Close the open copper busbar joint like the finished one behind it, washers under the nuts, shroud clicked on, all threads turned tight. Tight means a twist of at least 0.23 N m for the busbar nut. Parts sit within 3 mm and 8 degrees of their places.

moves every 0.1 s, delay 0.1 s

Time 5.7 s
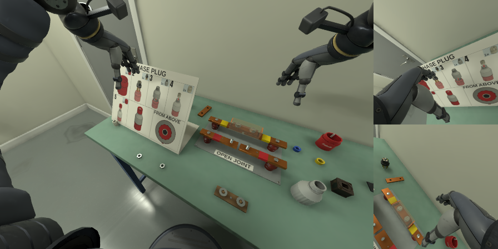C544 R578547336500600500516500599096t515488623i521606624m504606625r487607622l472604602e628538265 L453543350500600500484500401096t515512623i521394624m504394625r487393622l472396602e385535296 E509544

hold
R500497500 L500497500
R500490500e500491500 L500490500e500491500
R500482500e500482500 L500482500e500482500
R500477499e500478500 L500477499e500478500
R500476499e499478501 L500476499e501478501
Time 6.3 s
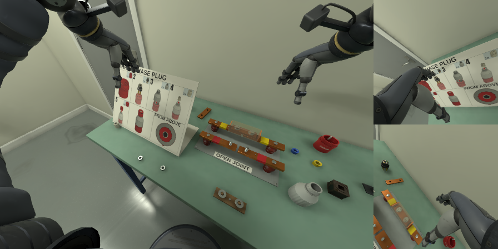C544 R578546336500600500516500599096t515488623i521606624m504606625r487607622l472604602e628538265 L453542350500600500484500401096t515512623i521394624m504394625r487393622l472396602e386535296 E509544

R500479500e500479500 L500479500e500479500
R500486500e502483498 L500486500e498482499
hold
hold
hold
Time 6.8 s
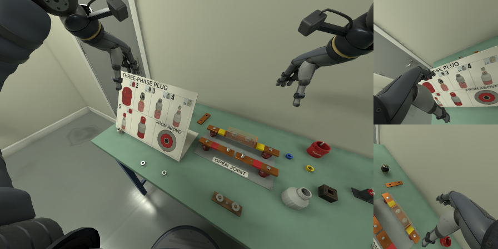C544 R578548336500600500516500599096t515488623i521606624m504606625r487607622l472604602e628539265 L453544350500600500484500401096t515512623i521394624m504394625r487393622l472396602e385536296 E509544

hold
L500499500
hold
R500499500i499500500m500491500r500498500
Ri497500500m500470494r500475500l501490505
Ri495500500m501447474r501445484l504460505
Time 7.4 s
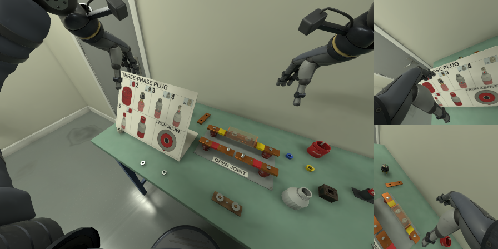C544 R578547336500600500516500599096t515488623i521606624m504601625r487605622l472604602e628539265 L453543350500600500484500401096t515512623i521394624m504394625r487393622l472396602e385535296 E509544

Ri495500500m502449453r502441459l507438483
Rm502470457r503462446l506448457
Rr501487462l503476456
Rr501499484l500497473
Rr500500496l500500493
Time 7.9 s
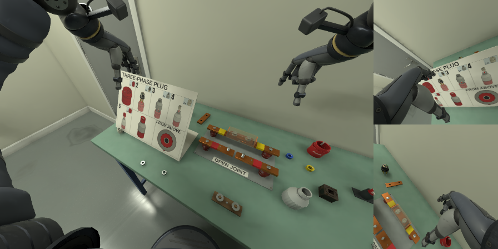C544 R578547336500600500516500599072t515488623i515605624m506544576r490540570l479538570e628539265 L453543350500600500484500401096t515512623i521394624m504394625r487393622l472396602e385535296 E509544

Rm500500499l501500498
Rr500500499l501500498
Rl501500498
Rl500500499
Rl500501499
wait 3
R499501500500500501500
R496502499499500502500
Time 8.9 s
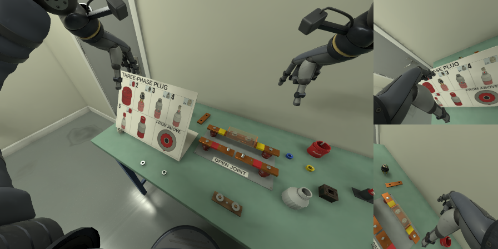C544 R578547336500600500516500599072t515488623i515605624m506544574r490540566l479539559e628539265 L453543350500600500484500401096t515512623i521394624m504394625r487393622l472396602e385535296 E509544

R493504499498500504500e500498499
R489506499497500507500e500498499
R486507498496501510500e500499499
R482509497495501512500
R479510497494502514500e500499500
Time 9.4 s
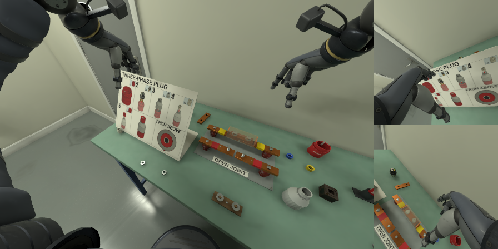C544 R572550335487599495516507598072t515488623i515605624m506544574r490540566l479539559e628538265 L453543350500600500484500401096t515512623i521394624m504394625r487393622l472396602e385535296 E509544

R476510496492503517500e500497499
R474509494490504519500e500498499
R471509492488506521500e500499499
R469507492486508523500e500498499
R469504492484509525500e500498499
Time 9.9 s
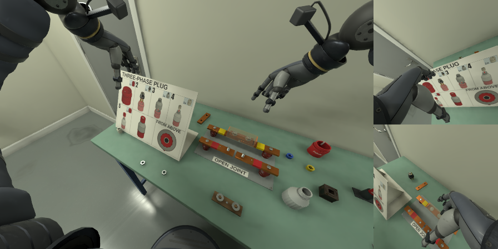C544 R554555330448583478518535592072t515488623i515605624m506544574r490540566l479539559e628537264 L453543350500600500484500401096t515512623i521394624m504394625r487393622l472396602e385535296 E509544

R469501492481512526500e501498498
R470498493478514527500e500498499
R472494496475516528500e500498499
R475491500472519529500e501499498
R478488505469521530500e501499498
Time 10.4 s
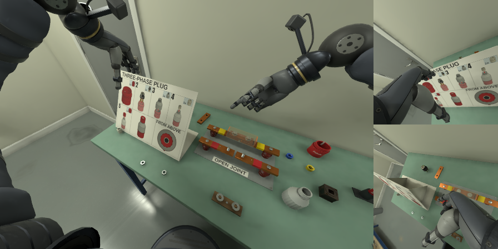C544 R536552328409532474510578561072t515488623i515605624m506544574r490540566l479539559e628536264 L453543350500600500484500401096t515512623i521394624m504394625r487393622l472396602e385535296 E509544

R483485510467523530500e501500498
R488484516465524530500e501500498
R494483521464525530500e501497497
R500482525464525530500e501496496
R505480527465525531500e502496494
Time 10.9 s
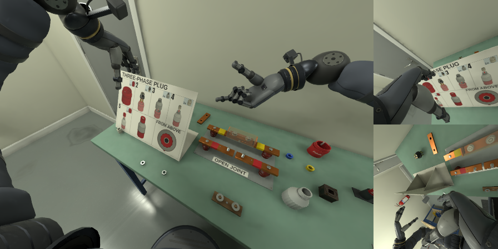C544 R531540339406471520471596502072t515488623i515605624m506544574r490540566l479539559e628535262 L453543350500600500484500401096t515512623i521394624m504394625r487393622l472396602e385535296 E509544

R510478528467525531500e502496494
R514477527470524530500e502495493
R517477524473523529500e502494492
R519477520476523527500e502493491
R520479516478522524500e503493490
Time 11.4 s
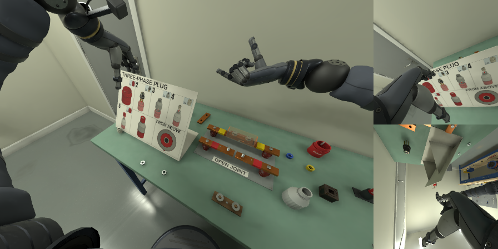C544 R539528355447456572424562482072t515488623i515605624m506544574r490540566l479539559e629532259 L453543350500600500484500401096t515512623i521394624m504394625r487393622l472396602e385535296 E509544

R521485511478522522500e503495490
R522492507477521521500
R523501505475520519500e502493490
R523511503473519518500
R522521499470518519500
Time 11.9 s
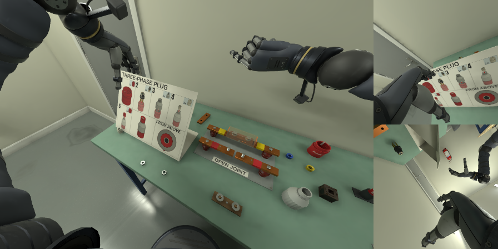C544 R555527361500491600402518502072t515488623i515605624m506544574r490540566l479539559e630528253 L453543350500600500484500401096t515512623i521394624m504394625r487393622l472396602e385535296 E509544

R522527497468518520500e501496494
R521531494467517520500
R518533490467517520500
R515533486468517520500
R511532483469516520500e499497498
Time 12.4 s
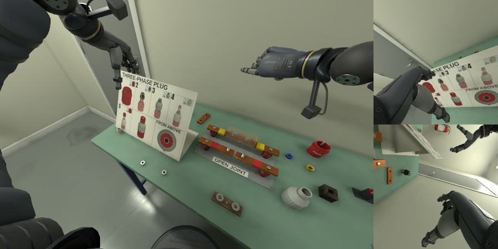C544 R566546356522554581406490533072t515488623i515605624m506544574r490540566l479539559e631526250 L453543350500600500484500401096t515512623i521394624m504394625r487393622l472396602e385535296 E509544

R508529482470515518500e499496498
R505524480472515517500e499496499
R503521479474514515500e499497499
R501517479476512513500e500498499
R500513480479511512500e499498500
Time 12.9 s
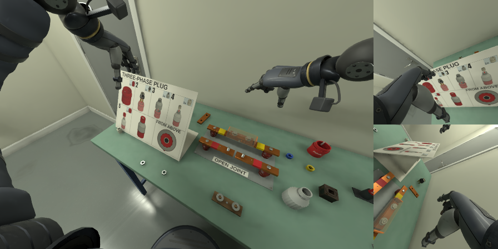C544 R569561343515592536423488563072t515488623i515605624m506544574r490540566l479539559e630525250 L453543350500600500484500401096t515512623i521394624m504394625r487393622l472396602e385535296 E509544

R499510482481510510500e500498499
R498508483483508508500e499499501
R497506485486507507500e499499501
R498504488489505506500e500499499
R499502491492504504500
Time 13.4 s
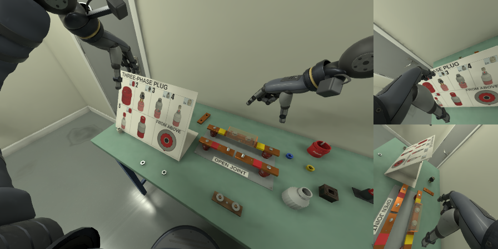C544 R567565333503600507435497576072t515488623i515605624m506544574r490540566l479539559e630524249 L453543350500600500484500401096t515512623i521394624m504394625r487393622l472396602e385535296 E509544

R499501494494503502500
R499501497497501501500
hold
hold
hold
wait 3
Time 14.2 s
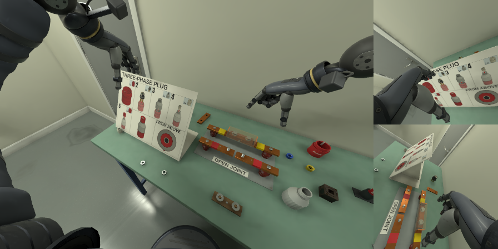C544 R567566331500600500437500578072t515488623i515605624m506544574r490540566l479539559e630524249 L453543350500600500484500401096t515512623i521394624m504394625r487393622l472396602e385535296 E509544

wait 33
R496503506t500508502i500486502
R491506514500499500500t500512501i500483498
R484511524500497500500t500511501i500485496
R478514532500496500500t500510498i500488486
R475517537500496500500t500509494i501488485e478496538
R474518538500496500500t500512486i501491488e475499540
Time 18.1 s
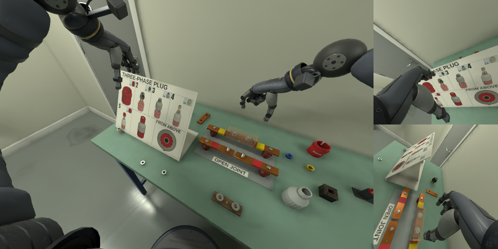C544 R559571343500600500434500575045t515503624i515582616m506544574r490540566l479539559e622522265 L453543350500600500484500401096t515512623i521394624m504394625r487393622l472396602e385535296 E509544

R473518539500496500500t501511484i501497495e473505540
R473518539501496500500t501509490i500502500e471508539
R474518539501496500500t500507499i501493498m500500499r500500499l500500499e470512537
R474517539501496500500t500501498i500499500m500499500r500500499l500499500e468515536
R474518540501496500500t500503498i501495499m500500499l500500499e465518535
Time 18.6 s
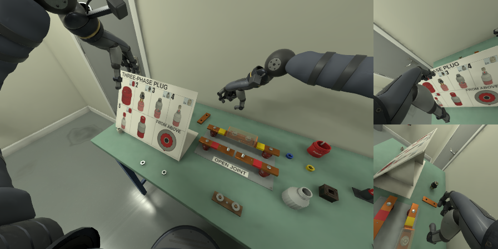C544 R544581364500600499428501569026t516518610i517574607m506544574r490540566l479539559e605527287 L453543350500600500484500401096t515512623i521394624m504394625r487393622l472396602e385535296 E509544

R474518539501496500500t500510495i501492497m500500497r500500497l500500498e462521533
R474521538501495500500t500498500i500501500m500500501r500500501l500500501e459525530
R476525536501495500500t500497499i499505501e458528526
R480532531501497500500t500495500m500500502r500500502e460530522
R485538524501498500500e465531516
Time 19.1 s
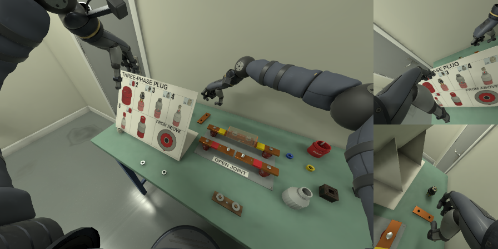C544 R531592384500600499423501563024t516519607i517573607m506543574r490540566l478539559e587538300 L453543350500600500484500401096t515512623i521394624m504394625r487393622l472396602e385535296 E509544

R491541514e477530510
R497540506e490525504
R500530502e496518502
R501519500e498510502
R500509500
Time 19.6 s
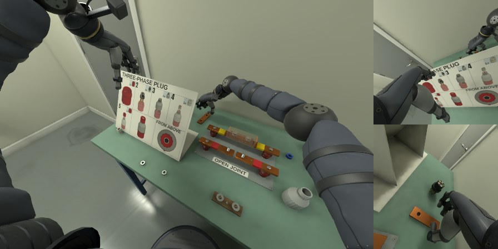C544 R526614391500600500421500562026t516518606i516575607m506543574r490540566l478539560e575554305 L453543350500600500484500401096t515512623i521394624m504394625r487393622l472396602e385535296 E509544

hold
hold
hold
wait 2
R500501499
R500504499
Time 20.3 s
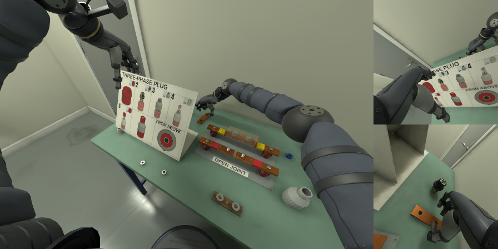C544 R526615391500600500421500562026t516518606i516575607m506543574r490540566l478539560e575554305 L453543350500600500484500401096t515512623i521394624m504394625r487393622l472396602e385535296 E509544

R501506499
R501505499
R501505499
R500505498
R500505499
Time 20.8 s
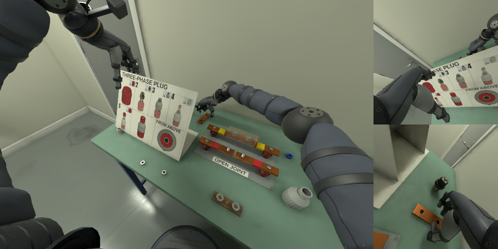C544 R527618390500600500421500562026t516518606i516575607m506543574r490540566l478539560e576556305 L453543350500600500484500401096t515512623i521394624m504394625r487393622l472396602e385535296 E509544

R501505500
R500506499
R500506499
R500505499
R500505500
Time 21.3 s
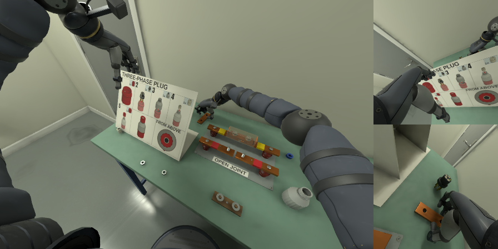C544 R527621390500600500421500562026t516518606i516575607m506543574r490540566l478539560e576557305 L453543350500600500484500401096t515512623i521394624m504394625r487393622l472396602e385535296 E509544

R500506499
R500505499
R501505500
R501505500
R500506499
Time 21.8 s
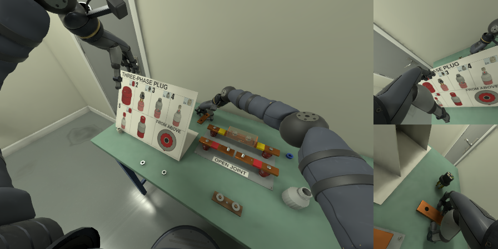C544 R527624390500600500421500562026t516518606i516575607m506543574r490540566l478539560e576559305 L453543350500600500484500401096t515512623i521394624m504394625r487393622l472396602e385535296 E509544

R500506500
R500506500
R500500500
Ri500500501
Ri500500501
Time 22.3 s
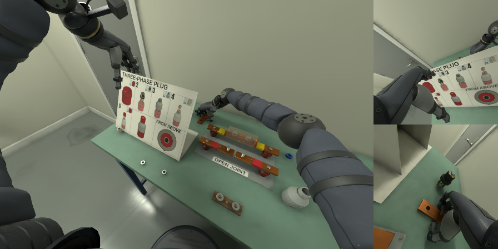C544 R527625390500600500421500562026t516518606i516576607m506543574r490540566l478539560e575560305 L453543350500600500484500401096t515512623i521394624m504394625r487393622l472396602e385535296 E509544

R501500499
R501500499
hold
Rt501504500i501495500
hold
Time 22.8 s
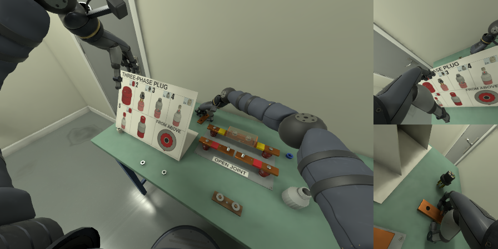C544 R527625390500600500421500562026t516518606i516575608m506543574r490540566l478539560e576560305 L453543350500600500484500401096t515512623i521394624m504394625r487393622l472396602e385535296 E509544

Ri500495500
Rt500502500i500495500
Ri500495500
Rt500498500i501495500
Rt499496500i500495500
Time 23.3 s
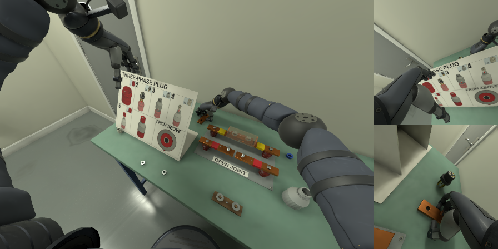C544 R527625390500600500421500562017t517523606i517567607m506543574r490540566l478539560e576560305 L453543350500600500484500401096t515512623i521394624m504394625r487393622l472396602e385535296 E509544

Rt500501500i500499500l501500499
Rt500507499i500497498m500500497r500500498l501501498
Rt501511498i501494497r500500497l501500497
Ri501493497m500500497r500500497
Rt501509497i502491496m500500497r500500497l500500497
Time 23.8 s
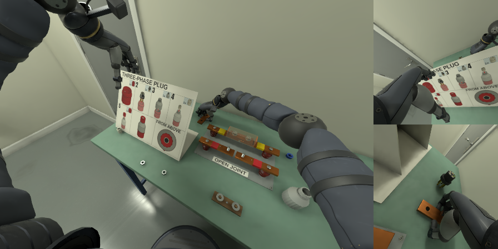C544 R527625390500600500421500562015t517524606i518565607m506543572r490540564l479539558e576560305 L453543350500600500484500401096t515512623i521394624m504394625r487393622l472396602e385535296 E509544

R500498500t501509497i502490496m500500497r500500497
R500494500m500500497r500500497l501500498
R500489500m500500497r500500497l501501498
R500485500
R500477499m500500497r500501497l500500498
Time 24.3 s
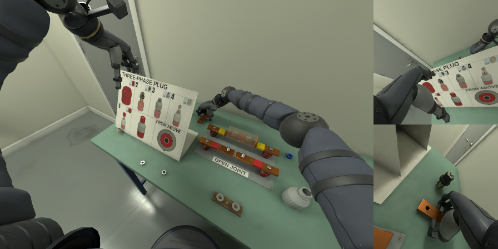C544 R527622390500600500421500562014t518525607i518566608m506544567r490540560l479540554e577558305 L453543350500600500484500401096t515512623i521394624m504394625r487393622l472396602e385535296 E509544

R500467500m500500497l500500498
R501458498
R502451494e510468496
R505454486500505500500m500501499r499501499l500501499
R508465476500514500500
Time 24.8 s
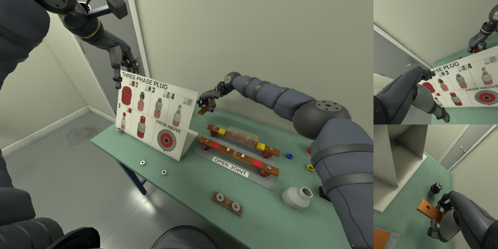C544 R528601388500600501422500563014t518525607i518566608m506544564r491541557l479540552e583543302 L453543350500600500484500401096t515512623i521394624m504394625r487393622l472396602e385535296 E509544

R511478468499522500500
R513488462499526500500t499508496m500501499r500502499l500501499e525448473
R513495458500527501500e513443471
R513498456499527501500
R515499455499527501500e501457473
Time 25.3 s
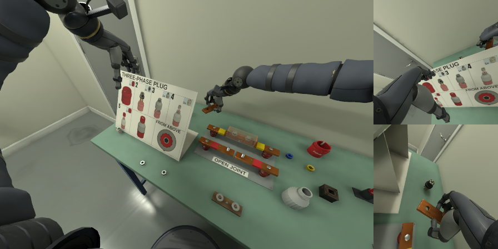C544 R534593369500600501456499590015t517526607i518566608m506545562r490543556l478542551e594515288 L453543350500600500484500401096t515512623i521394624m504394625r487393622l472396602e385535296 E509544

R515500454499527500500e510476477
R516500453499529500500e519494482
R516499453499530500500e524506487
R516499453499530500500e524513491
R515500454499530500500e516510494
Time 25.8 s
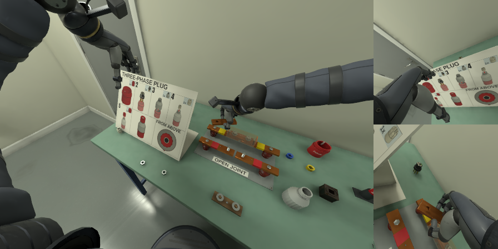C544 R542593346500600500503500600015t517526607i518566608m506545562r490543556l478542550e601509279 L453543350500600500484500401096t515512623i521394624m504394625r487393622l472396602e385535296 E509544

R514502457499529499500
R512507463499524499500
R509513471499517499500
R506516483499509499500
R502516494499503500500
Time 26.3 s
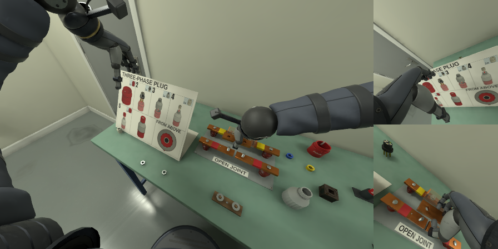C544 R550598323500600501549499587015t517526607i518566608m506545562r490543556l478542550e605512278 L453543350500600500484500401096t515512623i521394624m504394625r487393622l472396602e386535296 E509544

R500510499
hold
hold
hold
hold
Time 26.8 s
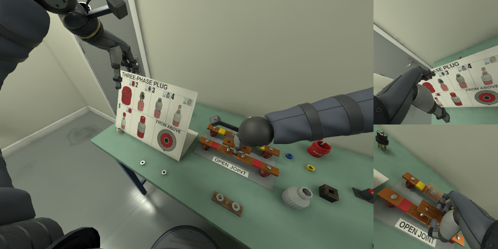C544 R550601322500600500550500586015t517526607i518566608m506545562r490543556l478542550e605514279 L453543350500600500484500401096t515512623i521394624m504394625r487393622l472396602e385535296 E509544

R501501499
R502503498
R502504497500501501500
R502504497
R502504497501501501500
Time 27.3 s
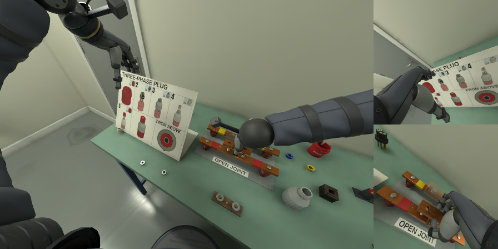C544 R551603322499600500551500586015t517526607i518566608m506545562r490543556l478542550e606515279 L453543350500600500484500401096t515512623i521394624m504394625r487393622l472396602e385535296 E509544

R501504498
R500504499
R500504500
R500504500e498500502
R500505499
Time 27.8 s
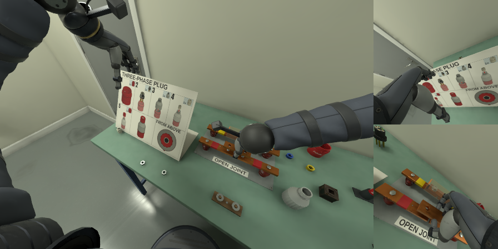C544 R551606321498600501551500586015t517526607i518566608m506545562r490543556l478542550e606517280 L453543350500600500484500401096t515512623i521394624m504394625r487393622l472396602e385535296 E509544

R500505499
R500505499
R500504500e504508502
R500504500e505510502
R501505499e503508502
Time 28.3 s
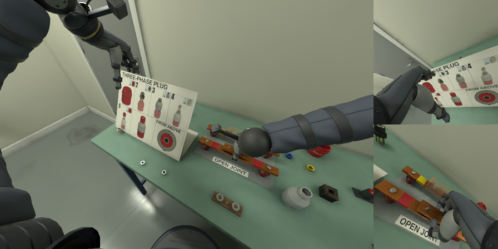C544 R551609321498600501551500586015t517526607i518566608m506545562r490543556l478542550e607520282 L453543350500600500484500401096t515512623i521394624m504394625r487393622l472396602e385535296 E509544

R501504500e502507502
R500504500e502507502
R499503500
hold
R500500499
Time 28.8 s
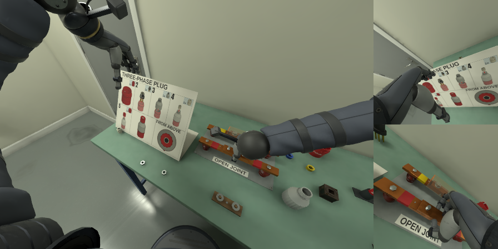C544 R551611321499600501551500586015t517526607i518566608m506545562r490543556l478542550e607523283 L453543350500600500484500401096t515512623i521394624m504394625r487393622l472396602e385535296 E509544

hold
Rt500508497i501490496
R500501500t500504498i500495498
Rt500499500i501500500
Rt500498500i500502500
Rt500497500i500503500
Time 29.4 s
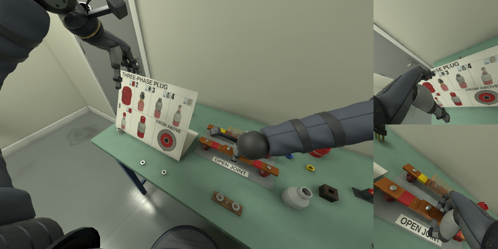C544 R551611321499600501551500586016t517525607i518567608m506545562r490543556l478542550e607523283 L453543350500600500484500401096t515512623i521394624m504394625r487393622l472396602e385535296 E509544

Rt499496500i499504500
hold
Rt500499500i500503500m500499505r500499502l500499501
Rm500499506r500498506l501498505
Ri500501499m500500506r500499505l500498504
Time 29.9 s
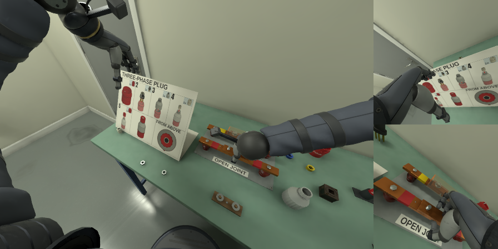C544 R551612321498600501551500586022t516521607i517572608m506544565r490542557l478541551e607523283 L453543350500600500484500401096t515512623i521394624m504394625r487393622l472396602e385535296 E509544

Rm500500506r500499503l501499506
R500500500499500499500m500500505r500498504l500499504
R499500501498500496500t500500499m500499504l501499504
R498501502495500492500r500499503l500500502
R497503502493499488500m500500501r500500502
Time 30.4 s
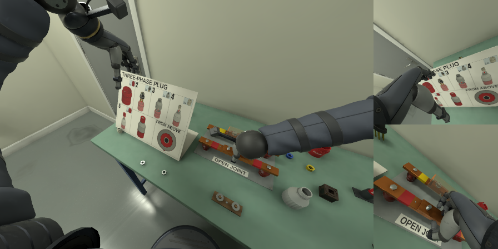C544 R551612321501600499551500586022t517521607i517572607m506544573r490539564l479539558e606523284 L453543350500600500484500401096t515512623i521394624m504394625r487393622l472396602e385535296 E509544

R496503503492499486500m500500501l500500501
R496503503492500486500r500501501
R497502502494500489500
R498501501496499492500
R499500500497500496500
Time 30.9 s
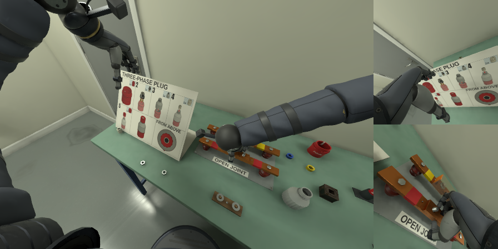C544 R550613322524596486551500586022t517522606i517572607m506544574r490540566l479539560e592521293 L453543350500600500484500401096t515512623i521394624m504394625r487393622l472396602e386535296 E509544

R500500500499500499500
hold
R500500500500500500500
hold
hold
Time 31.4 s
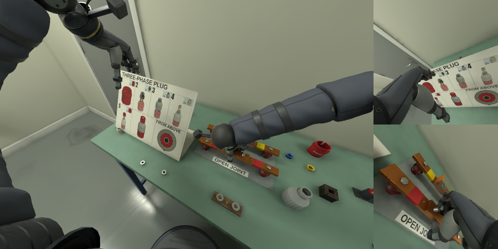C544 R550613322528595484550500586022t517522606i517572607m506544574r490540566l479539560e589521294 L453543350500600500484500401096t515512623i521394624m504394625r487393622l472396602e385535296 E509544

Rt500505500i500495500
hold
hold
Rt500498500i500496500
R501500500t500497500i500495500
Rt500500499i500499500
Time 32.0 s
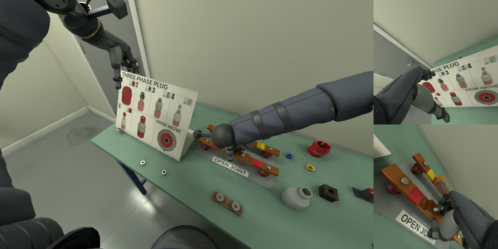C544 R550613322528595484550500586017t517523606i517566608m506544574r490540566l479539560e589521294 L453543350500600500484500401096t515512623i521394624m504394625r487393622l472396602e385535296 E509544

Rt500504499i500498499m500500498r500500498l500501498
Rt501507499i501496498m500500497r500500497l501500497
Rm500500497l501501497
Rt501506499i501493498m500500497r500500497l501501497
Rm500500497r500500497
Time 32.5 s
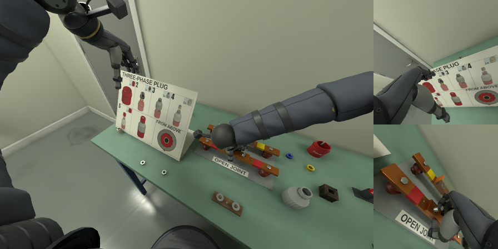C544 R550613322528595484550500586015t517525607i518566608m506544571r490540563l479540556e589521294 L453543350500600500484500401096t515512623i521394624m504394625r487393622l472396602e385535296 E509544

Rt500506498m500500497l500500498
Rm500500497r500500498l500500498
Rt500503499i500497499m500500499r500500499l500500499
Rt500499500i500500499m500500502r500500501l500500501
Rt500498500i500502500
Rt500496500i500503500
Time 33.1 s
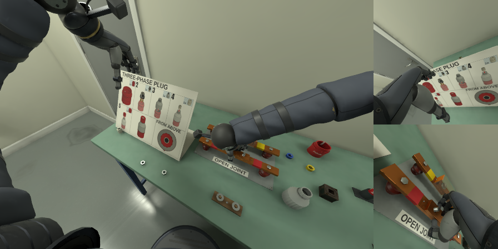C544 R550613322528595484550500586016t517524607i517567608m506544569r491540561l479540555e589521294 L453543350500600500484500401096t515512623i521394624m504394625r487393622l472396602e386535296 E509544

Rt500496500i500504500
hold
Rt500499500i500503500m500500501r500500502l500500501
Rt500501500m500500503l500499502
Rm500500503r500500503l501499503
Rm500500503
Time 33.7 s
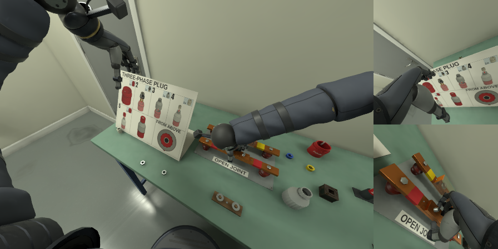C544 R550613322528595484550500586022t517521607i517572608m506544571r491540563l478540556e589521294 L453543350500600500484500401096t515512623i521394624m504394625r487393622l472396602e385535296 E509544

R501497499r500500502l500500502e499495498
R503492498r499500502
R510491494
R519494489
R524498486
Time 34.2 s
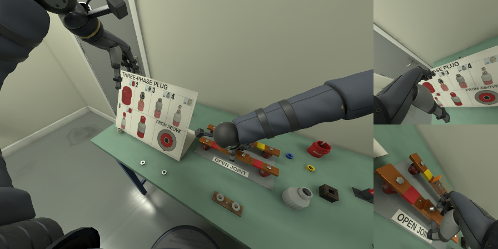C544 R554610320528595484550500586021t517522607i517572608m506544574r490540566l478539559e594518290 L453543350500600500484500401096t515512623i521394624m504394625r487393622l472396602e386535296 E509544

R524502486
R518506490e520509492
R508509495e513515499
R502508499e505512502
hold
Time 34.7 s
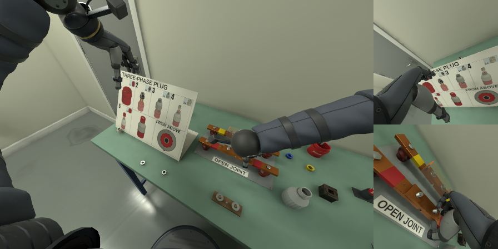C544 R562613315528595484550500586021t517522607i517572608m506544574r490540566l478539559e602523287 L453543350500600500484500401096t515512623i521394624m504394625r487393622l472396602e385535296 E509544

hold
hold
Rt500505500i500495500
hold
Rt500502500i500495500
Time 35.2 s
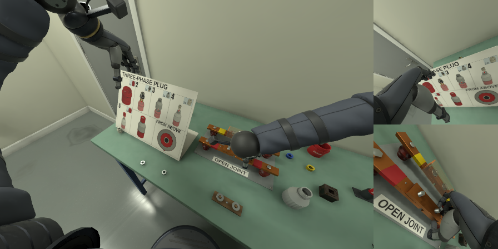C544 R562613315528595484550500586019t517523607i517570608m506544574r490540566l478539559e602523287 L453543350500600500484500401096t515512623i521394624m504394625r487393622l472396602e385535296 E509544

R500500500t500498499i501495500
Ri501495500
Rt500500499i500499499
Rt500504499i500498498m500500499r500500499
Rt500506499i500496498m500500497r500500497l501500497
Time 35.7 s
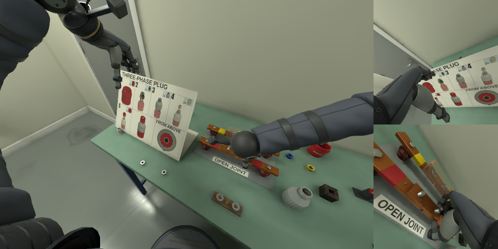C544 R562613315528595484550500586017t517522606i518565608m506544574r490540566l478539559e602523287 L453543350500600500484500401096t515512623i521394624m504394625r487393622l472396602e385535296 E509544

Rt501506499i501494498
Rt500505498m500500497r500500497
Rt500506498i501492497m500500497r500500497l501501498
Rm500500497l501501498
Ri501493497m500500497r500500497l500500498
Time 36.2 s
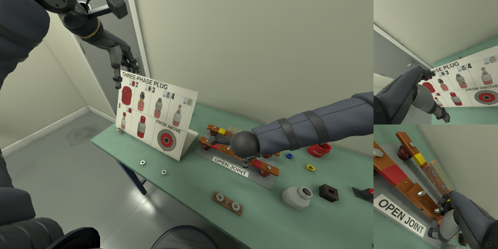C544 R562613315528595484550500586015t517525607i517566608m506544570r490540562l479539556e602523287 L453543350500600500484500401096t515512623i521394624m504394625r487393622l472396602e386535296 E509544

Rt500504498i501495498l500500499
Rt500501499i500498499m500500501r500500501l500500501
Rt500499500i500501500m500500502
Rt500497500i500502500
Rt500496500i500504500
Rt499495501i499504500
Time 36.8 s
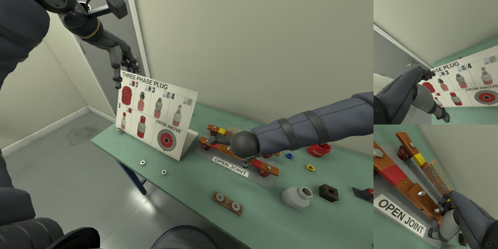C544 R562613315528595484550500586018t517523607i517567608m506544569r490540562l479540556e602523287 L453543350500600500484500401096t515512623i521394624m504394625r487393622l472396602e386535296 E509544

Rt499496500
Rt500500499i500503500m500500502r500500502l500500501
Rm500500504l500500502
Ri500501499m500500504r500500502
R500498500t500501500m500500503r500500502l500500502
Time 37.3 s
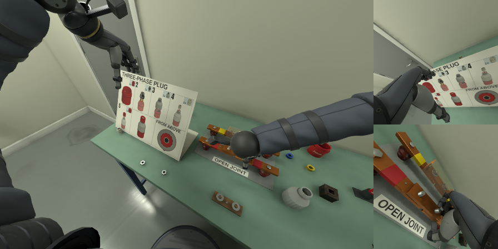C544 R562613315528595484550500586023t516520606i517572608m506544572r490540563l478540557e602523287 L453543350500600500484500401096t515512623i521394624m504394625r487393622l472396602e385535296 E509544

R500490500r500500502
R499481500
R497469500
R495462502500498500500l501499501
R492469503500489502500r500500501
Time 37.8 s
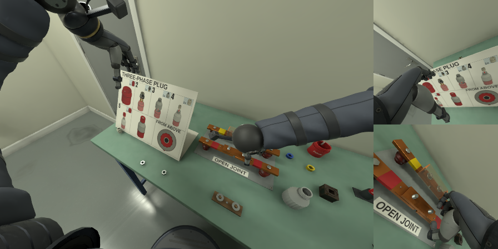C544 R561602315528595484550500587022t516521607i517572607m506544574r490540565l478540559e604516282 L453543350500600500484500401096t515512623i521394624m504394625r487393622l472396602e385535296 E509544

R491480503499481505500e515491480
R492488503498475507500
R492493502499472507500
R491496503499472508500
R490497504499472508500
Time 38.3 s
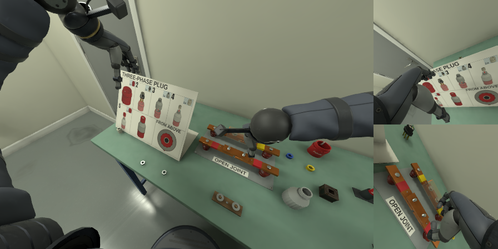C544 R556594317523597493510505599022t516521607i517572607m506544574r490540566l479539560e616517270 L453543350500600500484500401096t515512623i521394624m504394625r487393622l472396602e385535296 E509544

R489498504499472508500e521513480
R489499503499472508500e518512481
R489500501499472508500
R489500499499472507500
R489500498499472507500
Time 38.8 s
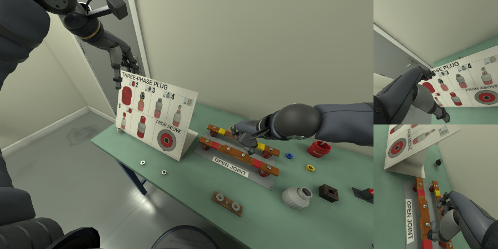C544 R550593319510599499456505590022t516521607i517572607m506544574r490540566l479539560e626525261 L453543350500600500484500401096t515512623i521394624m504394625r487393622l472396602e385535296 E509544

R490500496499472507500
R489500493499472506500
R488500490499471504500
R488500487500471502500
R488500483500471501500e499507506
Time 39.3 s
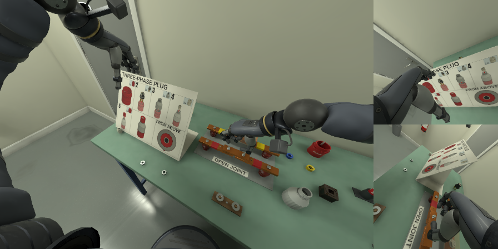C544 R543593315500600500416500554022t516521607i517572607m506544574r490540566l479539560e629532260 L453543350500600500484500401096t515512623i521394624m504394625r487393622l472396602e385535296 E509544

R488500479500471500500
R488500476500470500500
R488501474500470500500
R489501473500471500500
R489501474500471500500e493504514
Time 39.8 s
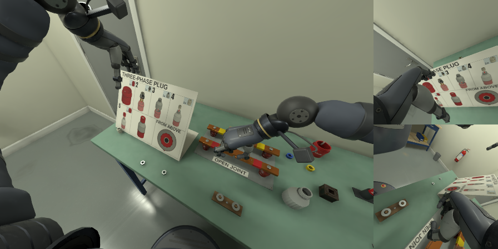C544 R536593303500600500400500501022t516521607i517572607m506544574r490540566l479539560e627536265 L453543350500600500484500401096t515512623i521394624m504394625r487393622l472396602e385535296 E509544

R490502475499471500500e490502517
R490505478499471500500e488504520
R491509480500472500500e488506520
R492515480500477500500e488507518
R492523481500483500500
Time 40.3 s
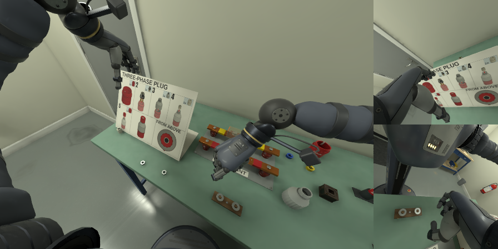C544 R531596290500600500414500449022t516521607i517572607m506544574r490540566l479539560e621539275 L453543350500600500484500401096t515512623i521394624m504394625r487393622l472396602e385535296 E509544

R495532486500491500500
R497536492
R499530497
R500519499e498507503
R500508500
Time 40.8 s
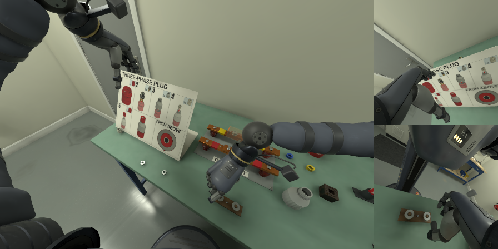C544 R529612284500600500421500439022t516521607i517572607m506544574r490540566l479539560e619546279 L453543350500600500484500401096t515512623i521394624m504394625r487393622l472396602e385535296 E509544

hold
R500500500
hold
R501502500
R501508498
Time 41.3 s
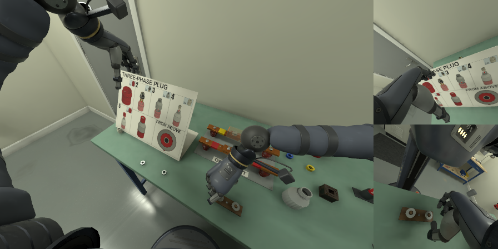C544 R529614284500600500420500439022t516521607i517572607m506544574r490540566l479539560e619546280 L453543350500600500484500401096t515512623i521394624m504394625r487393622l472396602e385535296 E509544

R501513496
R501514496
R501512498
R500511499
R500509500
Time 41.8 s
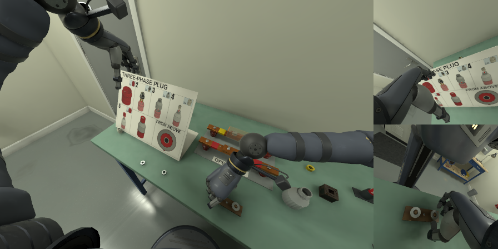C544 R529621283500600500420500439022t516521607i517572607m506544574r490540566l479539560e619550280 L453543350500600500484500401096t515512623i521394624m504394625r487393622l472396602e385535296 E509544

R500505500
hold
hold
Rt500501500
Rt501505500i501495500
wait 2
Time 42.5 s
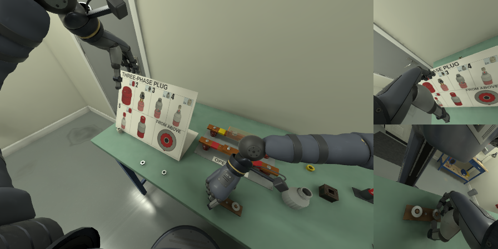C544 R529623283500600500420500439017t517525607i517569607m506544574r490540566l479539560e619551280 L453543350500600500484500401096t515512623i521394624m504394625r487393622l472396602e385535296 E509544

Rt500502500i500495501
hold
Rt500502500i500495500
Rt501503500i501494500
Rt500503500i500497500
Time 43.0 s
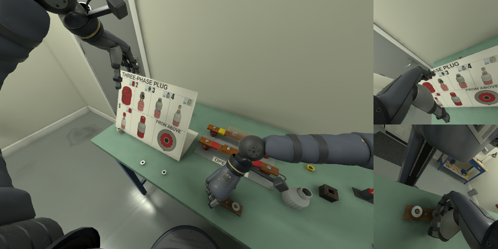C544 R529622283500600500420500439011t517527607i518563608m506544574r490540566l479539560e619551280 L453543350500600500484500401096t515512623i521394624m504394625r487393622l472396602e385535296 E509544

Rt500501499i500498499r500501499
Rt500503498i501496497m500500498r500500498l500500498
Rt500504497i501495496m500500497r500500497l501500497
Rt500504498i501495497m500500497r500500497
R500497500t500505498i501493497m500500497r500500497l501500497
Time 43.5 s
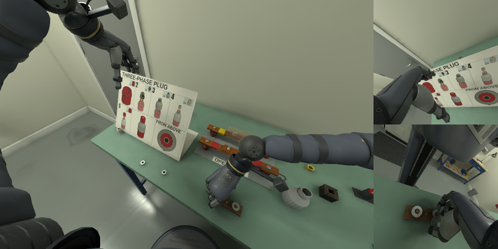C544 R529623283500600500420500439009t518529606i518563608m506544571r490540563l479539557e619551280 L453543350500600500484500401096t515512623i521394624m504394625r487393622l472396602e385535296 E509544

R500493500t500504499i501493498m500500497r500500497
R500490500m500500497r500500497l500500498e501491499
R500489500m500500497r500500497l500500498
R500482499
R500472499m500500497r500501497l500501498
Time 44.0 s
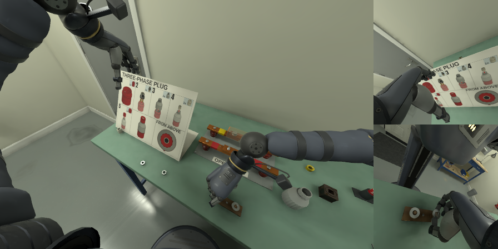C544 R529618283500600500420500440009t518530607i518563608m506544567r490540560l479539554e619549280 L453543350500600500484500401096t515512623i521394624m504394625r487393622l472396602e385535296 E509544

R502463502
R504456505e504478491
R510461513499505500500m500501498r499501499l500501499
R517473522499514500500
R524485529500521500500
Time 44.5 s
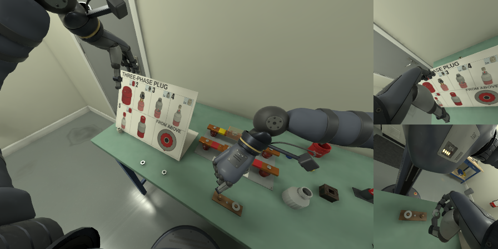C544 R534596289500600500415500448009t518530607i518563608m506545563r490541557l478541552e624539272 L453543350500600500484500401096t515512623i521394624m504394625r487393622l472396602e386535296 E509544

R530496535500525500500r500502499l500501499
R532502538500526500500e514501476
R531504538500526500500
R529504537500524499500
R528504534500522499500
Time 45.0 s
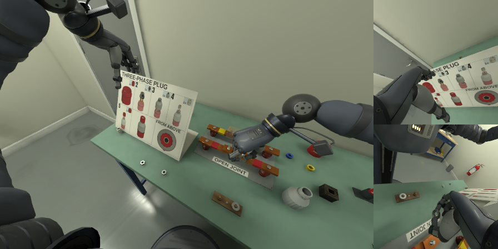C544 R550596309500600499400500493009t518530607i518563608m506545563r490543556l478542551e631541260 L453543350500600500484500401096t515512623i521394624m504394625r487393622l472396602e385535296 E509544

R522504527501517500500
R515503518501512500500
R508501509500507499500
R502500503
hold
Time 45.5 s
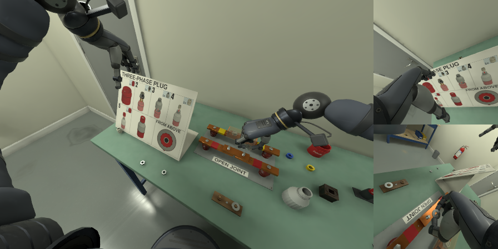C544 R558597318500600500401500514009t518530607i518563608m506545563r490543556l478542551e632542258 L453543350500600500484500401096t515512623i521394624m504394625r487393622l472396602e385535296 E509544

hold
R500500500
R500501500
R500503500
R499505500
R499506500
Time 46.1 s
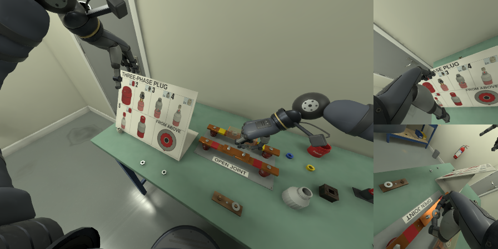C544 R558599318500600500401500514009t518530607i518563608m506545563r490543556l478542551e632542258 L453543350500600500484500401096t515512623i521394624m504394625r487393622l472396602e385535296 E509544

R500506499e500499500
R500505499e500498500
R499505500
R499506500
R500506500
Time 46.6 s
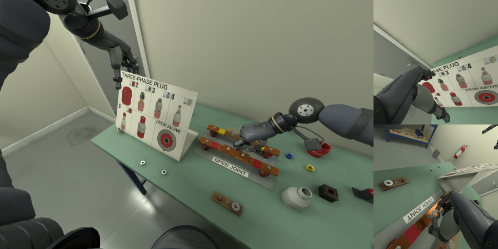C544 R557602318500600500401500513009t518530607i518563608m506545563r490543556l478542551e632543258 L453543350500600500484500401096t515512623i521394624m504394625r487393622l472396602e385535296 E509544

R500505500
R500505500
R500505500
R500505500
R500505500
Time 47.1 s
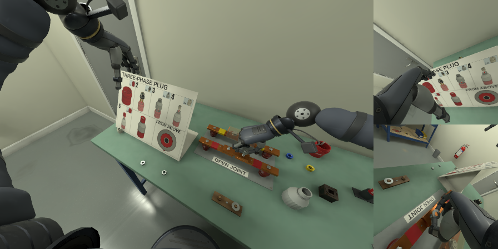C544 R557605318500600500401500513009t518530607i518563608m506545563r490543556l478542551e632544259 L453543350500600500484500401096t515512623i521394624m504394625r487393622l472396602e385535296 E509544

R500506500
R500506499
R500505499
R500505500
R500506500
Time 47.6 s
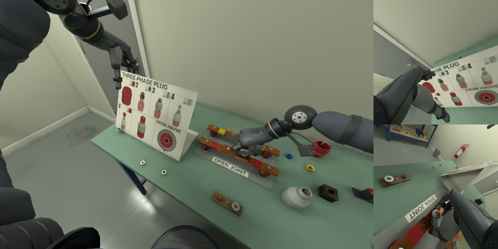C544 R557609318500600500401500513009t518530607i518563608m506545563r490543556l478542551e632545259 L453543350500600500484500401096t515512623i521394624m504394625r487393622l472396602e385535296 E509544

R500504500
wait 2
R500501500t500503498i501495498
Rt500501500i500498500
R500500500t500499500i500501500
R500499500t500497500i500502500
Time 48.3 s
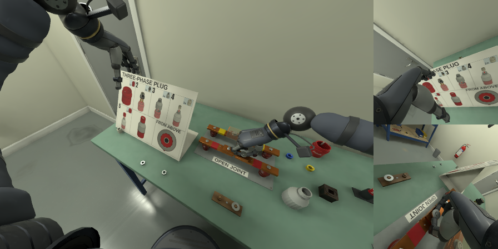C544 R557609318500600500401500513010t518529607i518563608m506545563r490543556l478542551e632546259 L453543350500600500484500401096t515512623i521394624m504394625r487393622l472396602e385535296 E509544

R500492500t500496501i500503500
R499482499t499495501i499505500m500500501
R496471492t499493500i499508499m500499505r500498503l500499501e503488491
R493467483500498500500t499496499m500500506r500498506l501498505e502485490
R490474474500487500500i500504500m500500506r500499505l500498504
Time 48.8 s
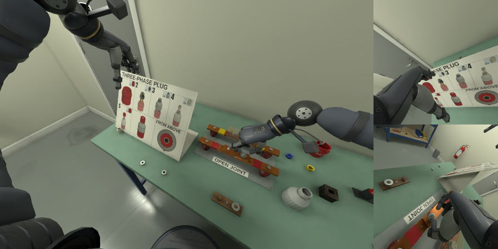C544 R556599315500600500401500513021t517522608i517570608m506544566r490542558l478541552e632541256 L453543350500600500484500401096t515512623i521394624m504394625r487393622l472396602e385535296 E509544

R486484467500476500500m500500506r500500503l501499506
R483493461500473500500m500499505r500500502
R481498456499472500500r500500502l501499504e498499506
R481502454499472500500r500500502l500500502e495497510
R482506456500472500500r500500502l500500501e494499513
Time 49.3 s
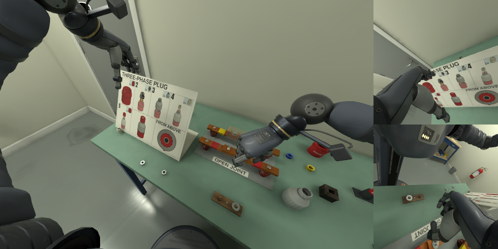C544 R547594295500600500405501468022t517521607i517573608m506543574r490541563l479539559e631540259 L453543350500600500484500401096t515512623i521394624m504394625r487393622l472396602e385535296 E509544

R484515462499477500500r500500502e494505515
R487525470499483501500e493508515
R492534481499490501500r500499501e495511512
R496537490
R499530496500500500500
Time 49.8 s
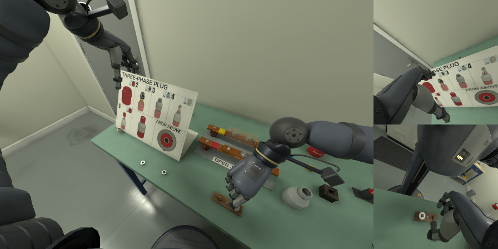C544 R541604279500600500420500439022t517521607i517573608m506543574r490541565l479539559e629543265 L453543350500600500484500401096t515512623i521394624m504394625r487393622l472396602e386535296 E509544

R500520499
R500510500
hold
hold
R501506498
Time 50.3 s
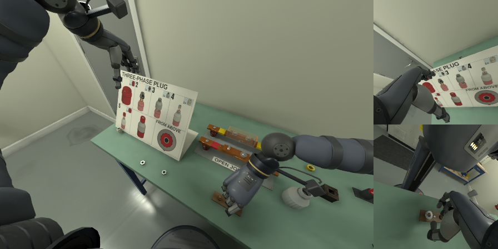C544 R540614278500600500421500439022t517521607i517573608m506543574r490540566l479539559e628548267 L453543350500600500484500401096t515512623i521394624m504394625r487393622l472396602e386535296 E509544

R501513496
R501514496
R501512497
R500511498
R500509499
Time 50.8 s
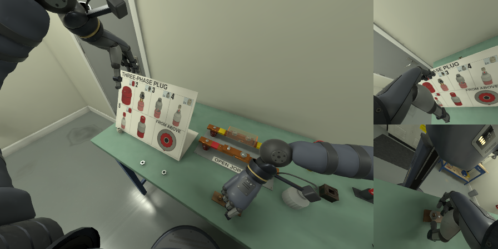C544 R541619276500600500420500439022t517521607i517573608m506543574r490540566l479539559e628550266 L453543350500600500484500401096t515512623i521394624m504394625r487393622l472396602e385535296 E509544

R500505500
hold
hold
hold
Rt500505500i500495500
hold
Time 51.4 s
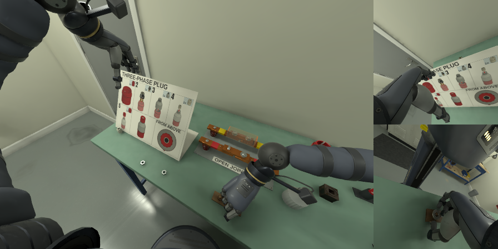C544 R541622276500600500420500439022t517521607i517573608m506543574r490540566l479539559e628552267 L453543350500600500484500401096t515512623i521394624m504394625r487393622l472396602e385535296 E509544

Ri500495500
R500500500i501495500
Rt501501500i501495500e498496502
Rt501502500i501495500
Rt501503500i501495500
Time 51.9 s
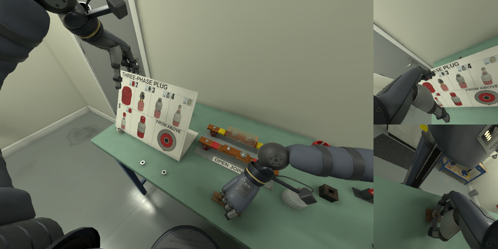C544 R541622276500600500420500439012t517527607i518564608m506543574r490540566l479539559e628551267 L453543350500600500484500401096t515512623i521394624m504394625r487393622l472396602e385535296 E509544

Rt500504500i500495500
Rt500501499i500498499
Rt500503497i500497497m500500498r500501498l500500498
Rt500505497i501495497m500500497r500500497l501500497
Rt500504498m500500497r500500497
R500498500t500505499i501493498m500500497r500500497l501501497
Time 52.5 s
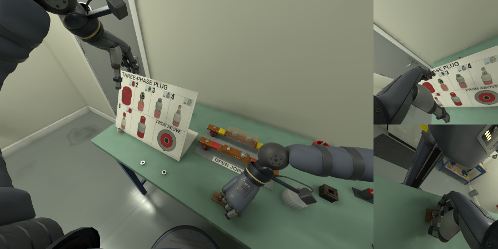C544 R541622276500600500420500439009t517529606i518562608m507543572r490540563l479539557e628551267 L453543350500600500484500401096t515512623i521394624m504394625r487393622l472396602e385535296 E509544

R500494500m500500497r500500497
R500490500t500504498m500500497r500500497l500500498
R500487500m500500497r500500497l500500498
R500481500
R500471499m500500497r500501497l500501498
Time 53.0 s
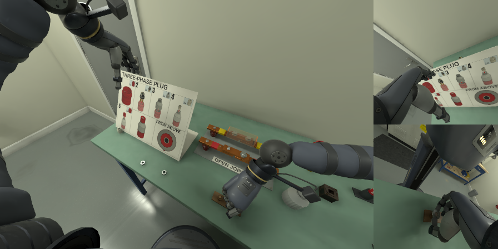C544 R541618276500600500420500439009t517529607i518562608m507543567r490540560l479540554e628549266 L453543350500600500484500401096t515512623i521394624m504394625r487393622l472396602e385535296 E509544

R500461503
R501455510e499480497
R501462515500506500500i501493496m500501498r499501499l500501499e501481494
R501477518500517500500e503488489
R502489519499525500500
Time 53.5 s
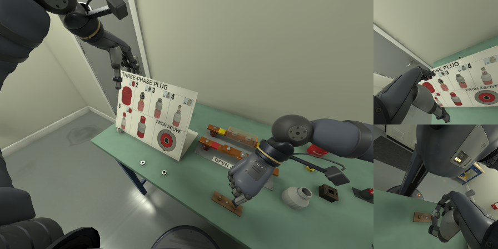C544 R541597281500600501416500445009t518530607i518562608m507544564r490541557l478541552e630540262 L453543350500600500484500401096t515512623i521394624m504394625r487393622l472396602e386535296 E509544

R503494519499528500500m500501499r500502499
R502497521500529500500
R502500523501529500500
R502501525501529500500e502495491
R502501527500530500500e501492494
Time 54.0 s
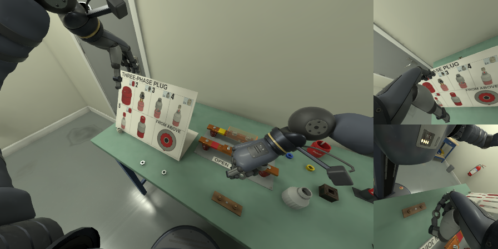C544 R542595292500600500400500491009t518530607i518562608m507545562r490543556l478542551e632540255 L453543350500600500484500401096t515512623i521394624m504394625r487393622l472396602e385535296 E509544

R502502527500530500500
R503502527500529500500
R503502527500529500500
R502502527501529500500
R502503526501529499500
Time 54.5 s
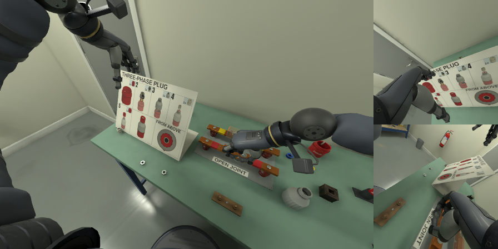C544 R544596308500600499414500551009t518530607i518562608m507545562r490543556l478542551e631535256 L453543350500600500484500401096t515512623i521394624m504394625r487393622l472396602e385535296 E509544

R502502526500530499500e490487515
R502502526500529500500e488488517
R501502524501527500500
R502502520500522500500
R502501514500515500500
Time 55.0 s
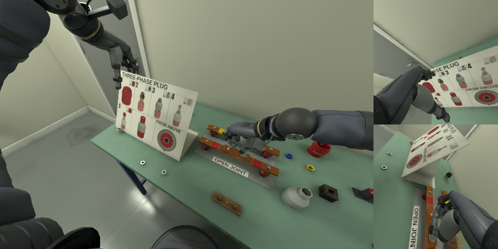C544 R545597322500600500452500588009t518530607i518562608m507545562r490543556l478542551e626530264 L453543350500600500484500401096t515512623i521394624m504394625r487393622l472396602e385535296 E509544

R501501507500509500500
R500500502
hold
hold
R500501500
R500503500
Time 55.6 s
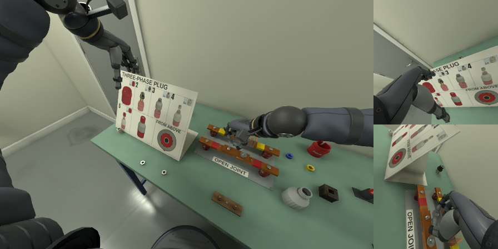C544 R545598325500600500462500593009t518530607i518562608m507545562r490543556l478542551e625530266 L453543350500600500484500401096t515512623i521394624m504394625r487393622l472396602e385535296 E509544

R500505500
R499506499
R499506499
R500506500
R500505500
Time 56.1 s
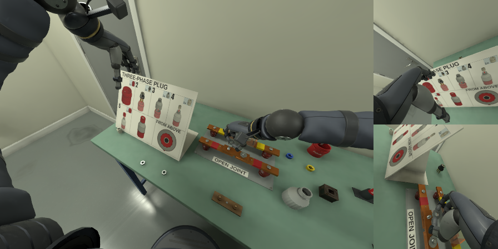C544 R545601325500600500462500592009t518530607i518562608m507545562r490543556l478542551e625532267 L453543350500600500484500401096t515512623i521394624m504394625r487393622l472396602e385535296 E509544

R500505500
R500506499
R500506499
R500505500
R500505500
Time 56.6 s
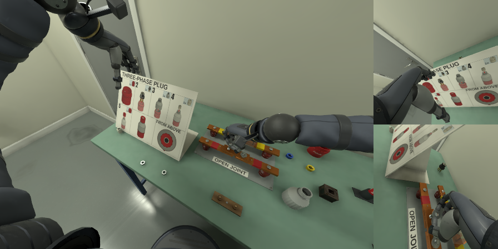C544 R545604325500600500462500592009t518530607i518562608m507545562r490543556l478542551e625534268 L453543350500600500484500401096t515512623i521394624m504394625r487393622l472396602e385535296 E509544

R500506500
R500506500
R500506500
R500505500e498499502
R500505500t499503498
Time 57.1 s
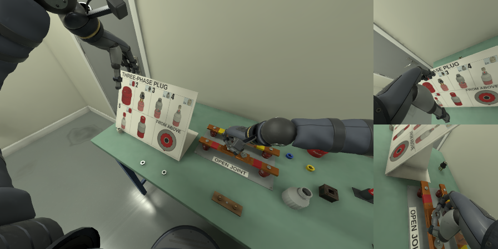C544 R545607325500600500462500592009t518530607i518562608m507545562r490543556l478542551e625535269 L453543350500600500484500401096t515512623i521394624m504394625r487393622l472396602e385535296 E509544

R500505500
R500505499
hold
hold
hold
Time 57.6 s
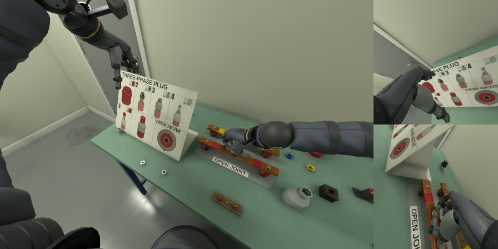C544 R545609325500600500462500592009t517530607i518562608m507545562r490543556l478542551e624536270 L453543350500600500484500401096t515512623i521394624m504394625r487393622l472396602e385535296 E509544

R500499500t500501500i501497499
Rt500499500i500501500
R500498500t500498500i500502500
R500491500t500497499i500502499
R498482500t499496500i499503500
R491472498t499493500i499507500m500499504r500499502l500499502
R482467495t500496500i499506500m500499506r500500504l500499503
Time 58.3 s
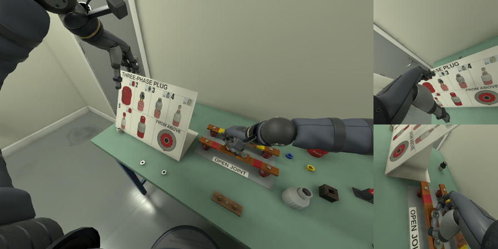C544 R544605325500600500462500593014t517526606i518566608m507545562r490543556l478542551e624534269 L453543350500600500484500401096t515512623i521394624m504394625r487393622l472396602e385535296 E509544

R469474491r500499504e480477515
R457485489m500500506r500497504l501498505
R452493488m500500505r500497504l501499504
R451498487m500499505r500498504l500500503
R451500487500499500500r500500502l500500502e455489532
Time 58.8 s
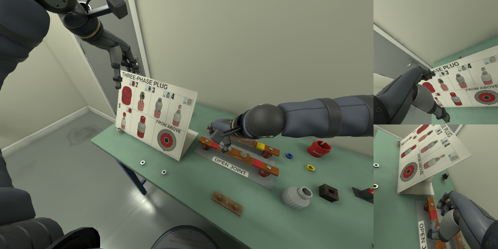C544 R523593320500600500462500592021t517522606i517572608m507544572r490540563l479539557e608522283 L453543350500600500484500401096t515512623i521394624m504394625r487393622l472396602e386535296 E509544

R451500487r500500502e452489529
R450500487r500500502e450492526
R450501487l501500501e449495523
R452503488r500501501e448498519
R453507488e449502516
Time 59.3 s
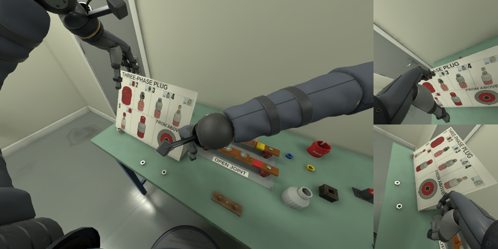C544 R498594313500600500461500592020t517522606i517572608m507543574r490540565l478539559e585519295 L453543350500600500484500401096t515512623i521394624m504394625r487393622l472396602e386535296 E509544

R459519489e452510515
R468531491e461527517
R481538494e478545518
R492539498e494553516
R499531500e500546510
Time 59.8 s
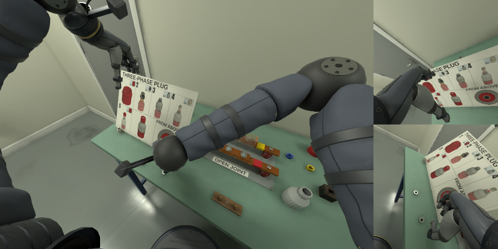C544 R478608308500600500461500592020t517522606i517572608m507543574r490540566l479539560e562536306 L453543350500600500484500401096t515512623i521394624m504394625r487393622l472396602e386535296 E509544

R501520499e502532505
R501509499e503518502
R500502500
hold
hold
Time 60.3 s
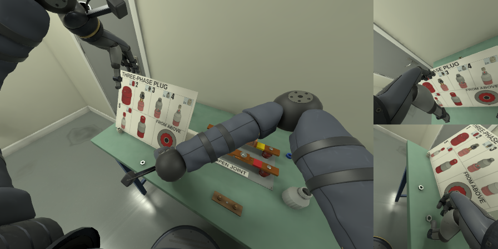C544 R478616308500600500461500592020t517522606i517572608m507543574r490540566l479539560e563545307 L453543350500600500484500401096t515512623i521394624m504394625r487393622l472396602e386535296 E509544

R501508499t500503500i500497500e501513501
R501516497t500503499i500497499e503527502
R500516497t500503500i500498500e501524502
R500513499i500498499e500512500
R500511500i500499500
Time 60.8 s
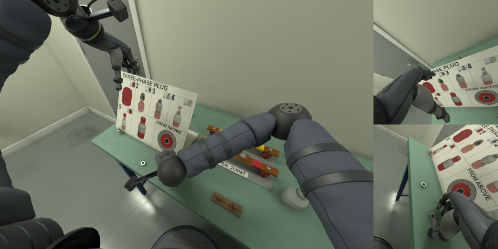C544 R478622307500600500461500592016t517525606i517569607m507543574r490540566l479539560e563554307 L453544350500600500484500401096t515512623i521394624m504394625r487393622l472396602e385536296 E509544

R500509500i500498500
R500506499i500500501
hold
Ri500501501
hold
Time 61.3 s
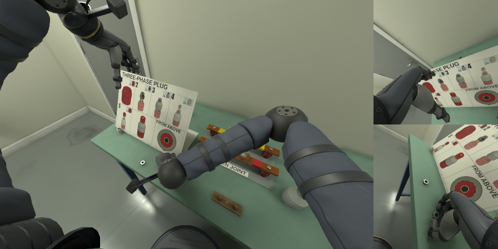C544 R478625307500600500461500592015t517526606i517568607m507543574r490540566l479539560e563555307 L453543350500600500484500401096t515512623i521394624m504394625r487393622l472396602e385535296 E509544

Rt500504500i500497501
Rt500505500i500496501
Ri501495500
Rt501503500i501495500
Ri501495500
Rt500502500i500495501
Rt500498500i499500500
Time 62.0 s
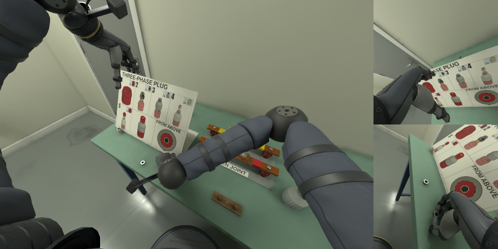C544 R478625307500600500461500592006t518531607i518561608m507543574r490540566l479539560e563555307 L453543350500600500484500401096t515512623i521394624m504394625r487393622l472396602e385535296 E509544

Rt500501499i500499499m500500499r500500499l500500499
Rt501504497i501497497m500500497r500500497l500500497
Rt501505497i501496498
Rt500505498i501494498m500500497r500500497
R500496500m500500497r500500497l501501498
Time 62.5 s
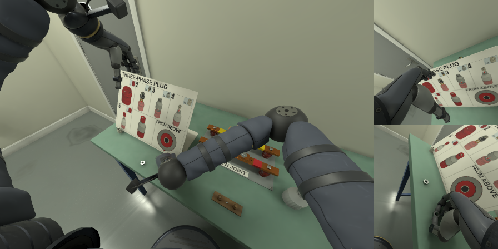C544 R478625307500600500461500592005t518532606i518560607m507543571r490540563l479539557e563556307 L453543350500600500484500401096t515512623i521394624m504394625r487393622l472396602e385535296 E509544

R500492500t500505498m500500497l501501498
R500489500m500500497r500500497l501501498
R500485500m500500497r500500497l500500498
R500476500
R501466500i501493497m500500497r500501497l500500498e505477499
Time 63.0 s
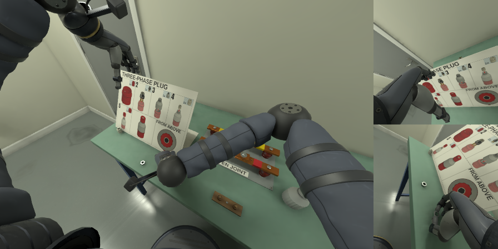C544 R478620307500600500461500592005t518532606i518560608m507543567r490540560l479541554e564553307 L453543350500600500484500401096t515512623i521394624m504394625r487393622l472396602e386535296 E509544

R504458501e507471497
R508454502e511471495
R519460505500504500500m500501499r499501499l500501499
R532471509500509500500
R542485512500513500500
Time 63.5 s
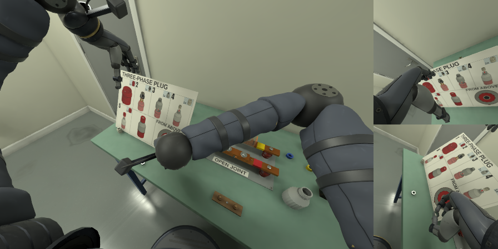C544 R485597309500600500465500594005t518532606i518560608m507544564r490541557l478541552e574538304 L453543350500600500484500401096t515512623i521394624m504394625r487393622l472396602e386535296 E509544

R548496513500515500500m500501499r500502499
R550501513499515499500e540497486
R550503513499514499500
R549503513500514500500
R549503514500515500500
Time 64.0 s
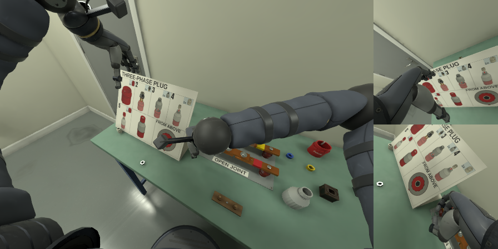C544 R511595316500600500492500600005t518532606i518560608m507545563r490543556l478542551e596538296 L453542350500600500484500401096t515512623i521394624m504394625r487393622l472396602e386535296 E509544

R550503514500515499500
R549503513500514499500e533502477
R545503512500513499500e531501477
R540503511500512500500e524504479
R530502508500509500500e519503483
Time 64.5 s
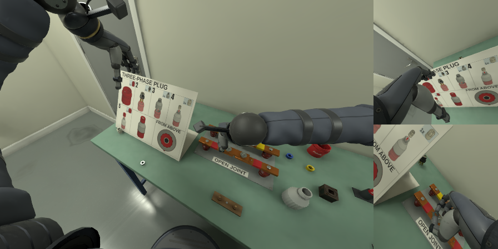C544 R535597322500600500517500599005t518532606i518560608m507545563r490543556l478542551e611540286 L453543350500600500484500401096t515512623i521394624m504394625r487393622l472396602e385535296 E509544

R520501505500505499500
R509500503500503499500
R502500501
hold
hold
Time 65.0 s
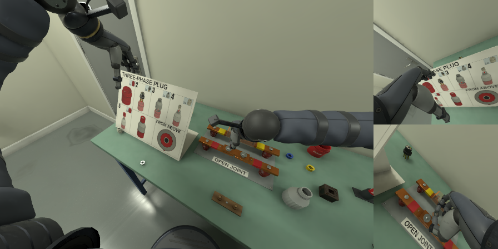C544 R545598325500600500527500596005t518532606i518560608m507545563r490543556l478542551e617541281 L453543350500600500484500401096t515512623i521394624m504394625r487393622l472396602e386535296 E509544

hold
R500502500t499504498l500500499
R500505500
R499506499
R499505499
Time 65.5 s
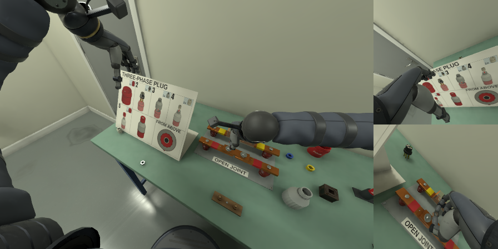C544 R545599325500600499526501596005t517532606i518560608m507545563r490543556l478542551e617542281 L453543350500600500484500401096t515512623i521394624m504394625r487393622l472396602e385535296 E509544

R500505500
R500506500
R500506500
R500505499
R500505499
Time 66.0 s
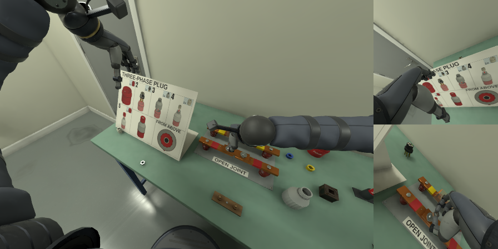C544 R545602325500600499527500596005t517532606i518560608m507545563r490543556l478542551e616543281 L453543350500600500484500401096t515512623i521394624m504394625r487393622l472396602e385535296 E509544

R500505500
R500506500
R500506500
R500505500
R500505500
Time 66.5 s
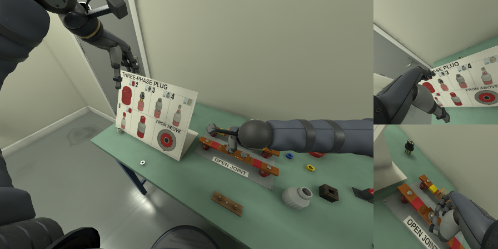C544 R545605325500600500526500596005t517532606i518560608m507545563r490543556l478542551e616546282 L453543350500600500484500401096t515512623i521394624m504394625r487393622l472396602e385535296 E509544

R500505499
hold
R500500500
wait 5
Rt500503498i501494497
Rt500501499i500498499
Rt500499500i500501500
Rt500497500i500502500
Rt500496501i500504500
Rt500495500i500504500
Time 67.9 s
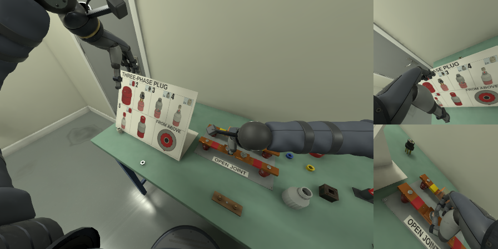C544 R545606325500600500526500596007t517531607i518561608m507545563r490543556l478542551e616546282 L453543350500600500484500401096t515512623i521394624m504394625r487393622l472396602e385535296 E509544

Rt500498500i499504500m500499503r500499502l500499501
Rm500499507r500496504l501498505
R499500500m500498507r500499505l500499504
R493501502m500499507r500499503l501498504
R487501503m500500505r500501504l501499504
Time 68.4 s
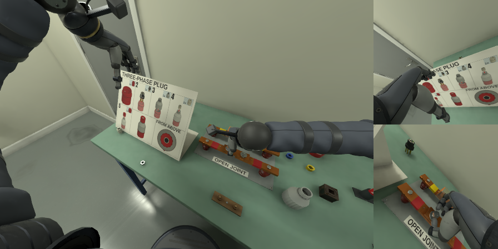C544 R544606325500600500527500596012t517527607i517566608m507543569r490541560l478540555e615546283 L453543350500600500484500401096t515512623i521394624m504394625r487393622l472396602e385535296 E509544

R487501495l501499504
R491500486r500501503l500501503
R502500490m500500501r500500502l500500502
R512500499l500500501
R516500501r500499501
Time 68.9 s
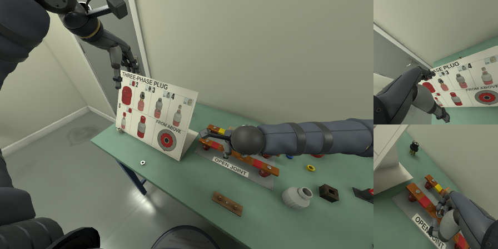C544 R541607322500600500526500596013t517527607i517566608m507543574r490542564l478539559e615547284 L453543350500600500484500401096t515512623i521394624m504394625r487393622l472396602e386535296 E509544

R517500497r500499501
R515501490500500500500
R513500490
R512500510i500497499e508497491
R509500529e502497498
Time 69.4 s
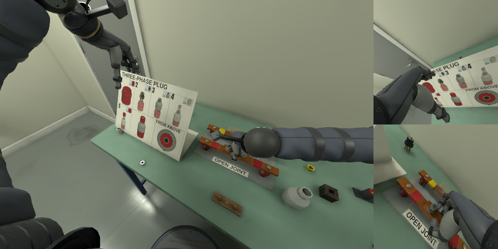C544 R548607321500600500526500597013t517527607i517567608m507543574r490541566l478539560e620547278 L453543350500600500484500401096t515512623i521394624m504394625r487393622l472396602e385535297 E509544

R499500522i500500499e495499506
R489500505i500501500e492499510
R485500499
R483500501t503500500
R483499509t506500500
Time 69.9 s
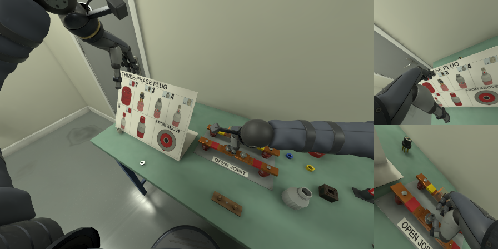C544 R546607328500600499526501596013t512527607i517567608m507543574r490541566l478539560e616547282 L453543350500600500484500401096t515512623i521394624m504394625r487393622l472396602e385535297 E509544

R484499512t508501499
R485500496t508503497 L497502504
R490502474t503503498
R502500478t499501500e502498497 L502499498
R512498493
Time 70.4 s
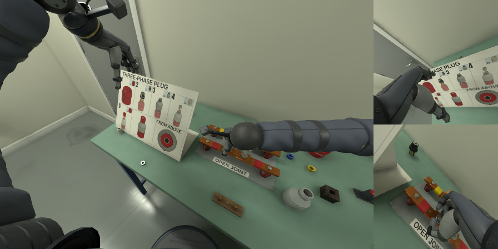C545 R540607322500600500526500597013t520528606i517567608m507543574r490541566l478539560e614547284 L453543350500600500484500401096t515512623i521394624m504394625r487393622l472396602e386535296 E509544

R515499500t497500500
R516501498i500499500
R515501491t499499500i500497499
R514500490 L502499498
R512500509i500496499
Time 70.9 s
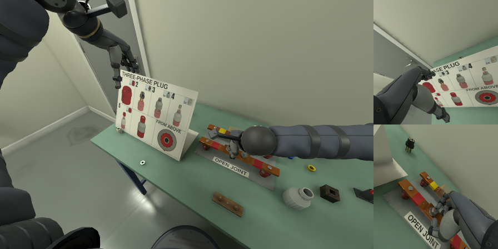C544 R547607320500600500526500596013t517528606i517568608m507543574r490541566l478539560e620547278 L453542350500600500484500401096t515512623i521394624m504394625r487393622l472396602e385535296 E509544

R509500529
R499500523i500500501e495498506
R489500505i500501500e491495510
R485500499i500501500
R483499501
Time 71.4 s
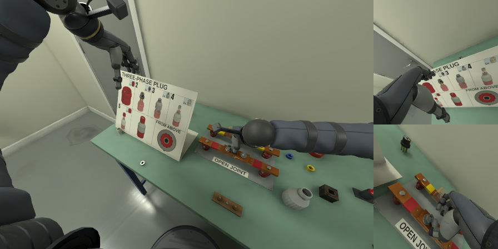C544 R548607327500600499526501596013t514527606i517566608m507543574r490541566l478539560e617546280 L453543350500600500484500401096t515512623i521394624m504394625r487393622l472396602e385535296 E509544

R483499508t506500500
R483500511t508501500
R485500496t508504498 L497502504
R490501475t502503499
R502500478t499501500
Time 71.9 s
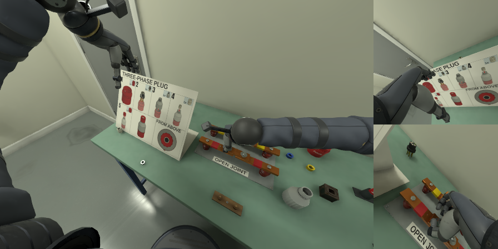C545 R541607327500600500526500597013t519527607i517567608m507543574r490541566l478539560e613547285 L453543350500600500484500401096t515512623i521394624m504394625r487393622l472396602e386535296 E509544

R512499493t497500500
R515500499
R516501500e513497487
R518501501 L502500500
R518500503i500497499 L502499498
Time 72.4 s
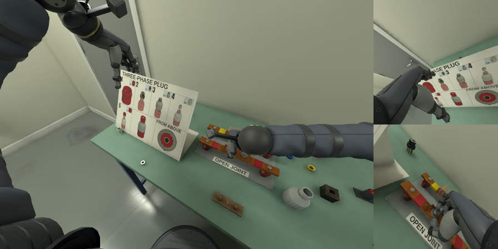C545 R546608322500600500526500597013t517528606i517568608m507543574r490541566l478539560e619547279 L453543350500600500484500401096t515512623i521394624m504394625r487393622l472396602e386535296 E509544

R510499503i500499500
hold
hold
hold
R503500509
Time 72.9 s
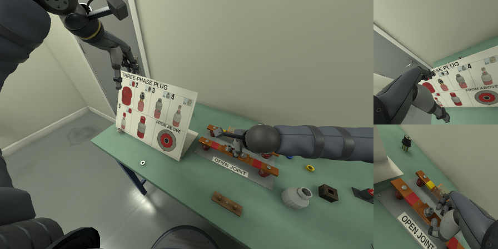C544 R550608324500600500526500596012t517528606i517566608m507543574r490541566l478539560e621547277 L453543350500600500484500401096t515512623i521394624m504394625r487393622l472396602e386535296 E509544

R504500516
R496500510 L500500500
R488501500
R485500499
R483500502
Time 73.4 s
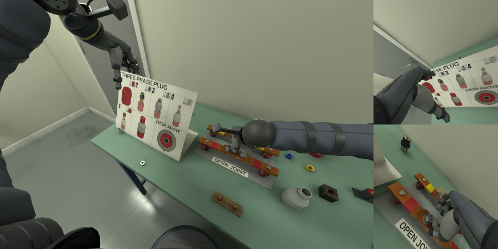C544 R548608328500600499526500596012t515528606i517566608m507543574r490541566l478539560e618548280 L453543350500600500484500401096t515512623i521394624m504394625r487393622l472396602e385535296 E509544

R483500508t506499500e485496514
R482499510t510500500e487495513
R482499496t511503498 L496502503
R488501478t506504498
R502501479t500501499 L502500500
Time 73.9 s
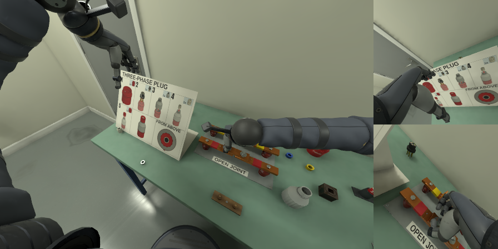C545 R540607325500600500526500597013t520527606i517566608m507543574r490541566l478539560e613547285 L453543350500600500484500401096t515512623i521394624m504394625r487393622l472396602e386535296 E509544

R513499492t497500500
R516500499
R516501498
R515501491
R514500490i500497499 L501499499
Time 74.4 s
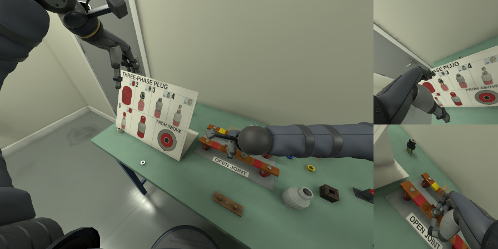C545 R546607322500600500526500596014t518527606i517569608m507543574r490541566l478539560e619547279 L453543350500600500484500401096t515512623i521394624m504394625r487393622l472396602e386535296 E509544

R512500509e507497492
R509500529
R499500523i500501500
R488500505i500501500
R485499498
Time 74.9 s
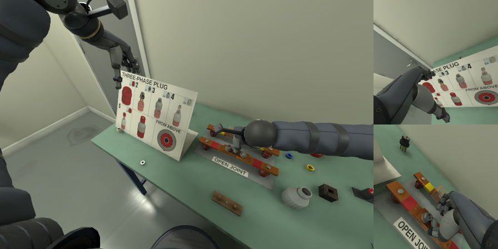C544 R549608328500600499526501596013t516527606i517566608m507543574r490541566l478539560e619547279 L453543350500600500484500401096t515512623i521394624m504394625r487393622l472396602e385535296 E509544

R483499501
R483499509t506500500
R482500512 L496502502
R484500496t507504498e490497510
R490501474e496497504
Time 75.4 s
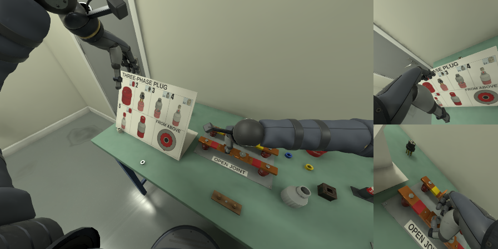C544 R542608330500600500526500597015t518525607i517567608m507543574r490541566l478539560e614548286 L453543350500600500484500401096t515512623i521394624m504394625r487393622l472396602e385535297 E509544

R503500477t499501500 L503498498
R513499492t498500500
R515500500
R515501499
R515501491i499497499 L501500501
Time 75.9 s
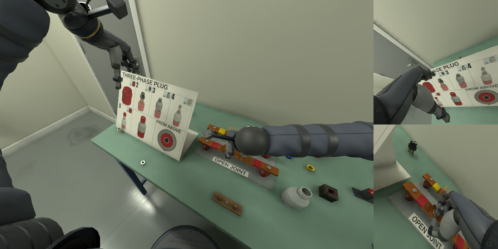C544 R544608323500600500526500597014t518528606i518569608m507543574r490541566l478539560e616547283 L453543350500600500484500401096t515512623i521394624m504394625r487393622l472396602e386535296 E509544

R514500489i500497499
R512500509i500496499 L500499498
R509500529i500499500e500498499 L499500499
R499500523
R489500506
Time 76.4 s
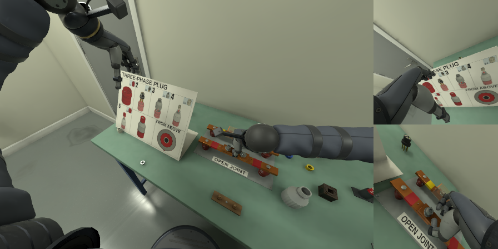C544 R550608328500600500526500596012t518528606i517566607m507543574r490541566l478539560e619547279 L453543350500600500484500401096t515512623i521394624m504394625r487393622l472396602e385535297 E509544

R485499499
R483499501
R482499508t506500500
R482500512t508501499
R484500497t509503498 L496503504
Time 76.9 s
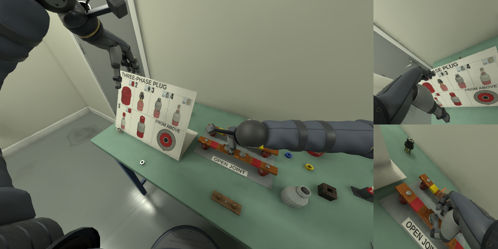C544 R543608329500600500526500597016t515524608i517566608m507543574r490541566l478539560e613548286 L453542350500600500484500401096t515512623i521394624m504394625r487393622l472396602e385535298 E509544

R490502475e496498504
R502500477t499501500 L503499499
R512499492t497500500
R516500500
R517501500
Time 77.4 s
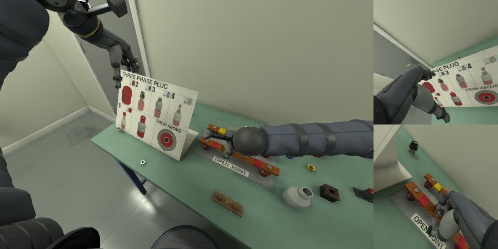C544 R542607323500600500526500597013t518528606i518568608m507543574r490541566l478539560e616547283 L453542350500600500484500401096t515512623i521394624m504394625r487393622l472396602e386535297 E509544

R519501500
R518500503
R511500503
R502500502
hold
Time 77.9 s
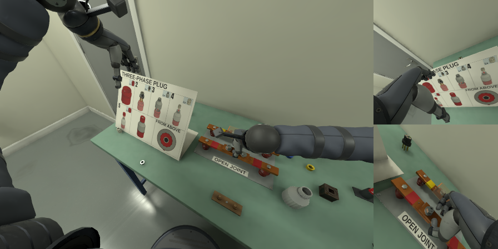C544 R550607324500600500526500596013t517527606i517566608m507543574r490541566l478539560e620547278 L453542350500600500484500401096t515512623i521394624m504394625r487393622l472396602e385535297 E509544

hold
R503499509
R504499516e500497501
R496500510e495497506 L500500500
R488501501e492498510
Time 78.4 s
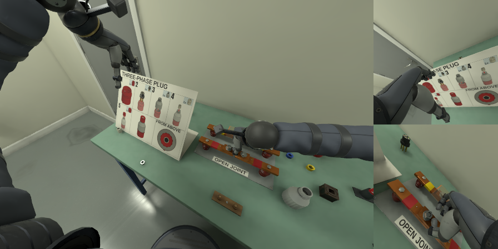C544 R550608328500600500526500596013t517527606i517566608m507543574r490541566l478539560e619547279 L453542350500600500484500401096t515512623i521394624m504394625r487393622l472396602e385535297 E509544

R485500499
R484499502
R482499508t506499501
R482499510t509500500
R481500496t512502499 L496502503
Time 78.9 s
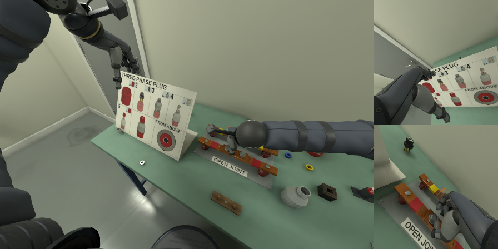C544 R543608329500600499526501597016t510524608i517566608m507543574r490541566l478539560e613548286 L453542350500600500484500401096t515512623i521394624m504394625r487393622l472396602e384536298 E509544

R486502479t508504498
R500501480t501501499
R514499493t497500500e510497490 L503498497
R517499498
R516501497 L501500501
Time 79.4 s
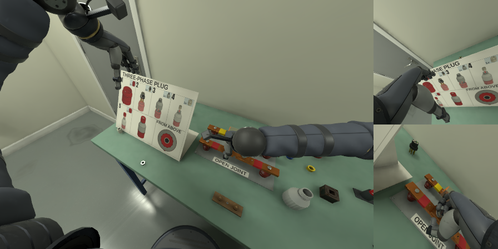C544 R542608323500600500526500597013t520527606i518566608m507543574r490541566l478539560e615547284 L453543350500600500484500401096t515512623i521394624m504394625r487393622l472396602e385535296 E509544

R515501491
R514500490
R513500508i500497500
R509500529i500499500
R498501523
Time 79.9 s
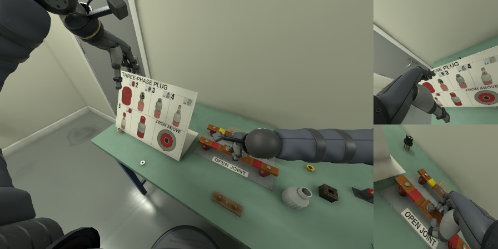C544 R549608323500600500526500596013t517527606i517566608m507543574r490541566l478539560e620548278 L453543350500600500484500401096t515512623i521394624m504394625r487393622l472396602e385535297 E509544

R488501506i500501500e490497511
R485499499 L499500499
R484499501
R483499508t506500500
R482499511t508501500
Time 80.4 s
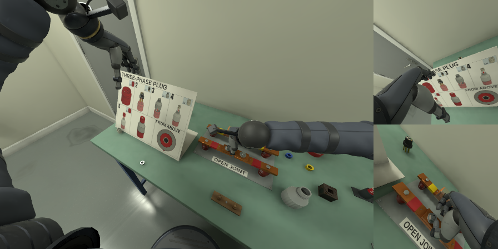C544 R546608328500600499526501597014t511526607i517567608m507543574r490541566l478539560e616547283 L453543350500600500484500401096t515512623i521394624m504394625r487393622l472396602e385535297 E509544

R482500496t510503499 L496502504
R488502478t506504498
R501501479t500501499e504498497 L502500500
R513499492t498500500e511496490
R516499498t497499500
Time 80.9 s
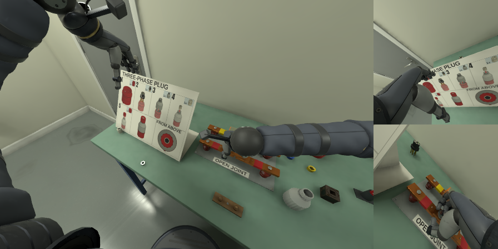C544 R541608322500600500526500597012t520528606i517567608m507543574r490541566l478539560e615547284 L453543350500600500484500401096t515512623i521394624m504394625r487393622l472396602e386535296 E509544

R516500498
R517500492t499500500i499498499
R519500490i499498500
R519500506 L504497497
R512500526i500497500
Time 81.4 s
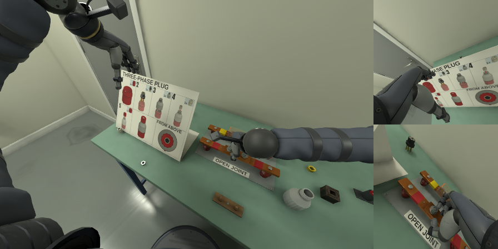C544 R549608321500600499526501597013t517527606i517567607m507543574r490541566l478539560e621548277 L453543350500600500484500401096t515512623i521394624m504394625r487393622l472396602e386535296 E509544

R498500523i500499500 L498501502
R486500507i500501500e491497511
R484500500i500501500e488497513
R483499501e487499514 L500499497
R482499507t508499501e487499514
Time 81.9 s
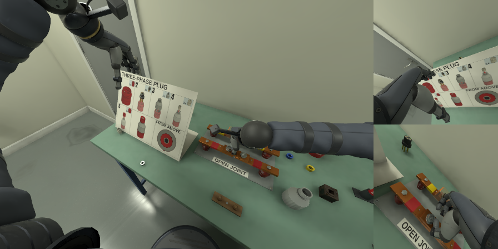C544 R547608328500600499527500596012t511528606i517566608m507543574r490541566l478539560e617547281 L453543350500600500484500401096t515512623i521394624m504394625r487393622l472396602e385535296 E509544

R479499508
R477499492
R477500476t517500500 L494502503
R491501483t516501498
R510500495t502500499
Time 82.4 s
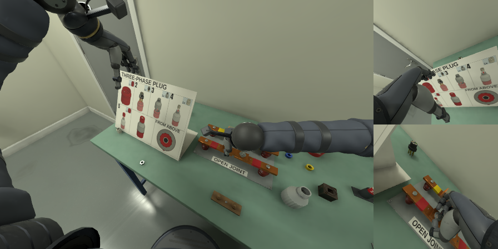C544 R540608323500600500526500597013t519527607i517567608m507543574r490541566l478539560e614547285 L453543350500600500484500401096t515512623i521394624m504394625r487393622l472396602e386535296 E509544

R519500498t497500500 L505498499
R519500497 L506499499
R519501500e514497485 L502500500
R516500504i500497500
R509500504
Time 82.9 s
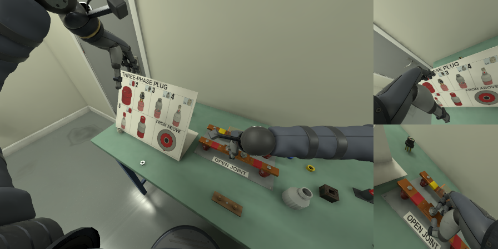C544 R547608323500600500526500597013t518527606i518567607m507543574r490541566l478539560e619547279 L453543350500600500484500401096t515512623i521394624m504394625r487393622l472396602e385535296 E509544

Ri499500500
R500500501i500501500 L499500500
hold
hold
hold
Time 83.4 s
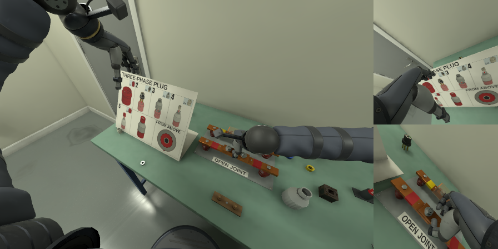C544 R550608324500600500526500596013t518527606i517567608m507543574r490541566l478539560e620547277 L453543350500600500484500401096t515512623i521394624m504394625r487393622l472396602e385536296 E509544

R498500501500498500500
R495500502500495500500
R492499502500492500500
R491499503500491500500
R492499502501492500500
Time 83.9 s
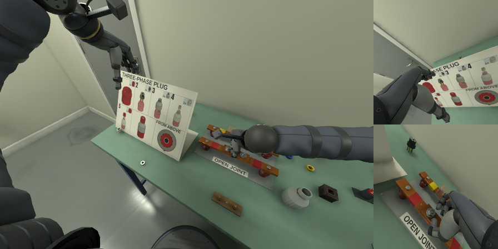C544 R547608325500600500518500598013t518527606i517567608m507543574r490541566l478539560e620547278 L453543350500600500484500401096t515512623i521394624m504394625r487393622l472396602e385535296 E509544

R494500501501495500500
R497500501500497500500
hold
hold
hold
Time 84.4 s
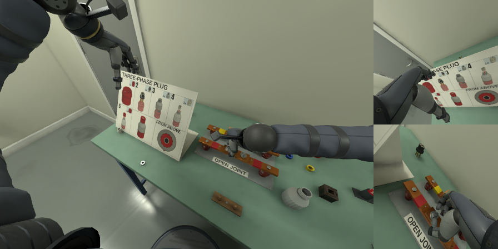C544 R545608325500600500511500599013t518527606i517567608m507543574r490541566l478539560e620547278 L453543350500600500484500401096t515512623i521394624m504394625r487393622l472396602e385535296 E509544

Rt500505500i500495500
R501500499
Ri501495500
Rt500498500i501495500
Ri501495500
Ri500495500
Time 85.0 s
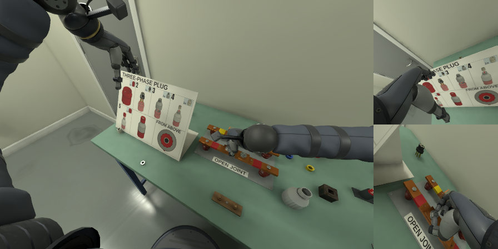C544 R545608325500600500511500599008t518529607i518560608m507543574r490541566l478539560e620547278 L453543350500600500484500401096t515512623i521394624m504394625r487393622l472396602e385536296 E509544

Rt500504498i500496497
Rt501516493i502487491m500500498r500500498l501501498
Rt503525487i505480485m500500497r500500497
Rt503525485i503477482m500500497l501500497
Rt505527483i499476481m500500497r500500497l500500497
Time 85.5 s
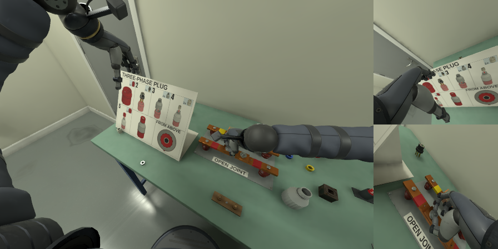C544 R545608325500600500511500599004t517532606i522558608m507543572r490541563l479540558e620547278 L453543350500600500484500401096t515512623i521394624m504394625r487393622l472396602e385536296 E509544

Ri504474480m500500497r500500497
R501500501500503500500m500500497l500500498 L501500500
R501501501500509500500i506473478m500500497r500500497l501501498
R501501501500513500500
R501501501500513500500m500500497r500501497l500501498e490498510
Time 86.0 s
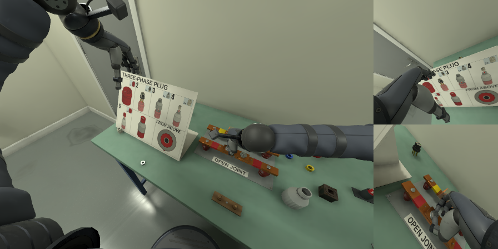C544 R545608325500600500521500598004t517532607i518559609m507543567r490540559l479540554e618548281 L453543350500600500484500401096t515512623i521394624m504394625r487393622l472396602e385536297 E509544

R501501501500513500500
R501501501500514500500
R501501501500514500500m500501498r499501499l500501498
R501501501500513500500
R501501501500513500500
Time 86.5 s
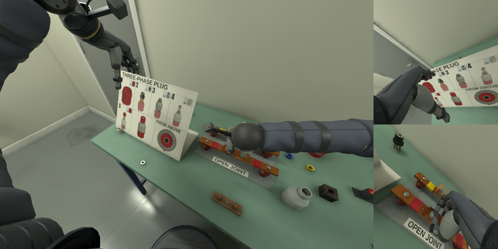C544 R545608325500600500544500590005t517532607i518559609m507544564r490542557l478542551e613548286 L453543350500600500484500401096t515512623i521394624m504394625r487393622l472396602e386535297 E509544

R501501501500514500500t505526481m500501499r500501499
R501501501500514499500
R501501501500514499500e487495510
R501501501500514500500e489489508
R501501501500513500500e488486507
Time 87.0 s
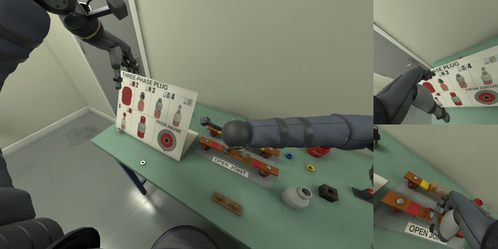C544 R545608325500600500564500577005t517532607i518559609m507545563r490543556l478542551e608547290 L453543350500600500484500401096t515512623i521394624m504394625r487393622l472396602e386535297 E509544

R501501501500513500500e487485507
R501501501500514500500e486485507
R501501501500511499500e488488506
hold
R501501501500502500500
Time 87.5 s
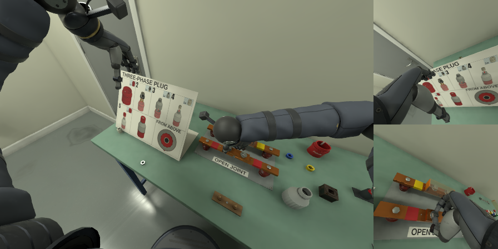C544 R545608325500600500578500562005t516533607i518559609m507545563r490543556l478542551e601540294 L453543350500600500484500401096t515512623i521394624m504394625r487393622l472396602e386535297 E509544

hold
hold
R501501501500504500500e498497501
R501501500500508500500e493494503
R501501500499510500500e493492503
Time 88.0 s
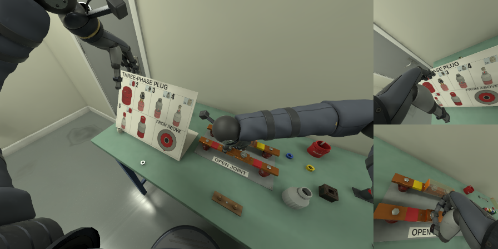C544 R545608325500600501581500559005t516533607i518559609m507545563r490543556l478542551e601539294 L453543350500600500484500401096t515512623i521394624m504394625r487393622l472396602e386535297 E509544

R501501500499510500500
R501501500500509500500e492494503
R501501500500509500500e491491503
R501501500500509500500e490493503
R501501500500510500500e493493502
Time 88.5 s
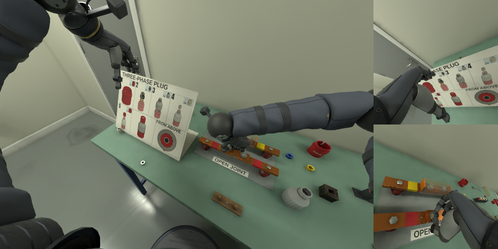C544 R545608325500600500590500543005t515533607i518559609m507545563r490543556l478542551e595534296 L453543350500600500484500401096t515512623i521394624m504394625r487393622l472396602e386535297 E509544

R501501500500510500500
R501501500499509500500e492494502
R501501500499509500500
R501501500500510500500e492493502
R501501500500510500500t508526481
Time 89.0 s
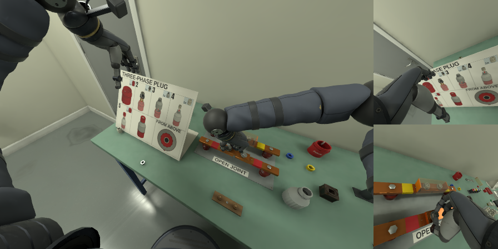C544 R545607325500600500596500528005t515533607i518559609m507545563r490543556l478542551e592532297 L453542350500600500484500401096t515512623i521394624m504394625r487393622l472396602e386535297 E509544

R501501500500509500500e493493501
R501501500500509500500e492492501
R501501500500510500500
R501501500500510500500e496497501
R501501500500509500500
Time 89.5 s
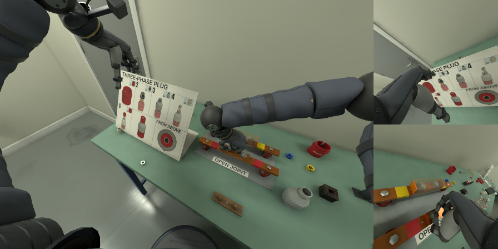C544 R545608325500600500599500512005t515533607i518559609m507545563r490543556l478542551e588528297 L453543350500600500484500401096t515512623i521394624m504394625r487393622l472396602e386535296 E509544

R501501500499506500500
hold
hold
Rt508521486i505478485
Rt503508496i501492496
Rt500499500i500501500
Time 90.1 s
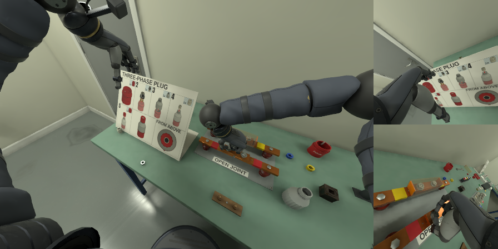C544 R545607325500600500600500506005t514533607i518559609m507545563r490543556l478542551e587528298 L453543350500600500484500401096t515512623i521394624m504394625r487393622l472396602e386535296 E509544

Rt500498500i500502500
Rt500496501i500504500
Rt500495501i500505500
Rt501493500i499506499m500499505r500500503l500499504
Rt503494500m500498507r500499504l500499503
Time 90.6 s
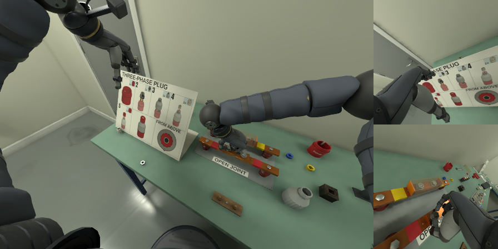C544 R545608325500600500600500505013t514527608i518565609m507545564r490543557l478541551e587528298 L453543350500600500484500401096t515512623i521394624m504394625r487393622l472396602e385535296 E509544

Rt503497498i499502499m500498507r500498507l501498506
Rt502502498m500500506r500499504l500500503
Rt501504499m500500505r500501503l500500503
R500500500500497500500r500500502l500500502
R500500500500493500500r500500502
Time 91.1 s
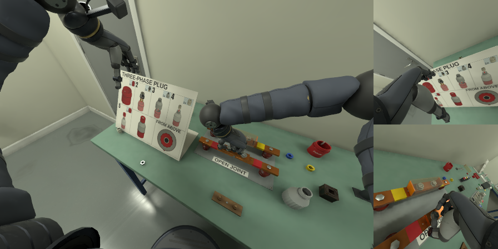C544 R545608325500600499600500507014t517527606i517567608m507543574r490542563l478540557e587528298 L453543350500600500484500401096t515512623i521394624m504394625r487393622l472396602e386535296 E509544

R501500500501489500500
R501500500501485500500r500499501l500500501
R500499500500483500500r500499501
R500499500500482500500
R500500500500481500500r500500501l501499501
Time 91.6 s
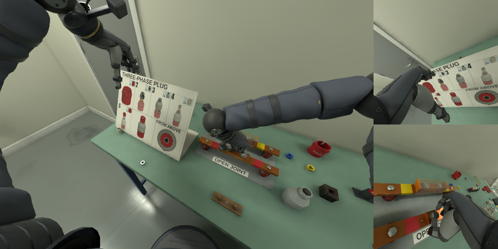C544 R545608325500600500594500535013t517528606i517567608m507543574r490540565l478540559e590527296 L453543350500600500484500401096t515512623i521394624m504394625r487393622l472396602e386535296 E509544

R500500500500481500500
R501500500500482500500e510494493
R500500500500482501500
R500500500500482501500
R500500500500482500500
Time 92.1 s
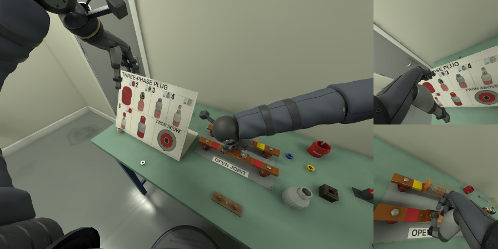C544 R545608325500600500578500563013t517527606i517567608m507543574r490540566l479539560e595525293 L453543350500600500484500401096t515512623i521394624m504394625r487393622l472396602e386535296 E509544

R500500500500481500500
R500500500500481500500
R501500500500482500500e513497489
R501500500500482500500
R500499500500483500500
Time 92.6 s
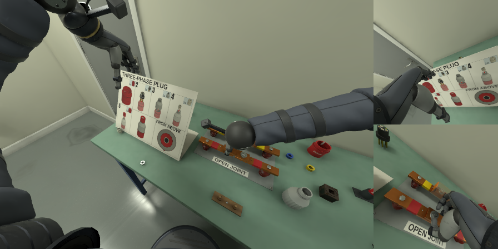C544 R545608325500600500548500588013t517527606i517567608m507543574r490540566l479539560e604524286 L453543350500600500484500401096t515512623i521394624m504394625r487393622l472396602e386535296 E509544

R500500500500485500500
R500500501500489501500
R500500500500493501500
R500500500500496500500
hold
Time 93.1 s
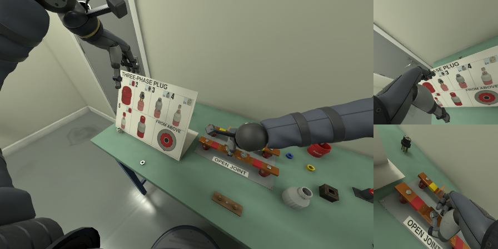C544 R545608325500600500530500595013t517527606i517567608m507543574r490540566l479539560e608525283 L453542350500600500484500401096t515512623i521394624m504394625r487393622l472396602e385535296 E509544

hold
hold
Rt500505500i501495500
hold
R500499500i501495500
Rt500498500i500495500
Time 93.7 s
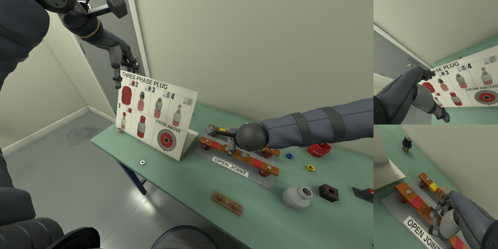C544 R545608325500600500530500595008t517530607i518563608m507543574r490540566l479539560e609525283 L453542350500600500484500401096t515512623i521394624m504394625r487393622l472396602e386535297 E509544

Ri500495500
Ri500495499
Ri501494499
Rt500506497i501495497
R500500499t502517492i503487491m500500497r500500497l500500498
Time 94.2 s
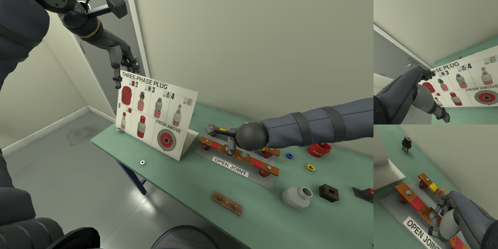C544 R545607325500600500530500595007t517529607i518557608m507543574r490540566l479539560e609524282 L453542350500600500484500401096t515512623i521394624m504394625r487393622l472396602e386535296 E509544

Rt503525486i505479483
Rt503526484i506476480m500500497r500500497l501500497
Rt504527483i507473479m500500497r500500497l501501497
R500500500500503500500m500500497r500500497
R501501501500508500500i506473478m500500497r500500497l500500498e491498506
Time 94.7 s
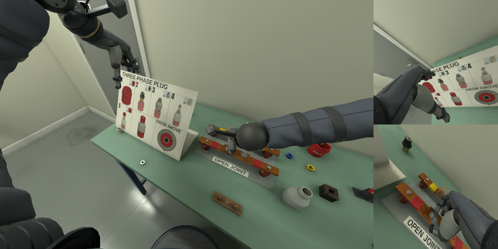C544 R545607325500600500531500595004t517532607i518559609m507543569r490540561l479540556e608524283 L453542350500600500484500401096t515512623i521394624m504394625r487393622l472396602e386535297 E509544

R501501501500512500500t504526482i507473477m500500497r500500497l500500498
R501501500500513500500
R501501500500513500500m500500497r500501497l500501498
R501501500500513500500
R502501500500513500500
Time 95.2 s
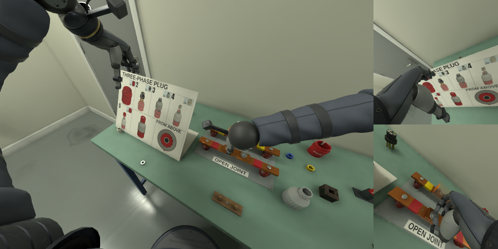C544 R545607325500600500551500586004t514532608i518559610m507543565r490541557l479540553e603524287 L453543350500600500484500401096t515512623i521394624m504394625r487393622l472396602e386535296 E509544

R502502500500513500500t507526481m500501498r499501499l500501499
R502502500500514500500
R503502500500514499500e488500508
R503502500500514499500t510526481m500501499r500501499l500501499
R503502500500514500500
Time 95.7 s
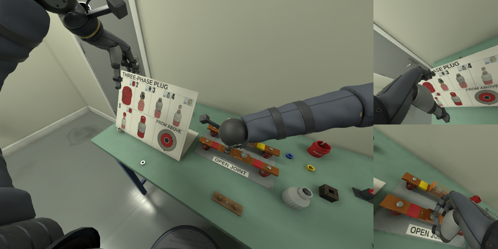C544 R545607325500600500568500573005t511532608i519560610m507544563r490542557l478541552e599525290 L453543350500600500484500401096t515512623i521394624m504394625r487393622l472396602e386535296 E509544

R503502499499514500500
R503502499499514500500
R503502499500511500500
hold
Rt514526480i506472477r500501500
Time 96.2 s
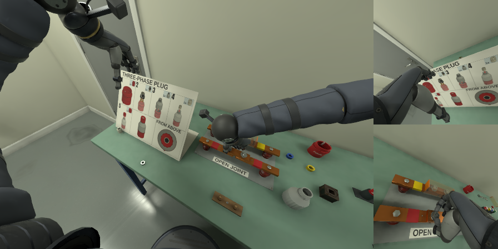C544 R545607325499600500581500558005t509533608i519560610m507545562r490542556l478542551e595526293 L453543350500600500484500401096t515512623i521394624m504394625r487393622l472396602e386535296 E509544

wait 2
Rt508515492i502484490
R504501499t499500500i500499500r500499500
Rt500498500i500502500
R503499499t499497500i499503500
R502491499t500496501i499505500e498493497
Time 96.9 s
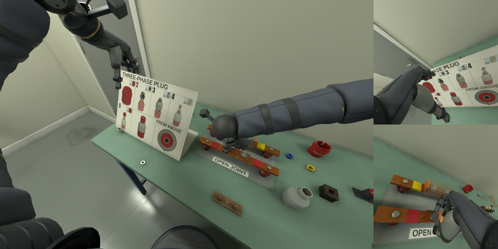C544 R545607325500600500582500558007t509531608i519560610m507545562r490542556l478542551e595525293 L453543350500600500484500401096t515512623i521394624m504394625r487393622l472396602e386535296 E509544

R500481500t502493500i499509499m500499503r500499502l500499501e499487494
R499468500t505495499i499507499m500499506r500497503l501497503e502482490
R497458500t506498498i499504498r500499506l500499503e502478487
R490454499500499500500t505500499m500500506r500499504l501499506
R480456498500495500500m499500506r500500503l501499505
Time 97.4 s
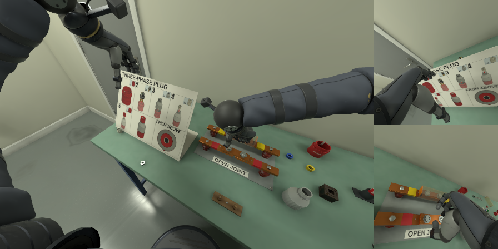C544 R544591325500600500582500557017t514525607i518569608m507544568r490540560l478540554e595515287 L453543350500600500484500401096t515512623i521394624m504394625r487393622l472396602e385535296 E509544

R467467498500485500500t502500500r500500502
R457480497500476499500m500500503r500500502l500500502
R451491496500473500500r500500502e476493507
R449497496500474500500r500500502l500500501e474496510
R448500497500475500500r500500502e472499511
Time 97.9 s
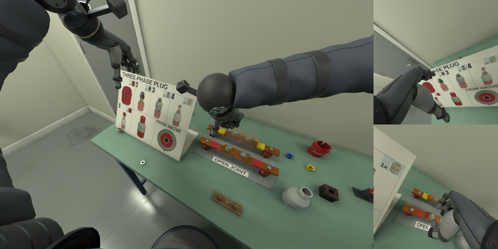C544 R523578323500600500556500583017t517525607i518569608m506544574r490540564l479539559e584509290 L453543350500600500484500401096t515512623i521394624m504394625r487393622l472396602e386535296 E509544

R448501497500475501500
R447500496500475501500
R447500496500475501500
R448501496500475501500e473505509
R448500496500475501500e473505507
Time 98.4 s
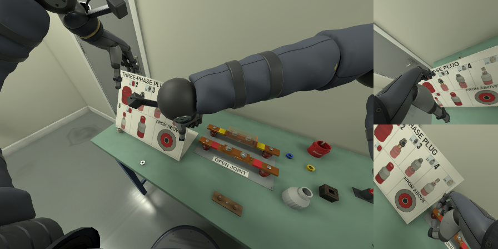C544 R493578321500600500511500599017t517525607i518569608m507544574r490540566l479539559e568511295 L453543350500600500484500401096t515512623i521394624m504394625r487393622l472396602e386535296 E509544

R448500496500475501500e474516511
R448501496500475501500e475525514
R450506497500473501500
R453512497500473501500
R462524498500480501500e478530511
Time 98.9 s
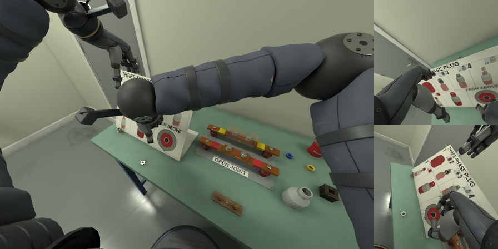C544 R465580319501600500462501592017t517525607i518569608m507544574r490540566l479539559e553522301 L453543350500600500484500401096t515512623i521394624m504394625r487393622l472396602e386535296 E509544

R472537498500489501500e480540512
R484547499500495501500e489553513
R494551500e495561511
R500550500e500564507
R501545500e500563501
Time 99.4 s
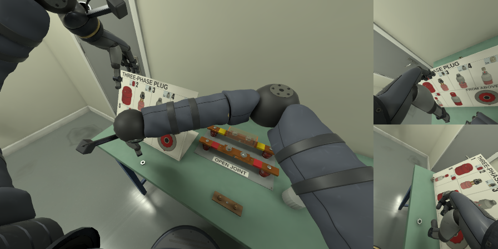C544 R454600318500600499448501585017t517525607i518569608m507544574r490540566l479539559e548544306 L453543350500600500484500401096t515512623i521394624m504394625r487393622l472396602e386535296 E509544

R501533500e501548498
R500521499e501531497
R500510500e500516498
Re500505499
hold
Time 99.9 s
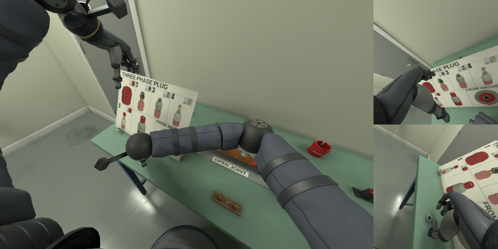C544 R454616318500600499448500585017t517525607i518569608m507544574r490540566l479539559e548567306 L453543350500600500484500401096t515512623i521394624m504394625r487393622l472396602e386535296 E509544

hold
R501508499e500512498
R501515498501501500500e500525495
R501516498e499522495
R500513498e499518495
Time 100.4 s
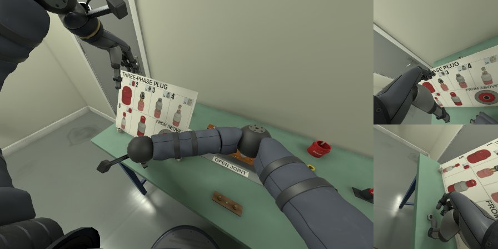C544 R454620318500600500449500586017t517525607i518569608m507544574r490540566l479539559e548574304 L453543350500600500484500401096t515512623i521394624m504394625r487393622l472396602e386535296 E509544

R500512499e500517495
R500510499e500513496
Re500507498
hold
R500501500
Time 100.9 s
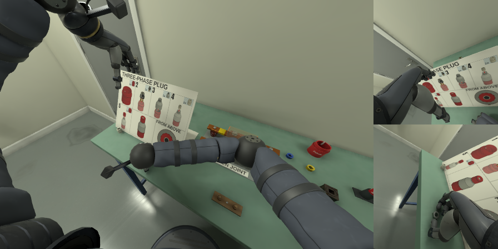C544 R454625318500600500449500586017t517525607i518569607m507544574r490540566l479539559e548580303 L453543350500600500484500401096t515512623i521394624m504394625r487393622l472396602e386535296 E509544

Ri499500500
Rt501504499i500496500
Rt501505500
Ri501496501
Ri500496501
Rt500502500i500496500
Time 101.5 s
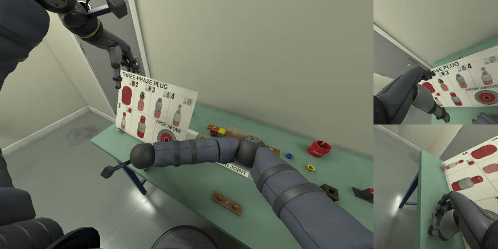C544 R454625318500600500449499586010t517529607i518564608m507544574r490540566l479539559e548580303 L453542350500600500484500401096t515512623i521394624m504394625r487393622l472396602e386535296 E509544

Rt500502500i500495500
Rt500503500i501495500
Rt500502500i500498500
Rt500501499i500499499
Rt500503498i500497498m500500497r500501498l500500498
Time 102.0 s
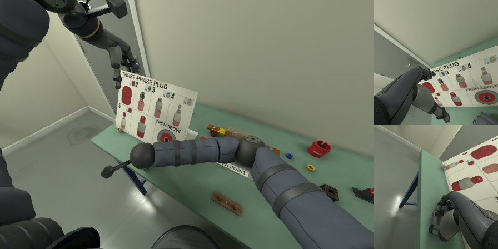C544 R454625318500600500449499586006t517531607i518560608m507544574r490540566l479539559e548580303 L453542350500600500484500401096t515512623i521394624m504394625r487393622l472396602e386535296 E509544

R501500500t501505497i501495497r500500497l501500497
R501496500i501495498m500500497
R500492500t500505498i501493498m500500497r500500497l501501497
R499488500t500505498m500500497r500500497
R500484500m500500497l500500498
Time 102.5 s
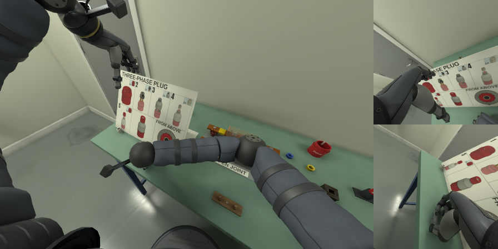C544 R454622318500600500449500586005t518532606i518560608m507544570r490540562l479540556e548579303 L453543350500600500484500401096t515512623i521394624m504394625r487393622l472396602e386535296 E509544

R500475500m500500497r500500497l500500498
R500465500e498472507
R501455500m500500497r500501497l500501498e499451510
R503450500e501439508
R511450499499502500500m500500497l500501498e509435504 Le498497498
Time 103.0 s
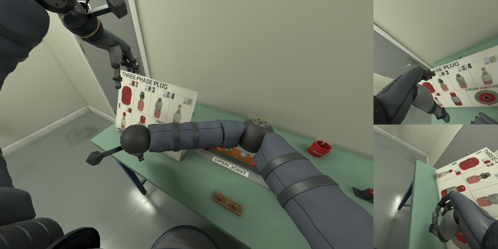C544 R454602318500600501449499586005t518532606i518560608m507544565r491541558l479541552e548559307 L453543350500600500484500401096t515512623i521394624m504394625r487393622l472396602e385536296 E509544

R522455499499505500500m500501498r499501499e519437500
R535468500500513500500e523450496
R546480501500522500500e527471496
R551491500499524500500i501493496r500501499l500501500e529487497
R552498500499522499500e531494497
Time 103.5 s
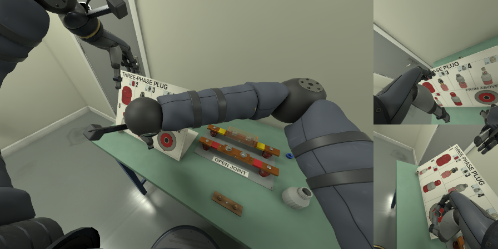C544 R474586318499600500475500597006t518532606i518560608m507545563r490542556l478541551e562536306 L453543350500600500484500401096t515512623i521394624m504394625r487393622l472396602e385535296 E509544

R553501500500521499500e532498496
R553501500500521499500e534500495
R553501500499522499500e533497493
R553501500499522499500e533485488
R553501500500521499500e533482485
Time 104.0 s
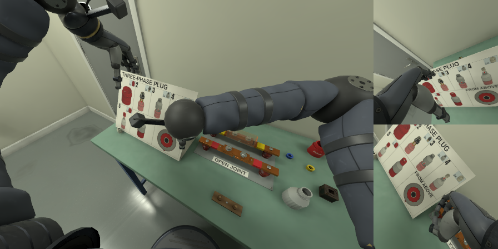C544 R504586317499600500516500599006t518532607i518560608m507545563r490542556l478542551e580533301 L453543350500600500484500401096t515512623i521394624m504394625r487393622l472396602e385535296 E509544

R553501500500521499500e533480482
R553501500500522499500e532484481
R553500500500522500500e531482477
R552500500499521500500e532487476
R552500500499521499500e529489476
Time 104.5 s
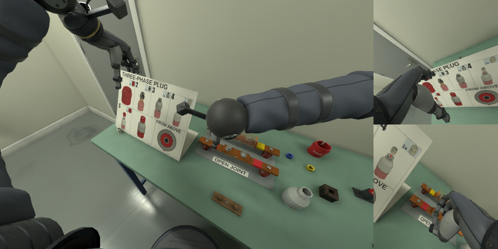C544 R533586317499600500554500584006t518532607i518560608m507545563r490542556l478542551e599523290 L453543350500600500484500401096t515512623i521394624m504394625r487393622l472396602e385535296 E509544

R552503500500523499500e526491477
R549506500500524499500e524498480
R540516500499517499500e522508486
R529524500500509499500
R515524500
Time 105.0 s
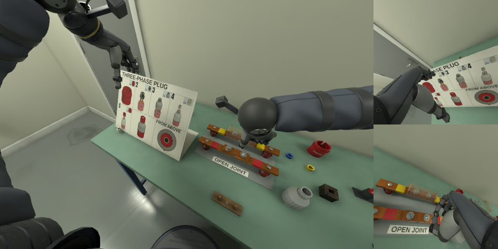C544 R557593317500600500579500561006t518532607i518560608m507545563r490542556l478542551e612525280 L453543350500600500484500401096t515512623i521394624m504394625r487393622l472396602e385535296 E509544

R504519500
R500510500500500500500
hold
hold
hold
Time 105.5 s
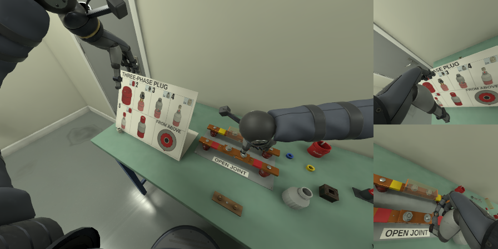C544 R558598317500600500580500561006t518532607i518560608m507545563r490542556l478542551e612528281 L453543350500600500484500401096t515512623i521394624m504394625r487393622l472396602e385535296 E509544

R500501500
R499503500
R499505500
R500505499
R500505499
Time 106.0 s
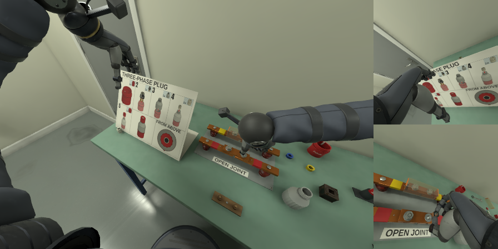C544 R558600317500600500580500561006t518532607i518560608m507545563r490542556l478542551e612529281 L453543350500600500484500401096t515512623i521394624m504394625r487393622l472396602e385535296 E509544

R500506500
R500506500
R500505499
R500505499
R500506500
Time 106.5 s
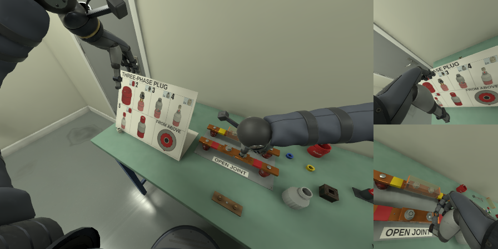C544 R558602317500600500580500561006t518532607i518560608m507545563r490542556l478542551e612531282 L453543350500600500484500401096t515512623i521394624m504394625r487393622l472396602e385535296 E509544

R500506500
R500505499
R500505499
R500505500
R500505500
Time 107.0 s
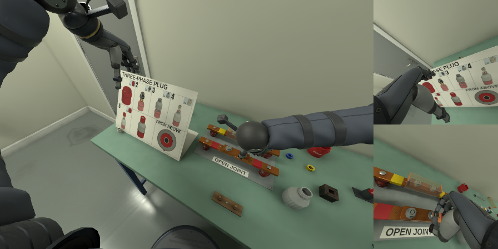C544 R558606317500600500580500561006t518532607i518560608m507545563r490542556l478542551e612533283 L453543350500600500484500401096t515512623i521394624m504394625r487393622l472396602e385535296 E509544

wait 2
Rt499504498i501494497r500501500
Rt500502499i501497499
Rt500499500i500501500r500499500
Rt500498500i500502500r500499500
R500501500t500497500i499503500
Rt500496500i499504500
Rt500496500
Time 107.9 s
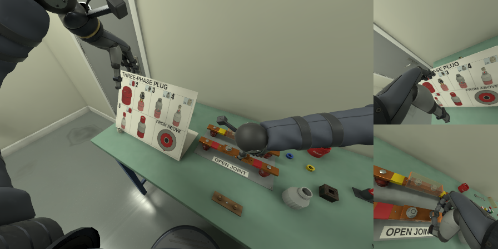C544 R558607317500600500580500561009t518530606i518563608m507545563r490542556l478542551e612533283 L453543350500600500484500401096t515512623i521394624m504394625r487393622l472396602e385535296 E509544

Rt500498500i500503500m500499505r500500503l501498502
Ri500502500m500499506r500499504l500499503
R497500505m500500506r500499507l501498505
R492499512m500500506l500499503
R487499507m500499505r500499504l501498503e487496510
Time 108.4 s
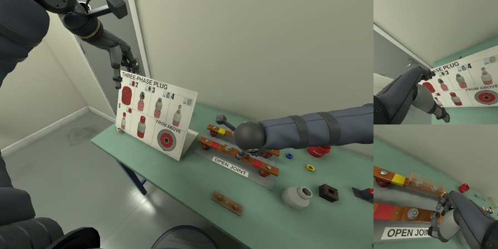C544 R556606319500600500580500561014t518527606i518567608m507544570r490541563l479540556e610533285 L453543350500600500484500401096t515512623i521394624m504394625r487393622l472396602e385535296 E509544

R483500496r500500502l500499503
R492500491m500500502r500500502
R507500492
R514500492l500500501
R512500490
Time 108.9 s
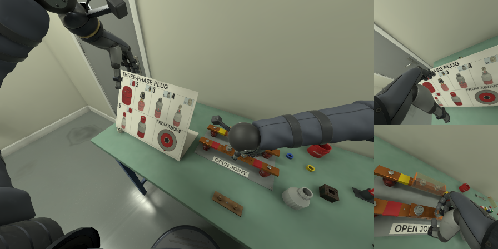C544 R555606316500600500579500561014t518527606i518568608m507544574r490541566l478539559e609533285 L453543350500600500484500401096t515512623i521394624m504394625r487393622l472396602e385535296 E509544

R508500485t499500500
R503500482
R511500495i500497499
R525500515
R519500519e511498488
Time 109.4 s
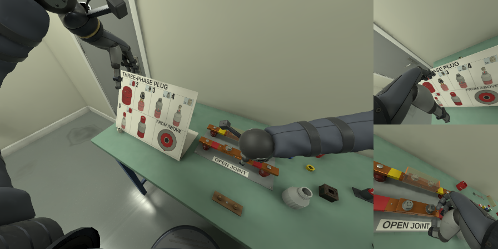C544 R563607315500600500580500561013t517527606i517566607m507544574r490541566l478539559e616534280 L453543350500600500484500401096t515512623i521394624m504394625r487393622l472396602e386535296 E509544

R500500512i500501500
R488500508
R486500510t502500500
R490499515t505500500
R495499521t508501500
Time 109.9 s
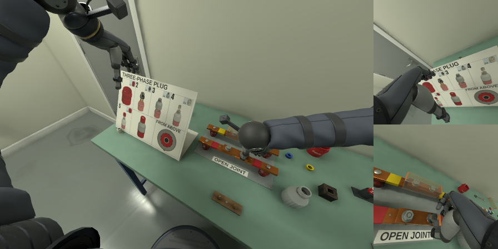C544 R560607319500600499579500561015t511526607i517567607m507544574r490541566l478539559e613533283 L453543350500600500484500401096t515512623i521394624m504394625r487393622l472396602e385535297 E509544

R489500512t508503498
R477502490t504504497
R483500481t500501499i500499500
R501498486t498500500
R511499490e511497490
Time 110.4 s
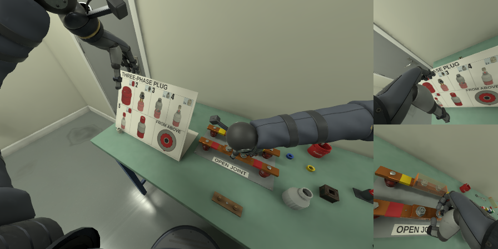C544 R553607317500600500579500561013t520528606i517567607m507544574r490541566l478539559e607533288 L453543350500600500484500401096t515512623i521394624m504394625r487393622l472396602e386535296 E509544

R512502489e509497491
R510502483
R505500481
R511499494
R524500515
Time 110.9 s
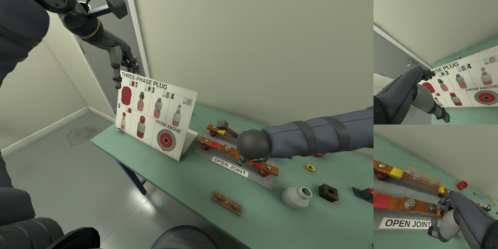C544 R559607312500600500579500561013t518527606i517566608m507544574r490541566l478539559e613533282 L453542350500600500484500401096t515512623i521394624m504394625r487393622l472396602e385535297 E509544

R518501520
R500500512
R488500508
R486499510
R490499516e490497509
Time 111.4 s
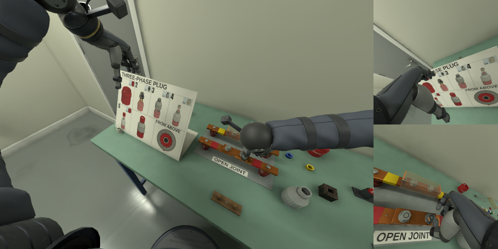C544 R560607318500600499579500561013t512527606i517566608m507544574r490541566l478539559e613534283 L453542350500600500484500401096t515512623i521394624m504394625r487393622l472396602e385535297 E509544

R494500521t507500500e491497508
R489500512t508503498e487498511
R478502490e480500516
R483500481t500501499e487499510
R500499486t498500500
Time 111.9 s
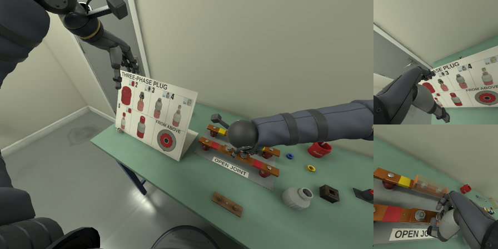C545 R553607318500600500579500561013t520527606i517566608m507544574r490541566l478539559e607533286 L453543350500600500484500401096t515512623i521394624m504394625r487393622l472396602e385535295 E509544

R511499490
R513501489
R517502487i499500500
R518500489i499498500 L502498497
R512499495
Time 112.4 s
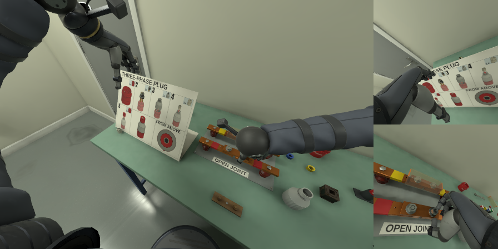C544 R560607313500600500579500561013t518527606i517567608m507544574r490541566l478539559e613533282 L453543350500600500484500401096t515512623i521394624m504394625r487393622l472396602e385535296 E509544

R504500500
hold
R500500501
hold
R506499503
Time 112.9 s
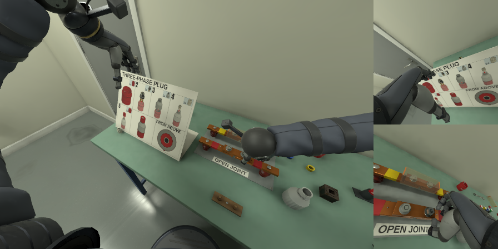C544 R561607313500600500580500561013t518527606i517567608m507544574r490541566l478539559e615533280 L453543350500600500484500401096t515512623i521394624m504394625r487393622l472396602e386535296 E509544

R513499510
R507500511
R493501508 L500500500
R487500508
R487499511
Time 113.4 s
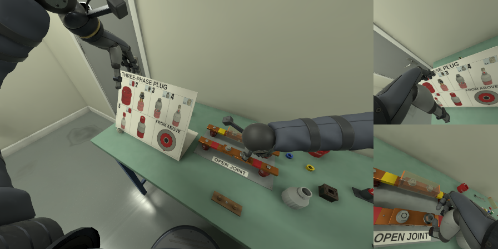C544 R562607318500600500579500561013t513527606i517567608m507544574r490541566l478539559e614534281 L453543350500600500484500401096t515512623i521394624m504394625r487393622l472396602e385535296 E509544

R490499516t505500501e489496509
R494500521t508501500
R488500511t509503499
R477502491t504505497
R484501482t500501499
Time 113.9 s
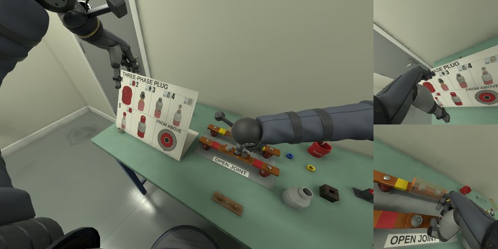C545 R554607320500600500580500561013t520527607i517567608m507544574r490541566l478539559e607533286 L453543350500600500484500401096t515512623i521394624m504394625r487393622l472396602e385535295 E509544

R501499486t498500500
R511499489
R512500490
R509501485t499500500i500498499
R504500482
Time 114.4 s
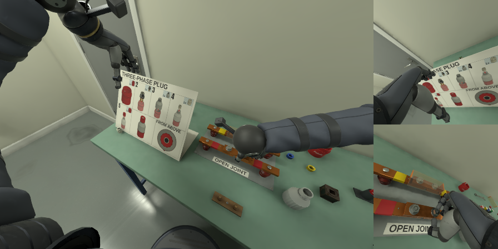C545 R557607314500600500580500561014t518527607i517569609m507544574r490541566l478539559e610533284 L453543350500600500484500401096t515512623i521394624m504394625r487393622l472396602e385535296 E509544

R511499494i501497499e509497490
R524500514
R518501519
R500501512i500501500
R488500509
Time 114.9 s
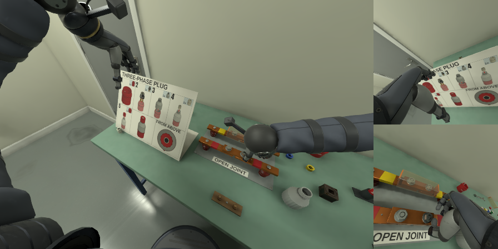C544 R562608317500600500580500561013t515527606i518566608m507544574r490541566l478539559e615533280 L453543350500600500484500401096t515512623i521394624m504394625r487393622l472396602e385535296 E509544

R487499511
R491499516t505500500
R494499521t508501499
R488500512t509503498
R477502491t504505497e480497516
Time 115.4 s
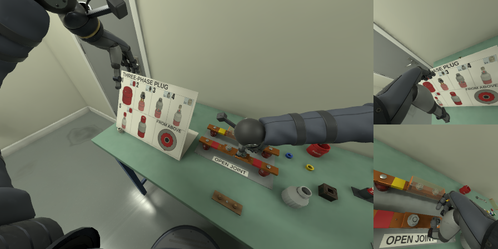C544 R557607322500600500579500561014t519527607i518567608m507544574r490541566l478539559e610534285 L453543350500600500484500401096t515512623i521394624m504394625r487393622l472396602e386535296 E509544

R483500482t500501499
R501498486t498500500
R511499490
R512501490 L502500500
R510502484i499498499
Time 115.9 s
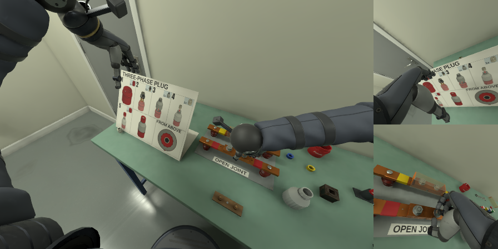C545 R556607315500600500579500561014t518528606i518569608m507544574r490541566l478539559e610533284 L453543350500600500484500401096t515512623i521394624m504394625r487393622l472396602e385535296 E509544

R504500482i499497499
R511500494i499496499
R524500514i500498500
R519500519i500500501e511499488
R500500512i500501500e495496504
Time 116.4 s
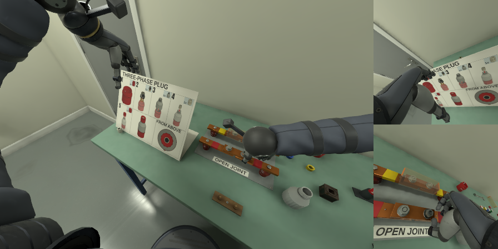C544 R564607316500600500580500560012t518528606i517566608m507544574r490541566l478539559e616534280 L453543350500600500484500401096t515512623i521394624m504394625r487393622l472396602e386535296 E509544

R488500509
R486499511
R490499516
R494500521t507500500
R489501512t508502498
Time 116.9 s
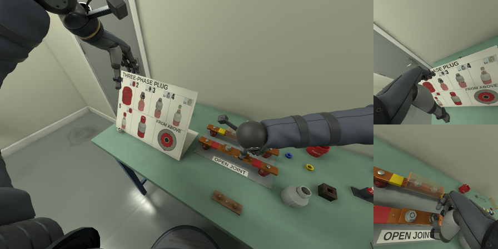C544 R559607322500600501579500561016t517525608i517567607m507544574r490541566l478539559e612534285 L453543350500600500484500401096t515512623i521394624m504394625r487393622l472396602e386535297 E509544

R478502491t504503497
R483500481t500501499
R500498486t498501500
R511499490
R513501489e510497490
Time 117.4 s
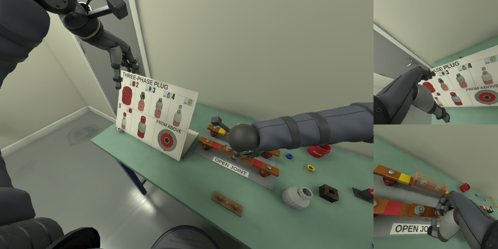C544 R554607317500600501579500561013t518528606i518567608m507544574r490541566l478539559e608534287 L453543350500600500484500401096t515512623i521394624m504394625r487393622l472396602e386535296 E509544

R516502488
R516500491i500497500
R512499495
hold
Ri500501500
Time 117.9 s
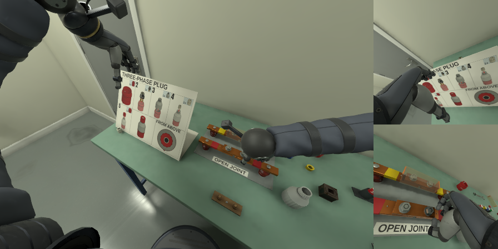C544 R561608313500600500579500561012t518528606i518566608m507544574r490541566l478539559e615533281 L453543350500600500484500401096t515512623i521394624m504394625r487393622l472396602e385535296 E509544

Ri500501500
hold
R506499504
R513500510
R507500511
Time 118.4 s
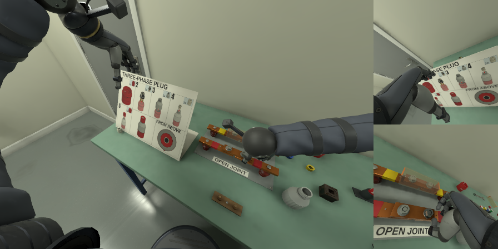C544 R564608316500600500580500561013t518528606i518567608m507544574r490541566l478539559e617534279 L453543350500600500484500401096t515512623i521394624m504394625r487393622l472396602e385535296 E509544

R493500508
R487500507
R487499511
R490499516t505499501
R493500521t509499500e491497508
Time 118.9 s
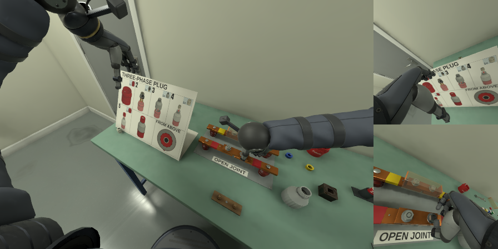C544 R560608320500600499579500561015t509526608i518567608m507544574r490541566l478539559e612534284 L453542350500600500484500401096t515512623i521394624m504394625r487393622l472396602e385535297 E509544

R487500512t511501499
R477501495t509504497
R483502484t501502499
R502500486t498501500
R512499489t497500500
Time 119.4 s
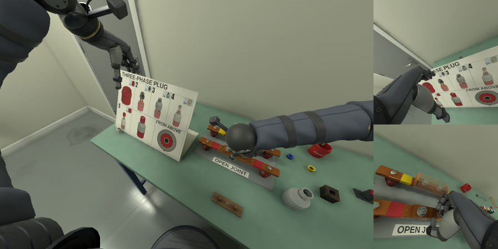C544 R554608317500600500580500561013t520527607i518567608m507544574r490541566l478539559e608534287 L453543350500600500484500401096t515512623i521394624m504394625r487393622l472396602e386535296 E509544

R512499489
R508500486
R503500483t499500500i499497499
R511500495i500496499e509498490
R524500514i500498499e519498481
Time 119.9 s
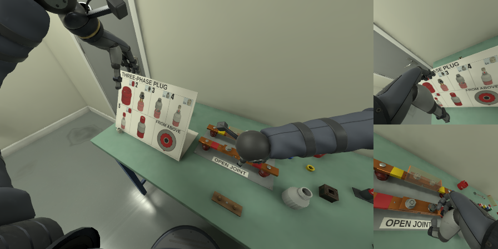C544 R559608312500600500580500561013t517527606i517566608m507544574r490541566l478539559e613533282 L453543350500600500484500401096t515512623i521394624m504394625r487393622l472396602e386535296 E509544

R518500519i500500499
R500500512i500501500
R488500509
R487499511
R491499516t505500500
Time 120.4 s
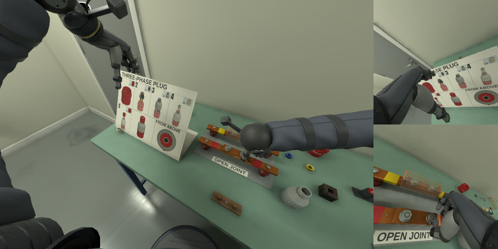C544 R561608319500600499579500561014t511527607i517567607m507544574r490541566l478539559e613534283 L453542350500600500484500401096t515512623i521394624m504394625r487393622l472396602e385535297 E509544

R494500521t508501499
R488500511t509503498
R478502491t505505496
R483501482t500501499e487497510
R500498486t498500500
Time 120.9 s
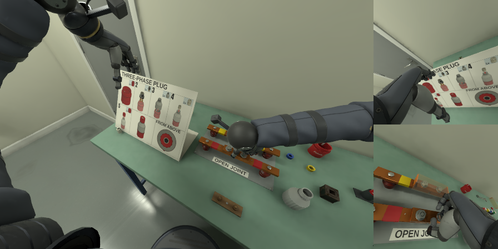C545 R553608318500600500579500561012t520528605i517567607m507544574r490541566l478539559e606533287 L453543350500600500484500401096t515512623i521394624m504394625r487393622l472396602e385535296 E509544

R511498490
R513501489
R510502483
R505500481i499497499
R511500494
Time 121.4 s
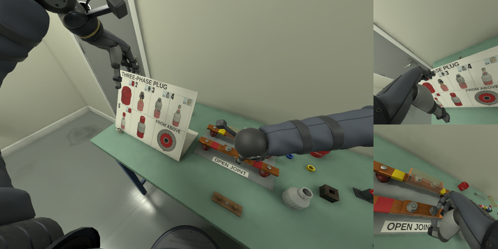C544 R557608312500600500579500561013t518527606i517568608m507544574r490541566l478539559e611533284 L453543350500600500484500401096t515512623i521394624m504394625r487393622l472396602e385535296 E509544

R524500515i500498500
R518500520i500499500
R500500512i500500501e495497504
R488500508i500501500
R486499510t501500501
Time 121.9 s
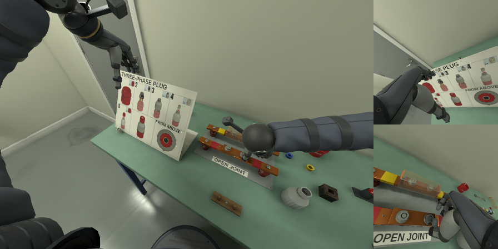C544 R561608318500600500580500561012t513528605i517566608m507544574r490541566l478539559e613534282 L453543350500600500484500401096t515512623i521394624m504394625r487393622l472396602e385535296 E509544

R489499516t505499501
R492499521t509498501
R483500512t514499501 L498502503
R468501497t519500500
R473501493t521501499 L496503506
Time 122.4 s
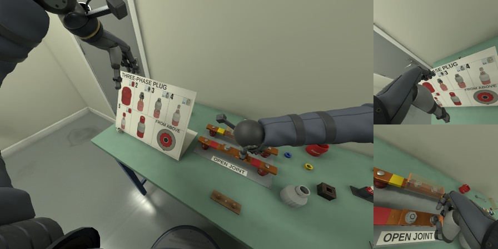C544 R556608321499600501579500561015t510526608i517567608m507544574r490541566l478539559e610534285 L453542350500600500484500401096t515512623i521394624m504394625r487393622l472396602e384535297 E509544

R497501491t505501499e499497500
R513499489t497501500 L502498498
R516499486t495500500 L506497496
R516501487 L504499499
R516500492i500497499
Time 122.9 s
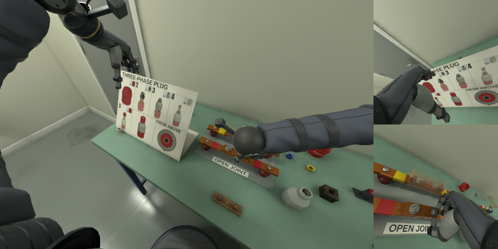C544 R558608314500600500579500561014t518527606i517568608m507544574r490541566l478539559e611533284 L453543350500600500484500401096t515512623i521394624m504394625r487393622l472396602e385535296 E509544

R511500497
hold
L500500499
hold
hold
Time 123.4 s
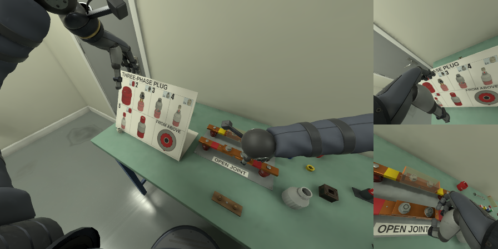C544 R561608313500600500579500561013t518527606i517566607m507544574r490541566l478539559e615534281 L453543350500600500484500401096t515512623i521394624m504394625r487393622l472396602e385535296 E509544

R505499504
R513499510
R507500511
R493500508
R487500508
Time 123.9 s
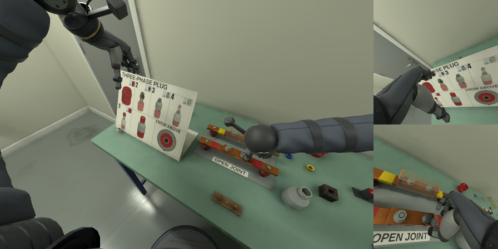C544 R563608317500600500580500561013t515527606i517566607m507544574r490541566l478539559e615534280 L453543350500600500484500401096t515512623i521394624m504394625r487393622l472396602e385535296 E509544

R487500511
R490500516t506500501e489497509
R493500521t510500501
R484500513t515500501 L498502504
R470501498t519501500
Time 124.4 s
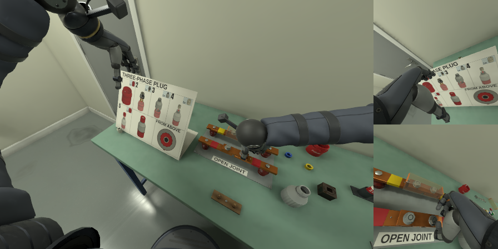C544 R558607321500600500579500561014t505526608i517566607m507544574r490541566l478539559e610533286 L453542350500600500484500401096t515512623i521394624m504394625r487393622l472396602e385535298 E509544

R476502493t519503498 L497503506
R499502490t502501499
R513499489t496500500 L502498497
R515499487 L506497496
R516501487t497500500
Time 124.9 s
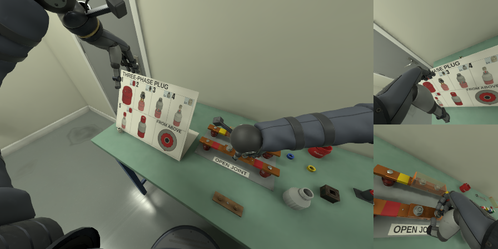C544 R556607317500600501579500561014t520527607i518568608m507544574r490541566l478539559e609534286 L453543350500600500484500401096t515512623i521394624m504394625r487393622l472396602e385535296 E509544

R516500491e513497486
R511499496 L498500500
hold
L500500500
hold
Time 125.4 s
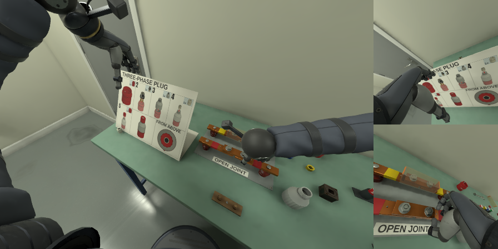C544 R561608313500600500579500561013t518527606i517566607m507544574r490541566l478539559e615533281 L453543350500600500484500401096t515512623i521394624m504394625r487393622l472396602e385535296 E509544

hold
R499500500500498500500
R499500501500495500500
R500500501500490500500 L500500500
R500500501500486500500
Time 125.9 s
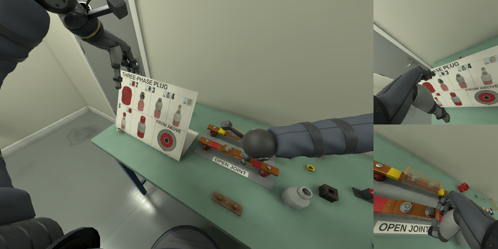C544 R561608314500600500576500565013t518527606i517566607m507544574r490541566l478539559e615533280 L453543350500600500484500401096t515512623i521394624m504394625r487393622l472396602e386535296 E509544

R499500501500484500500
R499499502500483500500
R498499502500482500500
R498500502500481500500
R499500502500482500500e512500484
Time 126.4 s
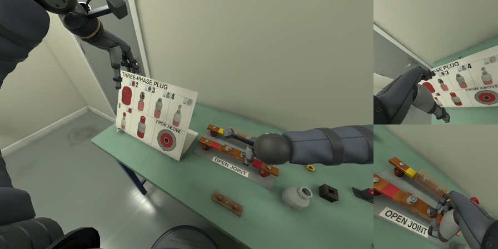C544 R560608315500600500548500588013t518527606i517566607m507544574r490541566l478539559e622534272 L453543350500600500484500401096t515512623i521394624m504394625r487393622l472396602e385535296 E509544

R499500501500482501500
R499500501501482501500
R499500502501482500500
R499500502500482500500e509501484
R499499502500482500500
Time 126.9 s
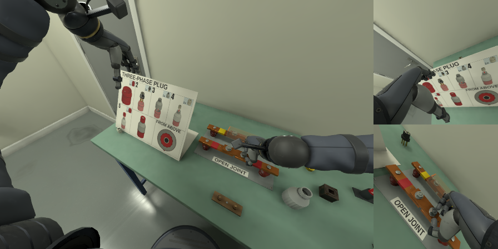C544 R559608316500600500515500599013t518527606i517566607m507544574r490541566l478539559e628535263 L453543350500600500484500401096t515512623i521394624m504394625r487393622l472396602e385535296 E509544

R499499502500482500500
R499500502500482501500
R499500502500482501500
R499500502500482500500
R498500502500482500500
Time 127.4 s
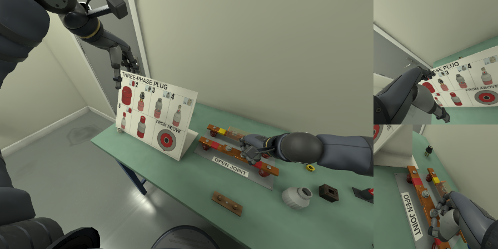C544 R559608317500600500480500598013t518527606i517566607m507544574r490541566l478539559e632537255 L453543350500600500484500401096t515512623i521394624m504394625r487393622l472396602e385535296 E509544

R498499501500482500500
R499499502500483500500e505506492
R499500502500484500500
R500501501500487500500
R500500501500491501500
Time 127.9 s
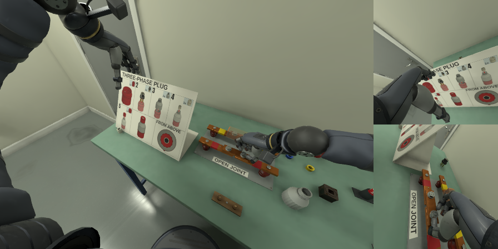C544 R558608318500600500453500588013t518527606i517566607m507544574r490541566l478539559e634539252 L453543350500600500484500401096t515512623i521394624m504394625r487393622l472396602e385535296 E509544

R499499501500495501500
hold
R500500499
hold
hold
R500500500
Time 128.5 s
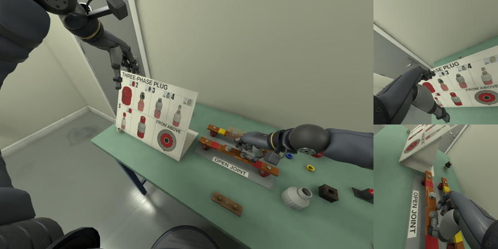C544 R558608318500600500447500585013t518527606i517566607m507544574r490541566l478539559e634539251 L453543350500600500484500401096t515512623i521394624m504394625r487393622l472396602e385535296 E509544

Rt500505500i501496501
R500501500
Ri500495500
Rt500499500i500495500
Rt499497500i500495500
Rt500499499i500499499
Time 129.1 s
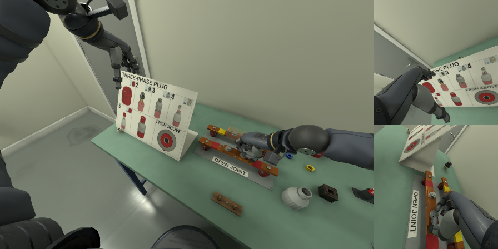C544 R558608318500600500447500585007t518530607i518560608m507544574r490541566l478539559e634539251 L453543350500600500484500401096t515512623i521394624m504394625r487393622l472396602e385535296 E509544

Rt501511495i502489494m500500498r500500499l501501499
Rt502522489i504482487m500500497r500500497l501501497
Rt503526485i505477483m500500497
Rm500500497r500500497l501500497
R500500500500502500500t504527483i506475481m500500497r500500497l500500498
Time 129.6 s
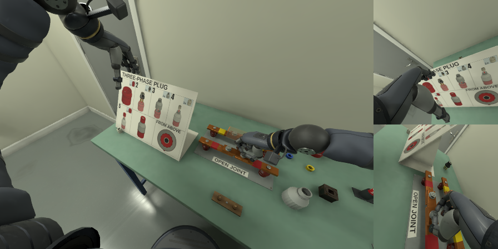C544 R558608318500600500447500585005t518532606i519560608m507544571r490541563l479540556e634539251 L453543350500600500484500401096t515512623i521394624m504394625r487393622l472396602e385535296 E509544

R500501500500507500500m500500497l500500498
R500501500500511500500i506474480m500500497r500500497l500500498
R500501500500513499500t504526482m500500497l500501498
R500501500500513499500m500500497r500501497l500501498
R501501500500513500500e497498506
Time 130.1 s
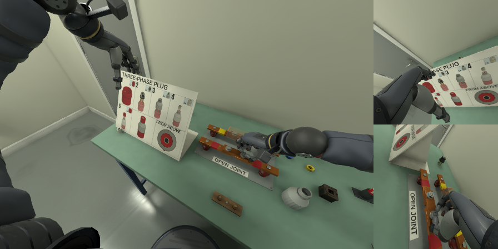C544 R558608318500600500462500593004t516533607i518560609m507544566r490540559l479540553e634539253 L453543350500600500484500401096t515512623i521394624m504394625r487393622l472396602e385535296 E509544

R501501500500513500500m500500497r499501498l500501498
R501501501500514500500
R501501501500514500500
R501501501500514500500m500501499r500501499
R501501501500513500500
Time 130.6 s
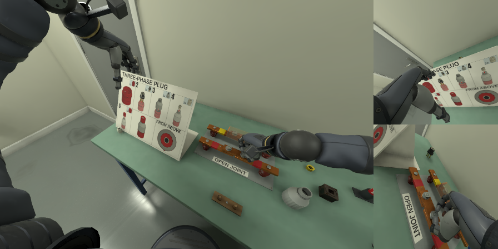C544 R558607318500600500489500599004t516533607i518560609m507544563r490542557l478541551e632539258 L453543350500600500484500401096t515512623i521394624m504394625r487393622l472396602e385535296 E509544

R501501501500513500500
R501501501500514500500
R501501501500514499500e491495515
R501502501500514499500
R501502501500514500500
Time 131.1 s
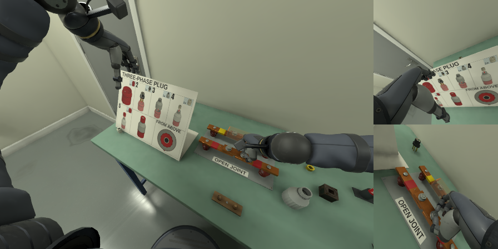C544 R558607318500600500512500599005t515533607i518560609m507545562r490542556l478541551e628537264 L453543350500600500484500401096t515512623i521394624m504394625r487393622l472396602e386535296 E509544

R501502501500513500500
R502502501
hold
R502502501499502500500
hold
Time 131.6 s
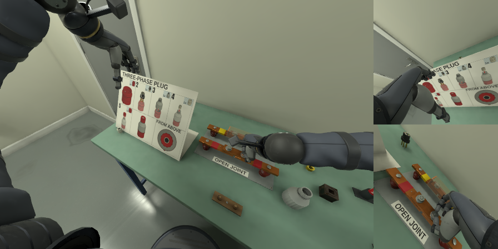C544 R558607318500600500523500597005t514533607i518560609m507545562r490542556l478541551e626537267 L453543350500600500484500401096t515512623i521394624m504394625r487393622l472396602e386535296 E509544

R502502501500502500500
hold
Rt508526481r500501499
R502502501500502500500
R502502501500505500500
R502502501500508500500
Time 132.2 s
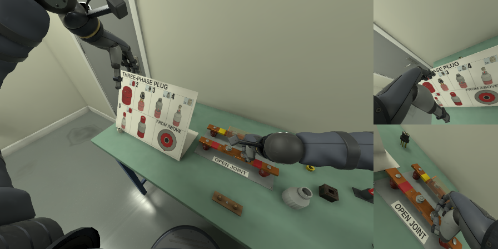C544 R558607318500600501524500597005t514533607i518560609m507545562r490543556l478541551e626537268 L453543350500600500484500401096t515512623i521394624m504394625r487393622l472396602e386535296 E509544

R502502501499510500500
R502502501499510500500
R502502501500509500500
R502502501500509499500t510526480i506474479e492496510
R502502501500510499500
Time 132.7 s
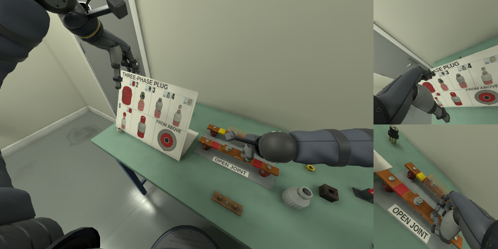C544 R558607318499600500537500593005t513533607i518561609m507545562r490543556l478541551e624537271 L453543350500600500484500401096t515512623i521394624m504394625r487393622l472396602e386535296 E509544

R503502501500510500500
R503502501500510500500
R502502501500510500500
R502502501499510500500
R503502501499510500500
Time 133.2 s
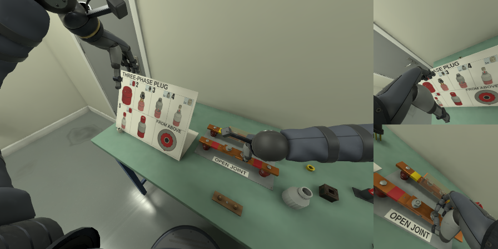C544 R558607318500600500551500586005t512533607i519561609m507545562r490543556l478541551e620536276 L453543350500600500484500401096t515512623i521394624m504394625r487393622l472396602e386535296 E509544

R503502500500510499500
R503502500500509499500t513527480
R503502500500506500500
hold
hold
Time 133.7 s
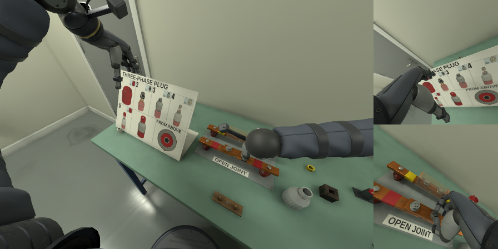C544 R558607317500600500561500580005t512533607i519561609m507545562r490543556l478541551e618536278 L453543350500600500484500401096t515512623i521394624m504394625r487393622l472396602e386535296 E509544

hold
R503502500500506500500
R503502500500509500500
R503502500499510499500
R503502500499511499500
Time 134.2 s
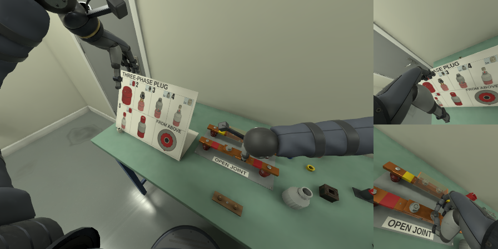C544 R558607317500600500567500575005t511533607i519561609m507545562r490543556l478541551e616536280 L453543350500600500484500401096t515512623i521394624m504394625r487393622l472396602e386535296 E509544

R503502500500511500500e493498507
R503502499500511500500t515527479
R503502499500511500500
R503502499500510499500
R504502499500507499500
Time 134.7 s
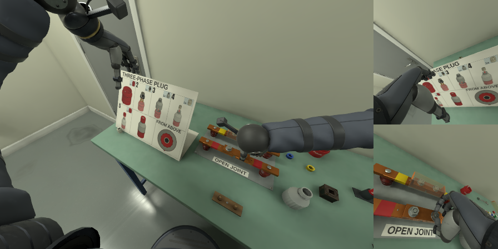C544 R558607317500600500578500563005t509533607i519561609m507545562r490543556l478541551e613536283 L453543350500600500484500401096t515512623i521394624m504394625r487393622l472396602e386535296 E509544

hold
hold
hold
E492499
E471498
E439496
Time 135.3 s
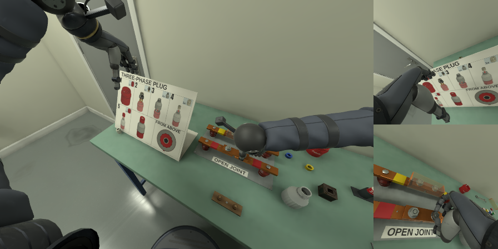C544 R556607319500600500577500564005t509533607i520561609m507545562r490543556l478541551e612536286 L451543349500600500486500401096t515512623i521394624m504394625r487393622l472396602e385535294 E508544

E406494
E380491
E365490
E364490
E378492
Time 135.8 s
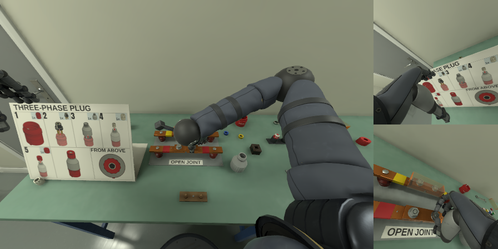C542 R491608333500600500524500597005t509533607i520561609m507545562r490543556l478541551e556537341 L389544294500600500548500412096t515512623i521394624m504394625r487393622l472396602e369536211 E471541

E404493
E440496
hold
hold
hold
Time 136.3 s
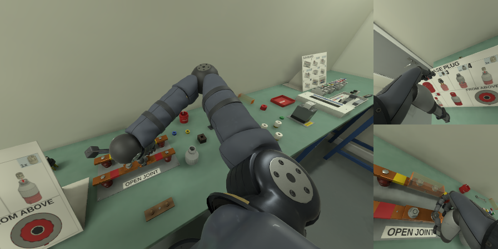C540 R457609324500600500490500599005t509533607i520561609m507545562r490543556l478541551e515538352 L373544253500600500574500433096t515512623i521394624m504394625r487393622l472396602e382537168 E452540

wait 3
Rt513525482i504476482
Rt508511494i501489494
R503501503t500499500i500501500
R503500503t500498500i500502500
R502494502t499497500i499504500
R500485501t499495500i500505500
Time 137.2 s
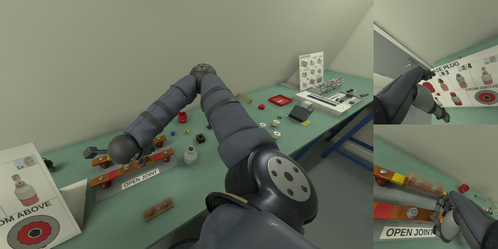C540 R457608324500600500491500600007t509532607i520562609m507545562r490543556l478541551e514537352 L373544252500600500575500434096t515512623i521394624m504394625r487393622l472396602e382537167 E451540

R497473500t503494500i499507499m500499504r500498504l500500502
R494465499t506496499i499504499m500499506l500499503e504479495
R488465499t506498499i498502499m500500506r500498507l501498506e499470490
R482469499t505500499m499500506r500499505l500499504e494471489
R483478500m499500506r500500504e493482492
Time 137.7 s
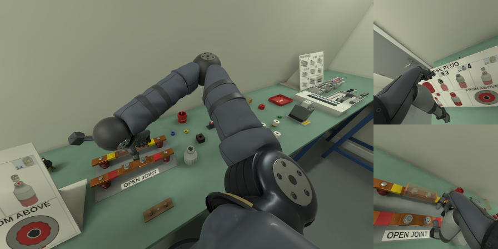C540 R454594324500600501492499600015t514526607i518568608m507544568r490541560l478540554e515528349 L373544252500600500575500434096t515512623i521394624m504394625r487393622l472396602e382536167 E451540

R488487500r500500502l500500502
R494495500t501500500r500500502
Rm500500501r500500502
Rl501500501
Rr500500501l501500501
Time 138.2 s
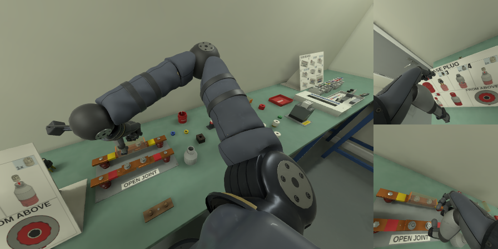C540 R448587324500600500491500600015t517526606i517568608m506544574r490541565l478540558e513523347 L373544252500600500575500434096t515512623i521394624m504394625r487393622l472396602e382537167 E451540

hold
R500500500l500500501 B500500497
B500500493
B500500487
B500500482
B500500477
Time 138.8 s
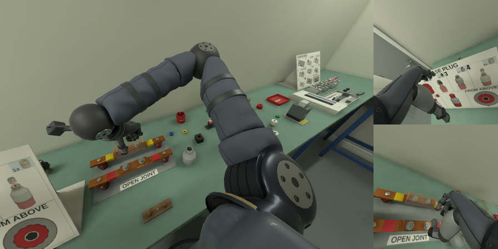C540 R448587324500600501491500600015t517526606i517568608m506544574r490540566l479540559e514523347 L373544252500600500575500434096t515512623i521394624m504394625r487393622l472396602e382537168 E451540

B500500473
B500500468
R501500500 L501500501 B500500464
B500500459
R501500501 B500500455
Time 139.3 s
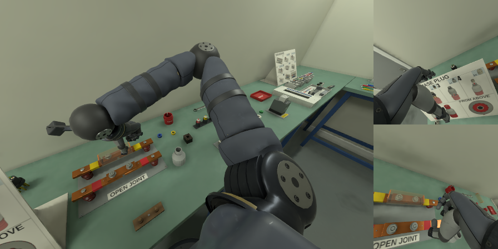C540 R449588324500600500491500600015t517526606i517568608m506544574r490540566l479540559e513523347 L373544252500600500575500434096t515512623i521394624m504394625r487393622l472396602e382537167 E451540

B500500450
B500500447
B500500443
L500499501 B500500439
B500500435
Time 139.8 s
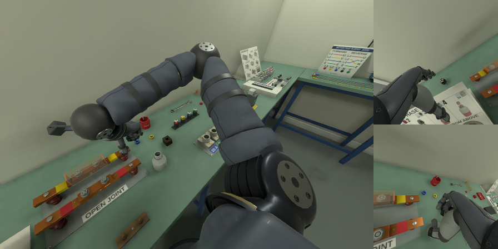C540 R449588324500600500491500600015t517526606i517568608m506544574r490540566l479540559e513523347 L373544252500600500575500434096t515512623i521394624m504394625r487393622l472396602e382537167 E451540

B500500433
L501500500 B500500430
R501499500 B500500427
B500500424
R501500500 B500500423
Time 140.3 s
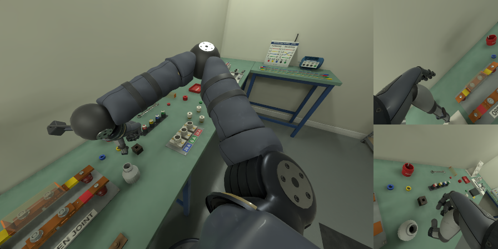C540 R449587324500600500491500600015t517526606i517568608m506544574r490540566l479540559e517523347 L373544253500600500575500434096t515512623i521394624m504394625r487393622l472396602e381536171 E451540

B500500421
B500500419
B500500417
B500500416
B500500416
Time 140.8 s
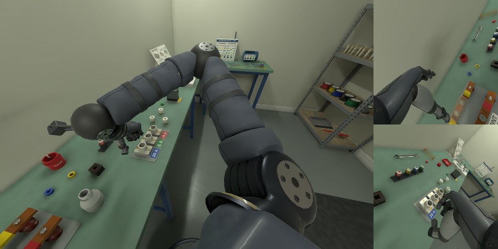C540 R449588324500600500491500600015t517526606i517568608m506544574r490540566l479540559e513523347 L373544253500600500575500434096t515512623i521394624m504394625r487393622l472396602e382536167 E451540

B500500415
B500500415
B500500415
B500500416
B500500416
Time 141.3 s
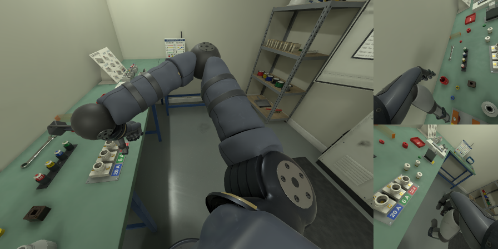C540 R449588324500600500491500600015t517526606i517568608m506544574r490540566l479540559e517523347 L373544253500600500575500434096t515512623i521394624m504394625r487393622l472396602e381536171 E451540

B500500418
B500500419
B500500421
B500500422
B500500425
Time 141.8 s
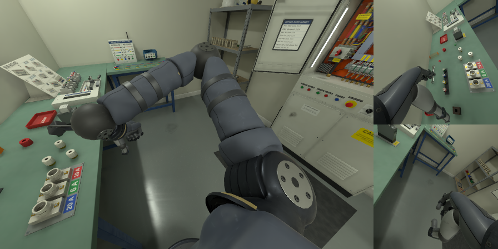C540 R449588324500600500491500600015t517526606i517568608m506544574r490540566l479540559e517523347 L373544253500600500575500434096t515512623i521394624m504394625r487393622l472396602e381536171 E451540

B500500428
B500500431
B500500433
B500500436
B500500440
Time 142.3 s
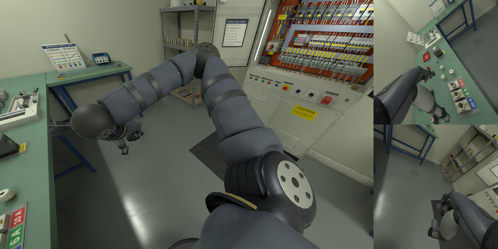C540 R449588324500600500491500600015t517526606i517568608m506544574r490540566l479540559e513523347 L373544253500600500575500434096t515512623i521394624m504394625r487393622l472396602e382536167 E451540

B500500444
B500500448
B500500452
L500500499 B500500456
R499500499 B500500460
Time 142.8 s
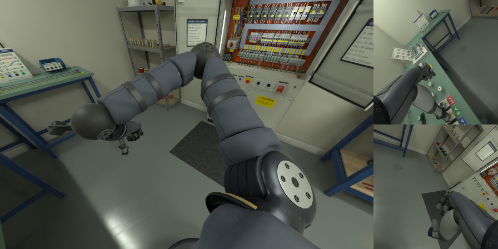C540 R449587324500600500491500600015t517526606i517568608m506544574r490540566l479540559e513523347 L373544253500600500575500434096t515512623i521394624m504394625r487393622l472396602e382536167 E451540

B500500465
B500500470
B500500475
L500500499 B500500479
B500500484
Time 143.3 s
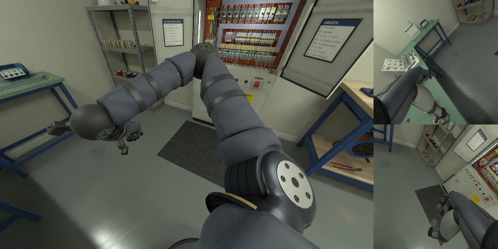C540 R449588324500600500491500600015t517526606i517568608m506544574r490540566l479540559e514523347 L373544253500600500575500434096t515512623i521394624m504394625r487393622l472396602e382537168 E451540

L500500499 B500500489
B500500494
B503500499
B512500505
L499500500 B525500512
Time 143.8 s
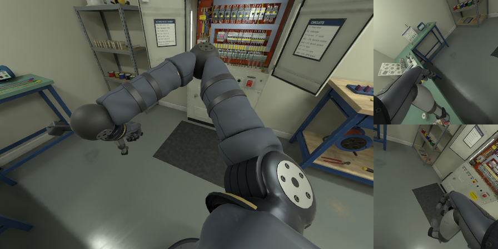C540 R448587324500600501491499600015t517526606i517568608m506544574r490540566l479540559e511523348 L373544252500600500575500434096t515512623i521394624m504394625r487393622l472396602e381537167 E451540

R496501502499500500500 B539500518
R495502503 B549501522
B556501525
L498501500 B559501525
B558501524
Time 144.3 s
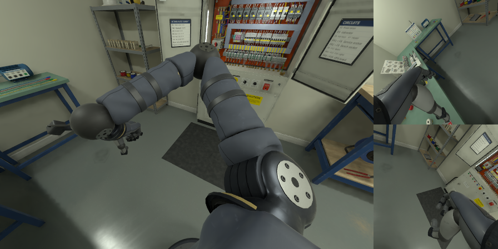C540 R448588324500600500491500600015t517526606i517568608m506544574r490540566l479540559e509523349 L373544252500600500575500434096t515512623i521394624m504394625r487393622l472396602e381537167 E451540

B552501523
B544501519
B534501514
L503498498 B520500508
B507500502
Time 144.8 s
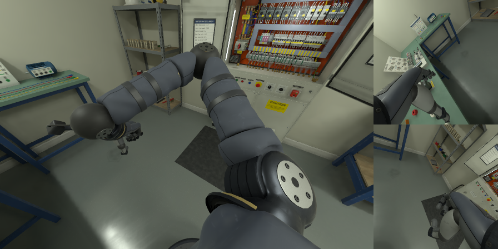C540 R449588324500600500492500600015t517526606i517568608m506544574r490540566l479540559e513523347 L373545252501600500575499434096t515512623i521394624m504394625r487393622l472396602e383537166 E451540

hold
B501500500
B502500501
B503500501
B504500501
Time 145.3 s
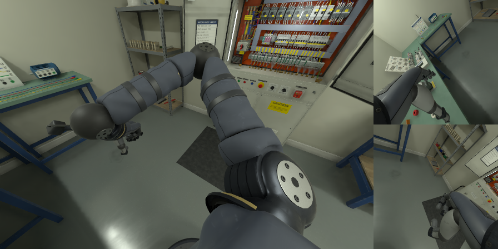C540 R448587324500600500491500600015t517526606i517568608m506544574r490540566l479540559e513523347 L373544252500600500575500434096t515512623i521394624m504394625r487393622l472396602e382537167 E451540

B506500502
B506500503
B506500503
B507500503
B508500504
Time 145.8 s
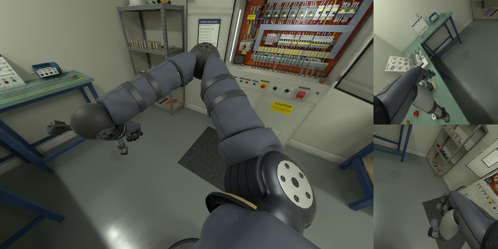C540 R448587324500600500491500600015t517526606i517568608m506544574r490540566l479540559e512523347 L373544252500600500575500434096t515512623i521394624m504394625r487393622l472396602e382537167 E451540

B509500504
B509500504
B510500504
B510500504
B510500504
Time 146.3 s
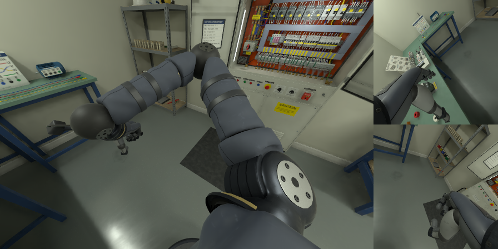C540 R448587324500600500491500600015t517526606i517568608m506544574r490540566l479540559e512523347 L373544252500600500575500434096t515512623i521394624m504394625r487393622l472396602e382537167 E451540

B510500505
B511500505
B511500505
B510500504
B510500504
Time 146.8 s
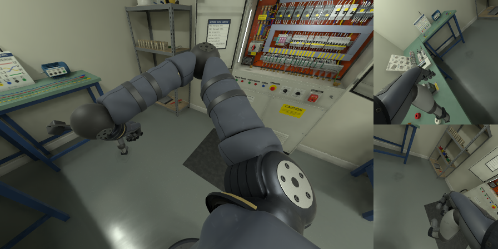C540 R448587324500600500491500600015t517526606i517568608m506544574r490540566l479540559e513523347 L373544252500600500575500434096t515512623i521394624m504394625r487393622l472396602e382537167 E451540

B510500504
B510500505
B510500504
B509500504
B508500504
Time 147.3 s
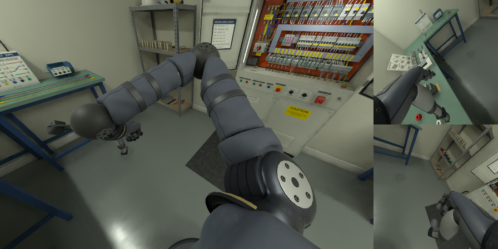C540 R448587324500600500491500600015t517526606i517568608m506544574r490540566l479540559e513523347 L373544252500600500575500434096t515512623i521394624m504394625r487393622l472396602e382537167 E451540

B508500504
B508500503
B507500502
B506500502
B505500502
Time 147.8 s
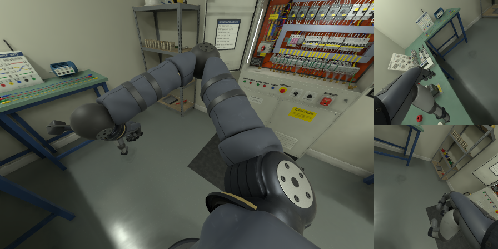C540 R448587324500600500491500600015t517526606i517568608m506544574r490540566l479540559e513523347 L373544252500600500575500434096t515512623i521394624m504394625r487393622l472396602e382537167 E451540

B505500502
B504500502
B503500501
hold
hold
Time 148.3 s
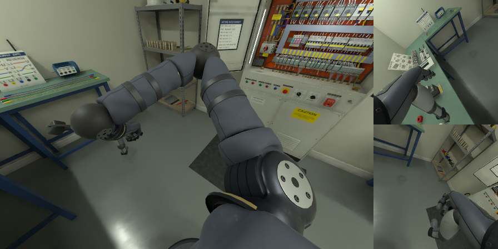C540 R448587324500600500491500600015t517526606i517568608m506544574r490540566l479540559e513523347 L373544252500600500575500434096t515512623i521394624m504394625r487393622l472396602e383537166 E451540

hold
hold
hold
hold
hold
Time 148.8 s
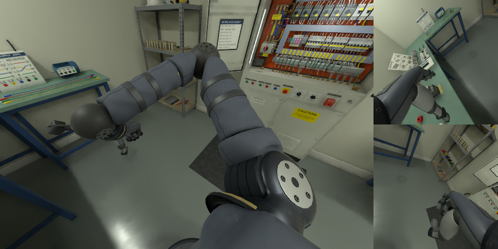C540 R448587324500600500491500600015t517526606i517568608m506544574r490540566l479540559e513523347 L373544252500600500575500434096t515512623i521394624m504394625r487393622l472396602e382537166 E451540

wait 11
E501500
E512500
E531501
E556502
E582504
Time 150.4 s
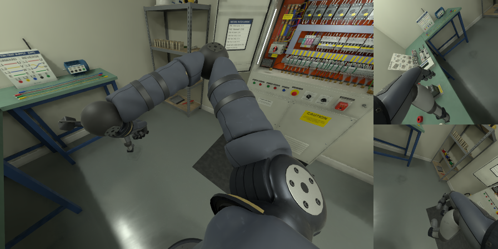C541 R459587329500600500503500600015t517526606i517568608m506544574r490540566l479540559e526523345 L376544266500600500567500426096t515512623i521394624m504394625r487393622l472396602e376537180 E458540

E606505
E627506
E645506
E659506
E669507
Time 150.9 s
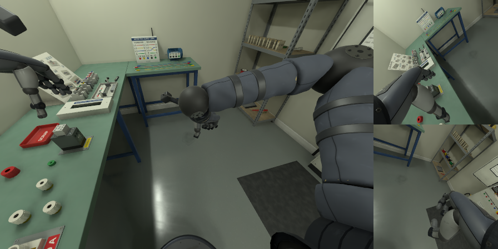C542 R525587335500600500559500580015t517526606i517568608m506544574r490540566l479540559e588522310 L421544331500600500512500401096t515512623i521394624m504394625r487393622l472396602e371536260 E493542

E674507
E673507
E668507
E658507
E644506
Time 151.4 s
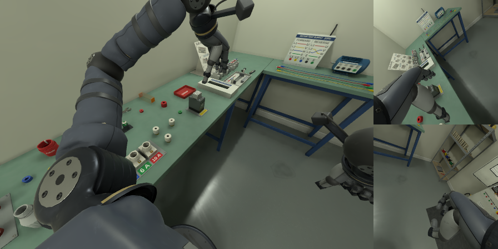C545 R604586263500600500600500490015t517526606i517568608m506544574r490540566l479540559e615522196 L547543350500600500421500438096t515512623i521394624m504394625r487393622l472396602e461535356 E552544

E626506
E604505
E580504
E553502
hold
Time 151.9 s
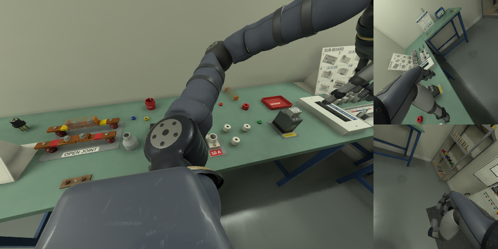C546 R607585204500600500579500439015t517526606i517568608m506544574r490540566l479540559e580521140 L604542308500600500401500489096t515512623i521394624m504394625r487393622l472396602e534535358 E584546

hold
hold
hold
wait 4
Li498500500m500512501r500507501l500501500
Li496500500m500543488r500533498l502518507
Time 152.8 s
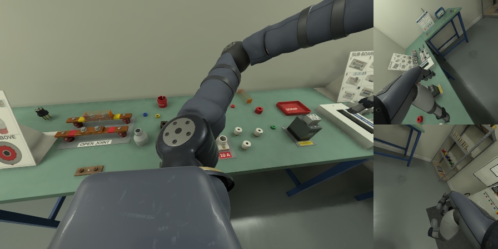C546 R605585199500600500577500436015t517526606i517568608m506544574r490540566l479540559e576521137 L607542303500600500400500493096t515512623i521394624m504394625r487393622l472396602e540535357 E586546

Li495500500m501558464r502561474l505549500
Lm502544455r502555453l507562474
Li498500500m502520465r504531452l505544455
Lm501505485r502506471l503515461
Lm500502493r500501488l501500480
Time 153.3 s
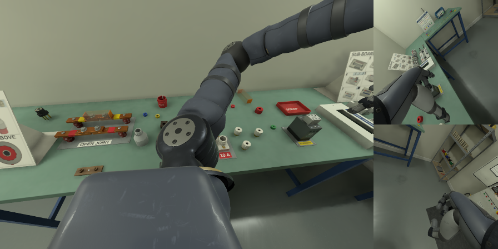C546 R606585199500600500577500436015t517526606i517568608m506544574r490540566l479540559e576521137 L607542303500600500400500493072t515512623i516395624m506456580r490460574l478462572e540535357 E586546

Lm500500495r500500495
L500501504t500493501i500507501l501500496
L499505512t500488501i500511501
L498509523501499500500t500487501i500512501l500500499
L497514535t500489498i500513492
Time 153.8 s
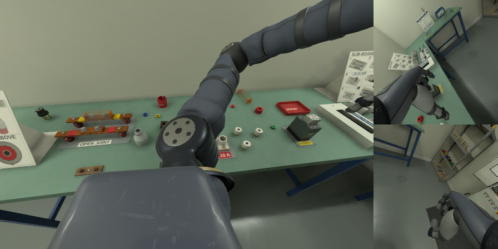C546 R605585199500600500577500436015t517526606i517568608m506544574r490540566l479540559e576521137 L607544307500600500400500493059t515503624i516404625m506456574r490460567l479461560e536537359 E586546

L497517543501499500500t500489491i500514486
L496519548501498500500t500487483i500512484
L496519549502498500500t501490485i500503492
L496519549t500496491i501502495
L497519549502499500500t499499500i500501500r500500499
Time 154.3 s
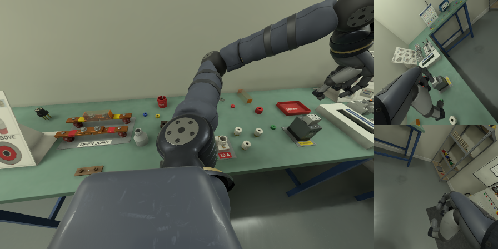C546 R606585199500600500577500436015t517526606i517568608m506544574r490540566l479540559e576521137 L605554332500600503400500490032t516485608i516421609m506456574r490460567l479461560e520546366 E586546

L497520549502498500500t500494500i501508497m500500498r500499498l500500498
L496520549502498500500t500497499i500502499m500501500r500500499l500500499
L496519549501498500500t501492496i501506497m500500498r500499498l500500498
L496519549501498500500t500503499i499497501m500500501r500500501l500500501
L497520548502498500500m500500501
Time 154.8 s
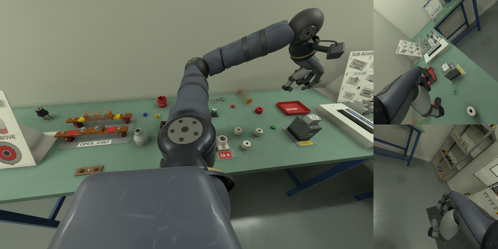C546 R606585199500600500577500436015t517526606i517568608m506544574r490540566l479540559e576521137 L603565360499600505401500487022t516479606i517427606m506456573r490460564l478461558e507550368 E586546

L497520548t500505501
L496519549502499500500i500498500
L496519549502498500500
L496519549502498500500
L497519549502498500500
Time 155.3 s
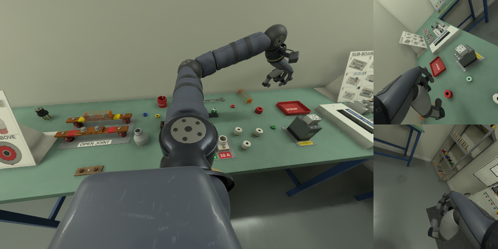C546 R606585199500600500577500436015t517526606i517568608m506544574r490540566l479540559e576521137 L602575385498600508401500484029t516484607i516423608m506457574r490460566l478461559e504551368 E586546

L497520549502498500500
L497520549502499500500
L496519549502499500500
Re500500500 L497521547502498500500e518499498
L497525545502498500500
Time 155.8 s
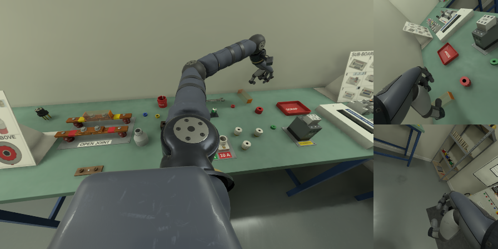C546 R606585199500600500577500436015t517526606i517568608m506544574r490540566l479540559e576521137 L599587415498599510402500481029t516484607i516422608m506457574r490460566l478461559e511552368 E586546

L498529539502498500500
L499537527502499500500
L499535515
L499527506
L500516501
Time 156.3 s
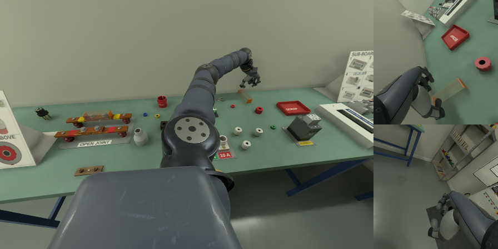C546 R605585199500600500577500436015t517526606i517568608m506544574r490540566l479540559e576521137 L598605431497599512402500480029t516484607i516422608m506457574r490460566l478461559e520556366 E586546

hold
hold
hold
L500500500
L500503500
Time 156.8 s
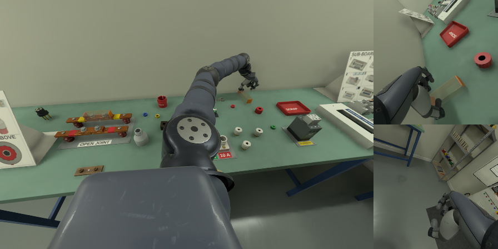C546 R606585199500600500577500436015t517526606i517568608m506544574r490540566l479540559e576521137 L599607431497599513402500479029t516484607i516422608m506457574r490460566l478461559e521556366 E586546

L500509500
L500513499
L500514499
L500513500
L500511500
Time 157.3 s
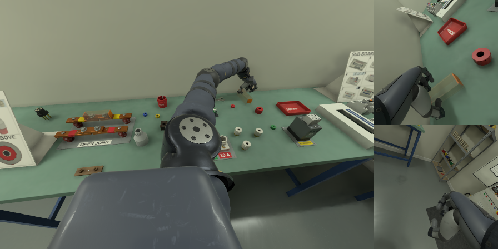C546 R605585199500600500577500436015t517526606i517568608m506544574r490540566l479540559e576521137 L599613431497599513402500479029t516484607i516422608m506457574r490460566l478461559e521558366 E586546

L500509500
L500508500
L500506500
hold
hold
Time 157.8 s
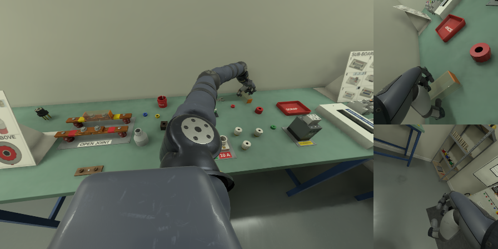C546 R606585199500600500577500436015t517526606i517568608m506544574r490540566l479540559e576521137 L599618431497599513402500479029t516484607i516422608m506457574r490460566l478461559e522560366 E586546

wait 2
L499500500t500496500i500504500
Lt500494499i500505500
Li501505500
Li501505500
Li501505500
Lt500503500i500501500
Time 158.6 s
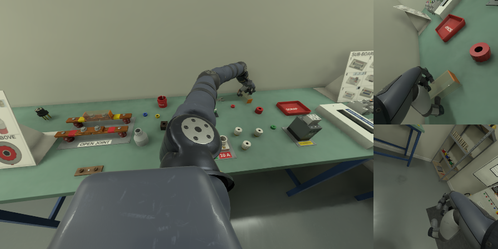C546 R606585199500600500577500436015t517526606i517568608m506544574r490540566l479540559e576521137 L599618431497599513402500480021t516478606i517428608m506457574r490460566l478461559e522560366 E586546

Lt500499500i500503499m500500499r500500499l501500499
Lt501494498i501505497m500500497r500500497l501500497
Lt501491498i501508496
Lm500500497r500500497
Lt500491498i501510497m500500497r500500497l501500498
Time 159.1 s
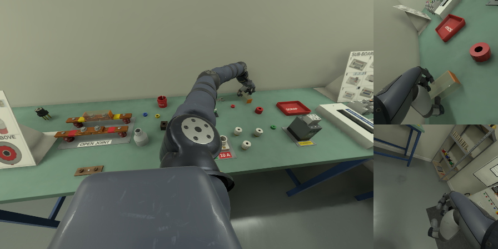C546 R605585199500600500577500436015t517526606i517568608m506544574r490540566l479540559e576521137 L599618431497599513402500479020t517478606i517430607m506456572r490460564l479461557e522560366 E586546

Lm500500497l501499498
Lm500500497r500500497l500500498
Lm500500497r500500497l500500498
L500496500
L500492500m500500497r500499497l500499498
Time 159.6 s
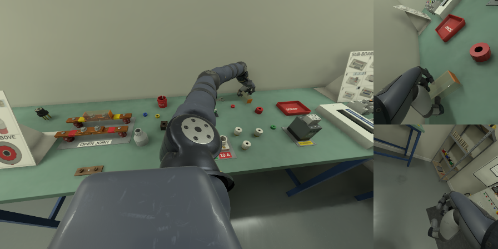C546 R605585199500600500577500436015t517526606i517568608m506544574r490540566l479540559e576521137 L599617431497599513402500479020t516478607i517430608m506456567r490460559l479460554e522560366 E586546

L500489500
L500486499
L500478499i502510496m500499498r499499499l500499499
L500469499
L501462492
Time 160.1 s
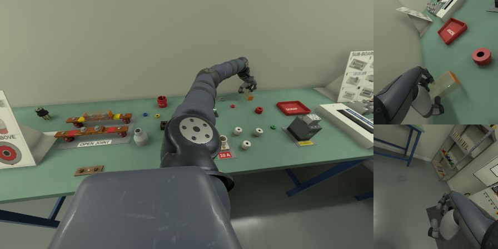C546 R605585199500600500577500436015t517526606i517568608m506544574r490540566l479540559e576521137 L599609431497599513402500479020t516478607i517430608m506456563r490459557l478459552e520556366 E586546

L502459483r500498499
L503466470
L505478459
L506488453
L507494450
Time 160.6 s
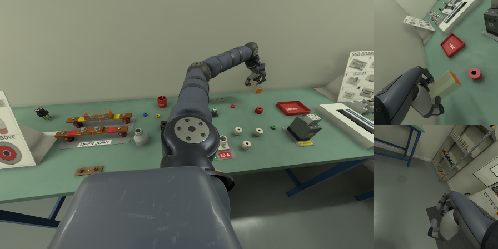C546 R606585199500600500577500436015t517526606i517568608m506544574r490540566l479540559e577521137 L601592416498599513402500479020t516478607i517430608m506455563r490457556l478459551e508553368 E586546

L507496449
L507496449
L507496450
L507496450
L507496450
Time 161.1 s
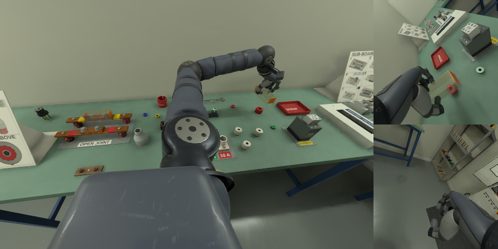C546 R606585199500600500577500436015t517526606i517568608m506544574r490540566l479540559e577521137 L604589388498599513402500479020t516478607i517430608m506455563r490457556l478459551e503552368 E586546

L507496450
L507496450
Re500500501 L507495450e513497499
L507495450
L507495451
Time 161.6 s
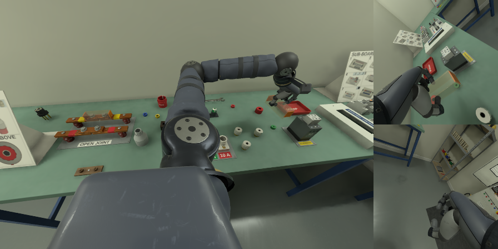C546 R605585199500600500577500436015t517526606i517568608m506544574r490540566l479540559e576521137 L608588363497599513402500479020t516478607i517430608m506455563r490457556l478459551e507552368 E586546

L506497454
L505496459
L504497469
L503498480
L501499490
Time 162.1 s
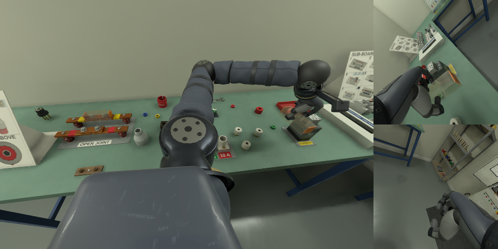C546 R605585199500600500577500436015t517526606i517568608m506544574r490540566l479540559e576521137 L611585339497599513402500479020t516478607i517430608m506455563r490457556l478459551e519551367 E586546

hold
hold
hold
B500500503
B500500509
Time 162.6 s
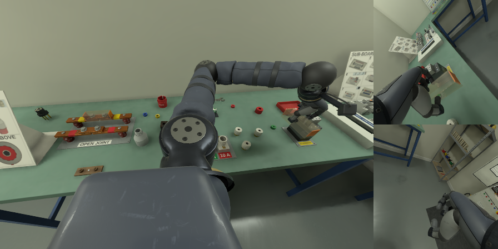C546 R605585199500600500577500436015t517526606i517568608m506544574r490540566l479540559e576521137 L611585337497599513402500480020t516478607i517430608m506455563r490457556l478459551e519551367 E586546

B500500516
B500500523
B500500529
R500500501 B500500535
B500500541
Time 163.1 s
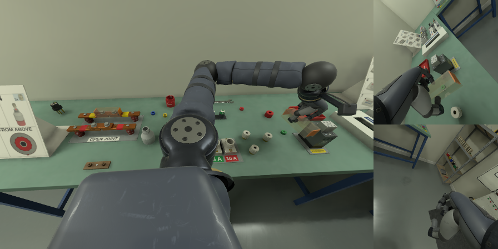C546 R606585199500600500577500436015t517526606i517568608m506544574r490540566l479540559e576521137 L611585337497599513402500480020t516478607i517430608m506455563r490457556l478459551e519551367 E586546

L499500501 B500500547
B500500553
B500500558
B500500562
L499499500 B500500566
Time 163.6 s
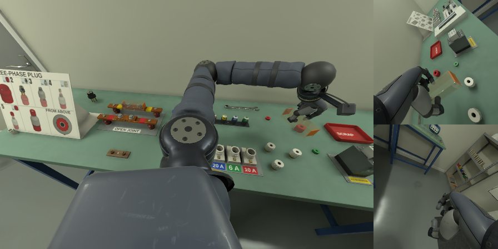C546 R606585200500600500577500436015t517526606i517568608m506544574r490540566l479540559e576521137 L611586337497599513402500480020t516478607i517430608m506455563r490457556l478459551e519551367 E586546

R500500501 B500500570
B500500573
B500500576
R499499500 B500500579
B500500581
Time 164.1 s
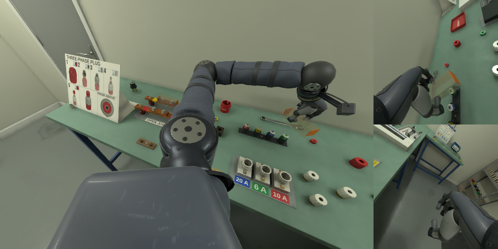C546 R606585200500600500577500436015t517526606i517568608m506544574r490540566l479540559e577521138 L611585338497599513402500480020t516478607i517430608m506455563r490457556l478459551e519551367 E586546

L499500500500499500500 B500500582
B500500583
B500500583
L500499500 B500500582
B500500581
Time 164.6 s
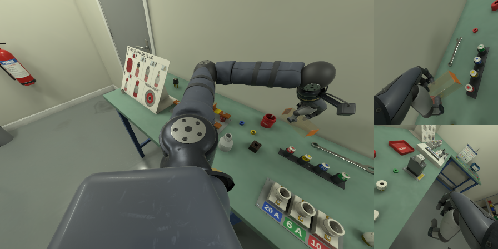C546 R606585200500600500577500436015t517526606i517568608m506544574r490540566l479540559e574521135 L610586338497599513402500479020t516478607i517430608m506455563r490457556l478459551e523551366 E586546

B500500580
B500500579
B500500576
B500500572
B500500569
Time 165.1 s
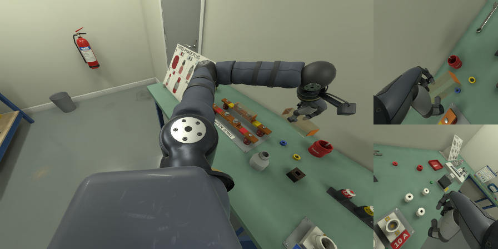C546 R606585200500600500577500436015t517526606i517568608m506544574r490540566l479540559e577521138 L611585338497599513402500479020t516478607i517430608m506455563r490457556l478459551e519551366 E586546

B500500565
B500500560
R500500499 L500500499 B500500555
B500500550
B500500545
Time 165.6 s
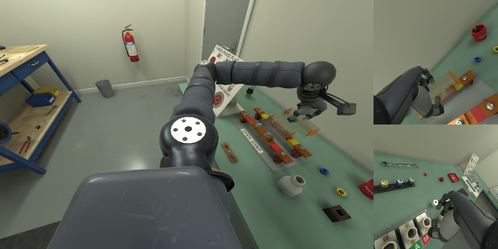C546 R606585200500600500577500436015t517526606i517568608m506544574r490540566l479540559e577521137 L611586338497599513402500479020t516478607i517430608m506455563r490457556l478459551e519551366 E586546

L500499499 B500500539
B500500533
R499500499 B500500526
L501499499500501500500 B500500520
B500500513
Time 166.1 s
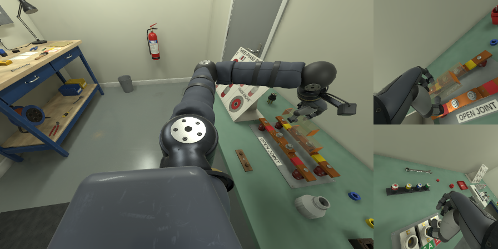C546 R605585200500600500577500436015t517526606i517568608m506544574r490540566l479540559e576521137 L611585337497599513402500479020t516478607i517430608m506455563r490457556l478459551e520551366 E586546

R500500498 L501500498 B500500506
hold
Lt500491496i501510497
L499499500
hold
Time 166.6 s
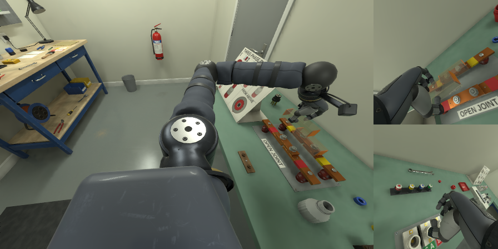C546 R605585199500600500577500436015t517526606i517568608m506544574r490540566l479540559e576521137 L611585337497599513402500480020t516477607i517430608m506455563r490457556l478459551e519551367 E586546

hold
hold
E497500
E480500
E451500
E418500
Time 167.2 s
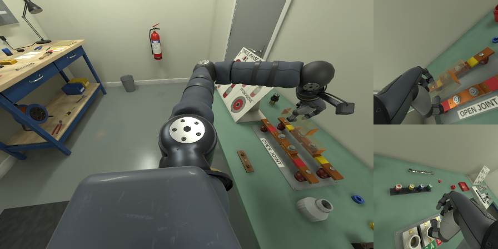C546 R607585204500600500580500440015t517526606i517568608m506544574r490540566l479540559e581521141 L606585342497599512403500475020t516477606i517430608m506455563r490457556l478459551e513551367 E583546

E390500
E373500
E371500
E384500
E411500
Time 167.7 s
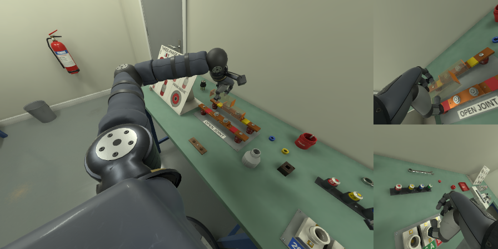C546 R602585270500600500600500497015t517526606i517568608m506544574r490540566l479540559e617521203 L522585382490599508435500424020t516477606i517430608m506455563r490457556l478459551e431551349 E548546

E446500
hold
hold
hold
hold
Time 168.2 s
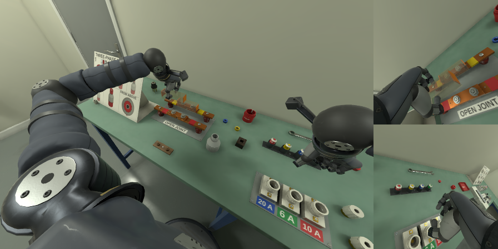C546 R589585293500600500598500521015t517526606i517568608m506544574r490540566l479540559e620521232 L484585383488599506456500410020t516477606i517430608m506455563r490457556l478459551e404551329 E534546

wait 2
L503505495500501500500
L506511489500503500500
L508516484500505500500
L510519482500505500500
L509517484500504500500
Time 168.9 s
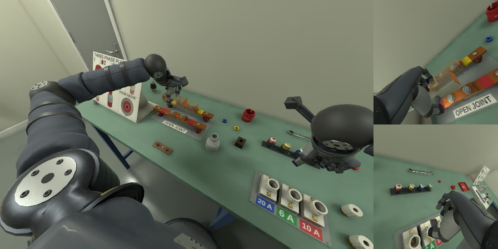C546 R589585294500600500598500521015t517526606i517568608m506544574r490540566l479540559e620521233 L486591377489599506451500413020t516477606i517430608m506455563r490457556l478459551e403553328 E534546

L506512489500503500500
L503505494
L501501498
hold
hold
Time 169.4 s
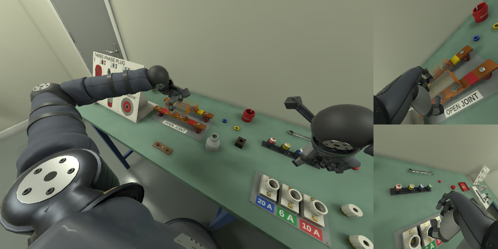C546 R589585294500600500598500521015t517526606i517568608m506544574r490540566l479540559e620521233 L488595373489599507448500414020t516477606i517430608m506455563r490457556l478459551e403553328 E534546

L500501500
L500503500500501500500
L500505500
L500505500
L500505499
L500505499
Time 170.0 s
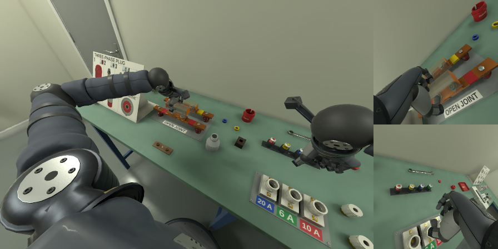C546 R589585294500600500598500521015t517526606i517568608m506544574r490540566l479540559e620521233 L489598373489599507448500415020t516477606i517430608m506455563r490457556l478459551e403554327 E534546

L500505500
L500505500
L500506500
L500506500
L500505500
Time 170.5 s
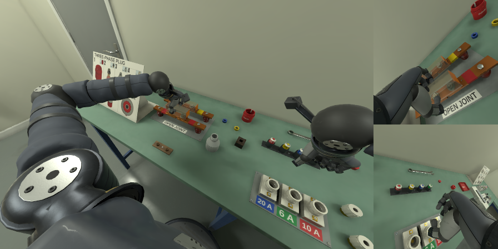C546 R589585294500600500598500521015t517526606i517568608m506544574r490540566l479540559e620521233 L489601373489599507448500415020t516477606i517430608m506455563r490457556l478459551e403554327 E534546

L500505499
L500505499
L500505500500501500500
L499505500
L499505500
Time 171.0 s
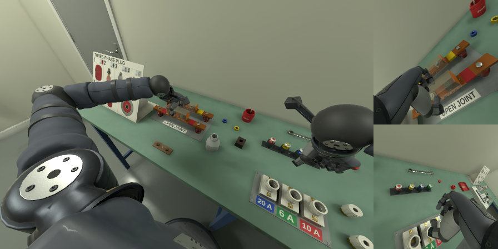C546 R589585294500600500598500521015t517526606i517568608m506544574r490540566l479540559e620521233 L489604373489599507447500415020t516477606i517430608m506455563r490457556l478459551e402555327 E534546

L500505499
L500505499
hold
hold
hold
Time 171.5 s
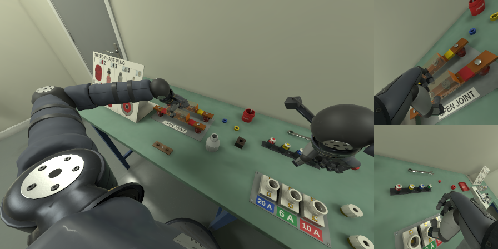C546 R589585294500600500598500521015t517526606i517568608m506544574r490540566l479540559e620521232 L488606373489599507447500415020t516477606i517430608m506455563r490457556l478459551e402555327 E534546

L500502500
L500504500
L500505500
L500507500
L500509500
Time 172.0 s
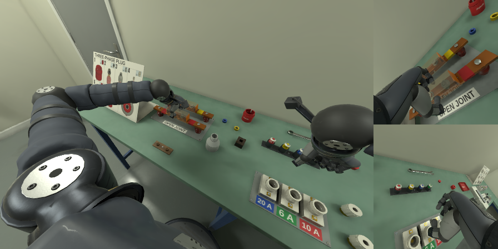C546 R589585294500600500598500521015t517526606i517568608m506544574r490540566l479540559e620521233 L489607374489599508447501415020t516477606i517430608m506455563r490457556l478459551e402556328 E534546

L500511500
L500513500t499492498
L500515500t501492499i502511496
L500516500
L499517500
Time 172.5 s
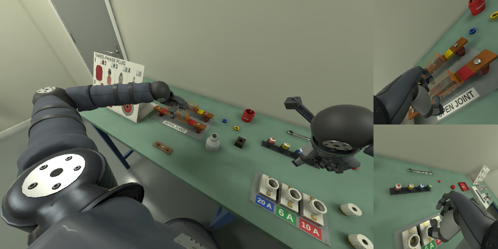C546 R589585294500600501598500521015t517526606i517568608m506544574r490540566l479540559e620521234 L489608374490599509447502415020t516477605i517430607m506455562r490457556l478459551e403556328 E534546

L499517500
hold
hold
L499514500
L500512500
L500510500
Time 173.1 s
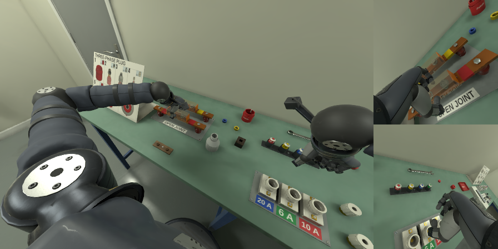C546 R589585294500600500598500522015t517526606i517568608m506544574r490540566l479540559e620521234 L489608374490599509447502415020t516477606i517430607m506455562r490457556l478459551e402556328 E534546

L500507500
L500505500
L500503500
L500501500
L500499500
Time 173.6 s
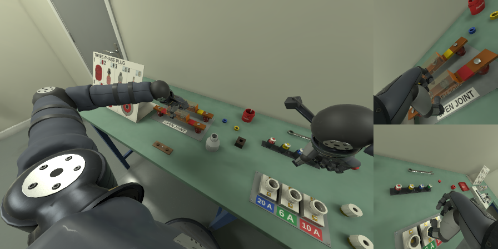C546 R589585294500600500598500521015t517526606i517568608m506544574r490540566l479540559e620521233 L488608373489599507447500415020t516477606i517430607m506455562r490457556l478459551e402556327 E534546

L500498500
L500498500
L500498499
L500498499
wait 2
Lt500495498i501505498
Lt500500499i500501500
Lt500502500i500499500
Lt500503500i500497500
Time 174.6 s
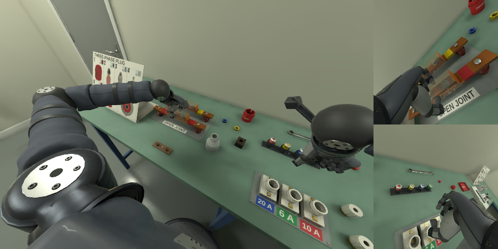C546 R589585294500600500598500521015t517526606i517568608m506544574r490540566l479540559e620521232 L488607373489599507447500415020t517478607i517430608m506455563r490457556l478459551e402556327 E534546

Lt499504500i500496499
Lt499505500i499494499m500501503r500501502l500501502
Lt499503500i499495500m500501506r500503503l500501504
Lm500500507r500501505l500501503
Lm500500506r500501503l501502503
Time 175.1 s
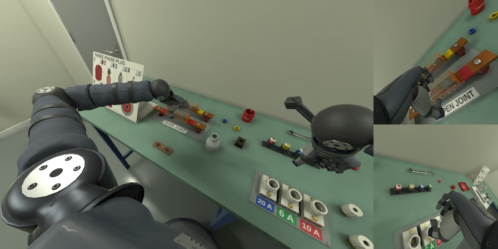C546 R589585294500600500598500521015t517526606i517568608m506544574r490540566l479540559e620521233 L488607373489599507447500415029t516483607i516423607m506456565r490458558l478459553e402556327 E534546

Lm500500506l501502503
L500496500r500501505l501501503
L500488500
L498478496r500500504l500500502
L494469489
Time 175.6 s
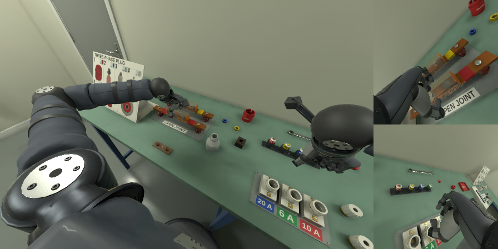C546 R589585294500600500598500521015t517526606i517568608m506544574r490540566l479540559e620521232 L488603373489599507447500415030t516484607i516422607m506456574r490460565l479461558e402555327 E534546

L488464482l500500501
L484464474
L482468470
L482473470
L485480476
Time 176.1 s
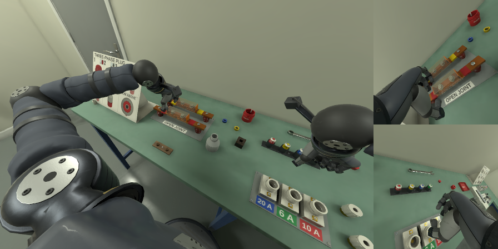C546 R589585294500600500598500521015t517526606i517568608m506544574r490540566l479540559e620521233 L482586362489599507447500415030t516484607i516422607m506456574r490460566l478461559e396552321 E534546

L490487483
L495492490
hold
hold
hold
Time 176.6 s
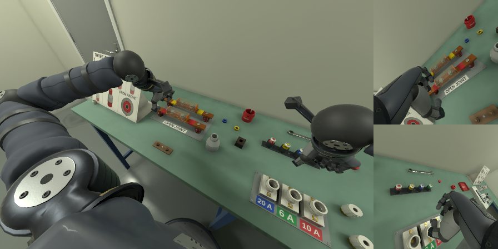C546 R589585294500600500598500521015t517526606i517568608m506544574r490540566l479540559e620521233 L477579354489599507447500415030t516484607i516422607m506456574r490460566l478461559e391551316 E534546

hold
L499500500
hold
L500500500
hold
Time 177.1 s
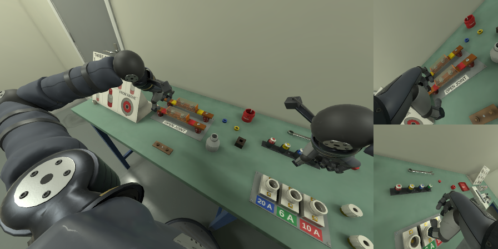C546 R589585294500600500598500521015t517526606i517568608m506544574r490540566l479540559e620521233 L477579354489599507447500415030t516484607i516422607m506456574r490460566l478461559e391551315 E534546

hold
hold
hold
hold
hold
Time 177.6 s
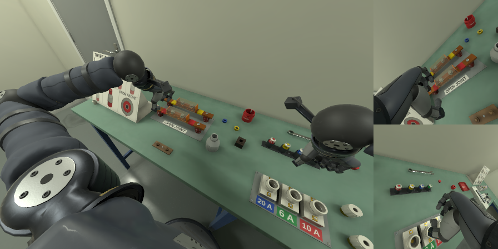C546 R589585294500600500598500521015t517526606i517568608m506544574r490540566l479540559e620521233 L477580354489599507447500415030t516484607i516422607m506456574r490460566l478461559e391551316 E534546

hold
hold
hold
hold
hold
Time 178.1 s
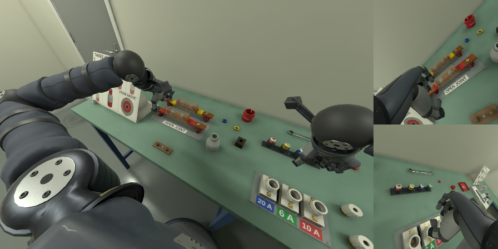C546 R589585294500600500598500521015t517526606i517568608m506544574r490540566l479540559e620521233 L477580354489599507447500415030t516484607i516422607m506456574r490460566l478461559e391551315 E534546

done
